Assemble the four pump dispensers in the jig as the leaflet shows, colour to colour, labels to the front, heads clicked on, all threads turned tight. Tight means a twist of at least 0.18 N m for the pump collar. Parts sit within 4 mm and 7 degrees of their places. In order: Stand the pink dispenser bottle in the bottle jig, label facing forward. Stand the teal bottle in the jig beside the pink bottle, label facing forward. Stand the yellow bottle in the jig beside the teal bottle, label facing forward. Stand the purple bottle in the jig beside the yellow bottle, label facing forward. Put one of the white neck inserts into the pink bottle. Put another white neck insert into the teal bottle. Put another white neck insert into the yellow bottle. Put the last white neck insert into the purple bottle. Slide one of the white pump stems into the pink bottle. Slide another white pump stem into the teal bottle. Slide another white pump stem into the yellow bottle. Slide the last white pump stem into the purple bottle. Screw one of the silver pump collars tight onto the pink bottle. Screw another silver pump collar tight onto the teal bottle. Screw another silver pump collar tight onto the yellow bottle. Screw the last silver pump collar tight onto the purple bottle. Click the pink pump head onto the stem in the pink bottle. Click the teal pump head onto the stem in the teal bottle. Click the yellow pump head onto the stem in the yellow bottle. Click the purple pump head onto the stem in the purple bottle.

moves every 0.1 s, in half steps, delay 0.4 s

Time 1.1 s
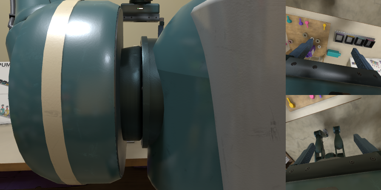C515 R569521374499600500600501503110e641480359 L497506411500600501400500497110e449464355

hold
R500496500 L500496500
R500486500e500486500 L500484500e500486500
R500470500e500470500 L500470500e500468500
R500458500e500458500 L500458500e500458500
R500450500e499454499 L500450500e503456500
R500452500e499456499 L500452500e503458500
R500456500e500460500 L500458500e500460500
R500462500e500462500 L500462500e500462500
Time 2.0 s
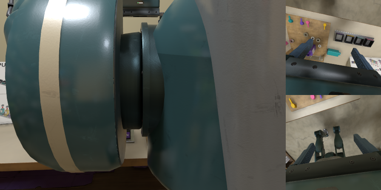C515 R569515374499600500600501503110e641475359 L497500411500600501400500497110e449458355

R500462500e500462500 L500462500e500462500
R500462500e500462500 L500462500e500462500
R500464500e500462500 L500464500e500462500
R500464500e500464500 L500464500e500462500
R500462500e500462500 L500462500e500462500
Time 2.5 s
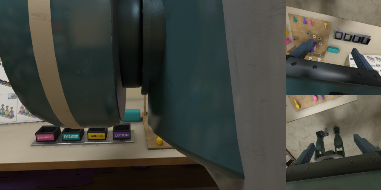C515 R569502374499600500600501503110e641463359 L497487411500600501400500497110e449447354

R500464500e500462500 L500462500e499462501
R500470500e501464501 L500470500e497462500
R500482500e501474501 L500482500e496472502
L500494500
hold
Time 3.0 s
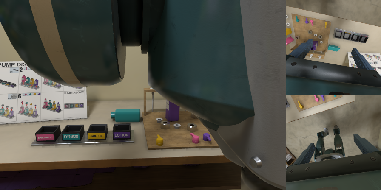C515 R569492374499600500600501503110e641452359 L497477411500600501400500497110e449436355

hold
hold
hold
B501499497
B505495488
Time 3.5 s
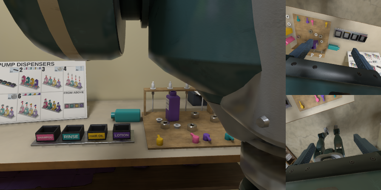C515 R569490374499600500600501503110e641449359 L497475411500600501400500497110e449433355

B510490474
B516485460
B520480449
B524476440
B526473433
B527471428
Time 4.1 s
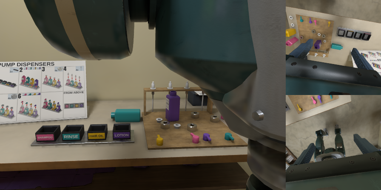C515 R578490375499600501600501495110e650449355 L509475418500600501400500505110e457433365

B527471429
B526473431
B524476437
B521479445
B517483456
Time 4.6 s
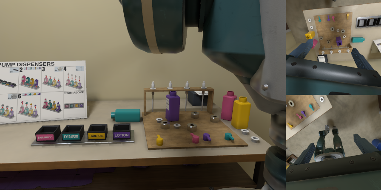C515 R614490376499600501595501470110e678449338 L558475435500600501405500530110e494433397

B511488469
B506493483
hold
hold
hold
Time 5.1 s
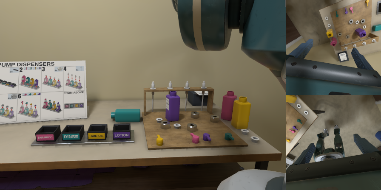C515 R641490369499600501587501452110e695449321 L598475438500600501413499549110e526433414

hold
hold
hold
hold
L501524511500476500500
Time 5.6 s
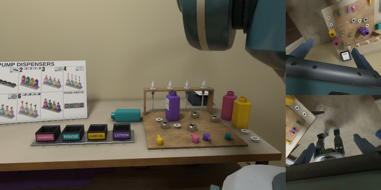C515 R641490369499600501587501451110e696449320 L598475438500600501413500549110e528433414

L503550524500448500500
L504574538500422500500
L504590546500402500500e513518512
L504598549500396500500e518522516
L504598549501394499460e517538526
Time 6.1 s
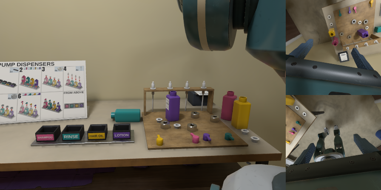C515 R641490369499600501587501451110e696449320 L599482442500600501403500524110e528434415

L504598549501394499460e513556533
L503598551500394500464e518560532
L504598549500394500500e520560529
L504598549503394500500e523564526
L504598549503394500500e527566521
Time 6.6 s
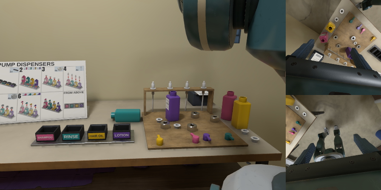C515 R641490369499600501587501451110e696449320 L600509455500600500428500431090e533444421

L504598549500394500500e532566515
L506594548501396499500e533570514
L504590546503400500500
L502572537503420500500
L503550524501446499500
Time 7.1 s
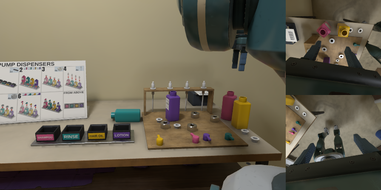C515 R641490369499600501587501451110e696449320 L601534468499600500511500401068e540462428

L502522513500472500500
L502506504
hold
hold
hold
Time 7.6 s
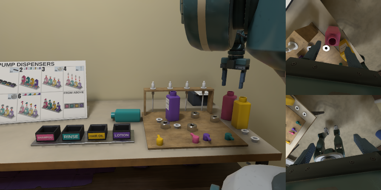C515 R641490369499600501587501451110e696449320 L602551477499600500569501428068e548475428

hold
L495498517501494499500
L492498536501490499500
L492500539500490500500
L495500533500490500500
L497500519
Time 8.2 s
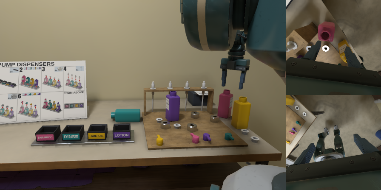C515 R641490369499600501587501451110e696449320 L602551478500600501570501429068e549476428

hold
L500500500
hold
L500504500
L500526500
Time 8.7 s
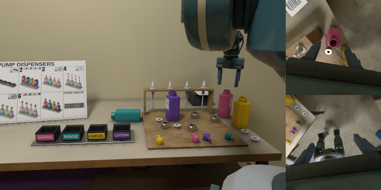C515 R641490369499600501587501451110e696449320 L601551485500600501575501433068e555481427

L500552500
L500568500
L501570501
L501554501e553568467
L500532497e554558463
L497516497e531530477
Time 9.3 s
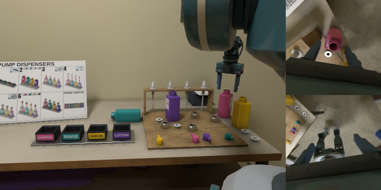C515 R641490369499600501587501451110e696449320 L601561485500600501575501433068e557488425

Le511508494
L500500500
L500498500500498500480
L500500500e487492512
Le473484519
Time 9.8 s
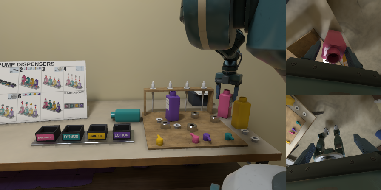C515 R641490369499600501587501451110e696449320 L600569485500600501575500433068e567500418

hold
hold
hold
hold
hold
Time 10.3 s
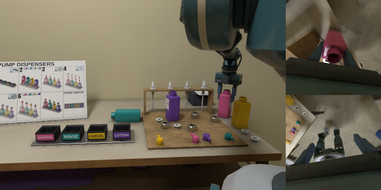C515 R641490369499600501587501451110e696449320 L600569485500600501575500434051e565498420

L501470501e469460526
L500436500
L493402499500500500500
L488384495499502501500
L481374494
L471374490500504500500
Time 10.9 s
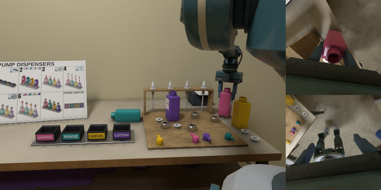C515 R641490369499600501587501451110e696449320 L601562485500600501575501434051e558489425

L457382486499506499500
L441392480499506499500
L419410474499510501500e401432488
L400436468499512501500e387452486
L387468464497514500500e374482482
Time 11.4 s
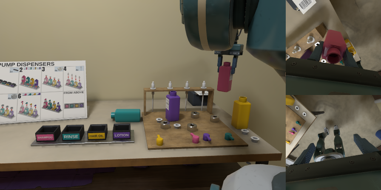C515 R641490369499600501587501451110e696449320 L594529483500600501573501432051e542465428

L379494462497514500500
L379514462497514500500
L379526462499516501500e379536465
L379532462499516501500e385548457
L382532462499514501500
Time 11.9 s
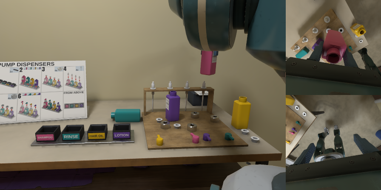C515 R641490369499600501587501451110e696449320 L566514474500600501565501424051e510455424

L382532462499514501500
L382532462500514500500
L380532461499514499500
L379530462497514500500
L380530463499516501500
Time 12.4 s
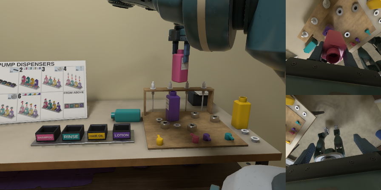C515 R641490369499600501587501451110e696449320 L533522464500600501553501415051e479467411

L383530463499516501500
L382530462499514501500
L380530461499514501500
L380530463499514501500
L379530462500514500500
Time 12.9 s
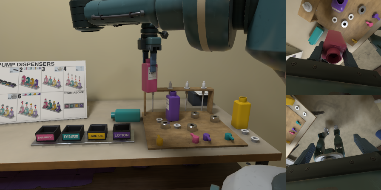C515 R641490369499600501587501451110e696449320 L499531454500600501540500409051e460486390

L379530462500514500500
L380530463500514503500e490504445
L380530463500514503500e493502454
L380530463500514500500
L380530463500516500500
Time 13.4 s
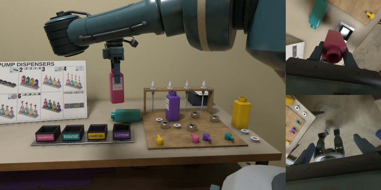C515 R641490369499600501587501451110e696449320 L463540443501600500526500404051e454498370

L380528463500516503500e498500487
L383528463500514503500e499500499
L390528467501514501500e499496507
L413520474501512501500e499494513
L441514482
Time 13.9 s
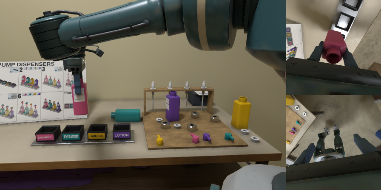C515 R641490369499600501587501451110e696449320 L433548433500600500514500401051e453498361

L470506495499504501500
hold
hold
hold
L493520496
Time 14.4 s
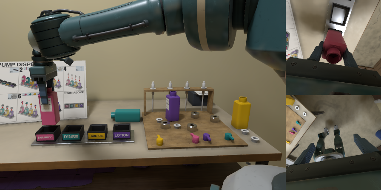C515 R641490369499600501587501451110e696449320 L412553427500600499505499400051e453497364

L487542491501498501500
L490552496
L496554499e506520508
L501544501
L501530501
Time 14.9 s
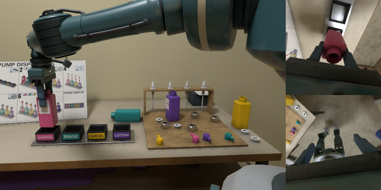C515 R641490369499600501587501451110e696449320 L411558426499600500505500400051e453497364

L500514500
hold
hold
L499502501
hold
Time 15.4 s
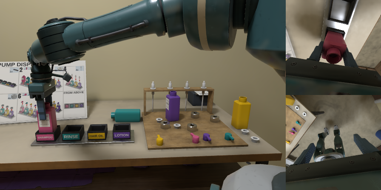C515 R641490369499600501587501451110e696449320 L410567426499600500506500400051e454501366

hold
hold
L500500500500500500500
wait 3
L500500500500500500515
hold
hold
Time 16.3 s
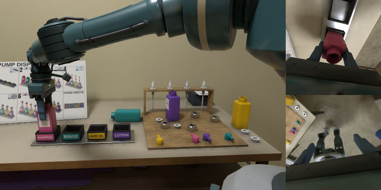C515 R641490369499600501587501451110e696449320 L410567426499600500506500400051e454501366

hold
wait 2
L500472500
L504444504500496500500
L524430518500466503500
L546430535500432503500e497490500
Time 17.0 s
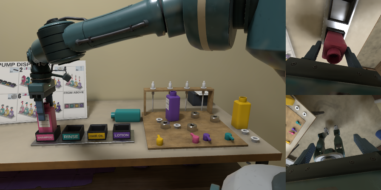C515 R641490369499600501587501451110e696449320 L410567426499600500506500400066e454501366

L560448547499412504500e502498513
L566468553496400504500e505498531
L571476555495392503500e507494541
L574478555495390503500e508488545
L576478556495390503500e512486550
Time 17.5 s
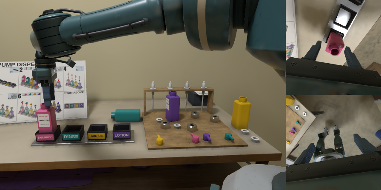C515 R641490369499600501587501451110e696449320 L419551433497600499548501412066e453497365

L576476556496388502500
L574476555494388500500
L576476556494390498500
L577476558496388496500
L576476559496388496500
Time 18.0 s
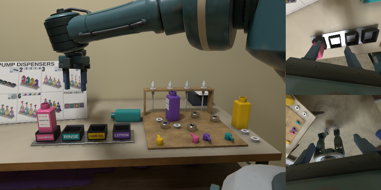C515 R641490369499600501587501451110e696449320 L437545446498600492599500485066e456493379

L576482559496390496500
L574494558498394496500
L560542547498412496500
L542594534500436494500
L523622523500462497500
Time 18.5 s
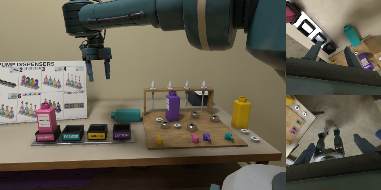C515 R641490369499600501587501451110e696449320 L461538464512599493553500585066e461483393

L509624511501482499500
L503600503503492500500
L499572499e518518519
L497538500e510516509
L497512500
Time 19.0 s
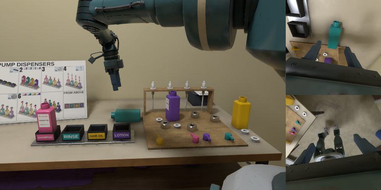C515 R641490369499600501587501451110e696449320 L472561472517598499503500600066e468482402

hold
hold
L503526500499498501500
L507554501497498503500
L510570501
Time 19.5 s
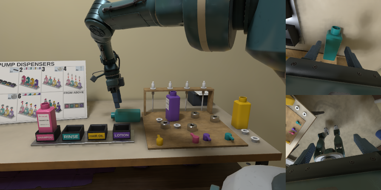C515 R641490369499600501587501451110e696449320 L472571472517598500501499600066e470484405

L510568501
L507552501
L506534500
L503516500
hold
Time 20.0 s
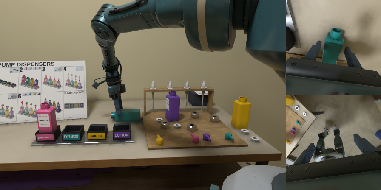C515 R641490369499600501587501451110e696449320 L474585472516599499500501600066e476490411

hold
L500498500501500501481
hold
hold
hold
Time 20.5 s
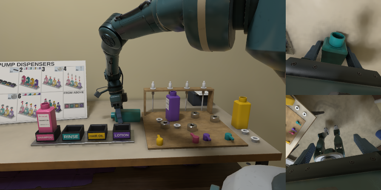C515 R641490369499600501587501451110e696449320 L475590472516599499500501600066e479492412

hold
hold
L500474500499500501500
L499448499499502507500
L495442493500508527500
L492446491501514547500
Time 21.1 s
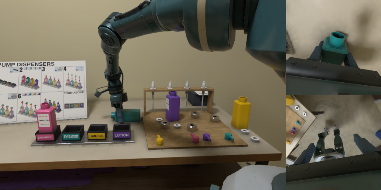C515 R641490369499600501587501451110e696449320 L475589472516599500500500600051e478492412

L493448493502518555500
L488458492507522565500
Re500498500 L487468491510524573500e500500500
L487470494516526581500e510514509
Re501502501 L490466496522528589500e518524519
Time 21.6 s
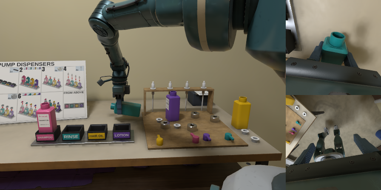C515 R641490369499600501587501451110e696449320 L474576471491600501508500600051e471483406

L496462499528530589500
L500466497534530586500
L503480500530526572500
L503500500523518550500
L501510499513510528500
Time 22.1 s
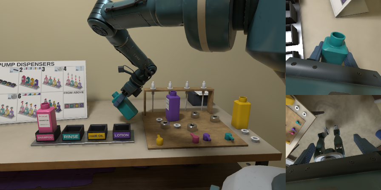C515 R641490369499600501587501451110e696449320 L471566469428565525532499595051e474486409

L501506499
hold
hold
hold
L499502501501500501500
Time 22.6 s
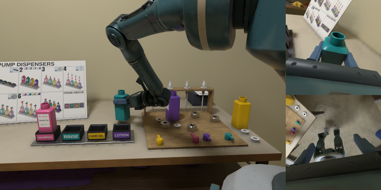C515 R641490369499600501587501451110e696449320 L472564468414517548549499587051e484494416

L496506502503500503500
L496508502502500504500
L497510500502500504500
L499510501503500505500
L499510501
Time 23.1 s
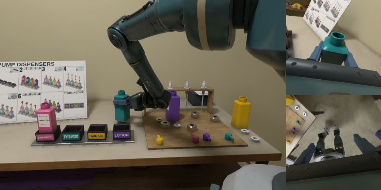C515 R641490369499600501587501451110e696449320 L472565469414516548549499587051e485494416

L499510501501500501500
L500510500501500501500
L499510499
L500500500
hold
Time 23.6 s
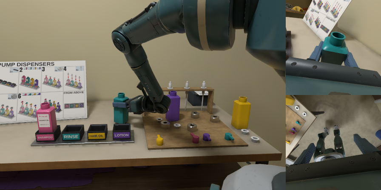C515 R641490369499600501587501451110e696449320 L471568469413512548549499587051e488497418

hold
L499500499
hold
hold
L500500500500500500515
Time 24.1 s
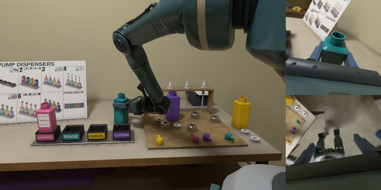C515 R641490369499600501587501451110e696449320 L471568469413511548549499587051e488498418

hold
hold
hold
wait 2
L521494489497500495500
L537484479492498485500
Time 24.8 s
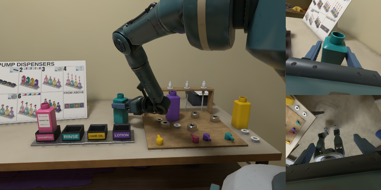C515 R641490369499600501587501451110e696449320 L471568469413511548549499587066e488498418

L527466484477496453500
L512448492463496424500
L509440492455502412500
L514440493452514412500
L514452499453534426500
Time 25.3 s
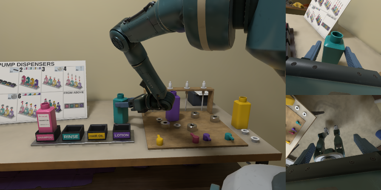C515 R641490369499600501587501451110e696449320 L476562466418539543546499589066e480491414

L510466504458554444500
L502482507467572462500
L496498507473588476500e491508476
L493506505474594487500e498506496
L492508503474596493500e507500514
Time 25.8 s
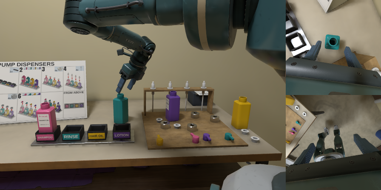C515 R641490369499600501587501451110e696449320 L479550465469591527566500575066e458483387

L489506504474596499500e513496528
L487506502475596502500
L489504501478582504500
L490504499485558505500
L493502499492534503500
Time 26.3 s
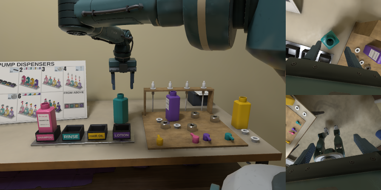C515 R641490369499600501587501451110e696449320 L477550466500599513600501499066e458484387

L497500500
L499500501499504501500
hold
hold
L500516500
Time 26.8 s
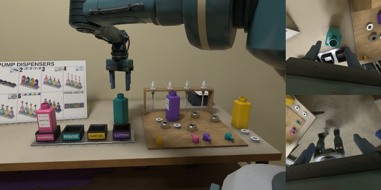C515 R641490369499600501587501451110e696449320 L475551466500600500588500453066e462482393

L500542500
L500562500501502501500
L500572500
L500560500
L500542500
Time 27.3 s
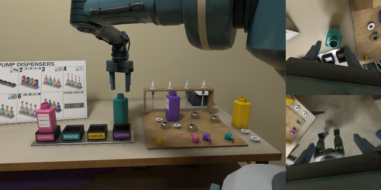C515 R641490369499600501587501451110e696449320 L475555467500600500588500452066e463482395

L500522500
hold
hold
L500500500500500500482
L500500500
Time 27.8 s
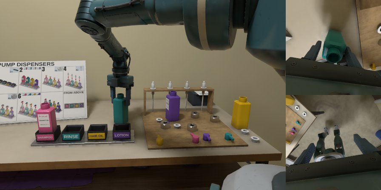C515 R641490369499600501587501451110e696449320 L475569467499600500587501451066e465483399

hold
hold
hold
hold
hold
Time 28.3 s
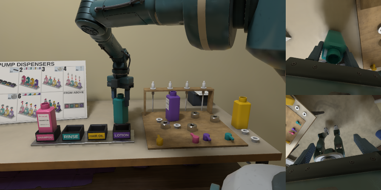C515 R641490369499600501587501451110e696449320 L475569467499600500587501451051e465483399

hold
L499468499500498500500
L494434495500490500500
L477410477501466499500
L459402459500438500500
L443426444499414499500e467514425
L432456432499398499500e470520422
L428482428499390499500e475520422
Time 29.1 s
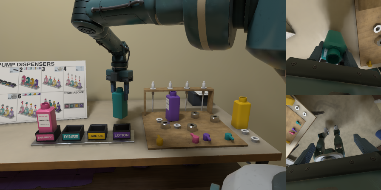C515 R641490369499600501587501451110e696449320 L472557465499600501593501463051e461483392

L428496428500388500500e481518427
L428508428500390500500e486514431
L426512429500392500500e490512433
L428516431500392500500e494510441
L434522433500396500500e497512446
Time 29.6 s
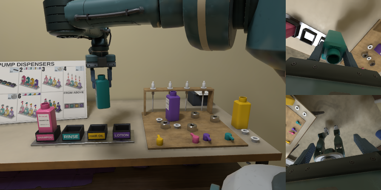C515 R641490369499600501587501451110e696449320 L454545447500600501584500554051e453487371

L449526449499422501500e500514460
L465528467499448501500e501512477
L484518485500474500500e500502494
hold
hold
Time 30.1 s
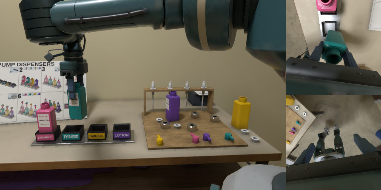C515 R641490369499600501587501451110e696450320 L435551429500600501505499600051e451491355

hold
L500522500
L500546500
L500554500
L500552500500500500500e502516510
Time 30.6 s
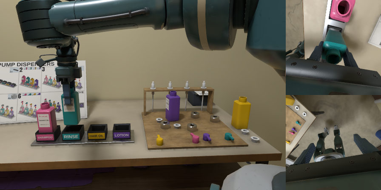C515 R641490369499600501587501451110e696449320 L433554427500600501494499600051e451491354

L500542500
L500528500
L500514500
hold
hold
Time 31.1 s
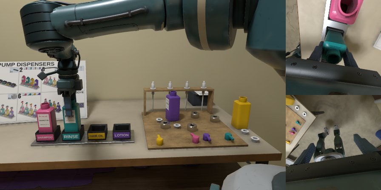C515 R641490369499600501587501451110e696449320 L433566427500600500494500600051e452494356

hold
L500500500
hold
hold
hold
L500502500500500500514
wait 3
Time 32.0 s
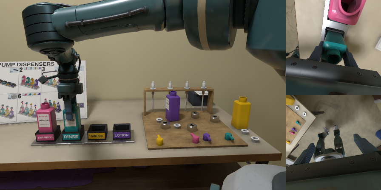C515 R641490369499600501587501451110e696449320 L433568427500600500494500600051e452494356

hold
hold
L500472500
L507444501500504500500
L540438506500532500500e498486487
L579446514500562500500e498488493
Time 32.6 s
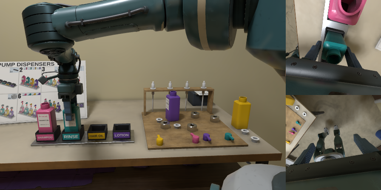C515 R641490369499600501587501451110e696449320 L433567427500600500494500600065e452494356

L606464519500582500500e499492504
L620484521499594499500e500494516
L626494524499600499500e499490531
L629500523500602500500e501490544
L630500522500600500500e503488554
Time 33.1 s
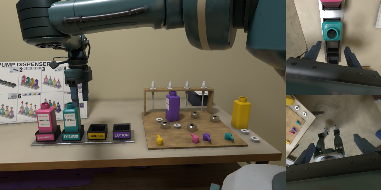C515 R641490369499600501587501451110e696449320 L452554430499600501543500590065e451491354

L629498523500600497503e508486569
L627498522499600499500e512486574
L626498524501600499500e521486585
L627498522501600499500e530484593
L626498521499598499500e540482600
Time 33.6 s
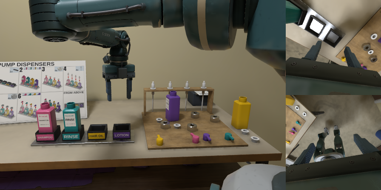C515 R641490369499600501587501451110e696449320 L484553435499600500597501525066e452487368

L627498522499600499500
L626498524500600500500
L626498524500600500500
L629498523500600497500
L627498522500598497500e592484584
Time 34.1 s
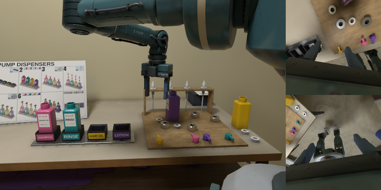C515 R641490369499600501587501451110e696449320 L520553441499600501575501434068e462482394

L627498522500600500500e604484579
L627498522500602500500e610488568
L627498522500602500500e615492557
L626498524501600499500e618500545
L629496523500602497500e617506534
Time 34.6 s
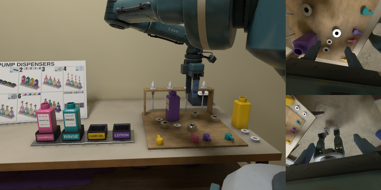C515 R641490369499600501587501451110e696449320 L559552447499600501479500402068e488478420

L626498521500598497500e620508524
L619498520501594499500
L593500516501574499500
L562498512501550499500
L529500507500528500500
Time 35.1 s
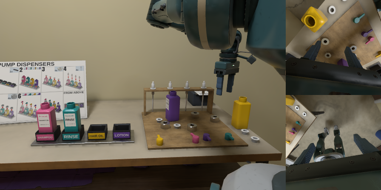C515 R641490369499600501587501451110e696449320 L594551453500600500408500460068e521478431

L509500502
hold
hold
L496524496501500499500
L493552493501502499500
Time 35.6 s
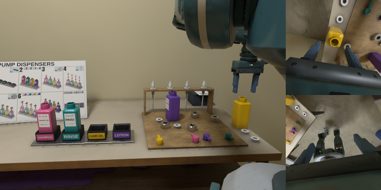C515 R641490369499600501587501451110e696449320 L606551455500600500400500493068e536480431

L494568495
L499570499
L500554500
L500532500
L500514500
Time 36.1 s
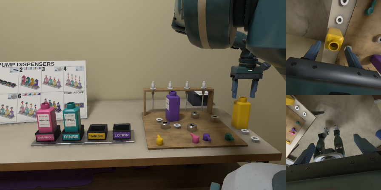C515 R641490369499600501587501451110e696449320 L605561454501600501400501493068e536484431

hold
L500500500
L500500500501500501479
hold
hold
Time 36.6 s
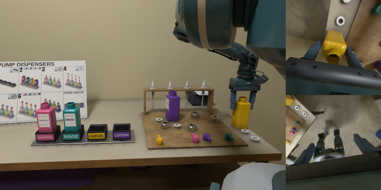C515 R641490369499600501587501451110e696449320 L605569454501600501400501493068e537489430

hold
hold
hold
L489472498499494499500
L470448495499482499500
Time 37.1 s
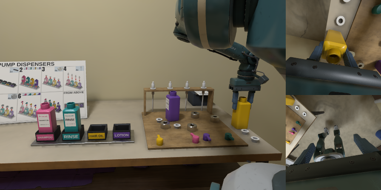C515 R641490369499600501587501451110e696449320 L605569454500600501400500493051e538489430

L433446489500460500500
L400456481499440501500e397460499
L381468477499428501500
L374480476499424501500
L371490477500422500500
L372494475500420500500
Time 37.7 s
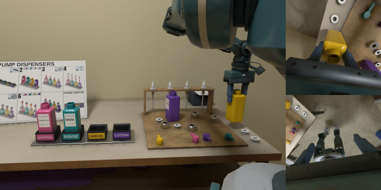C515 R641490369499600501587501451110e696449320 L591558451500600501406501465051e522481431

L372496475497422500500
L372498475497422500500
L372498475499422501500
L374496476499424501500
L373496478500422500500
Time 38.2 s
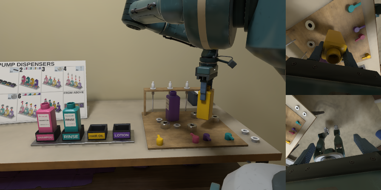C515 R641490369499600501587501451110e696449320 L552555445501600501461501408051e488479420

L373498478500422500500
L374498476499422501500e441520392
L374498476499424501500
L374498476499424501500
L372498475499424501500
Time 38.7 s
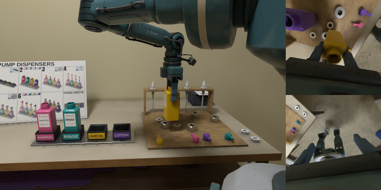C515 R641490369499600501587501451110e696449320 L520554439501600501527501404051e462482394

L374496476500424503500e482514412
L375496478501422501500e489518418
L378498478500426500500e495512434
L383498479499430501500e498508451
L408498483499444501500e499504467
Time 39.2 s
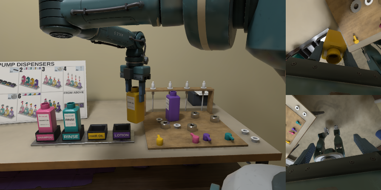C515 R641490369499600501587501451110e696449320 L481554432500600501589500455051e452487366

L439498491501462501500e500504482
L469498496501482501500
hold
hold
hold
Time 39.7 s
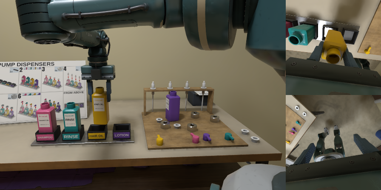C515 R641490369499600501587501451110e696450320 L457553428500600501600500504051e451489353

hold
L500524500
L500546500
L500554500
L500552500e501508511
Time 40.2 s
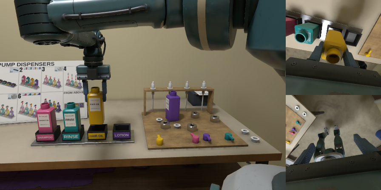C515 R641490369499600501587501451110e696449320 L456553428500600501600500506051e451489353

L500542500e502512510
L500528500
L500514500
hold
hold
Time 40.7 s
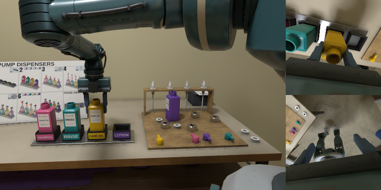C515 R641490369499600501587501451110e696449320 L456566428500600501600500506051e451491355

hold
L500500500
hold
hold
hold
L500500500500500500515
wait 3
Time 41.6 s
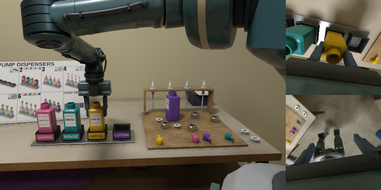C515 R641490369499600501587501451110e696449320 L456568428500600501600500506051e452491356

hold
hold
L500472500
L504442501500498500500
L529424515e499490504
L557422532500496500500e500496527
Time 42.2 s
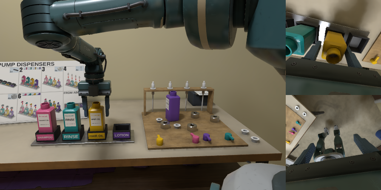C515 R641490369499600501587501451110e696449320 L456567428500600501600500506066e452491356

L587446550500494500500e504496559
L607476560497492500500e506490580
L616492565500492500500
L619500565500492500500
L614500564500492500500
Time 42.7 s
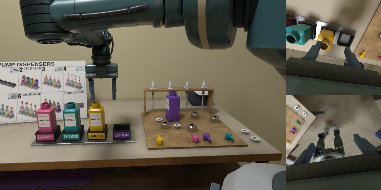C515 R641490369499600501587501451110e696449320 L468550435500600501600500509066e452489361

L616500565501492499500
L616502565501492499500
L614502564500492500500
L613500563500492500500e578478596
L610500560501492499500e582478589
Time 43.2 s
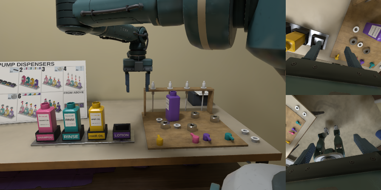C515 R641490369499600501587501451110e696449320 L501549452500600501599500517066e460483390

L588500548501494499500e571482565
L560502532e551494542
L528500517501498499500
hold
hold
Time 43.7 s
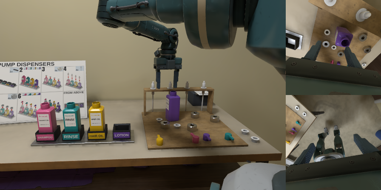C515 R641490369499600501587501451110e696449320 L532550469500600500597500524066e480477414

L500498500
L500504500
L499526501500502500500
L496550502500504500500
L499566501
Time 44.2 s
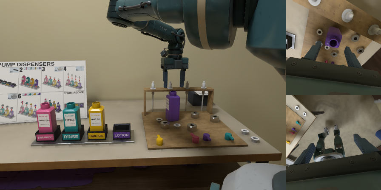C515 R641490369499600501587501451110e696449320 L534549470500600501597500525066e483477417

L500568500
L500554500
L500532500
L500514500
hold
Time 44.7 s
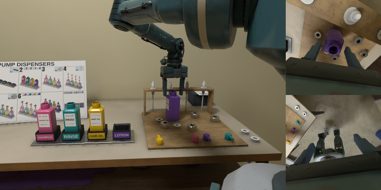C515 R641490369499600501587501451110e696449320 L534564470500600500597500523066e486481418

L500500500
L500500500500500500482
hold
hold
hold
hold
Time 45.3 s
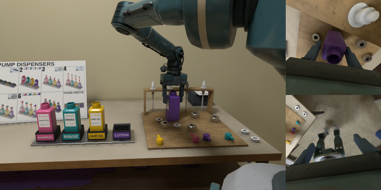C515 R641490369499600501587501451110e696449320 L534567470500600501597499523066e487483419

hold
L496476496500496500500
L487452488500488500500
L458446469500470500500
L432452447500450500500
L415466436500438500500
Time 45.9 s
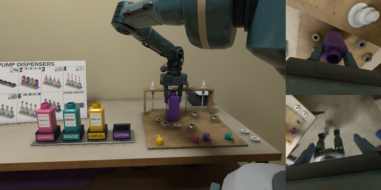C515 R641490369499600501587501451110e696449320 L534567470500600501597500523051e486482418

L411480432497434500500
L409490430497432500500
L411494432500432500500
L408496429500432500500e450522394
L408498429497432500500e458524393
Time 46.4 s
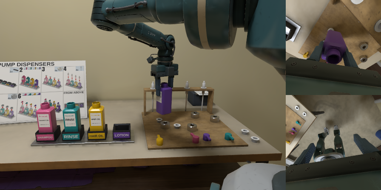C515 R641490369499600501587501451110e696449320 L517555458500600502579499561051e467481401

L414500434499434499500e470520398
L418498438499440501500e479514404
L436498451499454501500e488514426
L458498469500468500500
L479500484500484500500
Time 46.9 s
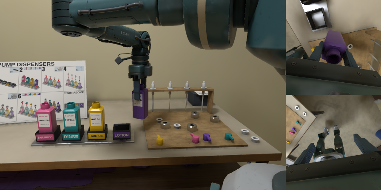C515 R641490369499600501587501451110e696449320 L492553439500600501526499597051e453486372

L494500495499496501500
L500500500
hold
L500504500
L500522500
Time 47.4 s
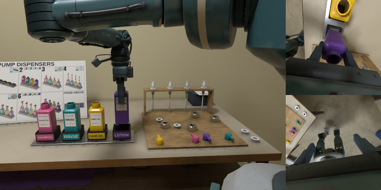C515 R641490369499600501587501451110e696449320 L479553430500600501494499600051e451488360

L499544501
L499554501
L500552500e501504508
L500540500
L500528500
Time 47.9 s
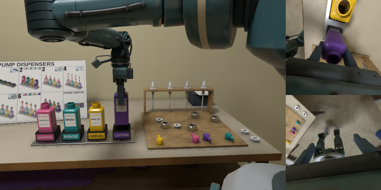C515 R641490369499600501587501451110e696449320 L479557430500600500494499600051e452488361

L500514500
L500504500
hold
hold
L500500500
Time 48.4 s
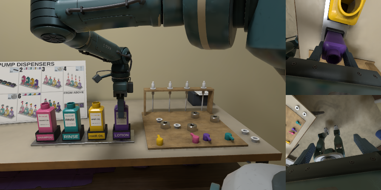C515 R641490369499600501587501451110e696449320 L479568430500600501494499600052e452488364

hold
hold
hold
L500500500500500500514
hold
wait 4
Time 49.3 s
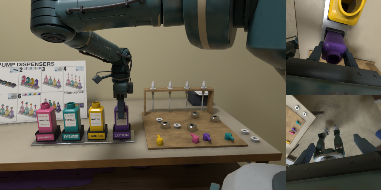C515 R641490369499600501587501451110e696449320 L479568430500600501494499600066e452488364

L500476500
L501450501
L510428509500506500500
L524420521500514500500e501498511
L551452542500530500500e507498552
L575494563500542500478e518492594
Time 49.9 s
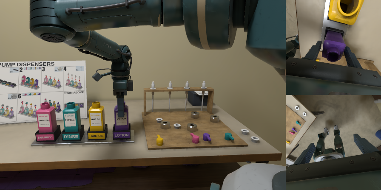C515 R641490369499600501587501451110e696449320 L479562430500600501494499600065e452488362

L582526573500546500500
L579546570500546500500
L576556568500546500500
L575558566501544499500
L573562562501542499500
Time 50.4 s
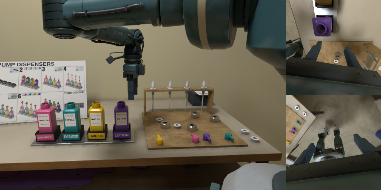C515 R641490369499600501587501451110e696449320 L494554443500600501524499597055e455485380

L566564556500538500500
L545554540500526500500
L525542523501516499500
L510522509
hold
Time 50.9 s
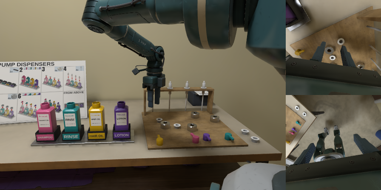C515 R641490369499600501587501451110e696449320 L515570460500600500561500580043e472482407

L499500501
hold
L499506499
L499528499
L499550501
L500548500
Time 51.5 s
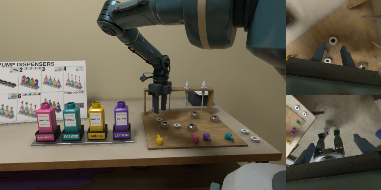C515 R641490369499600501587501451110e696449320 L519576463501600501566499575043e477483412

L500534500
L500516500
hold
hold
L500500500500500500482
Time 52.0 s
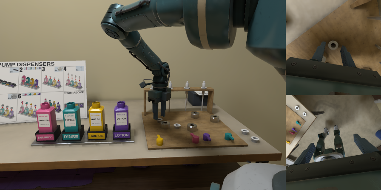C515 R641490369499600501587501451110e696449320 L518585463501600500566499575043e481487415

hold
hold
hold
hold
hold
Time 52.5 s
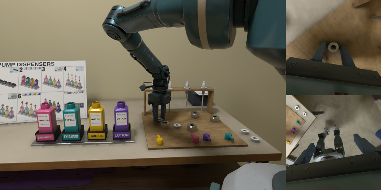C515 R641490369499600501587501451110e696449320 L518586463501600501566499575029e481487415

L496468499500502500500e487482491
L484436494
L455418481500506500500
L425412471500510500500
L404422463499514501500
L393436458499516501500
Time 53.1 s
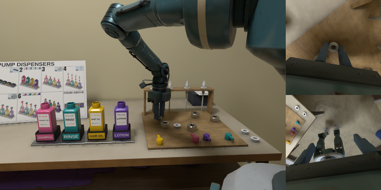C515 R641490369499600501587501451110e696449320 L516577462501600501567499574029e478484412

L387448456499516501500
L384456453499516501500e457522403
L379460452500516500500e466522409
L381466453500518500500e475512414
L379466452499518501500e484512427
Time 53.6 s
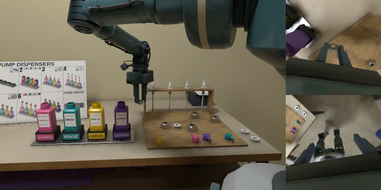C515 R641490369499600501587501451110e696449320 L487558452500600501577499564029e459483388

L379464452499516501500
L381466453499516501500
L378466454499518501500
L378468454500518500500e498502466
L379474452501518501500e497500479
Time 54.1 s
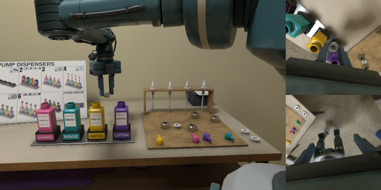C515 R641490369499600501587501451110e696449320 L457549440500600501585499552029e452488365

L381486453500518503500e498500493
L387500456499516501500
L419520471500512500500
L454532486500508503500
L480524496
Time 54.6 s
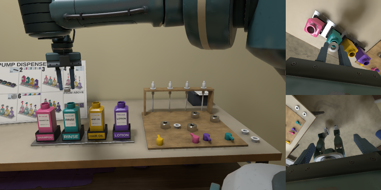C515 R641490369499600501587501451110e696449320 L420542426500600500593499536029e451487357

hold
hold
hold
L498514511
L494526522
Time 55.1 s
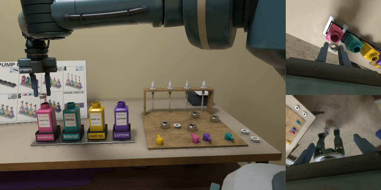C515 R641490369499600501587501451110e696449320 L411547423500600500595500532029e451488359

L497528519
L499524507
L500520500
L500518500
hold
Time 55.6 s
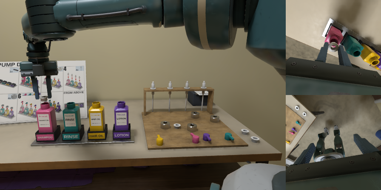C515 R641490369499600501587501451110e696449320 L410552426500600500595500532029e452488363

L500504500
hold
hold
hold
L500500500
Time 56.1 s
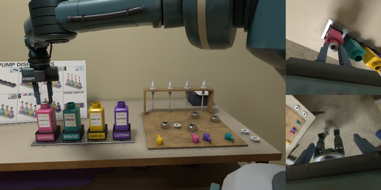C515 R641490369499600501587501451110e696449320 L410555426499600500595500532029e452489364

hold
L500498500
L500498500500500500511
L500498500
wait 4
L519480503500498500500
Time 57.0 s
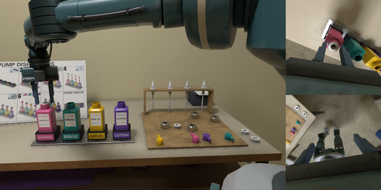C515 R641490369499600501587501451110e696449320 L410554426500600500595500532040e452489364

L544464507500494500500e496498478
L580466515500490500500e497500470
L612478522501486499500e498500469
L626490524500486500500e499502483
L632496523499484499500e500502497
L630500525500484497500e501502508
L630502525500484497504e501502520
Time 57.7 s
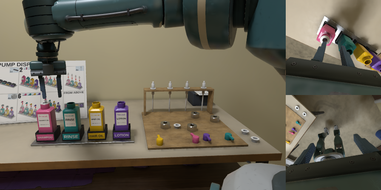C515 R641490369499600501587501451110e696449320 L427548429499600501592500539040e451488357

L633502524499484499500e502500534
L633504524499484499500
L632502526501484499500
L630502525501484499500
L629504523499484499500
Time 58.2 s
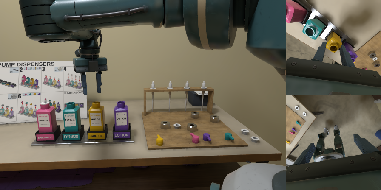C515 R641490369499600501587501451110e696449320 L463547435499600501585500552044e452489360

L629506523499484499500e524492585
L629512523501484499500
L628520525501484499500
L620540521499486499500
L610558520499486499500
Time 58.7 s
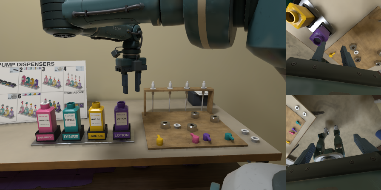C515 R641490369499600501587501451110e696449320 L495548440499600500578500563044e456485380

L592582517501488499500
L567596514501492499500
L536586508
L513564503501498499500
L501534501
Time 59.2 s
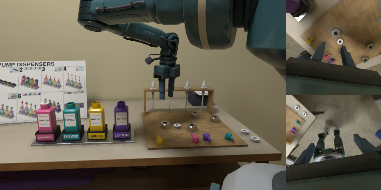C515 R641490369499600501587501451110e696449320 L529559446500600500569500573044e472481407

hold
L499500501
hold
hold
hold
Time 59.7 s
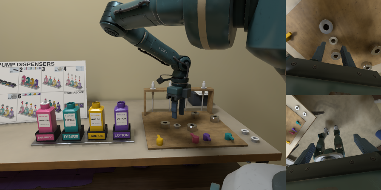C515 R641490369499600501587501451110e696449320 L536576447500600501566499575044e479484414

L499528501
L499552501e522512517
L499552499e521510516
L500534500
L499518499
hold
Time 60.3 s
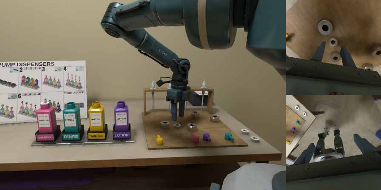C515 R641490369499600501587501451110e696449320 L536581447500600501566499575044e481486415

hold
L500498500500500500482
hold
hold
hold
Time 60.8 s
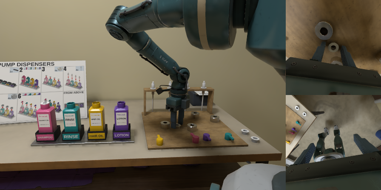C515 R641490369499600501587501451110e696449320 L536586447500600501567499575044e483487416

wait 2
L499472499
L491438498
L473412495500504500500
L450400487500508500500
L425406482500512500500
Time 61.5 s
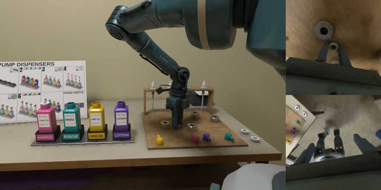C515 R641490369499600501587501451110e696449320 L536585447500600501567499575028e482486416

L406420476499514501500
L393438472499516501500
L385448470499516501500
L382458470499518501500
L381466472500518500500e470524401
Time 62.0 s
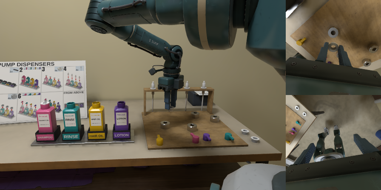C515 R641490369499600501587501451110e696449320 L522561444500600502571499570028e464482397

L378470472500518500500
L378472469499518501500
L378472469499518501500e493510430
L379474471499518501500e496508441
L379478471499518501500e498502451
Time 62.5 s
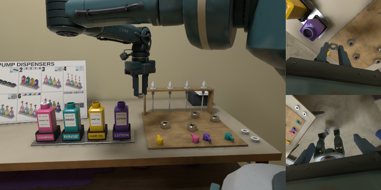C515 R641490369499600501587501451110e696449320 L487547436501600502583499556028e453487368

L378482469499518501500e500502460
L379492471500518500500
L389508474501518501500
L422524482500514503500
L457534491
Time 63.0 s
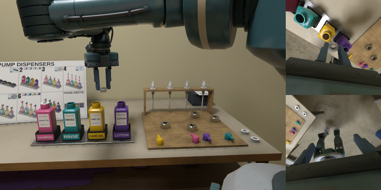C515 R641490369499600501587501451110e696449320 L456541429500600501590500543028e451489352

L483524498
hold
L501500501500502500500
hold
hold
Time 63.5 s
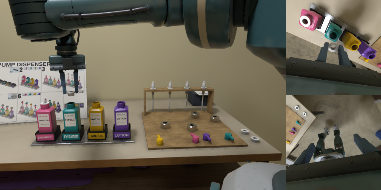C515 R641490369499600501587501451110e696449320 L434546423500600500594500533028e451488350

L497514513e500508516
L492526525e500512527
L493528520
L498526509
L499522501
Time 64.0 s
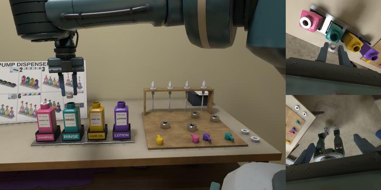C515 R641490369499600501587501451110e696449320 L434546424500600500595500532028e451489351

L500518500
L500512500
hold
hold
L500500500500500500512
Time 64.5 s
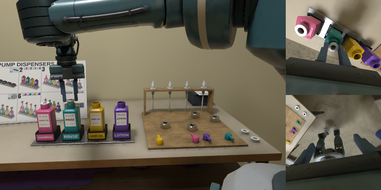C515 R641490369499600501587501451110e696449320 L433554427500600500595500532028e451490355

hold
hold
hold
hold
hold
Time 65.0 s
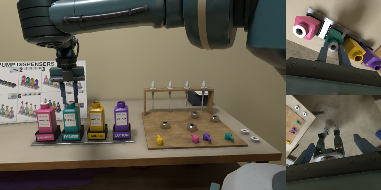C515 R641490369499600501587501451110e696449320 L433554427500600500595500532036e451490355

hold
L513476501
L531454504
L568456504e499498492
L604472506e500500494
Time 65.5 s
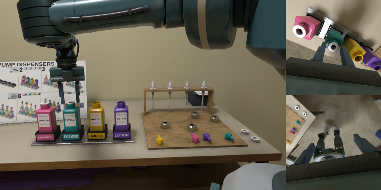C515 R641490369499600501587501451110e696449320 L433555427500600500595500532040e451490355

L620490510e500502503
L625504509e501504514
L628512509e500500527
L628516509e501498541
L627518511e502494552
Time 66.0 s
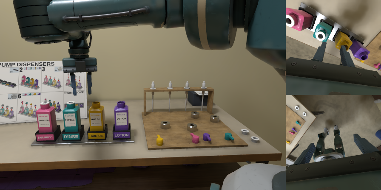C515 R641490369499600501587501451110e696449320 L451546428500600501595500532040e451489353

L627518511501500499504e507488568
L625518509e512488577
L628518509e520484592
L627518511e529482600
L624520508
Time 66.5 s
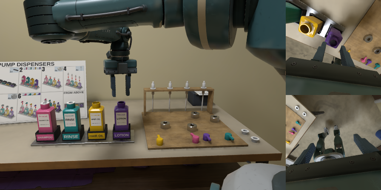C515 R641490369499600501587501451110e696449320 L489550431499600501595500532042e452488365

L624518511
L625518509
L624518508
L624518508
L622516510
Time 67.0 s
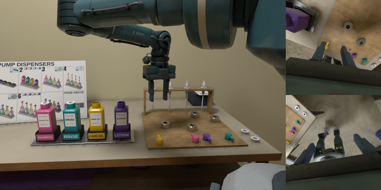C515 R641490369499600501587501451110e696449320 L521555433500600501595500532044e462482394

L625518509e615494581
L625518509e620494569
L624520511
L625526509
L621532508
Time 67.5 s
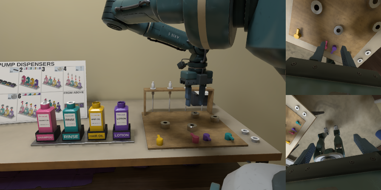C515 R641490369499600501587501451110e696449320 L556559435500600501595500532044e490479421

L614540510
L602550508
L570552506
L536546505e544526496
L512528505e523510499
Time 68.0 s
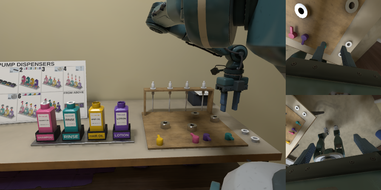C515 R641490369499600501587501451110e696449320 L590567437500600501595500532044e524484431

L501508501e503502500
hold
hold
L499528501
L499552501
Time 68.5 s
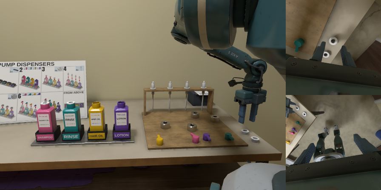C515 R641490369499600501587501451110e696449320 L604578438500600501595500532044e536490430

L497550500
L499536501500500500500
L500518500
hold
L500500500
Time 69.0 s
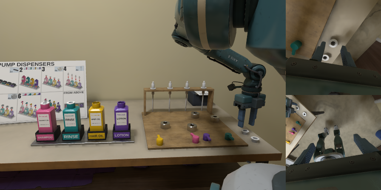C515 R641490369499600501587501451110e696449320 L603585438500600501595499532044e537495429

L500500500500500500482
hold
hold
hold
hold
hold
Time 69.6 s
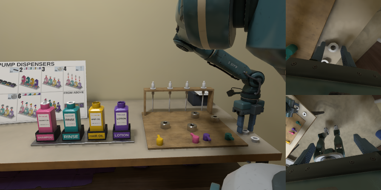C515 R641490369499600501587501451110e696449320 L603588438500600501595499532034e538496429

L490472499
L473444497
L439434494
L404436490
L385444489e386452493
L377454488
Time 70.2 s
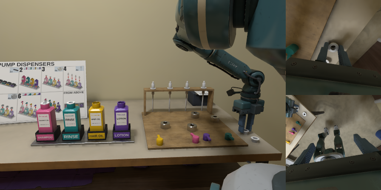C515 R641490369499600501587501451110e696449320 L602584438500600501595499532028e534492430

L377464488
L375468488
L373470486
L373470486
L373472486
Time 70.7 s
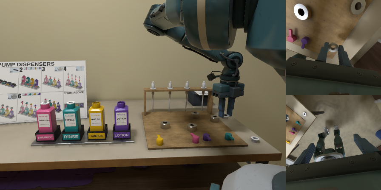C515 R641490369499600501587501451110e696449320 L574568435501600501595499532028e502481427

L372472488
L373470489
L375472488
L373472486
L375470488e456526381
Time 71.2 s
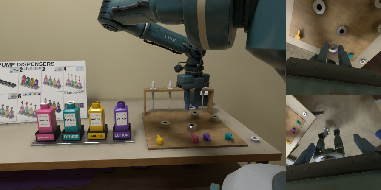C515 R641490369499600501587501451110e696449320 L535559432501600501595499532028e469481403

L375472488e471530388
L372472488e481522398
L372472488e491516414
L373476489e496510429
L375480491e500506446
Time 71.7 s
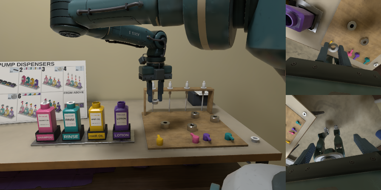C515 R641490369499600501587501451110e696449320 L500551429501600501595499532028e453488370

L380484490e500500457
L407498490e501500474
L439510494
L470508500
L492502501
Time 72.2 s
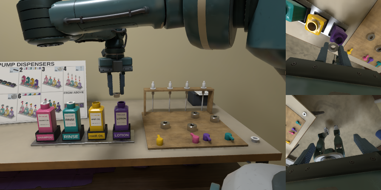C515 R641490369499600501587501451110e696449320 L466545426501600501595499532028e452491351

hold
L500500500
L500502503
L495514514
L492524525
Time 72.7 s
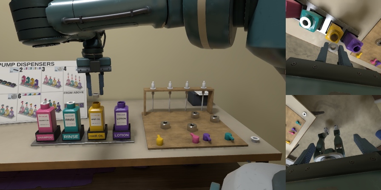C515 R641490369499600501587501451110e696449320 L457546425500600501595500532028e452491349

L496526520
L498526509
L499522501
L500518500
L500510500
L500504500
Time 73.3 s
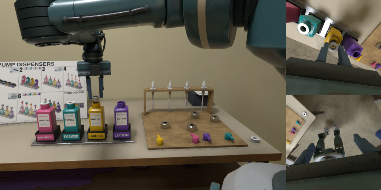C515 R641490369499600501587501451110e696449320 L456552429500600501595500532028e451490354

hold
hold
L500500500500500500512
hold
hold
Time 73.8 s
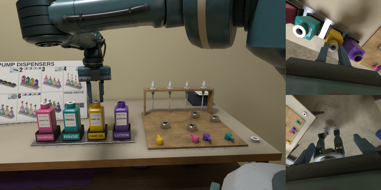C515 R641490369499600501587501451110e696449320 L456554429500600501595500532028e451490354

hold
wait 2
L514476499e500502497
L534456498e500502497
L572464497e500502506
L607484496e500498516
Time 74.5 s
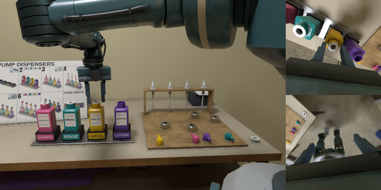C515 R641490369499600501587501451110e696449320 L456554429500600501595500532040e451490354

L624504495e501496533
L627518495e501496544
L627524495e504492559
L626528497500500500504e507484576
L624530495e517484592
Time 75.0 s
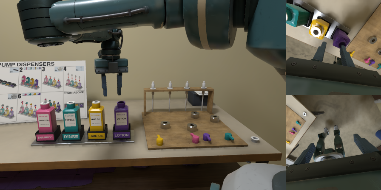C515 R641490369499600501587501451110e696449320 L478548428499600501595500532040e451490357

L626530494500500497500
L624530495
L624530495
L627530495
L626530497e597476626
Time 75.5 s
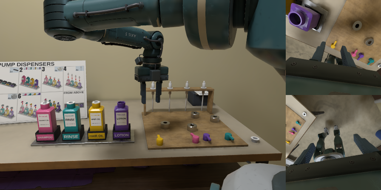C515 R641490369499600501587501451110e696449320 L517556426499600501595500532044e456486380

L623530497e613480614
L626530497e627492601
L626530497e630506583
L626530497e632512566
L624530495
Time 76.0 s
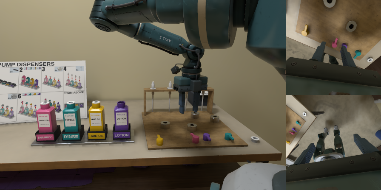C515 R641490369499600501587501451110e696449320 L548564424500600501595500531044e480479414

L626530497
L624528495
L616526496
L591522497
L561514501
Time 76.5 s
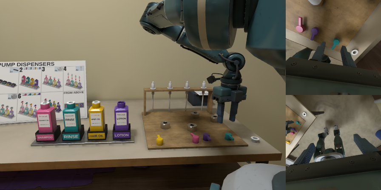C515 R641490369499600501587501451110e696449320 L586573422500600501595500532044e516484430

L530506502
L510502501
hold
hold
L499526501e507508498
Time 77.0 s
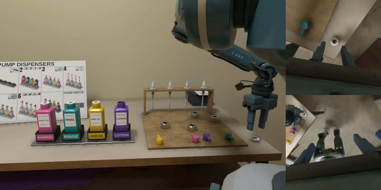C515 R641490369499600501587501451110e696449320 L605578421500600501595500532044e537490430

L499552501
L499550501
L499534501
L500518500
hold
hold
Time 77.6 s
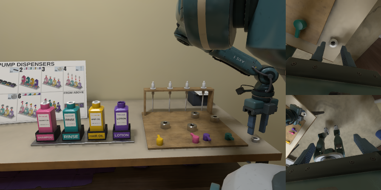C515 R641490369499600501587501451110e696449320 L605585421500600501595499532044e539494429

L500500500500500500482
hold
hold
hold
hold
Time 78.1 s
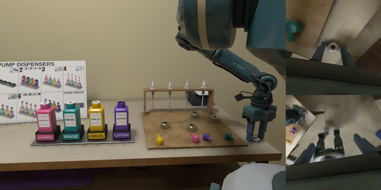C515 R641490369499600501587501451110e696449320 L605588422501600501595499532044e540495429

hold
L486478501
L467456501
L435448501
L405452502
L390456504e389460495
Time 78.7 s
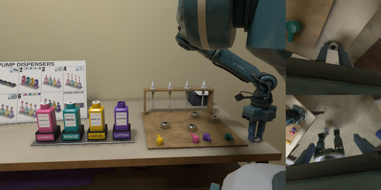C515 R641490369499600501587501451110e696449320 L604586422500600501595499532029e538494429

L385460503e386462484
L385464503e381470472
L383466503e379478459
L381468504e376482444
Re500496500 L383470503e379492428
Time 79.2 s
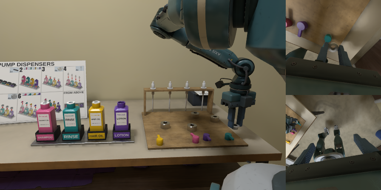C515 R641490369499600501587501451110e696449320 L578573423501600501595499532029e512483429

L384470501e381508411
L383468503
L384468504
L381468504
L381468504
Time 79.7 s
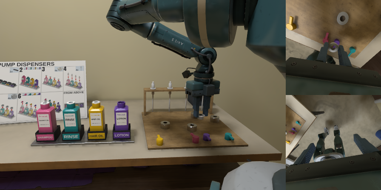C515 R641490369499600501587501451110e696449320 L543563424501600501595499532029e477480411

L384468504
L381468504e468518394
L383468503e480520405
L387470504e488516420
L393472504e495508439
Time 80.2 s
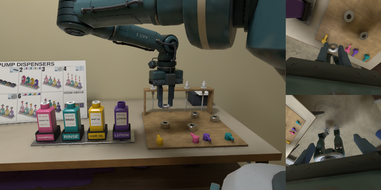C515 R641490369499600501587501451110e696449320 L510554425501600501595499532029e455485378

L415478502e497506458
L445484502
L472492502
hold
hold
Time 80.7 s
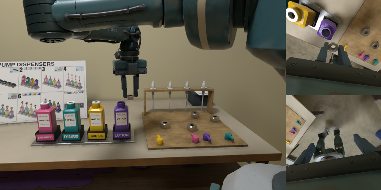C515 R641490369499600501587501451110e696449320 L484547426501600501595499532029e451489358

hold
hold
L495512514
L492526525
L493528520
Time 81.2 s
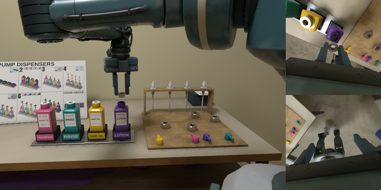C515 R641490369499600501587501451110e696449320 L480546426500600501595500532029e451489356

L498526509
L501522501
L500518500
L499512499
L500504500
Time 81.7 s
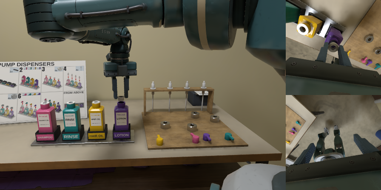C515 R641490369499600501587501451110e696449320 L479552430500600501595500532029e451488360

L500500500
hold
L500500500500500500511
hold
hold
hold
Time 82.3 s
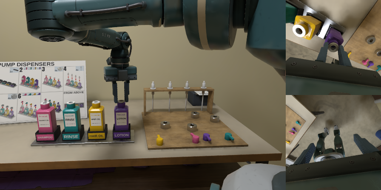C515 R641490369499600501587501451110e696449320 L479554430500600501595500532029e451488361

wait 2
L508476515e502504515
L518454537e505502539
L537454570e512492577
L554464599500500500488e522478611
L561472612e537472627
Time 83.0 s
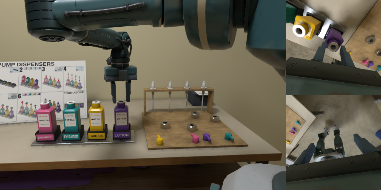C515 R641490369499600501587501451110e696449320 L480552431500600501595500532040e452488362

L562478614
L562480617
L562484617
L564490615
L561496610e595478598
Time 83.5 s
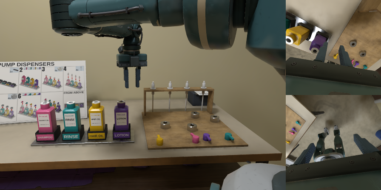C515 R641490369499600501587501451110e696449320 L494542457500600500595500532028e460483390

L543508584501500501500
L526516555
L510514525
L502504507
hold
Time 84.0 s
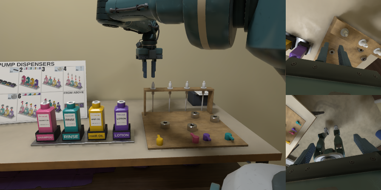C515 R641490369499600501587501451110e696449320 L511540486500600500595500532028e483477416

hold
hold
hold
L497500500
hold
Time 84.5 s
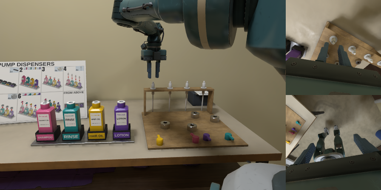C515 R641490369499600501587501451110e696449320 L512542489500600501595500532028e486477419

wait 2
L500520500
L501538501
L500546503
L501544501
L501534499
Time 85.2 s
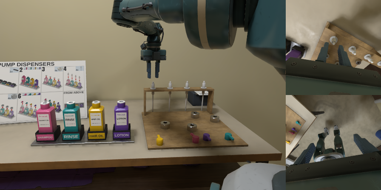C515 R641490369499600501587501451110e696449320 L512543489500600501595500532028e486478419

L500520500
L500510500
hold
L500500500
L499500501500500500484
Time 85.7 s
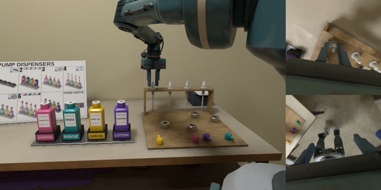C515 R641490369499600501587501451110e696449320 L512554489500600501595500532028e488481420

hold
hold
hold
hold
hold
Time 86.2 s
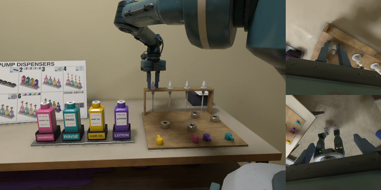C515 R641490369499600501587501451110e696449320 L512554490500600501595500532015e488482420

hold
L500470500
L500436500
L500410500
L501394499
L500390500
L491396495e497462495
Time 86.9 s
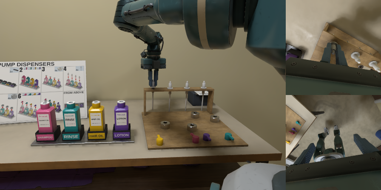C515 R641490369499600501587501451110e696449320 L512545490500600501595500532014e487479419

L456422472
L416452447
L394476433
L391490430
L392496431
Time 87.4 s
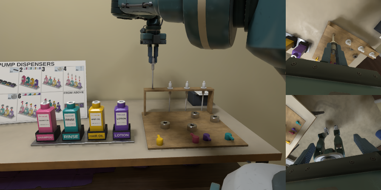C515 R641490369499600501587501451110e696449320 L508520487500600501595500532014e483471416

L392498431
L391502430
L389504429
L391502430e472540435
L394502430e478536443
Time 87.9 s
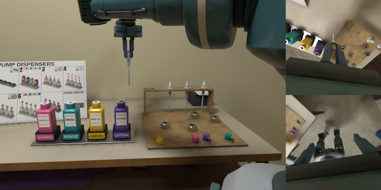C515 R641490369499600501587501451110e696449320 L478517468500600501595500532014e463479396

L394502430e480514445
L389502429e479490442
L391502430e481470443
L392502431e485462447
Re500496500 L392500431e490456457
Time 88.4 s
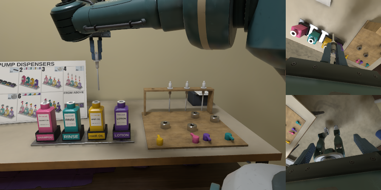C515 R641490369499600501587501451110e696449320 L444518447500600501595500532014e455488378

L398500437e497466470
L419500450
L445500465
L473500482
hold
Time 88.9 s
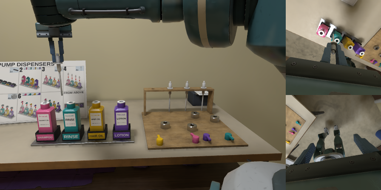C515 R641490369499600501587501451110e696449320 L415518429500600501595500532014e452479365

hold
hold
hold
hold
hold
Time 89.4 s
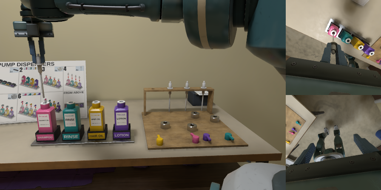C515 R641490369499600501587501451110e696449320 L410518426500600501595500532014e452478364

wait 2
L501526501
L500554503
L499576501
L501590501e500528494
Re500506500 L501588499e500528497
L500578500e501522499
L500564500e501516501
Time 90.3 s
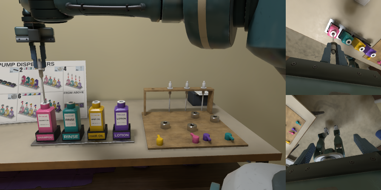C515 R641490369499600501587501451110e696449320 L410529426500600500595500532014e451480363

L500550500
L500538500
L500528500
L500514500
L500504500
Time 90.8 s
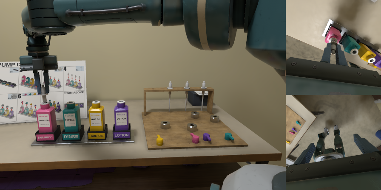C515 R641490369499600501587501451110e696449320 L410548426500600500595500532014e452486363

hold
hold
L500500500500500500512
hold
hold
hold
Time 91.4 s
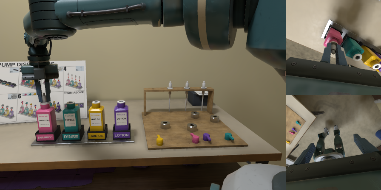C515 R641490369499600501587501451110e696449320 L410553426500600501595500532014e452487364

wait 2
L500472500
L507444504
L537432519e497484495
L567436536e498488496
L589460550e500494506
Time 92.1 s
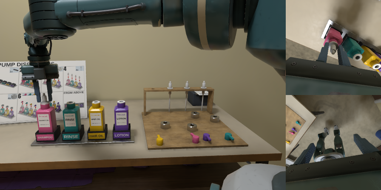C515 R641490369499600501587501451110e696449320 L410552426500600501595500532026e452486363

L603486556e501500520
L608500559e503502530
L608504559499500499503
L608506559
L608508559
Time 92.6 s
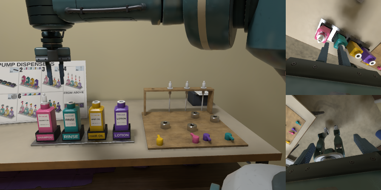C515 R641490369499600501587501451110e696449320 L430537436499600501595500532026e452483364

L608506559
L607506560
L607506560
L607506557
L608504559
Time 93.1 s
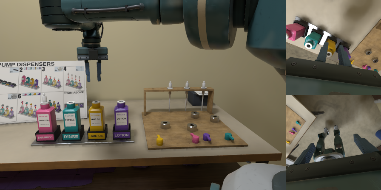C515 R641490369499600501587501451110e696449320 L457539451499600500595501532029e455482377

L608504559
L608506559
Re501500499 L608506559e561492576
L607506560
L607504560
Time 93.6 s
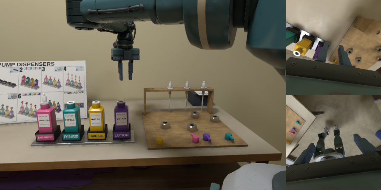C515 R641490369499600501587501451110e696449320 L487540467500600500595500532029e465481398

L604508555
L598504555
L578504542
L553502528
L525502514
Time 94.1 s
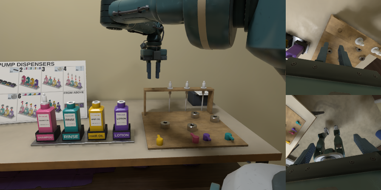C515 R641490369499600501587501451110e696449320 L518542483500600500595500532029e485480418

hold
hold
hold
hold
hold
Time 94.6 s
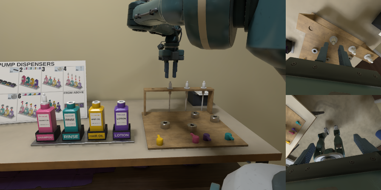C515 R641490369499600501587501451110e696449320 L533542491500600500595500532029e498481425

L500518500
L500536500
L500544500
L500544500
L500534500
L501522499
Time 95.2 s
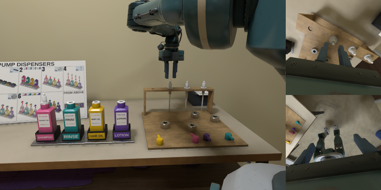C515 R641490369499600501587501451110e696449320 L533546491500600500595500532029e498482425

hold
L500502500
L499500501500500500483
hold
L500500500
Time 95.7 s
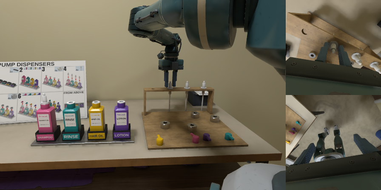C515 R641490369499600501587501451110e696449320 L533554491500600500595500532029e499485425

hold
hold
hold
L500470500
L500438500
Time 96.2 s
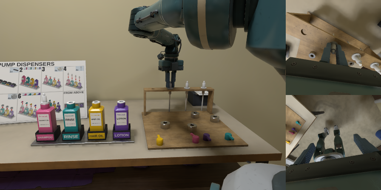C515 R641490369499600501587501451110e696449320 L533554491500600500595500532014e499485425

L500410500
L501396499
L500390500e497454495
L493396496
L459422471500500500500
L420450448
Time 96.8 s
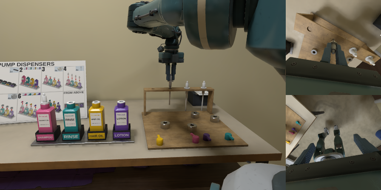C515 R641490369499600501587501451110e696449320 L533539491500600500595500532014e497479425

L397474435
L392488431
L392496429
L395500428
L392502429
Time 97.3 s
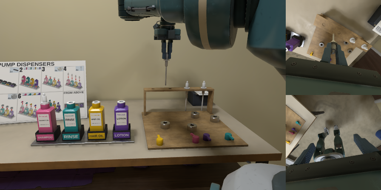C515 R641490369499600501587501451110e696449320 L521518483500600501595500532014e482474415

L391502430
L392502431
L394502430e462532416
L394502430
L394502430e474514421
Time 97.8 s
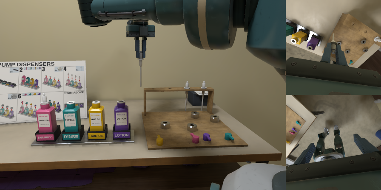C515 R641490369499600501587501451110e696449320 L488517462500600501595499532014e462480393

L394502430e478494419
L394502430e481470419
Re501502499 L395502431e487454421
L400500435e495448434
L422498449e499466453
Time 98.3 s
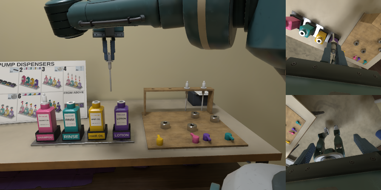C515 R641490369499600501587501451110e696449320 L461518445500600501595499532014e453485371

L445500465e501486469
L475502483
L493500496
L500500500
hold
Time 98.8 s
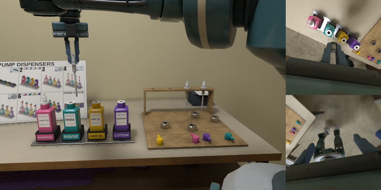C515 R641490369499600501587501451110e696449320 L435518428500600501595500532014e451475355

L500504500
L501526501
L501550501
L499574501
L499590501e500520494
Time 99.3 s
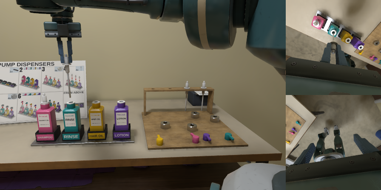C515 R641490369499600501587501451110e696449320 L433518427500600500595500532014e451475355

L500588500e499522501
L501578501e499516504
L500564500e497512503
L500550500
L500538500
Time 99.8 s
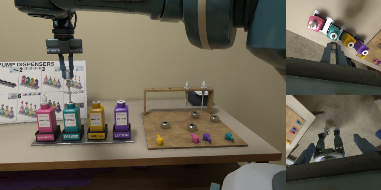C515 R641490369499600501587501451110e696449320 L433536427500600500595500532014e451479354

L500528500
L500516500
hold
hold
L500500500500500500512
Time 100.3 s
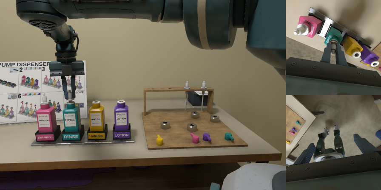C515 R641490369499600501587501451110e696449320 L433551427500600500595500532014e451481356

hold
hold
hold
hold
hold
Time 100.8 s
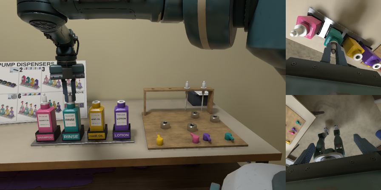C515 R641490369499600501587501451110e696449320 L433553427500600500595500532020e451481356

L503468500
L509438505
L541430523e500492506
L579440543e501496523
L603466559e502498540
L614490564e505498561
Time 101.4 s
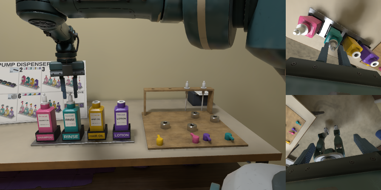C515 R641490369499600501587501451110e696449320 L434546428500600500595500532026e451480355

L617502564e508502569
L619506565500500500503e513504576
L617506567e519506584
L616506565
L617508564
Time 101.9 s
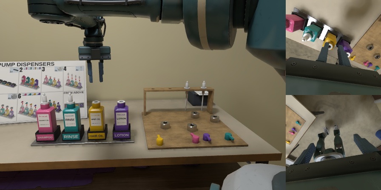C515 R641490369499600501587501451110e696449320 L465538444500600500595500532026e452479368

L616508565
L614506564
L616506565
L614506564
L614506564
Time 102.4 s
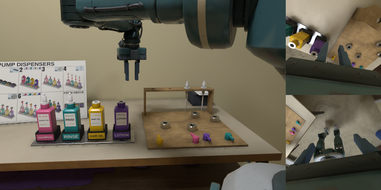C515 R641490369499600501587501451110e696449320 L494539460499600500595500532029e461480393

L616506565e591502581
L617506564
L614504564
L608506559
L586506547
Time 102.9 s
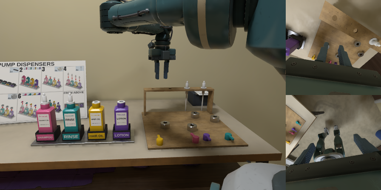C515 R641490369499600501587501451110e696449320 L530541479500600500595500532029e483483417

L559504533
L529502518
hold
hold
hold
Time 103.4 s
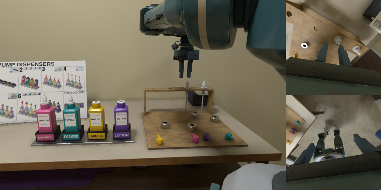C515 R641490369499600501587501451110e696449320 L553542491500600500595500532029e511484429

hold
hold
L499518501
L499538501
L500546500
L500542500
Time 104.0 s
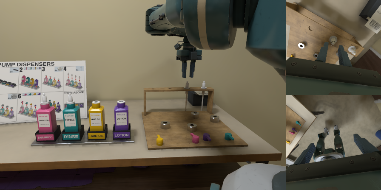C515 R641490369499600501587501451110e696449320 L554542492500600501595500532029e512484429

L500532500
L500522500
L500510500
L500504500
hold
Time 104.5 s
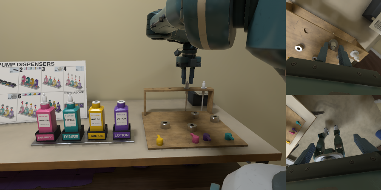C515 R641490369499600501587501451110e696449320 L554553492500600500595500532029e513489429

L500500500500500500483
hold
hold
hold
hold
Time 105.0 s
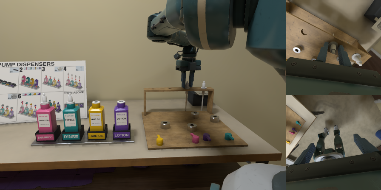C515 R641490369499600501587501451110e696449320 L554554492500600500595500532024e513489429

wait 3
L500470500
L500438500
L500412500
L499398499
L500392500
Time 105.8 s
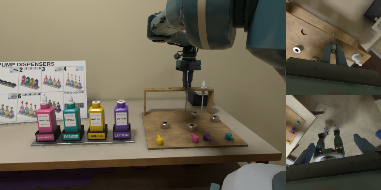C515 R641490369499600501587501451110e696449320 L554552492500600500595500532014e513488429

L494396495
L461420471
L423450448
L398472437
L395488431
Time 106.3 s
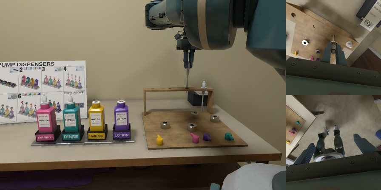C515 R641490369499600501587501451110e696449320 L553524492500600501595500532014e511477429

L395498428
L394500427
L392502429
L391504427
L394504427
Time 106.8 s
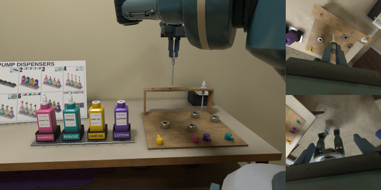C515 R641490369499600501587501451110e696449320 L525517473500600501595500532014e483477416

L395502428
L394502430
Re500498500 L395502431e457520406
L397502430
L397504430e473506407
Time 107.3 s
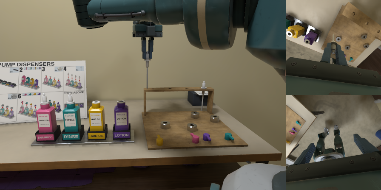C515 R641490369499600501587501451110e696449320 L495517454500600501595500532014e461480392

Re499500501 L397504430e478476401
L403500435500500500500e489456407
L423498451e496458429
L447500466e500474455
L474500485e500494479
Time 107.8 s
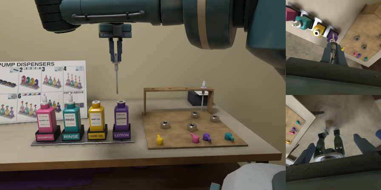C515 R641490369499600501587501451110e696449320 L466518435500600501595500532014e452481365

L493500496
hold
hold
L500524500
L500552500
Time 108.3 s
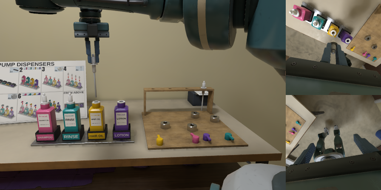C515 R641490369499600501587501451110e696449320 L456518428500600501595500532014e451475354

L499576501
L500590500e500508497
L500588500e499514501
L500578500
L501564501
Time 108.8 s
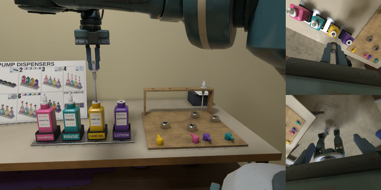C515 R641490369499600501587501451110e696449320 L456528429500600501595500532014e451476353

L500548500
L500536500
L500530500
L500516500
L500504500
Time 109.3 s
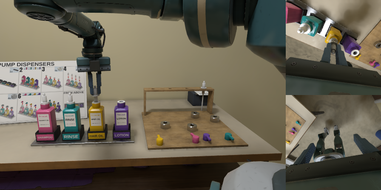C515 R641490369499600501587501451110e696449320 L456548429500600500595500532014e451478355

hold
hold
L500500500500500500512
hold
hold
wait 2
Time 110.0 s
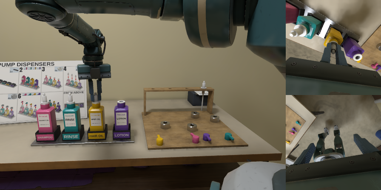C515 R641490369499600501587501451110e696449320 L456552429500600501595500532014e451478356

hold
Re499500499 L501470501e499504492
L509438505e501498493
L541430523e501494517
L578438542e501500544
L601464558e506504572
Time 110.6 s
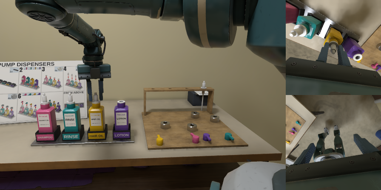C515 R641490369499600501587501451110e696449320 L456550429500600501595500532026e451478355

L610490563e513506591
L614502564e520508598
L614506564500500500503e529508600
L616508565
L616506565
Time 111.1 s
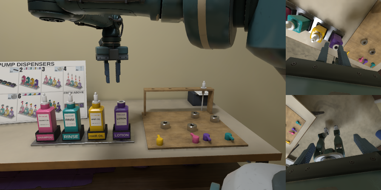C515 R641490369499600501587501451110e696449320 L477537440500600501595500532026e452478369

L616506565
L613506563
L614506564
L614506564e583504587
L614506564
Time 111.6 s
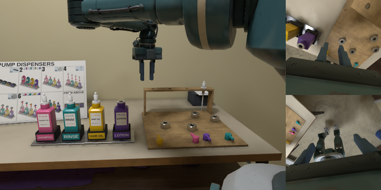C515 R641490369499600501587501451110e696449320 L510539458500600500595500532029e465481398

L616504565
L616508565
L616508565
L613506563
L606506559
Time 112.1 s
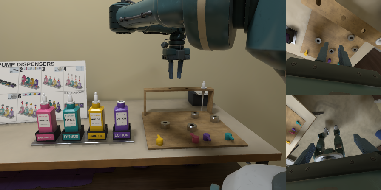C515 R641490369499600501587501451110e696449320 L545540477500600500595500532029e490483421

L584506547
L557504535
L527502518
L507500507
hold
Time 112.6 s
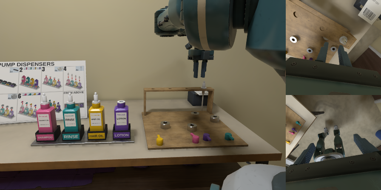C515 R641490369499600501587501451110e696449320 L572542491500600500595500532029e526485431

hold
L499520501
L499538501
L500546500
L500544500
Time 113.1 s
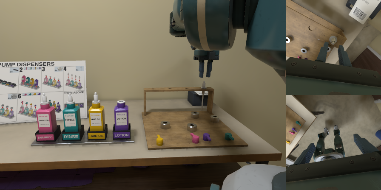C515 R641490369499600501587501451110e696449320 L575542493500600500595500532029e533485431

L500534500
L500522500
L500510500
hold
hold
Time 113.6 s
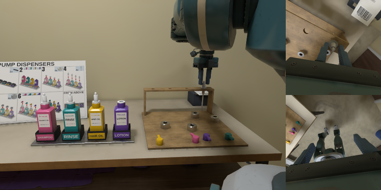C515 R641490369499600501587501451110e696449320 L575553493500600500595500532029e534490431

L500500500500500500483
hold
hold
hold
hold
hold
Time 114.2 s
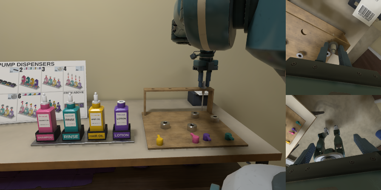C515 R641490369499600501587501451110e696449320 L575554493500600501595500532020e534491430

L500470500
L500438500
L500412500
L499400499
L499394499
L494398498
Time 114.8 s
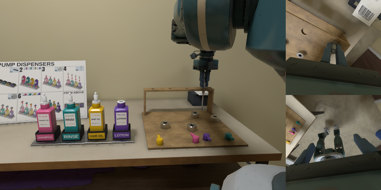C515 R641490369499600501587501451110e696449320 L575550493500600501595500532014e533488431

L469422478
L436448457
L412470443
L401484434
L398496428
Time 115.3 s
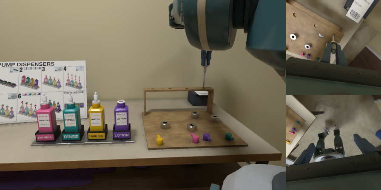C515 R641490369499600501587501451110e696449320 L574523492500600501595500532014e527476431

L396500427
L394502427
L394502427
L395504428
L395504428
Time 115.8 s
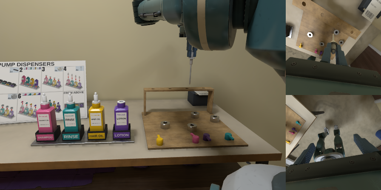C515 R641490369499600501587501451110e696449320 L548516476500600502595500532014e492477422

L396504427
L394504427
L395504428
L395502428
Re501500501 L398502428e460516395
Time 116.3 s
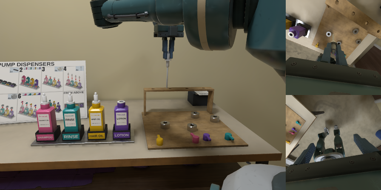C515 R641490369499600501587501451110e696449320 L519517457500600502595500532014e466480400

L402502432e470510396
Re500496500 L419502444e480492411
Re497500500 L442502460e489480434
L468500479e495486461
L487498494
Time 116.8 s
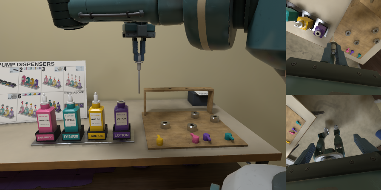C515 R641490369499600501587501451110e696449320 L487518435500600501595499532014e453482371

hold
hold
L501526501
L501554501
L500576500
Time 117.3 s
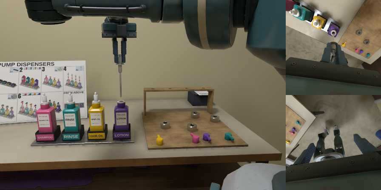C515 R641490369499600501587501451110e696449320 L479518430500600501595500532014e451479361

L500590500e498504493
L500588500
L500578500
L500564500
L500550500
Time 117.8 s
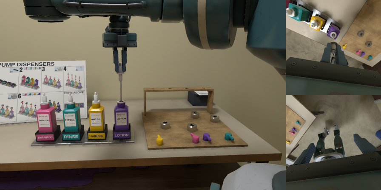C515 R641490369499600501587501451110e696449320 L479531430500600500595500532014e451479360

L500536500
L500528500
L500516500
Le498508496
hold
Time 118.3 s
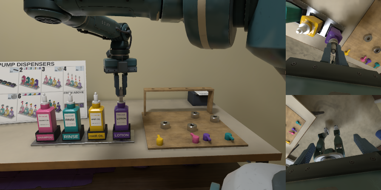C515 R641490369499600501587501451110e696449320 L479550430500600500595500532014e451479362

hold
L500500500500500500512
hold
hold
hold
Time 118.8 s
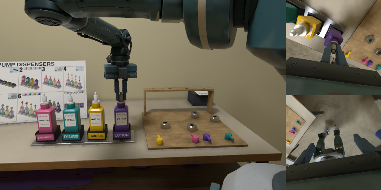C515 R641490369499600501587501451110e696449320 L479552430500600501595500532014e451480362

hold
hold
L501470501500498500500
L512442505500492500500
L549448520500466500500
L590472540500440500500
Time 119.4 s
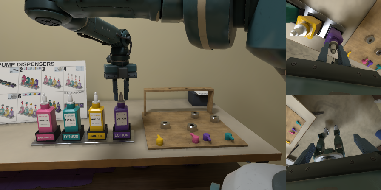C515 R641490369499600501587501451110e696449320 L479552430500600501595500532026e451480362

L611508550500426500500
L615536548499420499526
L609556546499422499500
L600570543500430500500
L584588535501442499500
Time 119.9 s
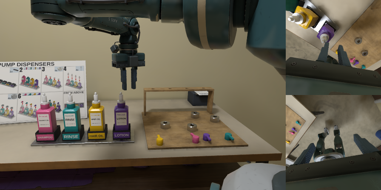C515 R641490369499600501587501451110e696449320 L493543436500600501580500560026e454479375

L563600526501454499500
L535588515503472500500
L513564506
L500534503500498500500
hold
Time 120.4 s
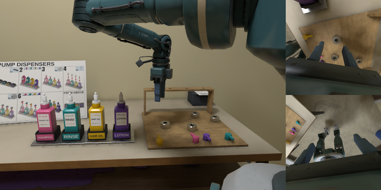C515 R641490369499600501587501451110e696449320 L522565447500600500525500597052e467484401

hold
hold
hold
hold
hold
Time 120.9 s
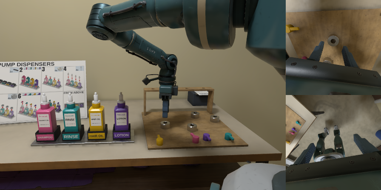C515 R641490369499600501587501451110e696449320 L523574448500600501520499598052e471487405

L499498499
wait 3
L501522501
L501542501e512506513
L500552500e517508517
L500550500e517508517
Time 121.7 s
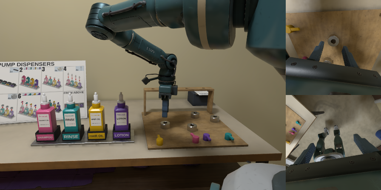C515 R641490369499600501587501451110e696449320 L523574448500600501520499598052e470486405

L500538500e512510511
L500524500
hold
L500504500
hold
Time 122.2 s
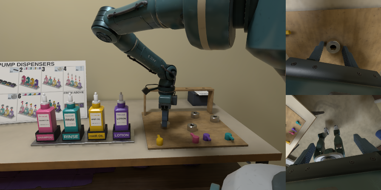C515 R641490369499600501587501451110e696449320 L523586449500600501520499598052e474489409

L500500500500500500478
hold
hold
hold
hold
hold
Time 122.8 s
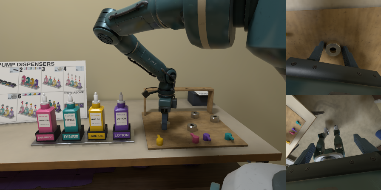C515 R641490369499600501587501451110e696449320 L523587448500600501520499598039e475490409

hold
L500500500500500500504
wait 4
L500468500500498500500
L497432500
L486402498500494500500
L471384493500488500500
L453384490500482500500
L433390489499474499500
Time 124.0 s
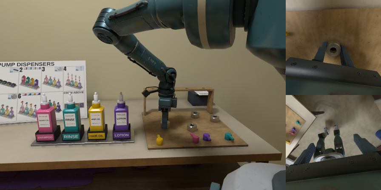C515 R641490369499600501587501451110e696449320 L523580449500600501519499598037e472487407

L414406485499466499500
L398422482499460501500e460494419
L387440480499454501500e465500419
L378454480500452500500e471500418
L374468479500450500500e480500426
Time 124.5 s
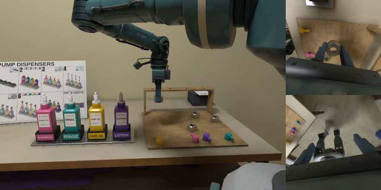C515 R641490369499600501587501451110e696449320 L510552446501600501502499600037e459480389

L371476477499448501500e486502437
L371480477499448501500e491502447
L370480478500448500500e493500456
L371480479500450500500e495500469
L373482478499450501500
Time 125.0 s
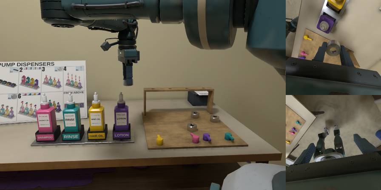C515 R641490369499600501587501451110e696449320 L474538440500600501454499589037e452481368

L373486478499448501500
L373490478500450503500
L373502478500450503500e500504516
L381516480500454503500
L417530488500468503500
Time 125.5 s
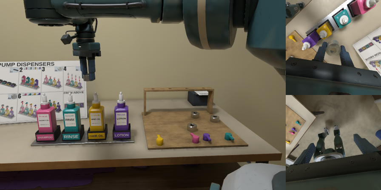C515 R641490369499600501587501451110e696449320 L442533435501600500420501560037e451480360

L454538494500482503500
L480526501
hold
L501500501500500500500
hold
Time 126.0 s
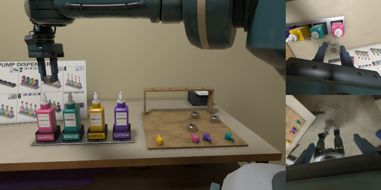C515 R641490369499600501587501451110e696449320 L412538430500600501403500523037e452481366

L500502497
L496514483
L494528471
L494544476
L498554490500498500500
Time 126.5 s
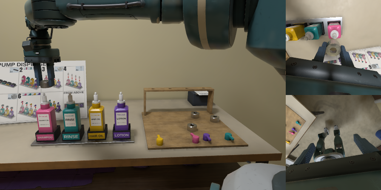C515 R641490369499600501587501451110e696449320 L411540429500600501403500522037e452481366

L500544500500482500500
L501528501500466500500e501514501
L500518500500456500500
L500514500500454500500
L501516501500462500500
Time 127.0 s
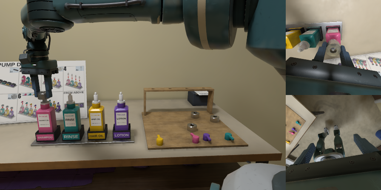C515 R641490369499600501587501451110e696449320 L410551426500600501401500513037e451484363

L500516500500472500500
L500510500500484500500
hold
hold
L500506500500542500500
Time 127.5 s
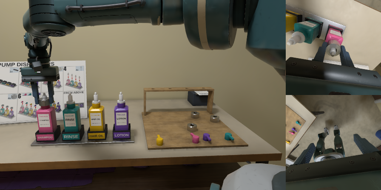C515 R641490369499600501587501451110e696449320 L411555426500600501402500480037e452485364

L500506500500586500500e499506501
L499506501500604500500
L499506501500606500500
L500506500500604500500e499506501
L500506500500606500500
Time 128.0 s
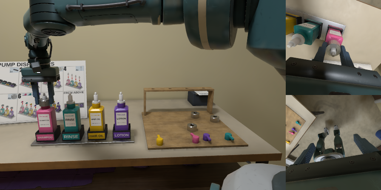C515 R641490369499600501587501451110e696449320 L411555426500600500400500508037e452485364

L500506500500606500500e500508497
L500506500500606500500
L500506500500604500500
L500506500500606500500e500502500
L500506500500606500500
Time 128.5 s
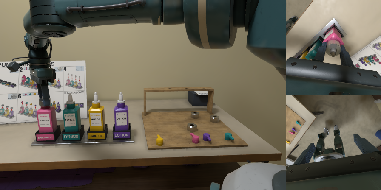C515 R641490369499600501587501451110e696449320 L410555426500600500452499587037e452486364

L500506500500606500500e499506501
L500504500500604500500
L500504500500604500500
L499504499500606500500e500504500
L499504499500606500500
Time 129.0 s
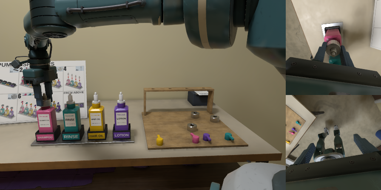C515 R641490369499600501587501451110e696449320 L411555426500600501554500584037e452486364

L499504499500604500500
L500504500500606500500e500504500
L499504499500604500500
L499504499500604500500
L499504499500604500500e500504500
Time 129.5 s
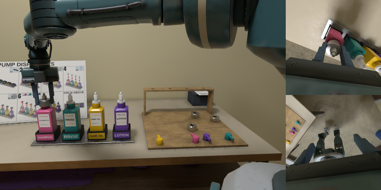C515 R641490369499600501587501451110e696448320 L411555426500600501599500512037e452486364

L499504499500606500500
L499504499500606500500
L499502499500606500500e500504500
L499502499500604500500
L499502499500604500500
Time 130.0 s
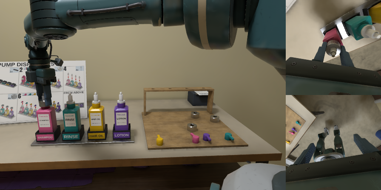C515 R641490369499600501587501451110e696449320 L411555426500600501565500424037e452487364

L500502500500604500500e501504499
L500502500500602500500
L499502501500590500500
L499502501500574500500
L500502500501544501500
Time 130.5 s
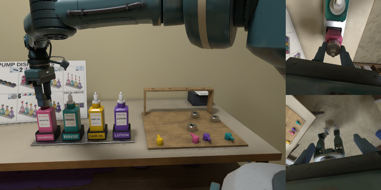C515 R641490369499600501587501451110e696449320 L411555426500600500473500404037e452487364

hold
hold
hold
L499502501500498500510
L499502501500488500509
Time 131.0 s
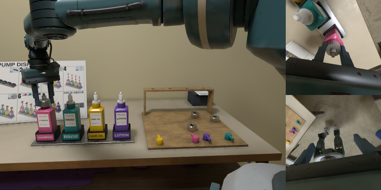C515 R641490369499600501587501451110e696449320 L411555426500600500427500432037e452487364

L499502501500450500500e501506499
L500500500500412500500
L500500500500396500500
L500500500500392500500e501502499
L500500500500392500500
L500500500500392500500
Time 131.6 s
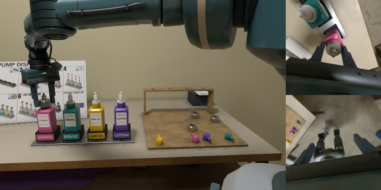C515 R641490369499600501587501451110e696449320 L410556426500600500448500415046e452487364

L500500500500392500500e500500500
L500500500500392500500
L500500500500392500500
L500500500500392500500e500502500
L500500500500390500500
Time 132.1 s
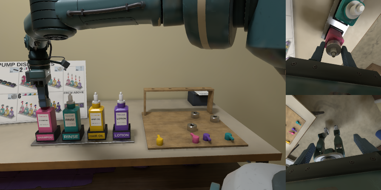C515 R641490369499600501587501451110e696449320 L410556426500600500555500416046e452487365

L500500500500392500500
L500500500500392500500e501502496
L500500500500392500500
L500500500500392500500
L500500500500392500500e499498501
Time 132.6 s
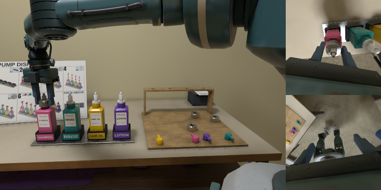C515 R641490369499600501587501451110e696448320 L410556426500600500600500504046e452486365

L501500501500392500500
L500500500500390500500e499500501
L500500500500390500500
L500500500500392500500e499502501
L500500500500392500500
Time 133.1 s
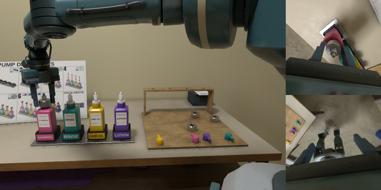C515 R641490369499600501587501451110e696448320 L410556426500600501556499583046e452486364

L500500500500394500500
L500500500499406499500e503502500
L500500500500424500484
L500500500500456500500
L500500500500494500500
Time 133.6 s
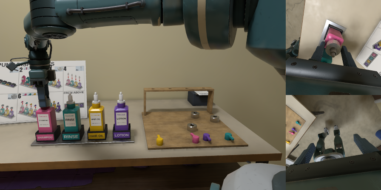C515 R641490369499600501587501451110e696449320 L410556426500600501457499590046e452486364

L500500500500544500500
L500500500500586500500
L501500501500604500500e500506500
L500500500500608500504
L500500500500610500500
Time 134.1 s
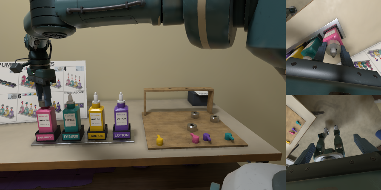C515 R641490369499600501587501451110e696449320 L410556426500600500426500567038e452486364

L500500500500608500500e500504500
L500500500500608500500
L500500500501610499500
L499500501500610500500e500504503
L499500501501610501500
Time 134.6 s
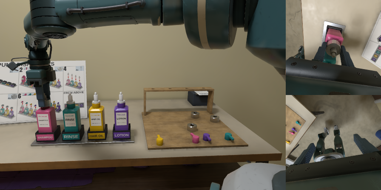C515 R641490369499600501587501451110e696449320 L410556426500600500526500597038e452487365

L500500500501608501500
L500500500501608501500e500502494
L500500500500610500500
L499500501500608500500
L499500501500610500500e500504503
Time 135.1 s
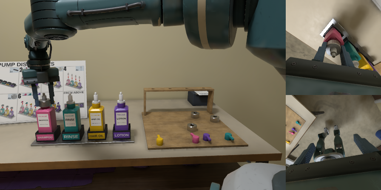C515 R641490369499600501587501451110e696449320 L410556426500600500593500536038e452487365

L500500500501610501500
L500500500503610500500
L499500501501608499500e500504503
L500500503500608500500
L500502503501610501500
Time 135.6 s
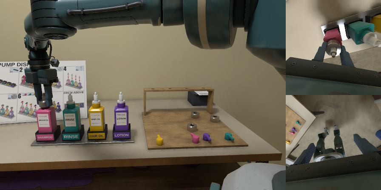C515 R641490369499600501587501451110e696449320 L410556426500600500578500438038e452487364

L501500501503610500500e500504494
L500500500503606500500
L499500501501594501500
L499500501500578500500
L500500503500544500500
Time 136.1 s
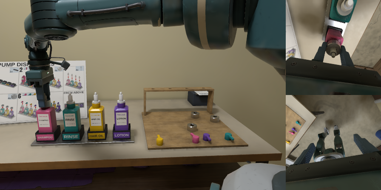C515 R641490369499600501587501451110e696449320 L410556426500600500486500401038e452487365

L501500501501514501500
L500500500
hold
L500500500501500499510
L500500500501498499508
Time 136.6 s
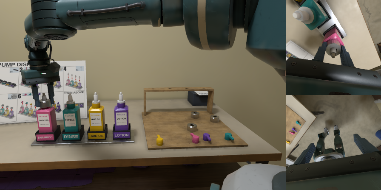C515 R641490369499600501587501451110e696449320 L410556426500600500427500432038e452487365

L500500500500488500500e500508500
L500500500500452500500
L500500500500412500500
L500500500500394500500e499500501
L500500500500392500500
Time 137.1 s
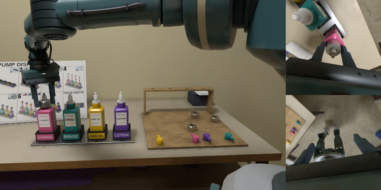C515 R641490369499600501587501451110e696449320 L410556426501600500428501430046e452488365

L499500499500392500500e500502497
L500500500500392500500
L500500500500392500500
L500500500500392500500e500500500
L500500500500390500500
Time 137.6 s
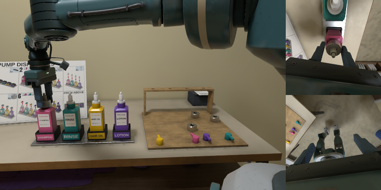C515 R641490369499600501587501451110e696449320 L410556426500600501506501400046e452488364

L500500500499390499500e501502501
L500500500499392499500
L500500500500392500500
L500500500500392500500e501500496
L500500500500392500500
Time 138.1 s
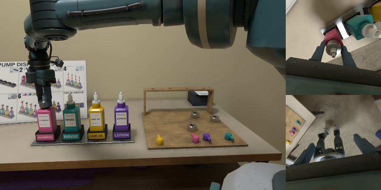C515 R641490369499600501587501451110e696449320 L410556426500600500593500464046e452487365

L500500500500392500500
L500500500500392500500e499498501
L500500500500392500500
L500500500500392500500e499500501
L500500500500392500500
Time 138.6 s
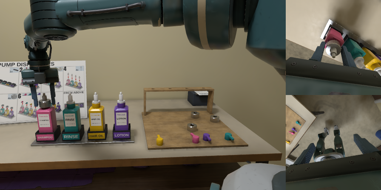C515 R641490369499600501587501451110e696449320 L410556426500600501579499562046e452486365

L500500500500392500500e499500501
L500500500499392499500
L500500500499392499500e501504501
L500500500500406500500
L500500500500424500485
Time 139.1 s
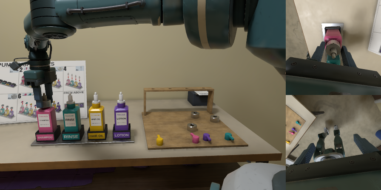C515 R641490369499600501587501451110e696449320 L410556426500600501498499600046e452486364

L500500500500456500500
L500500500500494500500
L500500500500544500500
L500500500500586500500e500506500
L501500501500606500500
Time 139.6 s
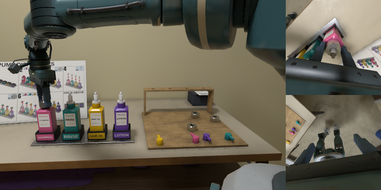C515 R641490369499600501587501451110e696449320 L410556426500600501423500564039e452486365

L500502500500610500500
L500502500500608500500e501502499
L500500500500608500500
L500502500501610499500e501508496
L499502501503610500500
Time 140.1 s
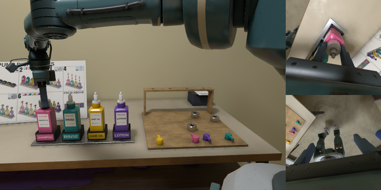C515 R641490369499600501587501451110e696449320 L410556426500600500486500599038e452486365

L499500501501610501500
L500500503501610501500
L500500503501608501500e500504497
L500500503501608501500
L500502500501610499500
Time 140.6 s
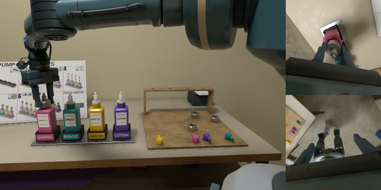C515 R641490369499600501587501451110e696449320 L410556426501600500571499570038e452487365

L500502500501610499500e500504500
L500500500500608500500
L500500500500608500500
L500502500500610500500e500504500
L500502500503610500500
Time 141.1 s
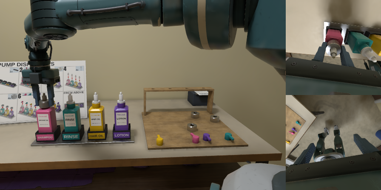C515 R641490369499600501587501451110e696449320 L410557426500600500597500475038e452487365

L499502501503608500500
L500500503500610500500e500504503
L500500503501608501500
L499502501503606500500
L499500501503596500500
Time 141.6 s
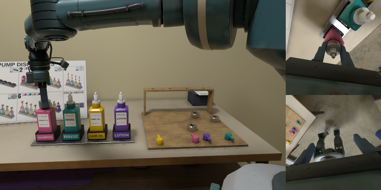C515 R641490369499600501587501451110e696449320 L410557426500600500527500404038e452487365

L500500503501576501500e500506497
L500500503501544501500
hold
hold
hold
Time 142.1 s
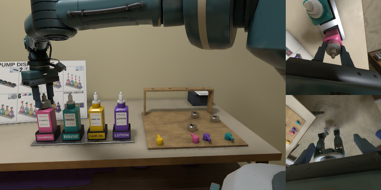C515 R641490369499600501587501451110e696449320 L410557426500600500432500427038e452488365

L500500500500498500510
L500500500500490500508
L500500500501452501500
L499500499501412501500
L499500499500396500500e500504500
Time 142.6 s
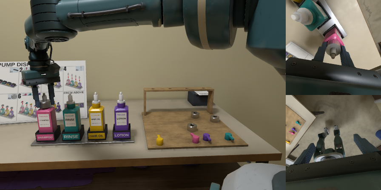C515 R641490369499600501587501451110e696449320 L411557426500600500428500430044e452488365

L500500500500392500500
L500500500501390499500
L500500500500392500500e501500499
L500500500500392500500
L500500500500392500500
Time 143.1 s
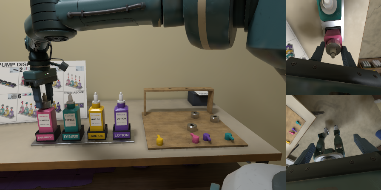C515 R641490369499600501587501451110e696449320 L410557426500600500506500400046e452488364

L500500500500392500500e500498500
L501500501500392500500
L500502500500392500500e500502500
L500500500500392500500
L499500499500392500500
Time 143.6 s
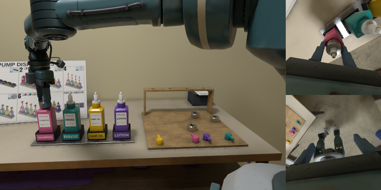C515 R641490369499600501587501451110e696449320 L410557426500600501589500454046e452487365

L499500499500392500500e500502500
L500500500500390500500
L500500500500390500500
L500500500500392500500e500500500
L501500501500390500500
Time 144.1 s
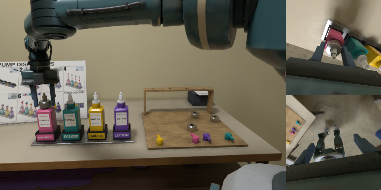C515 R641490369499600501587501451110e696449320 L410557426500600500590500544046e452487365

L500500500500392500500
L500500500500392500500e499504501
L500500500500392500500
L500500500500394500500
L500500500500404500500
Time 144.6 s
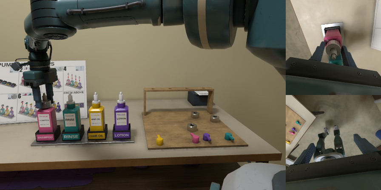C515 R641490369499600501587501451110e696449320 L410557426500600500507500600046e452486365

L500500500500422500484e500504500
L500500500500458500500
L500500500500494500500
L500500500500540500500
L500500500500578500500
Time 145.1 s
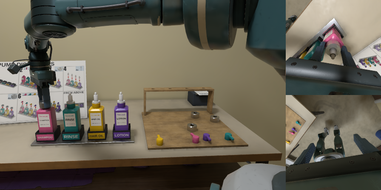C515 R641490369499600501587501451110e696449320 L410557426500600501423500563041e452486365

L501500501500596500500
L501500501500598500500e500504500
L501500501501598499500
L500500500501600499500
L500500500500600500500e499508501
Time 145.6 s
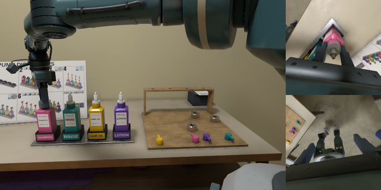C515 R641490369499600501587501451110e696449320 L410557426500600500460500592038e452486365

L500500500500600500500
L500500500500598500500
L500500500500600500500
L500500500500600500500e501504499
L500500500500600500500
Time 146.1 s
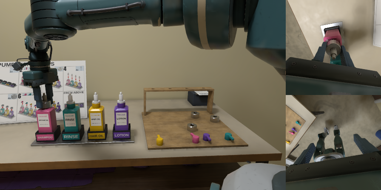C515 R641490369499600501587501451110e696449320 L410557426500600500551500586038e452487365

L500502500500598500500
L499502501501600501500e500502497
L499500501501598501500
L499500501500596500500
L499500501500586500500e500504503
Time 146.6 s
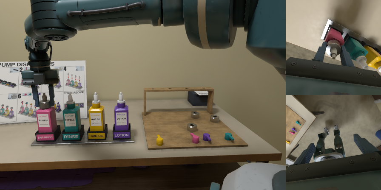C515 R641490369499600501587501451110e696449320 L411557426500600500600500509038e452487365

L499500501503572500500
L500500500503550500500
L500500500501532501500
L500500503501522501500
L499500501500520500500
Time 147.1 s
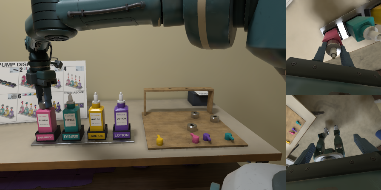C515 R641490369499600501587501451110e696448320 L410557426501600500573499432038e452488365

L499500501500520500500
L500500500503520500500
L500500500503520500500
L500500503501520501500
L500500503501520501500
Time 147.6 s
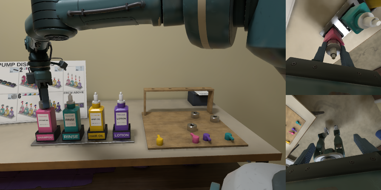C515 R641490369499600501587501451110e696449320 L410557426500600499554499416038e452487365

L500500503503520500500e499508499
L500500503503522500500
L500500503501522501500
L500500500500498500500
hold
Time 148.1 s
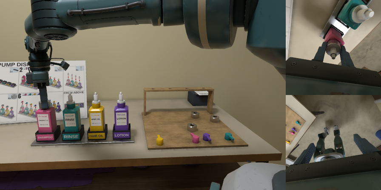C515 R641490369499600501587501451110e696449320 L410557426500600500538499407038e452488365

hold
hold
hold
L500500500500506500500
L500500500500512500500
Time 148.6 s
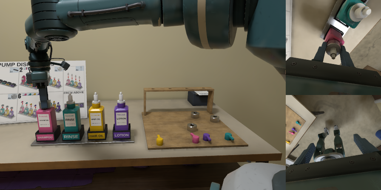C515 R641490369499600501587501451110e696449320 L410557426500600500535499406038e452488365

L500500500500512500500
L500500500500508500500
L500500500500508500500
hold
hold
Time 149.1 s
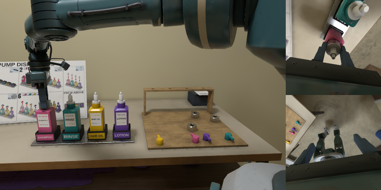C515 R641490369499600501587501451110e696449320 L410557426500600500530499405038e452487365

L500500500500498500500
L500500500500492500512
L500500500500492500500
L500500500
hold
hold
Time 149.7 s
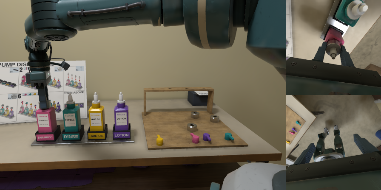C515 R641490369499600501587501451110e696449320 L410557426500600500530499405038e452487365

hold
L501470501
L509440502500498500500e496488486
L540426503500490500500e494484471
L573424508500484500500e495480461
L601442512500478500500e498488460
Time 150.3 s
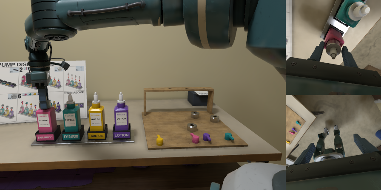C515 R641490369499600501587501451110e696449320 L410556426500600499533499405050e452486365

L618470514500474500500e498496472
L626490518500474500500e500502482
L627500516499472499500e500504500
L630506516500472497500e501504508
L630510516500472497503e500500518
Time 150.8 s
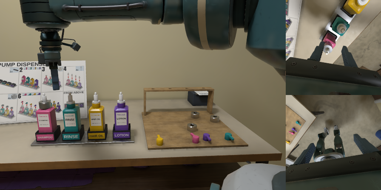C515 R641490369499600501587501451110e696448320 L432538428500600500547500412050e451483355

L629510518500472497500e502502534
L629512518499474499500e503504545
L629512518501474499500
L627512516501472499500
L627510516500472500500
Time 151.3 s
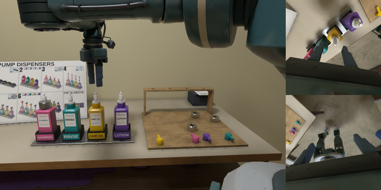C515 R641490369499600501587501451110e696449320 L467539432500600500569500427053e451484359

L627512516499472499500
L627512516500472497500
L624514517501472499500
L623524515500472500500
L621534517500474500500
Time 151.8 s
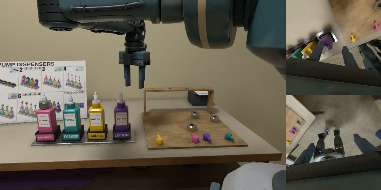C515 R641490369499600501587501451110e696448320 L499542436499600501583501445053e455482378

L613550517500476500500
L603564514501476499500e575508585
L581584511501480499500e571512568
L559596509501486499500
L533586505
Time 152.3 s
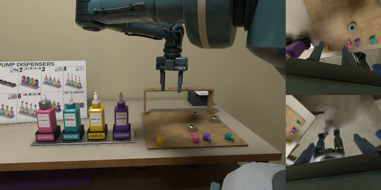C515 R641490369499600501587501451110e696448320 L536551441500600500595501470053e471482406

L511560502
L501532501
hold
L497500500500498500500
hold
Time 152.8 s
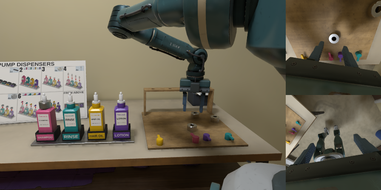C515 R641490369499600501587501451110e696449320 L550571442500600501598500480053e486487418

hold
L500520500
L500542500
L500550500
L500550500
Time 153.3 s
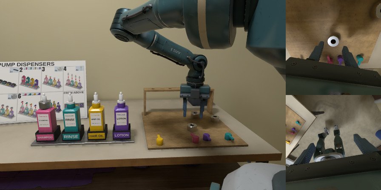C515 R641490369499600501587501451110e696449320 L550574442500600501598500481053e486488418

L499538499
L500524500
hold
L500504500
L500500500500500500478
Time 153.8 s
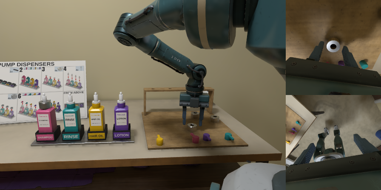C515 R641490369499600501587501451110e696449320 L550586442500600500598500481053e489493419

hold
hold
hold
hold
hold
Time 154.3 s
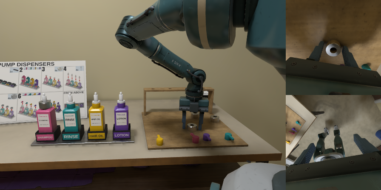C515 R641490369499600501587501451110e696449320 L550587442500600501598500481049e490493420

L500500500500500500492
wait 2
L499470499
L493436499500496500500
L480406498500486500500e456458477
L463390497500474500500e445454465
L440392492500458500500
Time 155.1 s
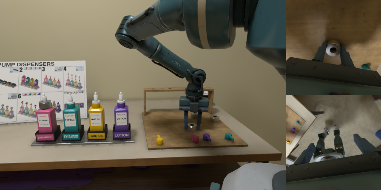C515 R641490369499600501587501451110e696449320 L550582442500600501598500481038e489492419

L419404489499444501500
L402420490497432500500
L392434490497424500500
L382446486499418501500
L376458486500414500500
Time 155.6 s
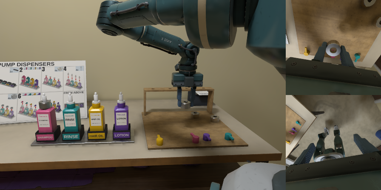C515 R641490369499600501587501451110e696449320 L537557441500600502599499512038e472482407

L375466488500412500500
L375472488499412501500e470510410
L375474488499412501500e478514419
L376474486499414501500e484508427
L373472486499412501500e489502437
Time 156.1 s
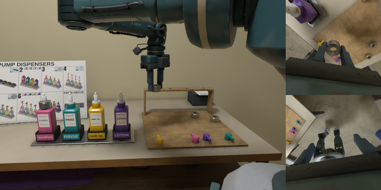C515 R641490369499600501587501451110e696449320 L504543438501600501561498579038e455481380

L373474486500412500500e494502449
L373478486500412500500e496502459
L372482488499410501500e498500475
L375494488499412501500e500506484
L385508489500420503500
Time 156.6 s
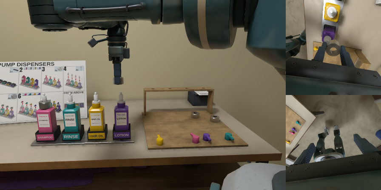C515 R641490369499600501587501451110e696449320 L466535434501600501472499596038e451483361

L416528492500442503500
L454536497500468503500
L483524501501488501500
L496508502500498500500
hold
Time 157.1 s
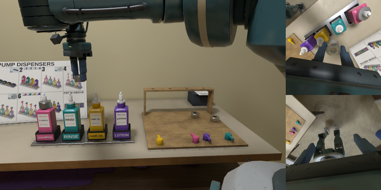C515 R641490369499600501587501451110e696448320 L438536431501600500418500558038e451484357

hold
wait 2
L503500500
hold
hold
L500502500
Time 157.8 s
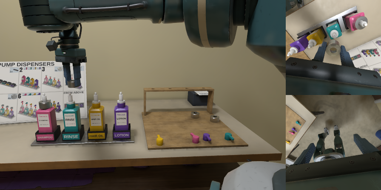C515 R641490369499600501587501451110e696448320 L436539431500600500415500553038e451484357

hold
L500500500
L494506492
L486518477
L484532473
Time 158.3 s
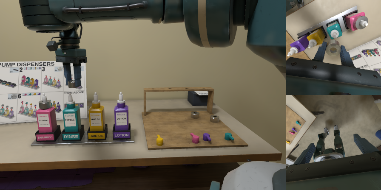C515 R641490369499600501587501451110e696448320 L436539431500600500415500553038e451484357

L492548485e501512487
L497550497500492500500e501516499
L499538501500478500500e500512506
L500526500500464500500e501506499
L501518499500456500500e500506503
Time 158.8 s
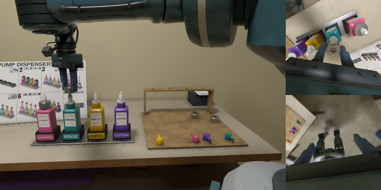C515 R641490369499600501587501451110e696448320 L433546427500600501415500553038e451485354

L501514499500458500500
L500516500500468500500
L500514500500480500500
L500508500500490500500
hold
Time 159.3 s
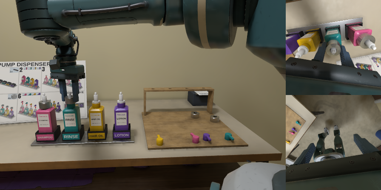C515 R641490369499600501587501451110e696448320 L433554427500600500403500523038e451487354

hold
L499506501500544500500
L499506501500588500500e500502500
L499506501500604500500
L500506500500604500500e500500500
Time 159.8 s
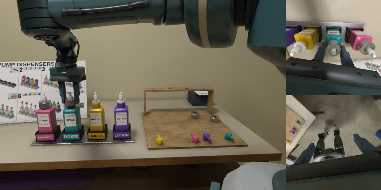C515 R641490369499600501587501451110e696448320 L433555427500600501401500514038e451487355

L500506500500604500500
L500506500500604500500e500500500
L500506500500604500500
L500506500500606500500e500502500
L500506500500606500500
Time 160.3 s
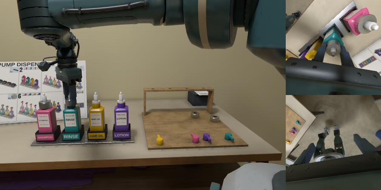C515 R641490369499600501587501451110e696448320 L433555427500600500449500586038e451487355

L500506500500604500500
L500506500500606500500e500500500
L500504500500606500500
L500504500500604500500e500502500
L500504500500604500500
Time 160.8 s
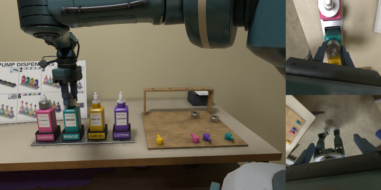C515 R641490369499600501587501451110e696448320 L433555427500600501543500590038e451486355

L500504500500604500500e500498500
L500504500500606500500
L499504499500604500500e500504500
L499504499500606500500
L499504499500606500500
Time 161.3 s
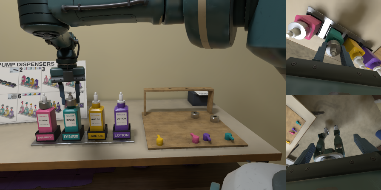C515 R641490369499600501587501451110e696449320 L433555427500600500599500515038e451486355

L499504499500604500500e500498500
L500504500500604500500
L497502500500604500500e501504496
L497502500500604500500
L499502501500604500500e500498500
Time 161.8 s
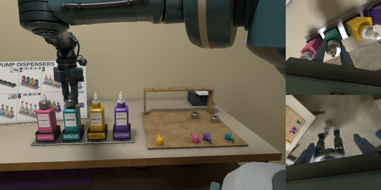C515 R641490369499600501587501451110e696448320 L434555427500600500560500420038e451485356

L501502501501604501500
L501502501501604501500e500500497
L499502501501604499500
L499502501501602499500e500502500
L500502503501590501500
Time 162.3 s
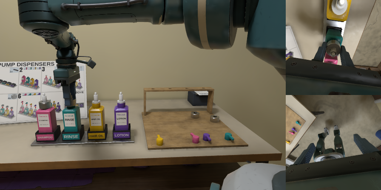C515 R641490369499600501587501451110e696449320 L433555427500600500477500403038e451485356

L500502503501572501500
L499502501501542499500e500504500
hold
hold
L501502501501500501500
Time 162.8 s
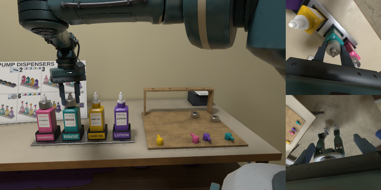C515 R641490369499600501587501451110e696449320 L433555427500600500409500459038e451484356

hold
L499500501
L499500501500500500510
L499502501500498500508
L500502500500488500500
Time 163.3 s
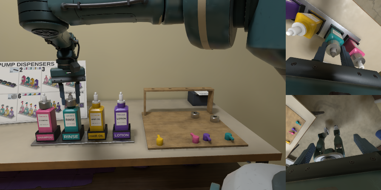C515 R641490369499600501587501451110e696449320 L434555427500600500408500461038e451485355

L500500500500452500500
L500500500500412500500e501504496
L500500500500394500500
L500502500500392500500e501504496
L500500500500392500500
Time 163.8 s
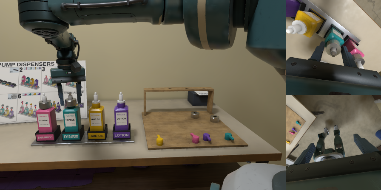C515 R641490369499600501587501451110e696449320 L433555427500600500421500439046e451484356

L500500500500390500500e500502500
L500500500500392500500
L500500500500392500500e500502500
L500500500500392500500
L500500500500392500500e500504500
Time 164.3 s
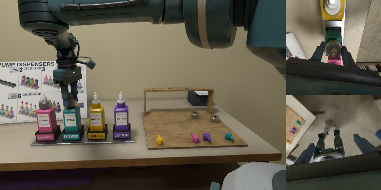C515 R641490369499600501587501451110e696449320 L433556428500600500512500401046e451485356

L500500500500392500500
L500500500500390500500e500504500
L500500500500392500500
L501500499500392500500e500502497
L501500499500392500500
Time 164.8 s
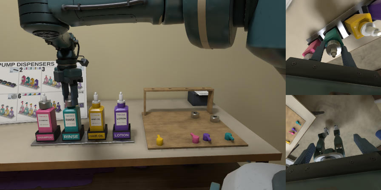C515 R641490369499600501587501451110e696449320 L433555427500600500587500451046e451486356

L500500500500392500500e500502500
L499500501500392500500
L500502500500392500500e500504500
L500500500500392500500
L500500500500392500500e501506496
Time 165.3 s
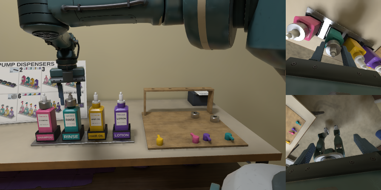C515 R641490369499600501587501451110e696449320 L433555427500600501581499558046e451486355

L500500500500392500500
L500500500500394500500e500502500
L500500500499406499500
L500500500499424499484e501504499
L500500500500456500500
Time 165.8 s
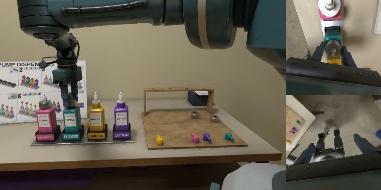C515 R641490369499600501587501451110e696449320 L433556427500600501502499600046e451487355

L500500500500494500500
L500500500500544500500
L500500500500586500500e500498500
L500500500500604500500
L500500500500610500504e500500500
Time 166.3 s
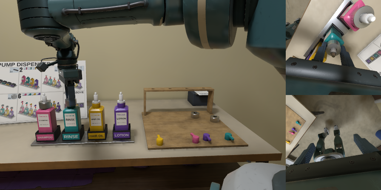C515 R641490369499600501587501451110e696449320 L433555427500600500450500587038e451487355

L500500500501608501500
L500500500501608501500e500500497
L499500501500608500500
L500502503500610500500e500500503
L500502503503610500500
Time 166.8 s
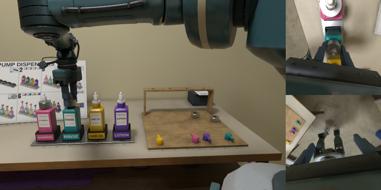C515 R641490369499600501587501451110e696449320 L433556427500600500540500592038e451486355

L500500500503610500500e500500494
L500502500501610499500
L501500501500610500500e500500500
L501500501501610501500
L499502501501608499500e501502496
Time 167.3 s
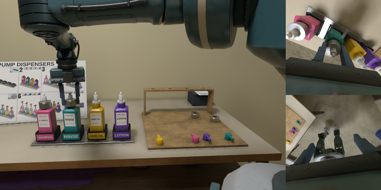C515 R641490369499600501587501451110e696449320 L433556427500600500600500501038e451486355

L499502501501608499500
L500500503501610501500e500500500
L501500501501610501500
L500502503501608499500e501502496
L499500501501608499500
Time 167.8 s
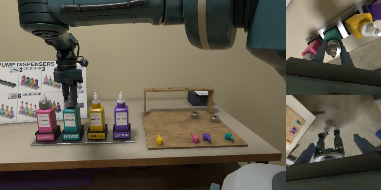C515 R641490369499600501587501451110e696449320 L433556427500600500561500421038e451485356

L499500501501610501500e500498497
L500500500501610501500
L501500501500606500500e501502496
L501500501500596500500
L500500500501578499500
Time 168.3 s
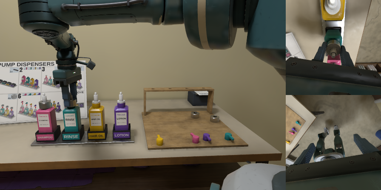C515 R641490369499600501587501451110e696449320 L433556427500600500462500408038e451485356

L500500500501546499500
hold
hold
hold
L500500500500498500510
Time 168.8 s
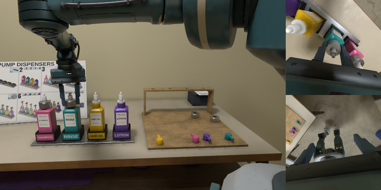C515 R641490369499600501587501451110e696449320 L433556427500600500408500461038e451484356

L500500500500488500508
L500500500500452500500e501508496
L500500500500412500500
L500502500500394500500e501502496
L500500500500390500500
L500500500500390500500e500502500
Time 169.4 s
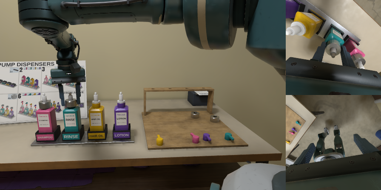C515 R641490369499600501587501451110e696449320 L433556427500600500411500454046e451485356

L500500500500392500500
L500500500500392500500e500504500
L500500500500392500500
L500500500500392500500e500504500
L500500500500392500500
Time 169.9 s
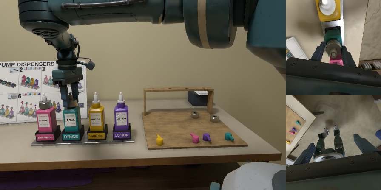C515 R641490369499600501587501451110e696449320 L433556427500600500501500400046e451485356

L500500500500390500500e500502500
L500500500500390500500
L500500500500392500500e500504500
L500500500500392500500
L500500500500390500500e500504500
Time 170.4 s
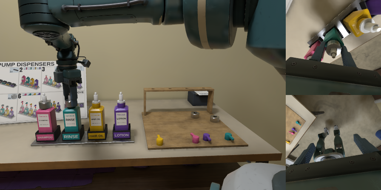C515 R641490369499600501587501451110e696449320 L433556427500600500581500442046e451486356

L500500500500390500500
L500500500500392500500e500504500
L500500500500392500500
L500500500500390500500e500506500
L500500500500392500500
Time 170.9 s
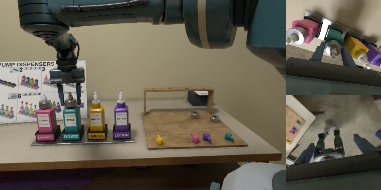C515 R641490369499600501587501451110e696448320 L433556427500600501591499541046e451486355

L500500500500392500500
L500500500500394500500e500502500
L500500500500406500500
L500500500500422500485e500504500
L500500500500456500500
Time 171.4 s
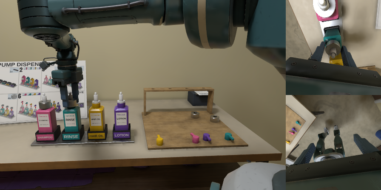C515 R641490369499600501587501451110e696448320 L433556427500600501511499599046e451486355

L500500500500494500500
L500500500500544500500
L500500500500586500500e500500500
L500500500500604500500
L500500500500608500500e500500500
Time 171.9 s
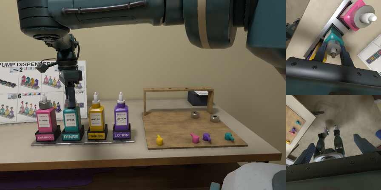C515 R641490369499600501587501451110e696449320 L433556427500600501449499586037e451487355

L499500501500610500500
L500500503500610500500e500500503
L501500501500608500500
L500500500501608501500e500500497
L500500500501610501500
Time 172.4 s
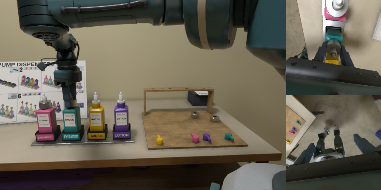C515 R641490369499600501587501451110e696449320 L433556427500600501530499595037e451486355

L499500501501608501500e500502500
L499500501501610501500
L499500501501610499500e500500500
L500500503501610499500
L501500501501608501500e500500497
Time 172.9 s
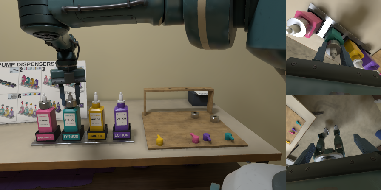C515 R641490369499600501587501451110e696448320 L433556427500600500597500522037e451486356

L501500501501608501500
L499500501503608500500e500500497
L499500501501608499500
L500500503501610499500e501500496
L501500501503610500500
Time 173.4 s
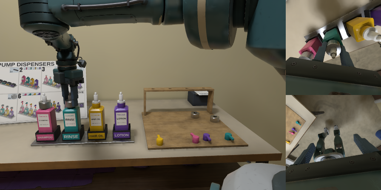C515 R641490369499600501587501451110e696449320 L433557427500600500561500420037e451485356

L501500501503610500500e500504497
L501500501503610500500
L500500503501606499500e501502496
L500500503501594499500
L501500501501578499500
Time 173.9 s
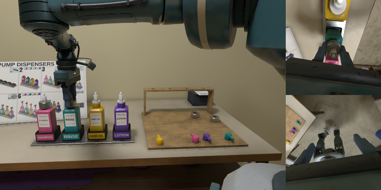C515 R641490369499600501587501451110e696449320 L433557427500600500462500408037e451485356

L501500501503546500500
hold
hold
L500500500501498499510
L500500500501488499509
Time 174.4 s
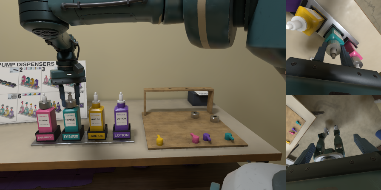C515 R641490369499600501587501451110e696449320 L433557427500600500409500458037e451485356

L500500500500452500500e500508500
L500500500500412500500
L499500499500394500500e500504500
L499500499500392500500
L500500500500392500500e500502500
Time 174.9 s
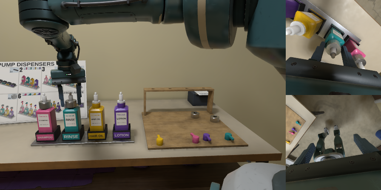C515 R641490369499600501587501451110e696449320 L433557428500600501412500453046e451485356

L500500500500392500500
L500500500500392500500e501506496
L501500499500392500500
L500500500500392500500
L500500500500392500500e500502500
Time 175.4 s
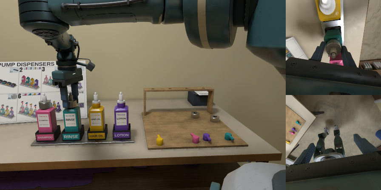C515 R641490369499600501587501451110e696449320 L433557428500600500492500400046e451485356

L500500500500392500500
L500500500500392500500e501506496
L500500500500392500500
L500500500500392500500
L500500500500392500500e500502500
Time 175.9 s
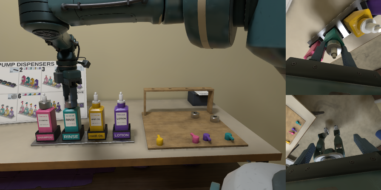C515 R641490369499600501587501451110e696449320 L433557427500600500582500442046e451486356

L500500500500392500500
L500500500500392500500e500504500
L500500500500392500500
L500500500500392500500e500504500
L500500500500390500500
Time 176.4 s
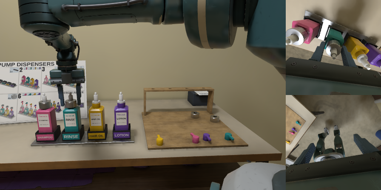C515 R641490369499600501587501451110e696448320 L433557427500600500587500549046e451486356

L500500500500392500500e500504500
L500500500500394500500
L500500500500406500500e500502500
L500500500500424500484
L500500500500456500500
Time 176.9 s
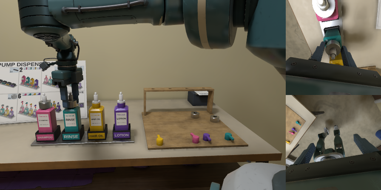C515 R641490369499600501587501451110e696449320 L433557427500600500512499599046e451487355

L500500500500494500500
L500500500500540500500e500504500
L500500500500578500500
L500500500500594500500e500498500
L500500500500598500500
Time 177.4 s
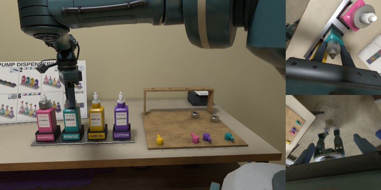C515 R641490369499600501587501451110e696449320 L433557427500600501450499586038e451487355

L501500501500600500500e500502503
L501500501500600500500
L500500500500598500500e500500500
L500500500503600500500
L500500500503600500500e500500494
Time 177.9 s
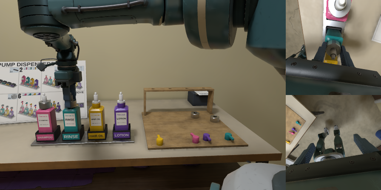C515 R641490369499600501587501451110e696448320 L433557427500600500523500597038e451487356

L499500501500598500500
L500500503500598500500e500500503
L500500503501598501500
L500500500503600500500e500502497
L500500500503600500500
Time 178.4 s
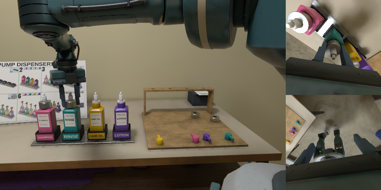C515 R641490369499600501587501451110e696449320 L433557427500600500593500538038e451486356

L499500501501598501500e500498497
L499500501501598501500
L499500501500588500500e500502503
L499500501501572501500
L501500501501548501500
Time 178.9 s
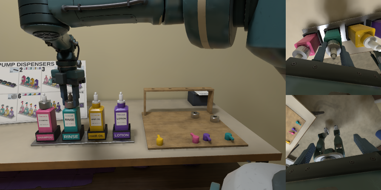C515 R641490369499600501587501451110e696449320 L433557427500600500585500447038e451486356

L500500500501530501500
L500500500501522499500
L499500501501520499500
L500500503501520501500e500506500
L501500501501520501500
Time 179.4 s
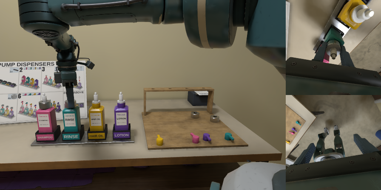C515 R641490369499600501587501451110e696448320 L433557427500600500533500405038e451485356

L500500500503520500500
L499500501503520500500
L500500503500522500500
L500500503501522501500
L500500503503522500500
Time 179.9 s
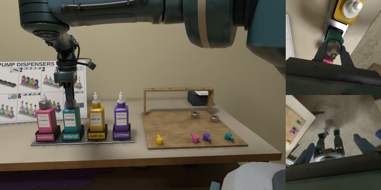C515 R641490369499600501587501451110e696448320 L433557427500600500516500401038e451486356

L499500501503522500500
L500500500499492501500
L500500500
L500500500500494500504
hold
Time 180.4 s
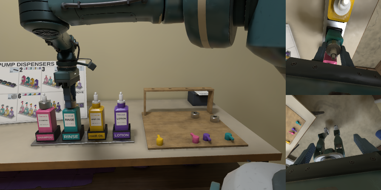C515 R641490369499600501587501451110e696448320 L433557427500600500497500400038e451485356

hold
hold
L500500500500506500500
L500500500500512500500
L500500500500512500500
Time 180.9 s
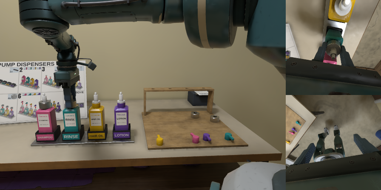C515 R641490369499600501587501451110e696448320 L433557427500600500502500400037e451485356

L501500499499508499500
L500500500
L500500500499502501500
hold
L500500500500502500500
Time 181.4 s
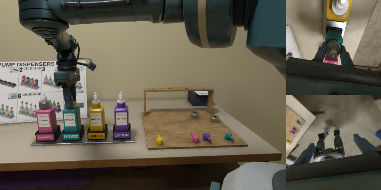C515 R641490369499600501587501451110e696448320 L433557427500600500495500400037e451484356

hold
hold
L500500500500504500500
L500500500500508500500
L500500500500508500500
L500500500500506500500
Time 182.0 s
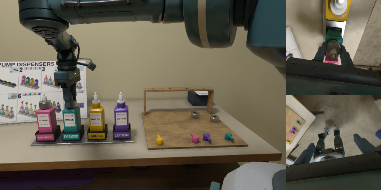C515 R641490369499600501587501451110e696448320 L433557427500600500494500400037e451484356

hold
hold
L500500500500496500500e500508500
L500500500500490500513
L500500500500492500500
hold
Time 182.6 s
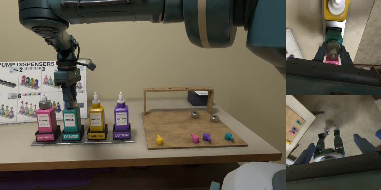C515 R641490369499600501587501451110e696448320 L433557427500600500490500400037e451484356

hold
hold
hold
L500468500
L506434502500496500500
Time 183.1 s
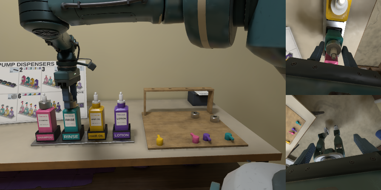C515 R641490369499600501587501451110e696448320 L433557427500600500495500400050e451485356

L532414509500484497500e499488492
L559410520500472494500e500492500
L590436534501458493500e500496518
L616472544499448492500e500498530
L625502546502442491500e502504534
L627520546504440490500e504506541
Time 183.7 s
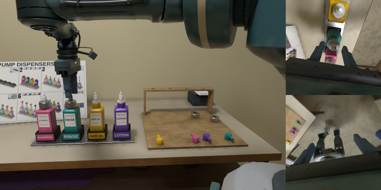C515 R641490369499600501587501451110e696448320 L438542429501600500503500400050e451482355

L625530546505442491500e506502548
L622536546505442491500e507500552
L619538547507442493500e511500557
L619538547508442494500
L621538548508442494500
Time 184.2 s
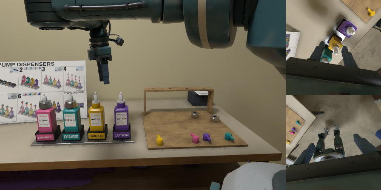C515 R641490369499600501587501451110e696448320 L474540441508600506556500417050e452482365

L619538547510442495500
L616536547510442495500
L616536547510442495500
L615538545510442498500
L615538545511442499500
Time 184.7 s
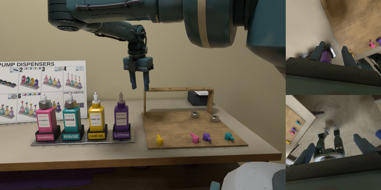C515 R641490369499600501587501451110e696448320 L504549453508598516589500454050e458481386

L615538545510442501500e607512603
L613540544510442501500e623514596
L610544541510444501500
L604546539509448502500
L578542529506460502500
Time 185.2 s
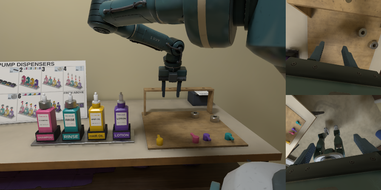C515 R641490369499600501587501451110e696448320 L536560465498596527600500507050e480483415

L549536517504474501500
L522522509503488500500
hold
hold
hold
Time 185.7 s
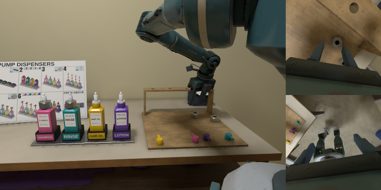C515 R641490369499600501587501451110e696448320 L564573475482594530586500551050e511491428

hold
hold
L499498499
hold
hold
hold
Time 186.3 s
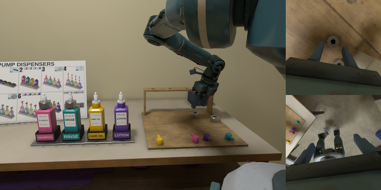C515 R641490369499600501587501451110e696448320 L564574475482594530585499552050e512491429

L496520507
L492540512
L491550513
L492548515
L494536510
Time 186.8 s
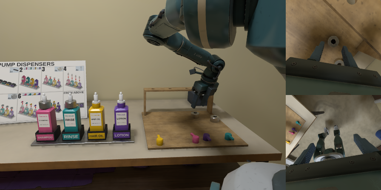C515 R641490369499600501587501451110e696448320 L564575476482594530585499552050e512492429

L495522506
L497510503
hold
hold
L501500501500500500483
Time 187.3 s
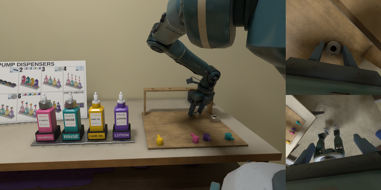C515 R641490369499600501587501451110e696448320 L562586479482594530585500552050e515498428

hold
L500500500
hold
hold
hold
L501480499
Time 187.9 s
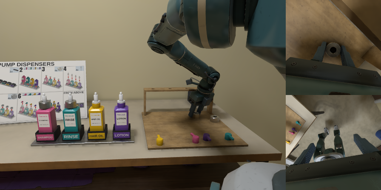C515 R641490369499600501587501451110e696448320 L562586479482594530585499552038e516498428

L504462493
L511470470
L518490449e490490499
L518504452e501494501
L514510467
L507508480
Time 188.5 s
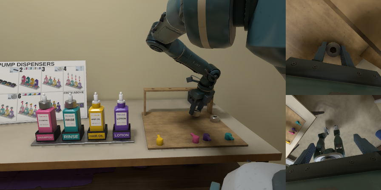C515 R641490369499600501587501451110e696448320 L562581478483594530585499552038e513495428

hold
hold
hold
L500504500
L499508501
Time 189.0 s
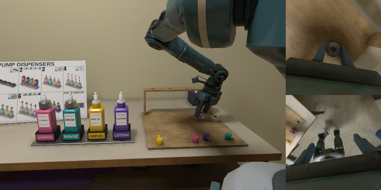C515 R641490369499600501587501451110e696448320 L566582468482594530585499552038e513495428

L500510503501500501500
L501510501
L500512500
L499512499
L500512500503500500500
L500512500
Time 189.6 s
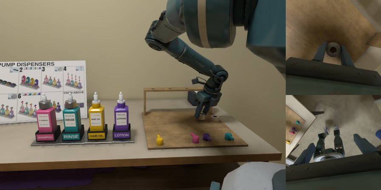C515 R641490369499600501587501451110e696448320 L566584468482594530585500552038e514496428

L500510500500500500500
L500500500
hold
hold
hold
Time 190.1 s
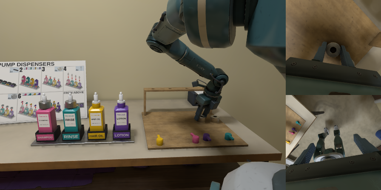C515 R641490369499600501587501451110e696448320 L566586468482593531585499552038e515497428

hold
hold
L500500500500500500515
hold
hold
hold
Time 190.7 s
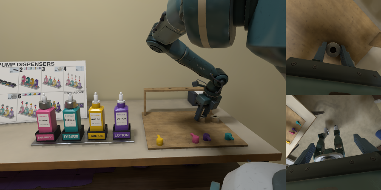C515 R641490369499600501587501451110e696448320 L566586468482593531585499552038e515497428

hold
hold
L505478494
L508456488499496499500
L504446490490478491500
L498448496478458483500
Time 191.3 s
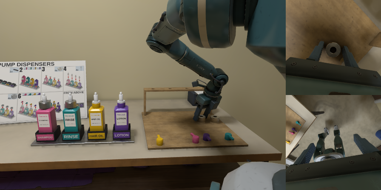C515 R641490369499600501587501451110e696448320 L566586468482593531585499552053e515497428

L499466501472444475500
L500488503473440470500
L500498503480450474500
L501498501489468482500
L501498501495484490500
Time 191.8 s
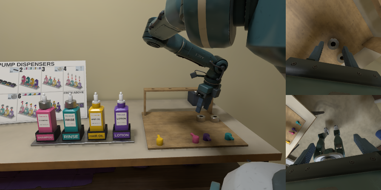C515 R641490369499600501587501451110e696448320 L566574466490599510563499578053e510493428

L500500500
hold
hold
L500472500500500500500
L500450500500494500500
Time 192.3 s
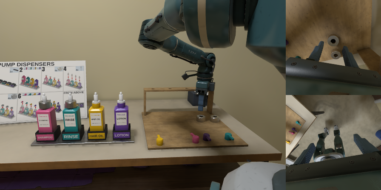C515 R641490369499600501587501451110e696448320 L567573467500600501545499590053e507494427

L500478500500460500500
L499522499500428500500e503504500
L500536500500430500500
L501526501500450500500
L500514500500474500500
hold
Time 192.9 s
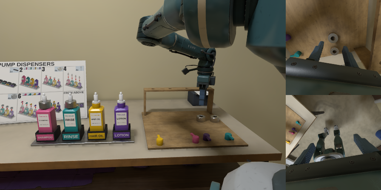C515 R641490369499600501587501451110e696448320 L567569467500600501525499597053e506493427

hold
hold
L500520500
L500540500
L500550500
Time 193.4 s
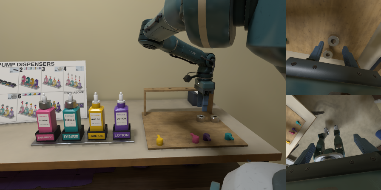C515 R641490369499600501587501451110e696448320 L567574467500600501494499600053e507494427

L500550500
L500540500
L500526500
hold
hold
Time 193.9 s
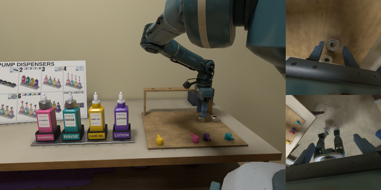C515 R641490369499600501587501451110e696448320 L567585467500600501494499600053e510499427

L500500500500500500477
hold
hold
hold
hold
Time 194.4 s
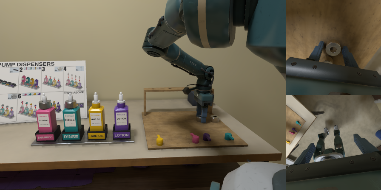C515 R641490369499600501587501451110e696448320 L567587467500600501494499600052e511501426

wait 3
L486474495500498500500
L467448489500494500500
L438436480500488500500
L409432470500484500500
L394436465499482499500
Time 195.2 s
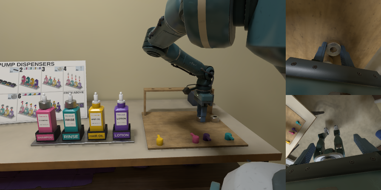C515 R641490369499600501587501451110e696448320 L565585466500600501493499600038e509500426

L391440463499480499500
L390444461499480501500
L390444461499480501500
L387444462499480499500
L387446462499480499500
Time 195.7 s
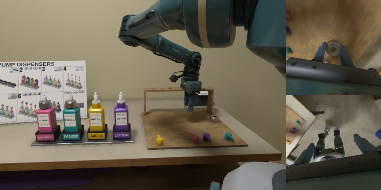C515 R641490369499600501587501451110e696448320 L541567459501600501478499598038e483489416

L389446463499480501500
L389446463499480501500
L389448463500482500500e456486405
L389450463500482500500e466492409
L386450460499480501500e473496410
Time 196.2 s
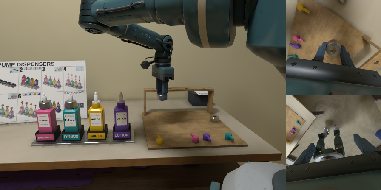C515 R641490369499600501587501451110e696448320 L513553449501600501462499592038e461480392

L386454460499478501500
L384466462499478501500
L393482464499482501500
L420506472500486500500
L454524486500492500500
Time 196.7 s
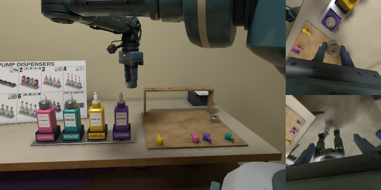C515 R641490369499600501587501451110e696448320 L478538438500600501443499582038e452478367

L480520496
hold
hold
hold
hold
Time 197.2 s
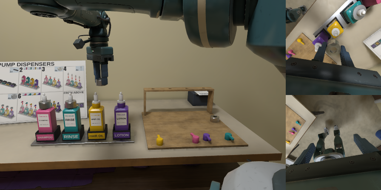C515 R641490369499600501587501451110e696448320 L460539432500600501435500576038e451476357

hold
L501502501
hold
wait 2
L488510487
L479524476e500504476
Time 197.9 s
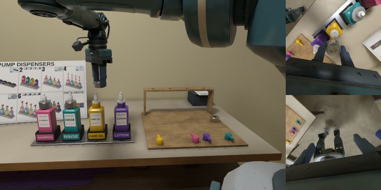C515 R641490369499600501587501451110e696448320 L460539432500600501435500576038e451476357

L482540481e499512486
L491550492500496500500
L497546500500486500500
L500534500500472500500
L500522500500462500500
L500516500500458500500
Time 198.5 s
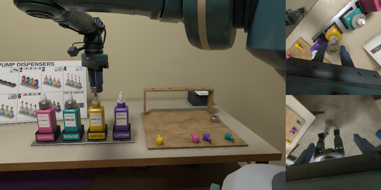C515 R641490369499600501587501451110e696448320 L456546429500600501434500575038e451477355

L500516500500464500500
L500516500500474500500e500504503
L501510501500486500500e500506503
Le500504500
hold
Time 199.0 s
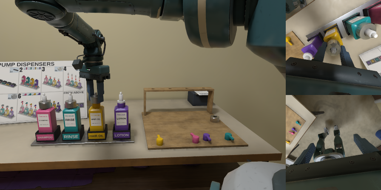C515 R641490369499600501587501451110e696448320 L456554429500600501415500552038e451477356

hold
L500506500500544500500
L500506500500588500500e499504499
L500506500500604500500
L500506500500604500500
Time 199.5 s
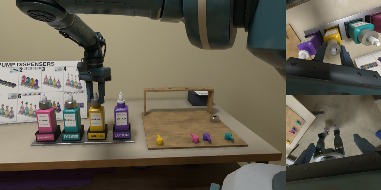C515 R641490369499600501587501451110e696449320 L456555429500600501410500544038e451478357

L500506500500604500500e500504500
L500506500500606500500
L500506500500606500500
L500506500500606500500e500500500
L500506500500606500500
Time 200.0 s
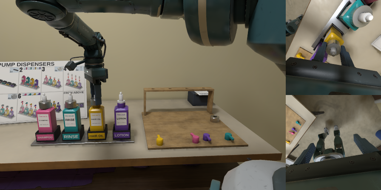C515 R641490369499600501587501451110e696448320 L456555429500600501469499595038e451478357

L500506500500604500500e500500500
L499506501500604500500
L499504501500604500500e500502500
L500504500501606501500
L500504500503606500500e500502497
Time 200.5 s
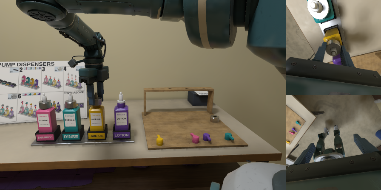C515 R641490369499600501587501451110e696448320 L456555429500600500562500579038e451477357

L499504501500604500500
L499504501500606500500e500502500
L500504500500606500500
L500504500500606500500e498506496
L500504500500606500500
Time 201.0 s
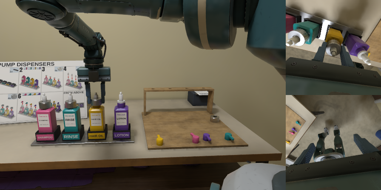C515 R641490369499600501587501451110e696448320 L456555429500600501600500493038e451477357

L500504500501604499500
L500504500500602500500e500502500
L501502501500604500500
L500502500500604500500
L500502500500604500500e500502500
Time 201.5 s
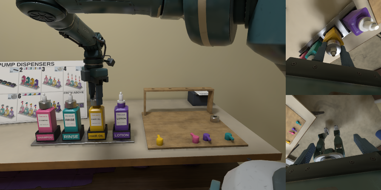C515 R641490369499600501587501451110e696448320 L456555429500600501549501413038e451477357

L500502500500604500500
L500502500500604500500
L500502500500604500500e500502500
L500502500500600500500
L500502500500590500500
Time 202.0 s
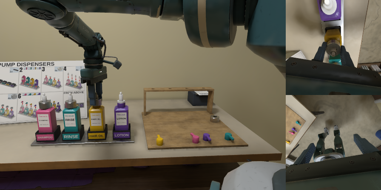C515 R641490369499600501587501451110e696448320 L456555429500600501456500410038e451477357

L500502500500572500500e500500500
L500502500500542500500
hold
L500502500500502500500
hold
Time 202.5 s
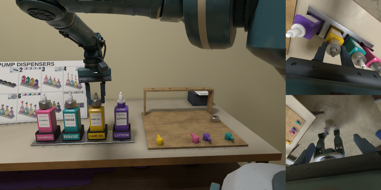C515 R641490369499600501587501451110e696449320 L456555429500600501401500486038e451477357

L500502500500498500510
L500502500500498500508
L500500500500488500500
L500498500500450500500
L500498500500412500500e499506499
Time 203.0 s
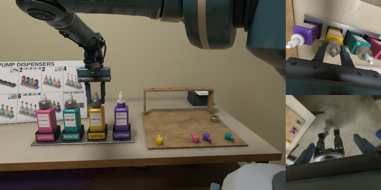C515 R641490369499600501587501451110e696449320 L456555429500600501400500492039e451477357

L500500500500396500500
L500502500500392500500
L500502500500390500500e500502500
L500498500500392500500
L500498500501392499500e500504497
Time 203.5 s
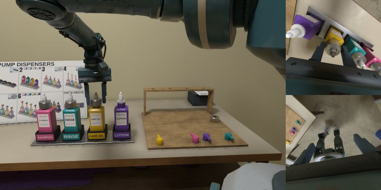C515 R641490369499600501587501451110e696448320 L456555429500600501414500449046e451478357

L500500500500392500500
L500502500500392500500e500500500
L500500500500392500500
L500500500500392500500e500500497
L500500500500392500500
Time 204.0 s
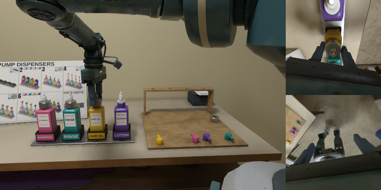C515 R641490369499600501587501451110e696448320 L456555429500600501501501400046e451477357

L500500500500390500500e500502497
L500500500500390500500
L500500500500392500500e500502497
L500500500500392500500
L500500500500392500500e500500497
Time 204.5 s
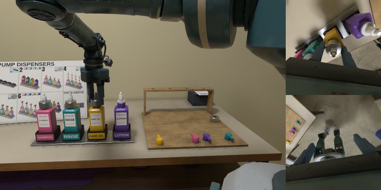C515 R641490369499600501587501451110e696449320 L456555429500600500587500450046e451477357

L500500500500392500500
L500500500500392500500e499506499
L501500501500390500500
L500502500500392500500
L500502500500394500500e500502500
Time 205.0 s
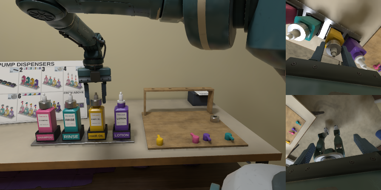C515 R641490369499600501587501451110e696449320 L456555429500600501587500549046e451477357

L500498500500406500500
L500498500500424500484
L500500500500456500500
L500502500500494500500
L500500500500544500500e500504497
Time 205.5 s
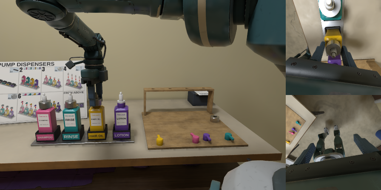C515 R641490369499600501587501451110e696448320 L456556429500600501505499600046e451478357

L500502500500586500500
L500502500500604500500e500502500
L500502500500608500504
L500502500500608500500e500502500
L500502500500610500500
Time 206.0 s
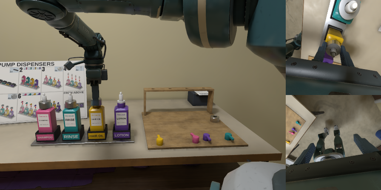C515 R641490369499600501587501451110e696448320 L456555429500600501501499600038e451477357

L500502500500608500500e500500500
L500502500500610500500
L500502500500608500500e499506499
L500502500500608500500
L500502500500610500500
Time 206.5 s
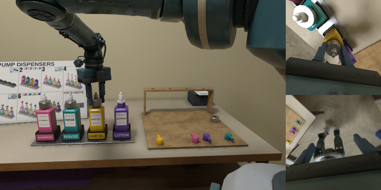C515 R641490369499600501587501451110e696449320 L456556429500600501586499550038e451477357

L500502500500610500500e500504500
L500502500500608500500
L500502500500610500500
L500502500500610500500e500498497
L500502500500610500500
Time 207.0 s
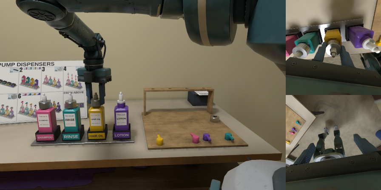C515 R641490369499600501587501451110e696448320 L456556429500600500582500443038e451478357

L500502500500608500500e500500497
L500502500500608500500
L500502500501608499500e500502497
L499502501501610499500
L499502501500610500500e500502500
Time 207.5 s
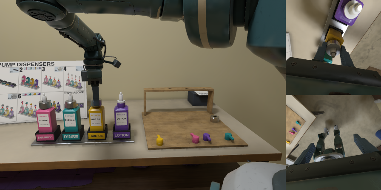C515 R641490369499600501587501451110e696448320 L456556429500600500502500400038e451477357

L501502501501606501500
L501502501503594500500e500502497
L500502503501578499500
L500500503500546500500
hold
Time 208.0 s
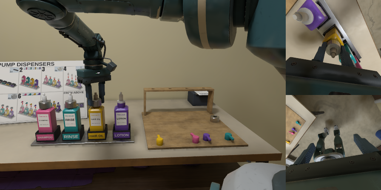C515 R641490369499600501587501451110e696449320 L456556428500600500415500448038e451477357

L500500500501502499500
hold
hold
L501502501500498500510
L501502501500488500508
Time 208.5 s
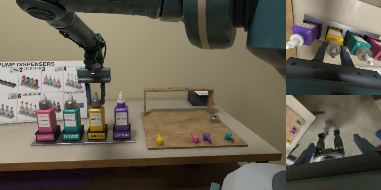C515 R641490369499600501587501451110e696449320 L456556429500600500400500492038e451477357

L500500500500452500500e500504497
L500500500500412500500
L500500500500394500500e498506496
L500500500500392500500
L500500500500392500500
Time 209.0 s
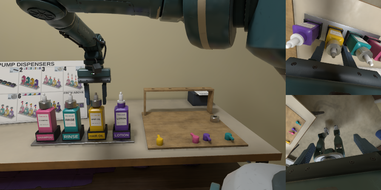C515 R641490369499600501587501451110e696449320 L456556429500600500401500483046e451477357

L500502500500392500500e500502500
L500500500501392499500
L499498499501390499500e500502497
L500498500500392500500
L500500500500392500500e500502500
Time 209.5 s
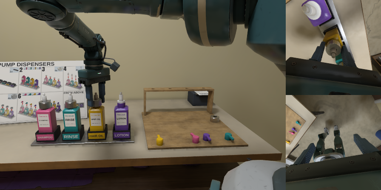C515 R641490369499600501587501451110e696448320 L456556429500600500461500408046e451478357

L500502500500392500500
L500500500500390500500e500502500
L501500501500390500500
L500500500500390500500e500500500
L500500500500392500500
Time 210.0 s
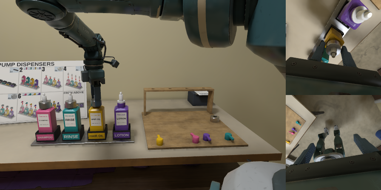C515 R641490369499600501587501451110e696448320 L456556429500600501559501419046e451478357

L500500500500392500500e500502497
L500500500501392499500
L500500500501392499500e500502497
L500500500499392499500
L500500500499392499500e499506499
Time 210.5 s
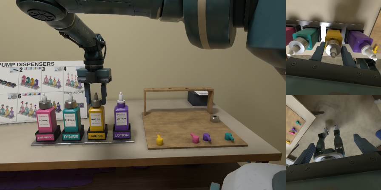C515 R641490369499600501587501451110e696449320 L456556429500600501598500521046e451478357

L500500500500392500500
L500502500500394500500
L500502500499406501500e500502500
L500500500500422500485
L500498500500456500500
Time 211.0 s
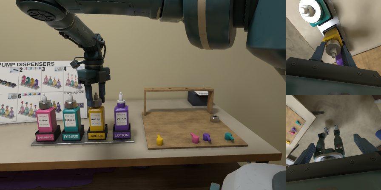C515 R641490369499600501587501451110e696448320 L456556429501600501542499591046e451478357

L500498500500494500500
L500500500500544500500
L500500500500588500500e500500500
L501500501500606500500
L500500500500608500500e500502500
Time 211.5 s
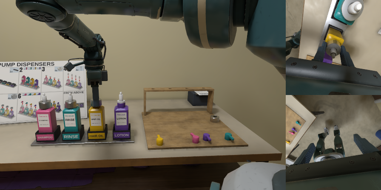C515 R641490369499600501587501451110e696448320 L456556429500600501477499597037e451478357

L500500500500608500500
L500500500500608500500e500502497
L500500500500610500500
L500500500501610499500e500500497
L499500501501608499500
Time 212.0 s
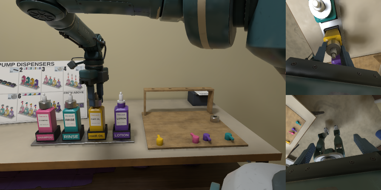C515 R641490369499600501587501451110e696449320 L456556429500600500566500575037e451477357

L500500503501610501500e500500500
L501500501501610501500
L501500501503608500500e500502497
L500500503503608500500
L499500501501610499500e498506496
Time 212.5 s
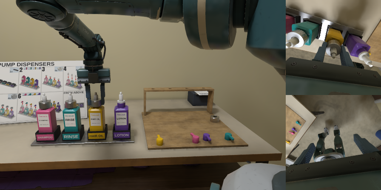C515 R641490369499600501587501451110e696449320 L456556429500600500598500480037e451477357

L499500501500610500500
L500500500501610501500
L500500500503608500500e500502494
L501500501501608499500
L501500501500608500500e500502500
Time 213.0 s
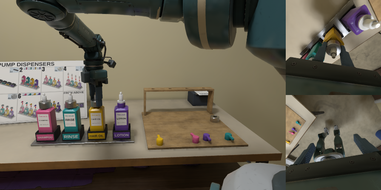C515 R641490369499600501587501451110e696448320 L456556429500600500533500405037e451478358

L501500501500608500500
L500500500501608499500e500502497
L500500500501608499500
L500500500501596499500e500500497
L501500501500578500500
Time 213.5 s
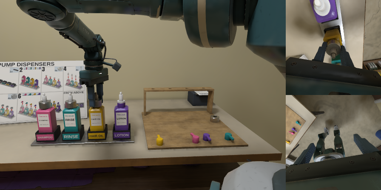C515 R641490369499600501587501451110e696448320 L456557429500600500435500424037e451477358

L501500501500544500500
hold
L500500500501502499500
hold
hold
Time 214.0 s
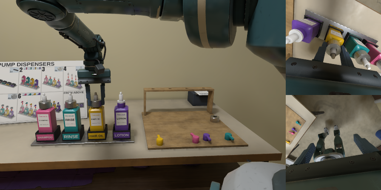C515 R641490369499600501587501451110e696448320 L456557429500600500400500491037e451477358

L500500500500498500510
L500500500500488500509
L500500500500452500500e500504497
L501500499501412499500
L500498500501394499500e500502497
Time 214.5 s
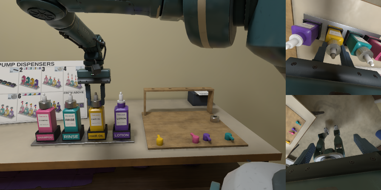C515 R641490369499600501587501451110e696448320 L456557429500600501400500491037e451477358

L500500500500392500500
L500500500499392499500e500502500
L500500500499392499500
L500500500500392500500e498506496
L500500500500392500500
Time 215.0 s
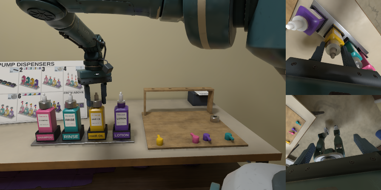C515 R641490369499600501587501451110e696449320 L456557429500600501435501424046e451477357

L500500500500392500500
L500502500500392500500e500504500
L500500500500392500500
L500500500500390500500e500502497
L500500500500392500500
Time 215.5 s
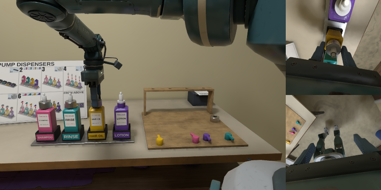C515 R641490369499600501587501451110e696448320 L456557429500600501531500405046e451477357

L500500500500392500500e500502500
L500498500500392500500
L500500500500392500500e500502500
L500500500500392500500
L500500500500392500500e500502500
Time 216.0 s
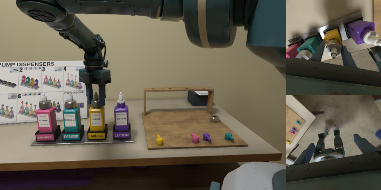C515 R641490369499600501587501451110e696448320 L456557429500600501595500469046e451478357

L501500501500392500500
L500500500500392500500e499504499
L500500500500392500500
L500502500500394500500
L501502499499404499500e500504500
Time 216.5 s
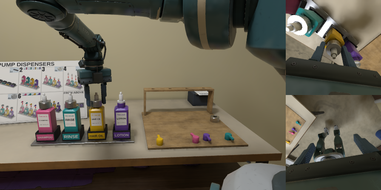C515 R641490369499600501587501451110e696449320 L456557429500600501568500573046e451478357

L500498500500424500484
L499498499500456500500
L500500500500494500500
L501500501500540500500
L501500501500578500500e500500500
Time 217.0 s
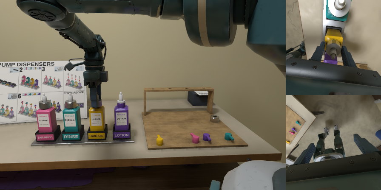C515 R641490369499600501587501451110e696448320 L457557429500600500489500599045e451478357

L500502500501596499500
L500502500501598499504e500502497
L500500500500598500500
L500500500500600500500e500500500
L501500501500600500500
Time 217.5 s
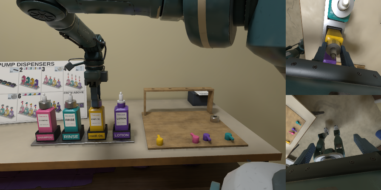C515 R641490369499600501587501451110e696448320 L456557429500600500517500599038e451478357

L501500501500598500500e500502500
L500502500501600499500
L500502500501600499500e500504497
L500502500501600499500
L501500501500600500500
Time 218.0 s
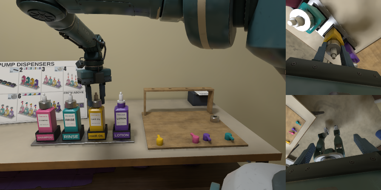C515 R641490369499600501587501451110e696449320 L456557429500600500594500535038e451478358

L501500501501598501500e499504499
L501502501501600499500
L499502501501600499500
L500500500500596500500e500504497
L500500500500586500500
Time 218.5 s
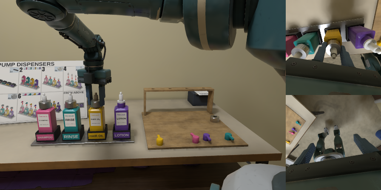C515 R641490369499600501587501451110e696448320 L456557429500600500588500452038e451478357

L500500500500572500500
L500500500501550501500
L500500500501530501500
L499500501501522499500
L499500501501520499500
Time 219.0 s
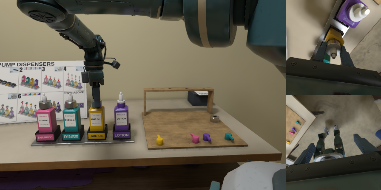C515 R641490369499600501587501451110e696448320 L456557429500600500513500401038e451478357

L500500503500520500500
L501500501501520501500e500504497
L500500500501520501500
L499500501501520499500
L500500503501520499500
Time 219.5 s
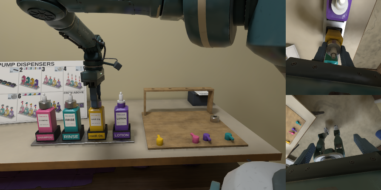C515 R641490369499600501587501451110e696448320 L456557429500600500491500400038e451477358

L501500501501520501500
L501500501501522501500
L501500501501522499500
L500500500500494500500
hold
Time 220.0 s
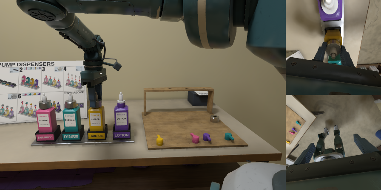C515 R641490369499600501587501451110e696448320 L456557429500600500471500404038e451477358

hold
hold
hold
L499500499500506500500
L500500500500512500500
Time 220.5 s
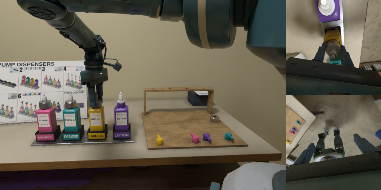C515 R641490369499600501587501451110e696448320 L457557429500600500470500405037e451477358

L500500500500512500500
L500500500499510501500
hold
hold
hold
hold
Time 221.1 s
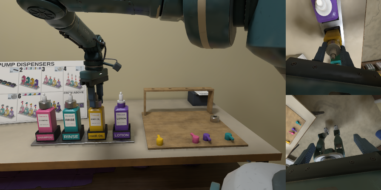C515 R641490369499600501587501451110e696448320 L457557428500600500463500407037e451477358

L497500500
hold
hold
L497500500500506500500
L497500500500508500500
L499500499501508501500
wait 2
L499500501499504501500
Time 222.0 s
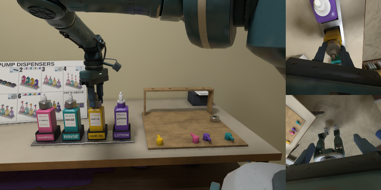C515 R641490369499600501587501451110e696448320 L456557428500600500461500408037e451477358

hold
hold
L499500499500496500500
L499500499500490500513
hold
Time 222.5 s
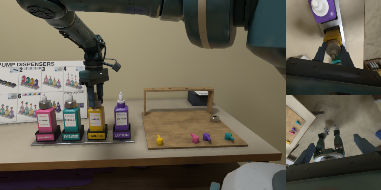C515 R641490369499600501587501451110e696448320 L456557428500600500459500409037e451476358

hold
hold
hold
hold
L501472501e499504492
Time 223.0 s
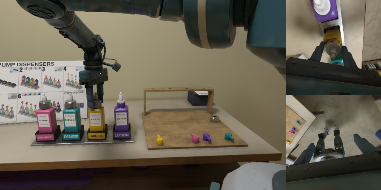C515 R641490369499600501587501451110e696448320 L456557428500600500463500407050e451476358

L506440502500498500500e499502483
L525418508500494500500
L551412515500492500500
L584438526500488500500
L607474533500482500500e503506551
L617504537500480500500e507514570
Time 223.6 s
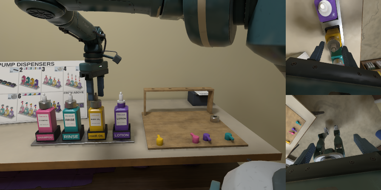C515 R641490369499600501587501451110e696448320 L458545429500600500465500406050e451476356

L617520537499482499500
L614532537499482499500
L616540535500482500500
L614542534501482499500
L613542536501482499500
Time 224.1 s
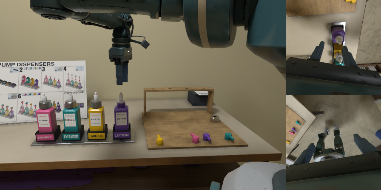C515 R641490369499600501587501451110e696448320 L490540438500600500481500402050e453477371

L613542536501480499500
L613542536501480499500
L611542534500482500500
L613542536500482500500
L613540536503482500500
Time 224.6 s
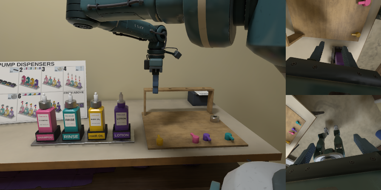C515 R641490369499600501587501451110e696448320 L522552448500600500499500400050e464481397

L613540536501482499500
L613542536501482499500e597524559
L613542536500482500500e608526553
L608538535501482501500
L604538531503484500500
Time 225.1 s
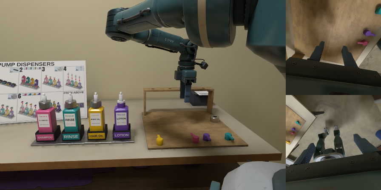C515 R641490369499600501587501451110e696448320 L553563457500600500517500401050e487490418

L581530526501488499500
L556520518501492499500
L526510510501496499500
hold
L499500501
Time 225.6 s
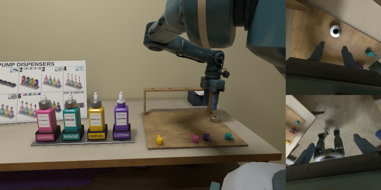C515 R641490369499600501587501451110e696448320 L578572465500600500530500405050e516497428

hold
L500502500
L499520499
L499540499
L500550500
L500548500
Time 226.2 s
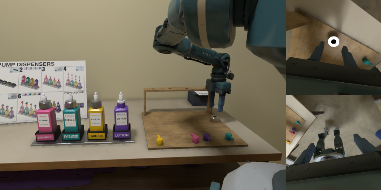C515 R641490369499600501587501451110e696448320 L582574466500600501532501405050e519498428

L500538500
L500524500
L500510500
hold
hold
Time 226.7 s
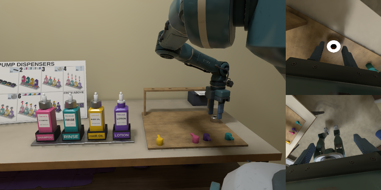C515 R641490369499600501587501451110e696448320 L582586466500600500532500405050e522504427

L500500500500498500480
hold
L500500500500500500500
hold
hold
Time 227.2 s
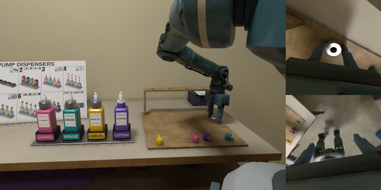C515 R641490369499600501587501451110e696448320 L582587466500600501532500405048e523505427

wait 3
L489476498500490500500
L473454492500474500500
L445442481500448500500
L417438470500422500500
L404440463499410499500
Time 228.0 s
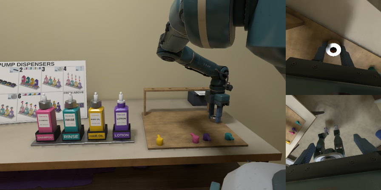C515 R641490369499600501587501451110e696448320 L580583465500600501538501407038e521504427

L400444462499404499500
L397448462497400500500
L397450462497402500500
L394452463499400501500
L394452463499398501500
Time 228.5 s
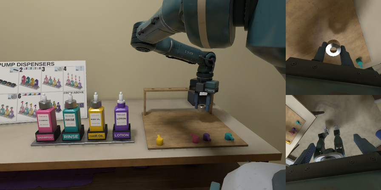C515 R641490369499600501587501451110e696448320 L556567457501600502592500461038e495495422

L396452461497400500500
L397452462499402499500
L396454464500400500500
L396454464499400501500
L397454462497400500500e452474407
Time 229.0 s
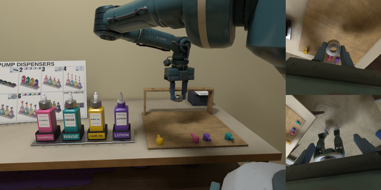C515 R641490369499600501587501451110e696448320 L527554447500600501585499553038e470485404

L397456462499400499500e461480402
L399462464500402500500e472482408
L404470466499410501500e481484419
L426486475500430500500
L452500484500456500500
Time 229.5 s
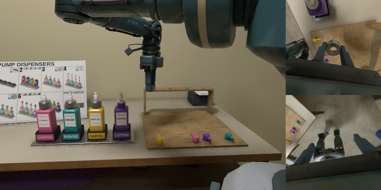C515 R641490369499600501587501451110e696449320 L501542438501600501515499599038e455476378

L478504491499478501500
hold
L500502500
hold
L497502500
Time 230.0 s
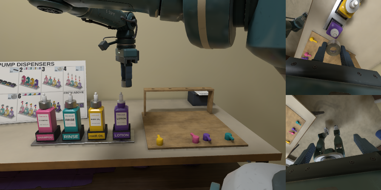C515 R641490369499600501587501451110e696449320 L484539432500600501459499591038e452473364

L484516494
L471534488
L477550490501498499500
L493558496501492499500
L500546500500474500500e501506511
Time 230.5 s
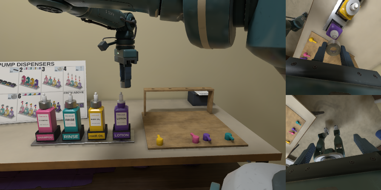C515 R641490369499600501587501451110e696448320 L482541431500600501460499592038e452473363

L501528501500456500500e501508508
L500520500500456500500e500504506
L499520499500466500500e500504506
L500514500500480500500
hold
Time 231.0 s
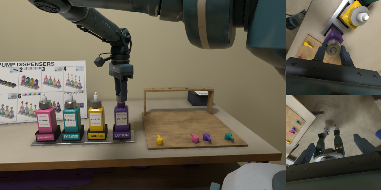C515 R641490369499600501587501451110e696449320 L479553430500600501443499582038e452473364

hold
hold
L500508500500542500500
L499508501500586500500
L499508501500604500500e500500503
L500508500500606500500e500504503
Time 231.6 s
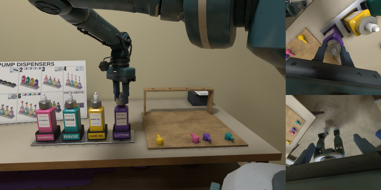C515 R641490369499600501587501451110e696449320 L479555430500600501430499571038e452474365

L500506500500604500500e500504500
L499506501500604500500
L499506501500606500500
L500506500501604501500
L500506500501604501500e500498500
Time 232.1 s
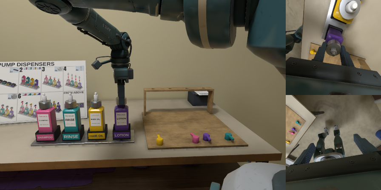C515 R641490369499600501587501451110e696449320 L479555430500600501502499600038e452474365

L499506501500604500500
L499506501500606500500e500502503
L499506501501604501500
L499506501501604501500
L500506500500606500500e498502496
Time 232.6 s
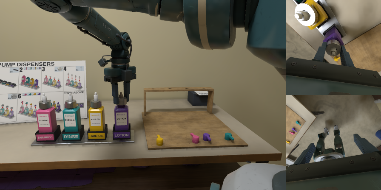C515 R641490369499600501587501451110e696449320 L479555430500600500584500554038e452473365

L499504501500606500500
L499504501500604500500
L500504500500604500500e500498500
L500504500500604500500
L500504500500604500500
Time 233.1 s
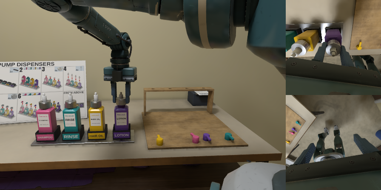C515 R641490369499600501587501451110e696449320 L479555430500600501592500461038e452473365

L500504500500604500500e500502503
L500504500500604500500
L500504500500606500500
L500504500500606500500e500502500
L500504500500606500500
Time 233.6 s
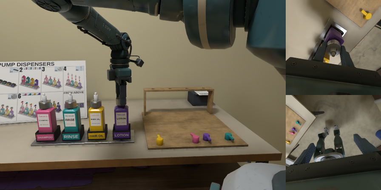C515 R641490369499600501587501451110e696448320 L479555430500600501520501402038e452472365

L500504500500604500500
L500502500500604500500e500502500
L500502500500604500500
L500502500500602500500
L500502500500592500500
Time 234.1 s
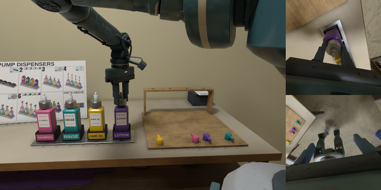C515 R641490369499600501587501451110e696448320 L479555430500600501430500429038e452472366

L500502500500576500500e498504496
L500502500500544500500
L500502500500516500500
hold
hold
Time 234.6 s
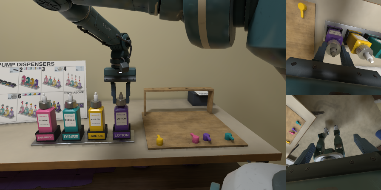C515 R641490369499600501587501451110e696449320 L479555430500600501401500511038e452472365

L500502500500498500510
L500502500500488500508
L500502500500450500500
L500498500501412499500
L500498500501396499500e500502497
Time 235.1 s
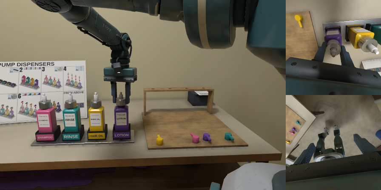C515 R641490369499600501587501451110e696449320 L479555430500600501403500524039e452472365

L500500500500392500500
L499500501500392500500
L501500501500392500500e500504503
L500500500500390500500
L500500500500390500500
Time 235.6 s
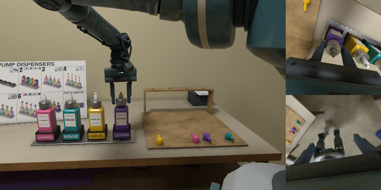C515 R641490369499600501587501451110e696449320 L479556430500600501409501458046e452472365

L500500500499392499500e498502496
L500500500501392499500
L500500500500392500500
L500500500500392500500e500502500
L500500500500392500500
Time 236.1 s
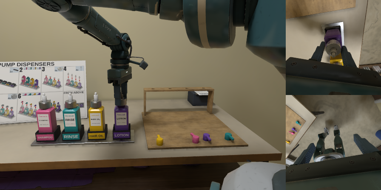C515 R641490369499600501587501451110e696448320 L479555430500600500500500400046e452472366

L500500500500390500500e498504496
L500500500500392500500
L500500500500392500500
L500500500500392500500e500502500
L500500500500392500500
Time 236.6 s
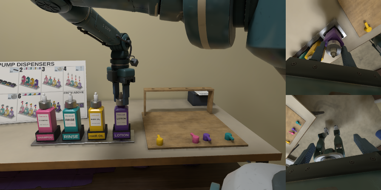C515 R641490369499600501587501451110e696448320 L479555430500600501580500440046e452473365

L500500500500390500500
L500500500500390500500e498504496
L500500500500392500500
L500500500500394500500
L500500500500404500500e500500500
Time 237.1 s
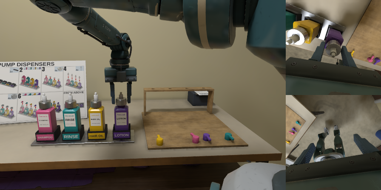C515 R641490369499600501587501451110e696448320 L479555430500600501592500539046e452472365

L500500500500422500485
L500500500500458500500
L500500500500496500500
L500502500500544500500
L500502500500586500500e498504496
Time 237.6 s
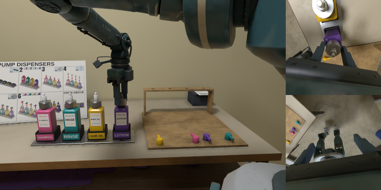C515 R641490369499600501587501451110e696449320 L479555430500600501521499598044e452473365

L501502499500606500492
L501502499500610500500
L500502500500610500500e500500500
L500502500499608499500
L500502500499608501500
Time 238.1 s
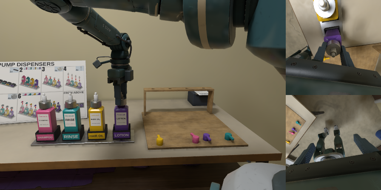C515 R641490369499600501587501451110e696448320 L479555430500600501550499586038e452473365

L500502500500608500500e500498503
L500502500500610500500
L500502500501610501500e500502500
L500502500501610501500
L499502501500608500500
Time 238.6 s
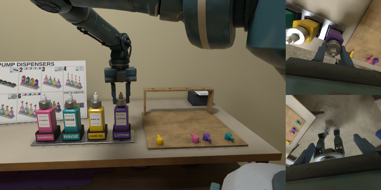C515 R641490369499600501587501451110e696448320 L479556430500600501599500490038e452472365

L499502501500610500500e500502503
L499502501501610501500
L500502500501608501500
L499502501501608501500e500500497
L499502501501608501500
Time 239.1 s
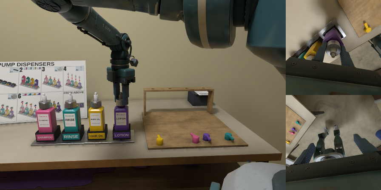C515 R641490369499600501587501451110e696448320 L479556430501600500550500414038e452472366

L499502501503608500500
L499502501501608499500e498502496
L499502501500610500500
L500502503501610501500
L500502503503606500500e500498497
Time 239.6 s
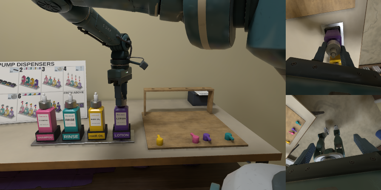C515 R641490369499600501587501451110e696449320 L479556430500600500451500413038e452472366

L500502503501594499500
L500500503501578499500
L501500501501546499500
hold
hold
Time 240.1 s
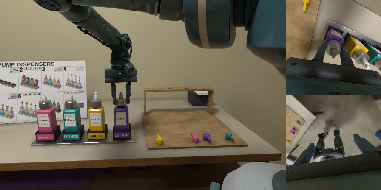C515 R641490369499600501587501451110e696449320 L479556430500600500400500496038e452472366

hold
L500500500500498500510
L500500500500490500508
L500502500501452499500e498504496
L500500500501412499500
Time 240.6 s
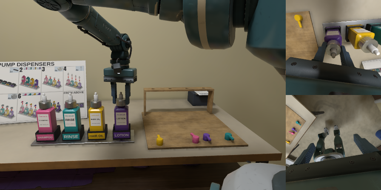C515 R641490369499600501587501451110e696449320 L479556430500600500403500524038e452471366

L500500500500394500500e498504496
L500500500500390500500
L500500500500390500500
L500500500499392499500e500502503
L500500500500392500500
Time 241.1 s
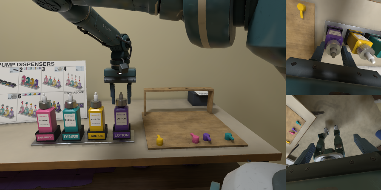C515 R641490369499600501587501451110e696448320 L479556430500600501402500479046e452472366

L500500500500392500500e500504500
L500500500501392499500
L500500500501392499500
L500500500500392500500e500502500
L500500500500392500500
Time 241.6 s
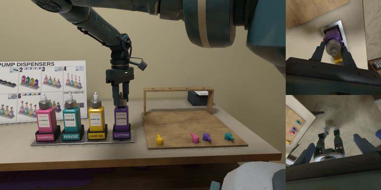C515 R641490369499600501587501451110e696448320 L479556430500600501469500405046e452472366

L500500500500390500500
L500500500499390499500e500502500
L500500500499392499500
L500500500500394500500e498504496
L500500500500392500500
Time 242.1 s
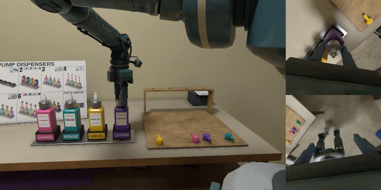C515 R641490369499600501587501451110e696448320 L479556430500600501574501432046e452472365

L500500500500392500500
L500500500500392500500e500504500
L500500500500390500500
L500500500500390500500
L500500500500394500500e500504500
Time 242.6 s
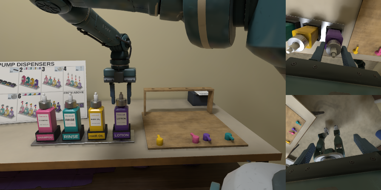C515 R641490369499600501587501451110e696448320 L479556430500600501598499518046e452472365

L501500501500406500500
L500500500500424500485
L500500500500456500500
L500500500500494500500
L500500500500544500500
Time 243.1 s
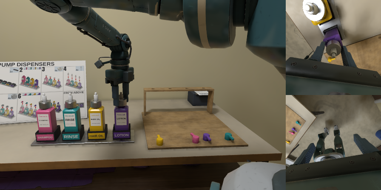C515 R641490369499600501587501451110e696448320 L479556430500600501536499593046e452473365

L500500500500586500500e500504500
L500500500500606500493
L500500500500610500504
L500500500500610500500e500502500
L500500500500608500500
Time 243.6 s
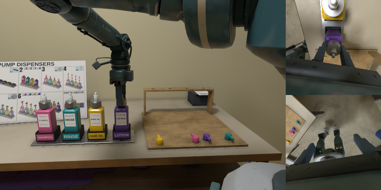C515 R641490369499600501587501451110e696448320 L479556430500600501542499591037e452473365

L500500500500608500500
L500500500500608500500e500500500
L500500500500610500500
L500500500501610501500
L500500500501608501500e500500500
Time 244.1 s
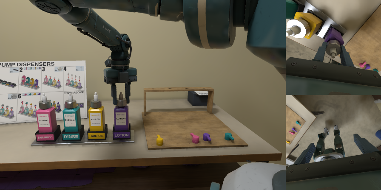C515 R641490369499600501587501451110e696448320 L479556430500600501600500510037e452472365

L500500500500608500500
L499502501500610500500
L499502501501610501500e500502500
L500500500501610501500
L499500501503610500500
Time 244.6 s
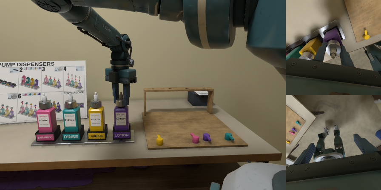C515 R641490369499600501587501451110e696448320 L479556430500600501567500426037e452472366

L499500501501610499500e500500497
L500500503501608501500
L501502501501608501500
L501502501501610499500e498502496
L500500500501608499500
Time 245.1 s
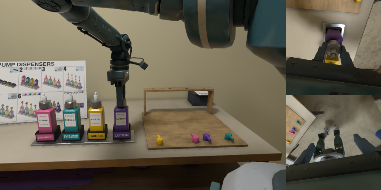C515 R641490369499600501587501451110e696449320 L479556430500600500469500405037e452472366

L500500500500608500500
L500502500500596500500
L501502501500578500500e499504499
L501500501501546499500
hold
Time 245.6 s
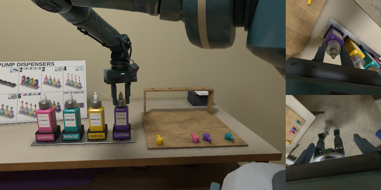C515 R641490369499600501587501451110e696448320 L479557430500600500401500488037e452472366

hold
hold
L500500500500500500500
L500500500500500500510
L500500500500498500508
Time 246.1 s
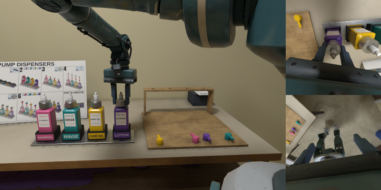C515 R641490369499600501587501451110e696448320 L479557430500600501403500524037e452472366

L500500500500488500500
L500500500500452500500
L500500500500412500500
L500500500500394500500e500502500
L500500500501392499500
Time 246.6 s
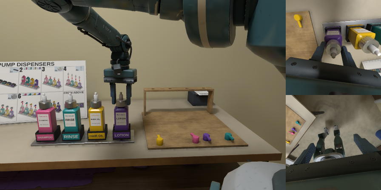C515 R641490369499600501587501451110e696448320 L479557430500600501402500521045e452472366

L500500500501392499500
L500500500500392500500e500504500
L500500500499392499500
L500500500499392499500
L499500499500390500500e500502500
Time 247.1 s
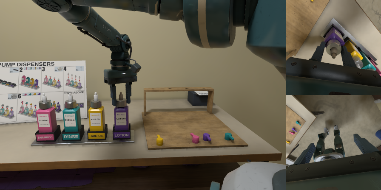C515 R641490369499600501587501451110e696448320 L479557430500600501433501426045e452472366

L500500500500392500500
L500500500500392500500e500504500
L500502500500392500500
L500500500500390500500
L500500500500392500500e500504500
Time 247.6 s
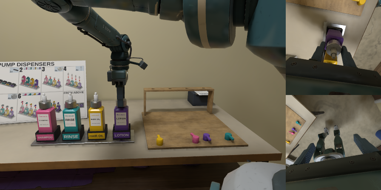C515 R641490369499600501587501451110e696448320 L479557430500600501530501405045e452472366

L500500500500392500500
L500500500500390500500
L500500500500390500500e500502500
L500500500500390500500
L500500500500392500500
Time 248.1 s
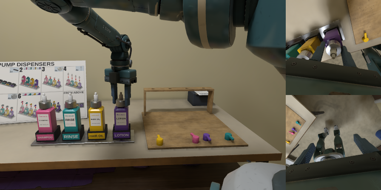C515 R641490369499600501587501451110e696449320 L479557430500600501597500477045e452473366

L500500500500392500500e498504496
L500500500500392500500
L500500500500394500500
L500500500500406500500e500502500
L501500501500422500485
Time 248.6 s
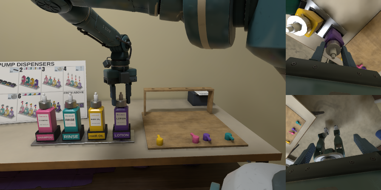C515 R641490369499600501587501451110e696448320 L479557430500600501576500565045e452473365

L500500500500456500500
L500500500500494500500
L500500500500540500500
L500500500500578500500e498502496
L500500500500596500500
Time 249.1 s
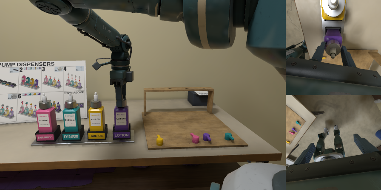C515 R641490369499600501587501451110e696449320 L479557430500600501510499600038e452473366

L500500500500600500504
L500500500500600500500e500500500
L500500500500600500500
L500500500500598500500
L500500500500600500500e500500500
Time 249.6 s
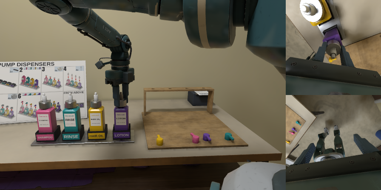C515 R641490369499600501587501451110e696448320 L479557430500600501577499564037e452473366

L500500500501600501500
L500500500501598501500
L499500501500600500500e500500503
L499500501500600500500
L500500500501598501500
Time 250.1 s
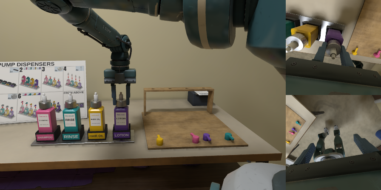C515 R641490369499600501587501451110e696449320 L479557430500600501597500475037e452473366

L500500500501600501500e500502497
L499500501500600500500
L499500501501596499500
L500500500503586500500
L501500501501572501500e498502496
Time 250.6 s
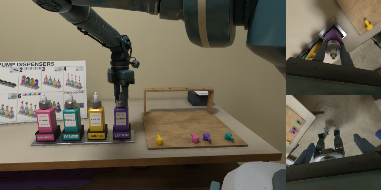C515 R641490369499600501587501451110e696448320 L479557430500600500544500410037e452472366

L500500503501552501500
L500500503500530500500
L499500501500522500500
L500500500503520500500
L500500500503520500500
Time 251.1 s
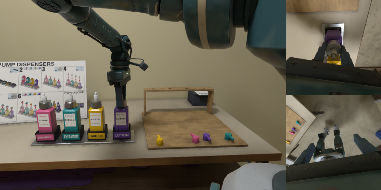C515 R641490369499600501587501451110e696449320 L479557430500600500473500404037e452472366

L500500500501520501500
L500500503500520500500
L500500503501520499500
L500500500503520500500
L501500501503520500500
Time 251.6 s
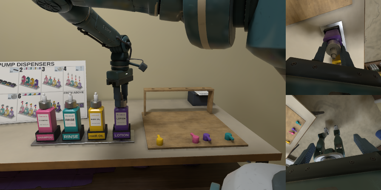C515 R641490369499600501587501451110e696449320 L479557430500600500455500411037e452472366

L501500501501522499500
L499500501500522500500
L499500501500516500500
L500500500500494500500
hold
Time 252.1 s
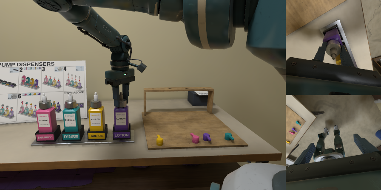C515 R641490369499600501587501451110e696449320 L479557430500600500439500421037e452472366

hold
hold
hold
L500500500500506500500
L500500500500512500500
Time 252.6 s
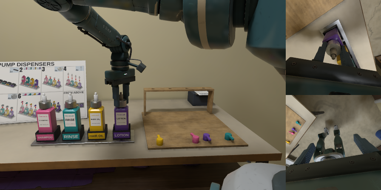C515 R641490369499600501587501451110e696449320 L479557430500600500438501422037e452471366

L500500500500512500500
L500500500500508500500
hold
hold
L500500500500498500500
L500500500500492500513
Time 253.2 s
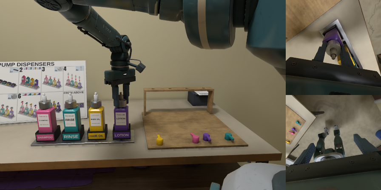C515 R641490369499600501587501451110e696449320 L479557430500600500433500426037e452471366

hold
hold
hold
hold
hold
L500474500
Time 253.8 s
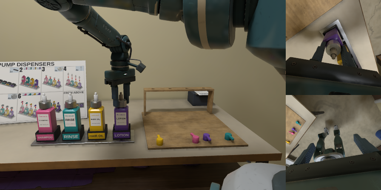C515 R641490369499600501587501451110e696449320 L479557430500600500436501423050e452471366

L506448500
L535438494500508500500e498498485
L567442487500516500500e500506500
L591476485500522500500e503510524
L604514482500526500488e507514549
L608536481500526500500e511518563
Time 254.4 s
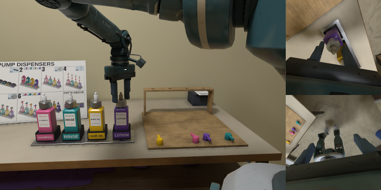C515 R641490369499600501587501451110e696449320 L481550430500600501435501424050e452470364

L607546482500526500500
L605552481499526499500
L605554481499526499500
L602556481500526500500
L601556483500524500500
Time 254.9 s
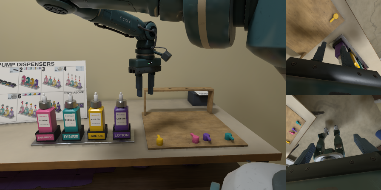C515 R641490369499600501587501451110e696449320 L507549425500600501420500440038e455475377

L595558483501524499500
L587558486501522499500
L560550489500514500500
L536538492500508500500e536522532
L517520496
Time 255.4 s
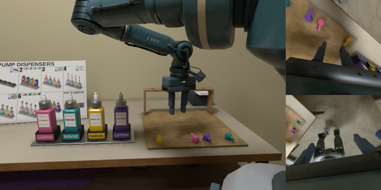C515 R641490369499600501587501451110e696449320 L538567419500600501407500464038e469488403

L504506501501502499500
hold
hold
L499518499499506499500
L497538497499510499500
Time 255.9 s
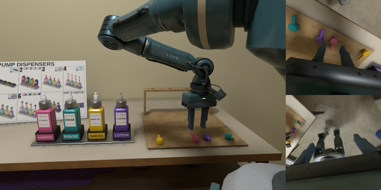C515 R641490369499600501587501451110e696449320 L548575417500600501404500471038e478494411

L499548499500508500500
L500548500
L500536500
L500522500
L500512500
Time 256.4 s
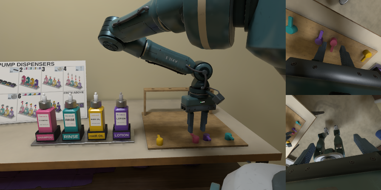C515 R641490369499600501587501451110e696449320 L548582417501600501403501476038e479496411

hold
hold
L500498500500500500474
hold
hold
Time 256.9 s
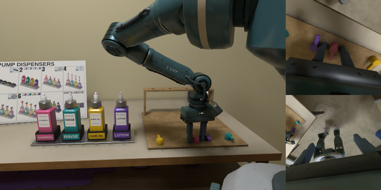C515 R641490369499600501587501451110e696449320 L548588417501600501403501477038e480499412

hold
hold
hold
hold
hold
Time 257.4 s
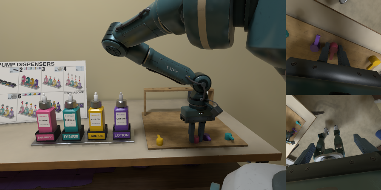C515 R641490369499600501587501451110e696449320 L548588417501600501403501477023e480499412

L497472500
L494440500500498500500
L482412500500488500500
L465396501499478501500
L445396502499466501500
L424406502500452500500
L407422503500442500500
L394434502499434501500
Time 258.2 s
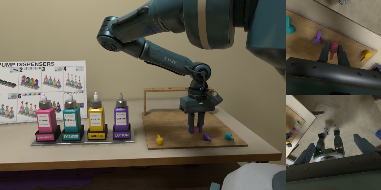C515 R641490369499600501587501451110e696449320 L545573417501600501404501471023e472490406

L387450504499428501500e449458380
L381462504500426500500
L378472505500424500500
L377476503500424500500
L377478503499424501500e494482417
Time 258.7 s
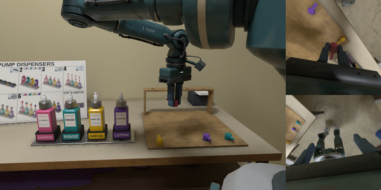C515 R641490369499600501587501451110e696449320 L520550418500600501432501427023e455475379

L377478503499424501500e499492432
L378478505500424500500e502490446
L377478503500424503500e503492457
L378478505500424503500e503494473
L378478505500424500500e502496486
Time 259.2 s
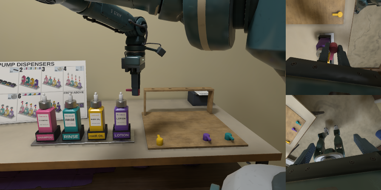C515 R641490369499600501587501451110e696449320 L487542419500600501498501400023e452469353

L377478503500424500500e501496496
L378480505500424503500e499500510
L378484505500424503500
L377490506499424501500
L380502506499426501500
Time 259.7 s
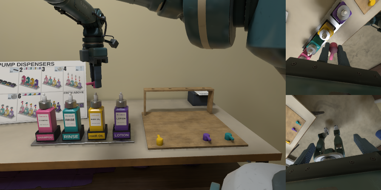C515 R641490369499600501587501451110e696449320 L452536421501600500566500425023e452467346

L390516504500432503500
L422530503500452503500
L458536503500474503500
L483524504500490503500
hold
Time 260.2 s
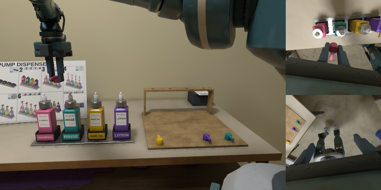C515 R641490369499600501587501451110e696449320 L419534422501600500599499489023e452469357

hold
L500500500
L500502503
L499514513501502499500
L500526521501504499500
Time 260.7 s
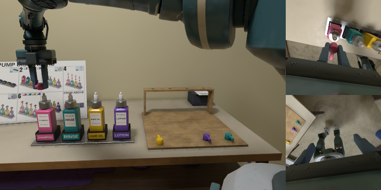C515 R641490369499600501587501451110e696449320 L411540422500600500600500507023e452471361

L500530516e500520518
L500524506
L500514500
hold
hold
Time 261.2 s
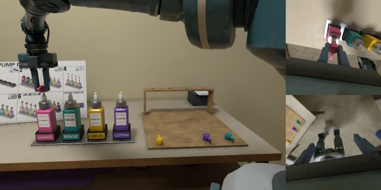C515 R641490369499600501587501451110e696449320 L410544426500600500600500505023e452474364

L500518500
L500524500
L500530500
L500536500
hold
L500528500
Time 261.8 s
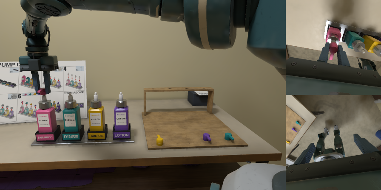C515 R642490369499600501587501451110e696449320 L410546426500600502600500505023e452475365

hold
hold
L500514500
L500504500496500499515
L500502500
L500500500
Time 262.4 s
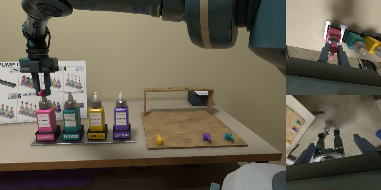C515 R642490369499600501587501451110e696449320 L411547426500600502600500505023e452475365

hold
hold
hold
L508472499
L524448500
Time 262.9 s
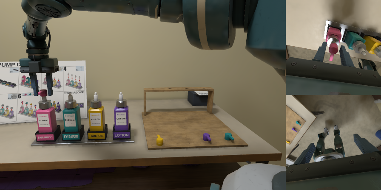C515 R641490369499600501587501451110e696449320 L410547426500600500600500505038e452475365

L564454498e499474456
L603474498e499478443
L626490499e501482450
L633500500
L633506500
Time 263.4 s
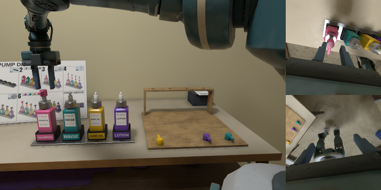C515 R641490369499600501587501451110e696449320 L417539425500600500600500505038e452471360

L635510499
L635512499e500496503
L636510500e498504514
L636510500e497506527
L635512499e498508544
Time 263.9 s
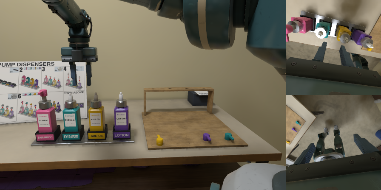C515 R641490369499600501587501451110e696449320 L456539424499600500600501505038e452465351

L633512500e499514558
L633510500e503520572
L632510499e509530586
L633510498
L632510499
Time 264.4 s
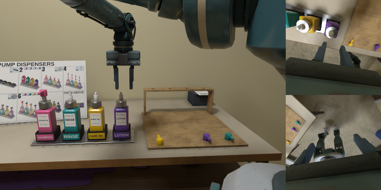C515 R641490369499600501587501451110e696448320 L490541424499600501600501505038e452467362

L632510499
L633510500
L633512500
L632520499e596556609
L630528498e605552596
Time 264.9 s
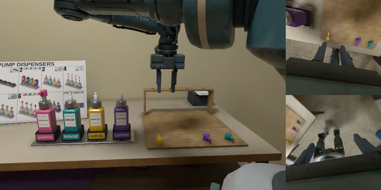C515 R641490369499600501587501451110e696449320 L531544423500600501600500505038e460479390

L623544500e612552578
L616562499
L595584498
L571600499
L540590500
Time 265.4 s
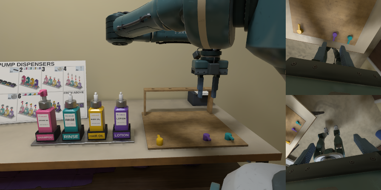C515 R641490369499600501587501451110e696449320 L563551423500600501600500506038e488494418

L516568500501500499500
L503538500
hold
hold
hold
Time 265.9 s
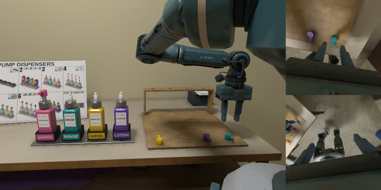C515 R641490369499600501587501451110e696449320 L580574422500600501600500506038e505508422

L500520500
L500542500
L500550500
L500548500500502500500
L500538500
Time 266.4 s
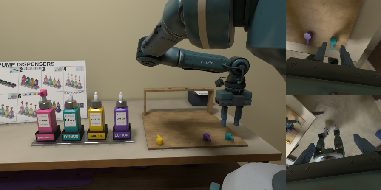C515 R641490369499600501587501451110e696449320 L580576422500600501600500506038e505509422

L500524500
L500510500
hold
L500500500
L500500500500500500474
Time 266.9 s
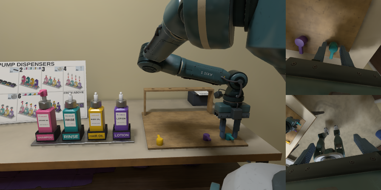C515 R641490369499600501587501451110e696449320 L580588422500600501600500505038e507514420

hold
hold
hold
hold
hold
hold
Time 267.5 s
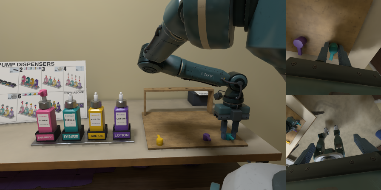C515 R641490369499600501587501451110e696449320 L580588422500600501600500505023e507514420

hold
L492472501e488480505
L477444501
L446430500
L415428500
L394434499
L388442500
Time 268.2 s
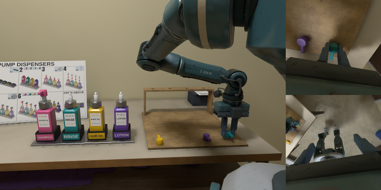C515 R641490369499600501587501451110e696448320 L576580422500600501600499505023e504510421

L385448500
L382452500
L381454499
L381456499500498500500
L381456499
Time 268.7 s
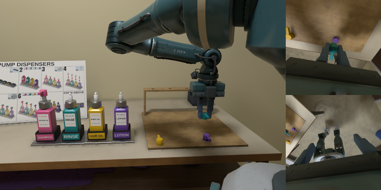C515 R641490369499600501587501451110e696449320 L546563423501600501600499505023e476493410

L381456502e452436394
L381458502e467450396
L380458500e477456397
L380456500e487462406
L380456500e495470418
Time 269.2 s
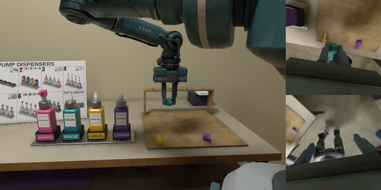C515 R641490369499600501587501451110e696448320 L516552423501600501600499506023e457474382

L382458500e499478429
L382458500e502484443
L380458500e503490457
L380460500e502494467
L377468500e502496483
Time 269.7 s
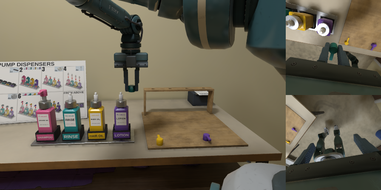C515 R641490369499600501587501451110e696449320 L480538423501600501600499506023e453464357

L378482502e500502497
L382508500e496512510
L397532499e494520519
L435546501
L470550500
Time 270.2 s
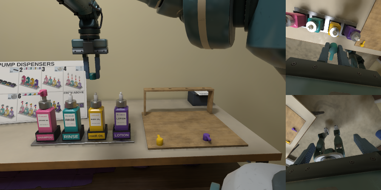C515 R641490369499600501587501451110e696449320 L449530424501600501600499506023e453463349

L493532502
hold
hold
hold
hold
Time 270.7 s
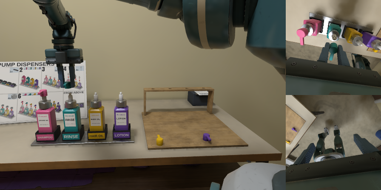C515 R641490369499600501587501451110e696449320 L433540424500600501600500506023e452467353

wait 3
L502514513
L501526523500502500500
L500528518
L499524507500502500500
L499514499
hold
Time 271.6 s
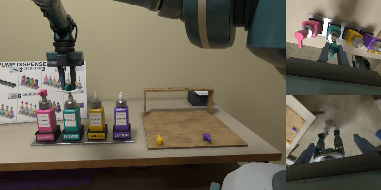C515 R641490369499600501587501451110e696449320 L434543426500600501600500505023e452468356

L500510500
hold
L500512500
L500518500
L500526500
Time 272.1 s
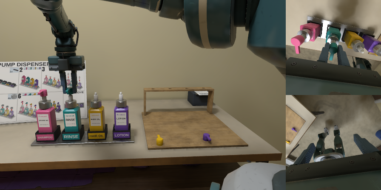C515 R641490369499600501587501451110e696448320 L434545427500600501600500504023e452468357

L500532500
L500536500
L500536500
hold
hold
L500516500
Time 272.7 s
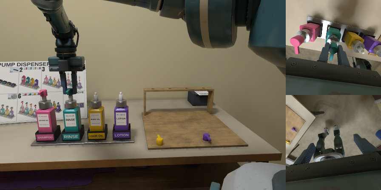C515 R642490369499600501587501451110e696449320 L434547427500600502600500505023e452469358

L500504500497502500515
L499502499e499508499
Le499508499
L501496499
hold
hold
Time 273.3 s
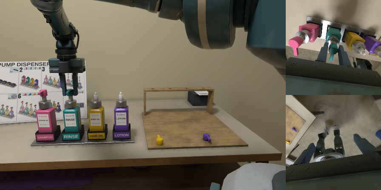C515 R641490369499600501587501451110e696449320 L434548427500600501600500504037e452469358

hold
hold
L503470500500502500500
L511444496500512500500
L543446490500548500500
L579462487500584500500e502490467
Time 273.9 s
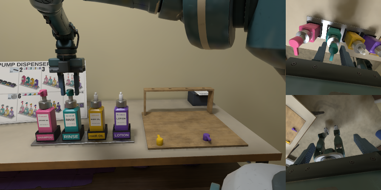C515 R641490369499600501587501451110e696449320 L434547427500600501600500504038e452469357

L594482484500602500500e501498472
L597500484499606499500e500504479
L597510484499606499500
L597514484500608500500
L597516484500608500500e499504501
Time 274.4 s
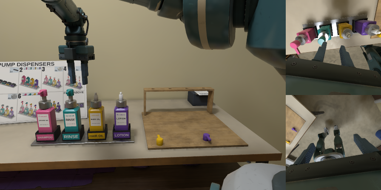C515 R641490369499600501587501451110e696449320 L451536424499600501581501442038e452466350

L597518484499606499500e496512510
L595524486499604499500
L594528484499606499500
L595536483499606499500
L597544484501606499500e499516552
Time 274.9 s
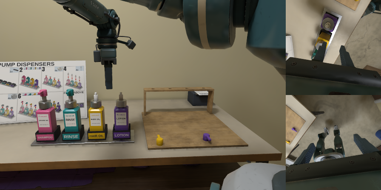C515 R641490369499600501587501451110e696449320 L478540419499600501492501400038e452467350

L594558484500604500500e501524571
L590574486500600500500
L576594487499582499500
L555602490499560499500
L531584495501534499500
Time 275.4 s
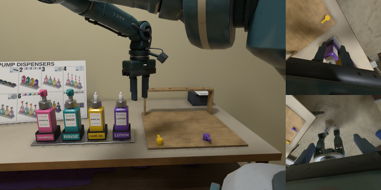C515 R641490369499600501587501451110e696449320 L502551415499600501416500446038e452470364

L513560498501512499500
L501530499500502500500
L500508500
hold
hold
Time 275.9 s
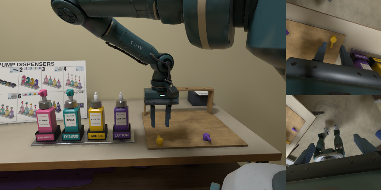C515 R641490369499600501587501451110e696449320 L515575413500600501400500492038e458478385

hold
hold
L497500500
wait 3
L500520500500502500500
L499540501
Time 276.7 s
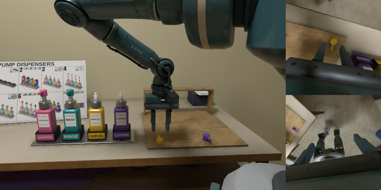C515 R641490369499600501587501451110e696449320 L514575413500600501400500492038e458478386

L500550503500502500500
L501548501
L501536499
L500522500
L500512500
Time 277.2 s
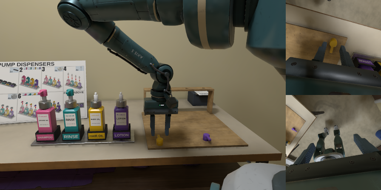C515 R641490369499600501587501451110e696449320 L514584413500600501400500493038e460481390

hold
hold
L500498500500500500474
hold
hold
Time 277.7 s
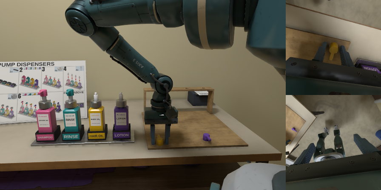C515 R641490369499600501587501451110e696449320 L515588413500600501400500493038e462483393

hold
hold
hold
L494472500500494500500
L486440504500482500500
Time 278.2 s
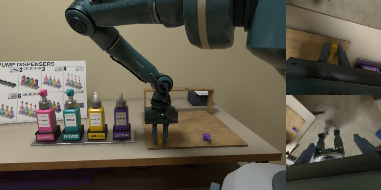C515 R641490369499600501587501451110e696449320 L515588413500600501400500493023e462483393

L468414506500452500500
L450402509500422500500e468456410
L440404511500404500500e470466398
L436412512500396500500
L431420514500394500500
L430424516500394500500
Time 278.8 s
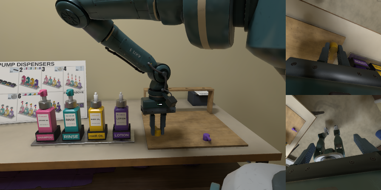C515 R641490369499600501587501451110e696449320 L509573414500600501406500467023e455474379

L430426516500394500500e496490438
L431428514499394499500e498496448
L431428514500394500500e502492462
L433430513500396500500e504488471
L433432513500394500500e503490476
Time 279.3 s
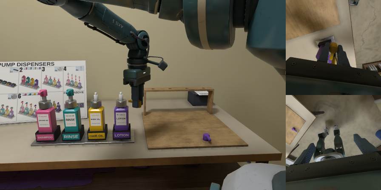C515 R641490369499600501587501451110e696449320 L491550418500600501475501403023e452468357

L431438514500394500500e503490487
L433454515499396501500e503488497
L434474514499398501500e502490504
L441520512500408500500
L451564510500424500500
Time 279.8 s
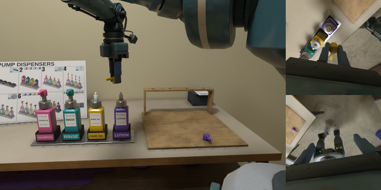C515 R641490369499600501587501451110e696449320 L472530422501600501569500428023e452466349

L472572507501456501500
L490558502501484501500
L499530499
L500508500500500500500
hold
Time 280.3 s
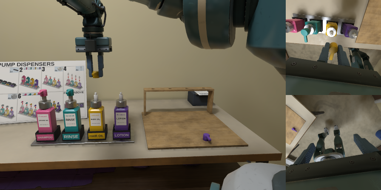C515 R641490369499600501587501451110e696449320 L457534425501600500600499503023e452465351

hold
L501514511500502500500
L501526523
L501528517500502500500
L500524506e498514509
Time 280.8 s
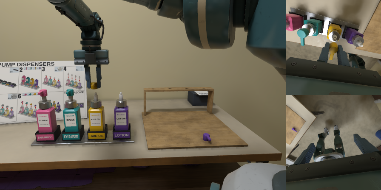C515 R641490369499600501587501451110e696449320 L456540425500600501600500506023e452465352

Le499510501
L499508499
hold
hold
L500516500
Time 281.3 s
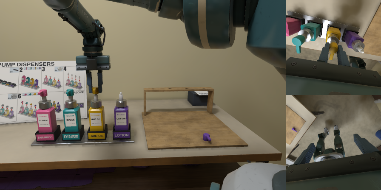C515 R641490369499600501587501451110e696449320 L456545428500600501600500505023e452468356

L500524500
L499530499
L499534499
L499534499
hold
hold
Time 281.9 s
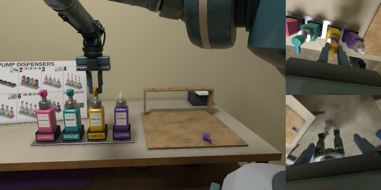C515 R641490369499600501587501451110e696449320 L456546428500600502600500505023e452468356

hold
L499514499
L499502499497500500515
L499500499
hold
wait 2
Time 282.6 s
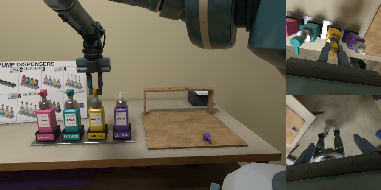C515 R641490369499600501587501451110e696449320 L456547429500600502600500505023e452468357

hold
L503472500
L508444499
L541438496e501494487
L578450494e500500494
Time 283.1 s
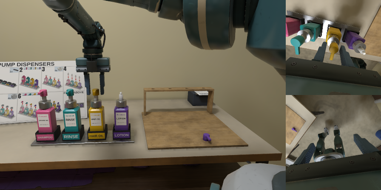C515 R641490369499600501587501451110e696449320 L456547428500600501600500505038e452468357

L600482495
L614518494
L617540494
L614548494499498499500
L612552495e504524568
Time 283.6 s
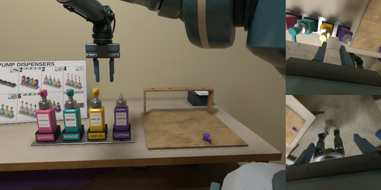C515 R641490369499600501587501451110e696448320 L474535427499600501600501505038e452466355

L610554493e509532575
L610554493
L610554493
L610554493
L610554493500498500500
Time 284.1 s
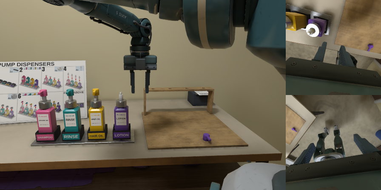C515 R641490369499600501587501451110e696449320 L503547425500600501600500506038e454471372

L610554493
L610556493501498499500e572564591
L607554493e580560582
L602550497
L581538497
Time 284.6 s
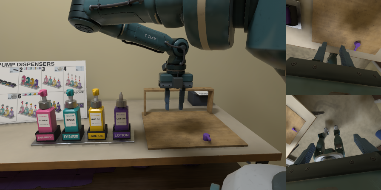C515 R641490369499600501587501451110e696449320 L534562423500600501600500507038e466486399

L555526495
L527514497
hold
hold
hold
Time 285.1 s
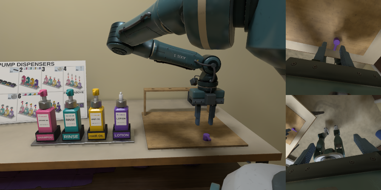C515 R641490369499600501587501451110e696449320 L558574421500600501600500507038e485500415

L500518500500502500500
L500540500
L500550500500502500500
L500548500
L500536500
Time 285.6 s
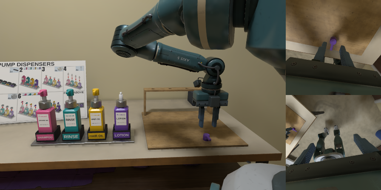C515 R641490369499600501587501451110e696449320 L559576421500600501600500507038e486501416

L500522500
L500510500
L499504499
hold
L500500500500500500474
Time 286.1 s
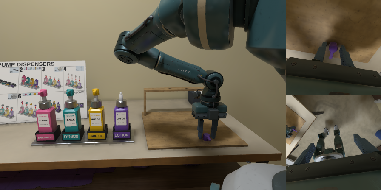C515 R641490369499600501587501451110e696449320 L559588421500600501600500506038e488505415

hold
hold
hold
hold
hold
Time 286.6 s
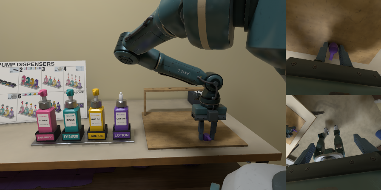C515 R641490369499600501587501451110e696449320 L559588421500600501600499506024e488506415

L489474501
L473446503
L444430503
L415428505
L400430505
L394434505
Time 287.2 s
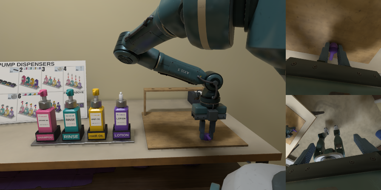C515 R641490369499600501587501451110e696449320 L556582422501600501600499506023e485502414

L391438508
L391440508
L391438508
L390438507e463450400
L390438507e473462404
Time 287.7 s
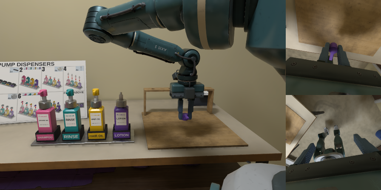C515 R641490369499600501587501451110e696449320 L529563423501600501600499506023e463483395

L390440507499498501500e480468411
L390444507
L396452506
L418474505
L448498505
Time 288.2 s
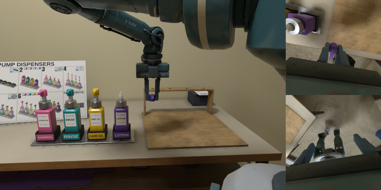C515 R641490369499600501587501451110e696449320 L498546426500600501600500507023e453469369

L475506502
hold
L500500500
hold
hold
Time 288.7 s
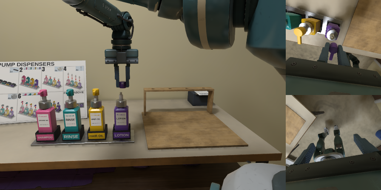C515 R641490369499600501587501451110e696449320 L480540427500600500600500507023e453465359

hold
L500502500
L501502501
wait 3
L499514510500502500500
L498526520500504500500
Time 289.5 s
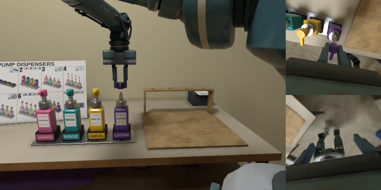C515 R641490369499600501587501451110e696449320 L479540427500600500600500507023e453465359

L500528516
L500524506
L499514499
hold
hold
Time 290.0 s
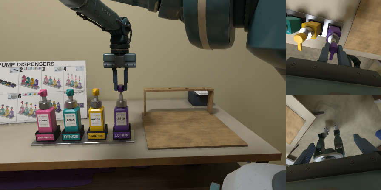C515 R641490369499600501587501451110e696449320 L479544430500600500600500505023e453467363

L500516500
L500524500e499508504
L500528500e499510507
L500532500
hold
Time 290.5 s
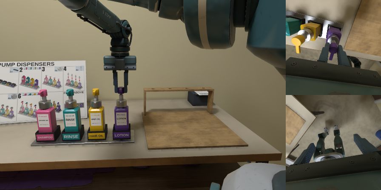C515 R641490369499600501587501451110e696449320 L479546430500600501600500505023e453467364

hold
hold
hold
L499516499
L499504499499502499515
L500502500
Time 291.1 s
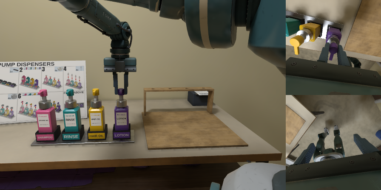C515 R641490368499600501587501451110e696449320 L479547430500600501600500505023e453467364

L501500499
hold
hold
hold
L501472501
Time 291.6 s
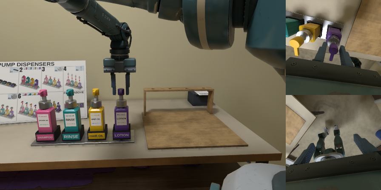C515 R641490369499600501587501451110e696449320 L479547430500600501600500504038e453467363

L509442502
L539428510
L572428521e502516537
L592438526e507528562
L597448527
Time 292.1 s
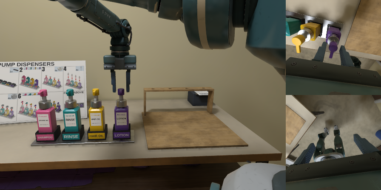C515 R641490369499600501587501451110e696449320 L480541430500600501600500504038e453466362

L579462522
L553476515
L526490507
hold
L500500500
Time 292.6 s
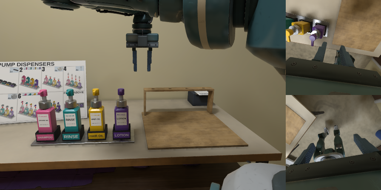C515 R641490369499600501587501451110e696449320 L502524436500600501600500504038e455472377

hold
hold
hold
hold
hold
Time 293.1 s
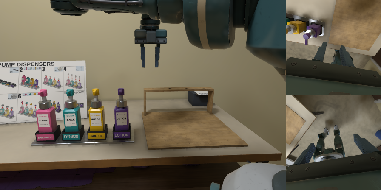C515 R641490369499600501587501451110e696449320 L506523437500600501600500504038e456473380

hold
hold
hold
hold
hold
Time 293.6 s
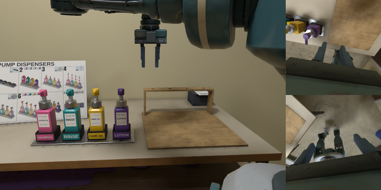C515 R641490369499600501587501451110e696449320 L506523437500600501600500504038e456473380

done
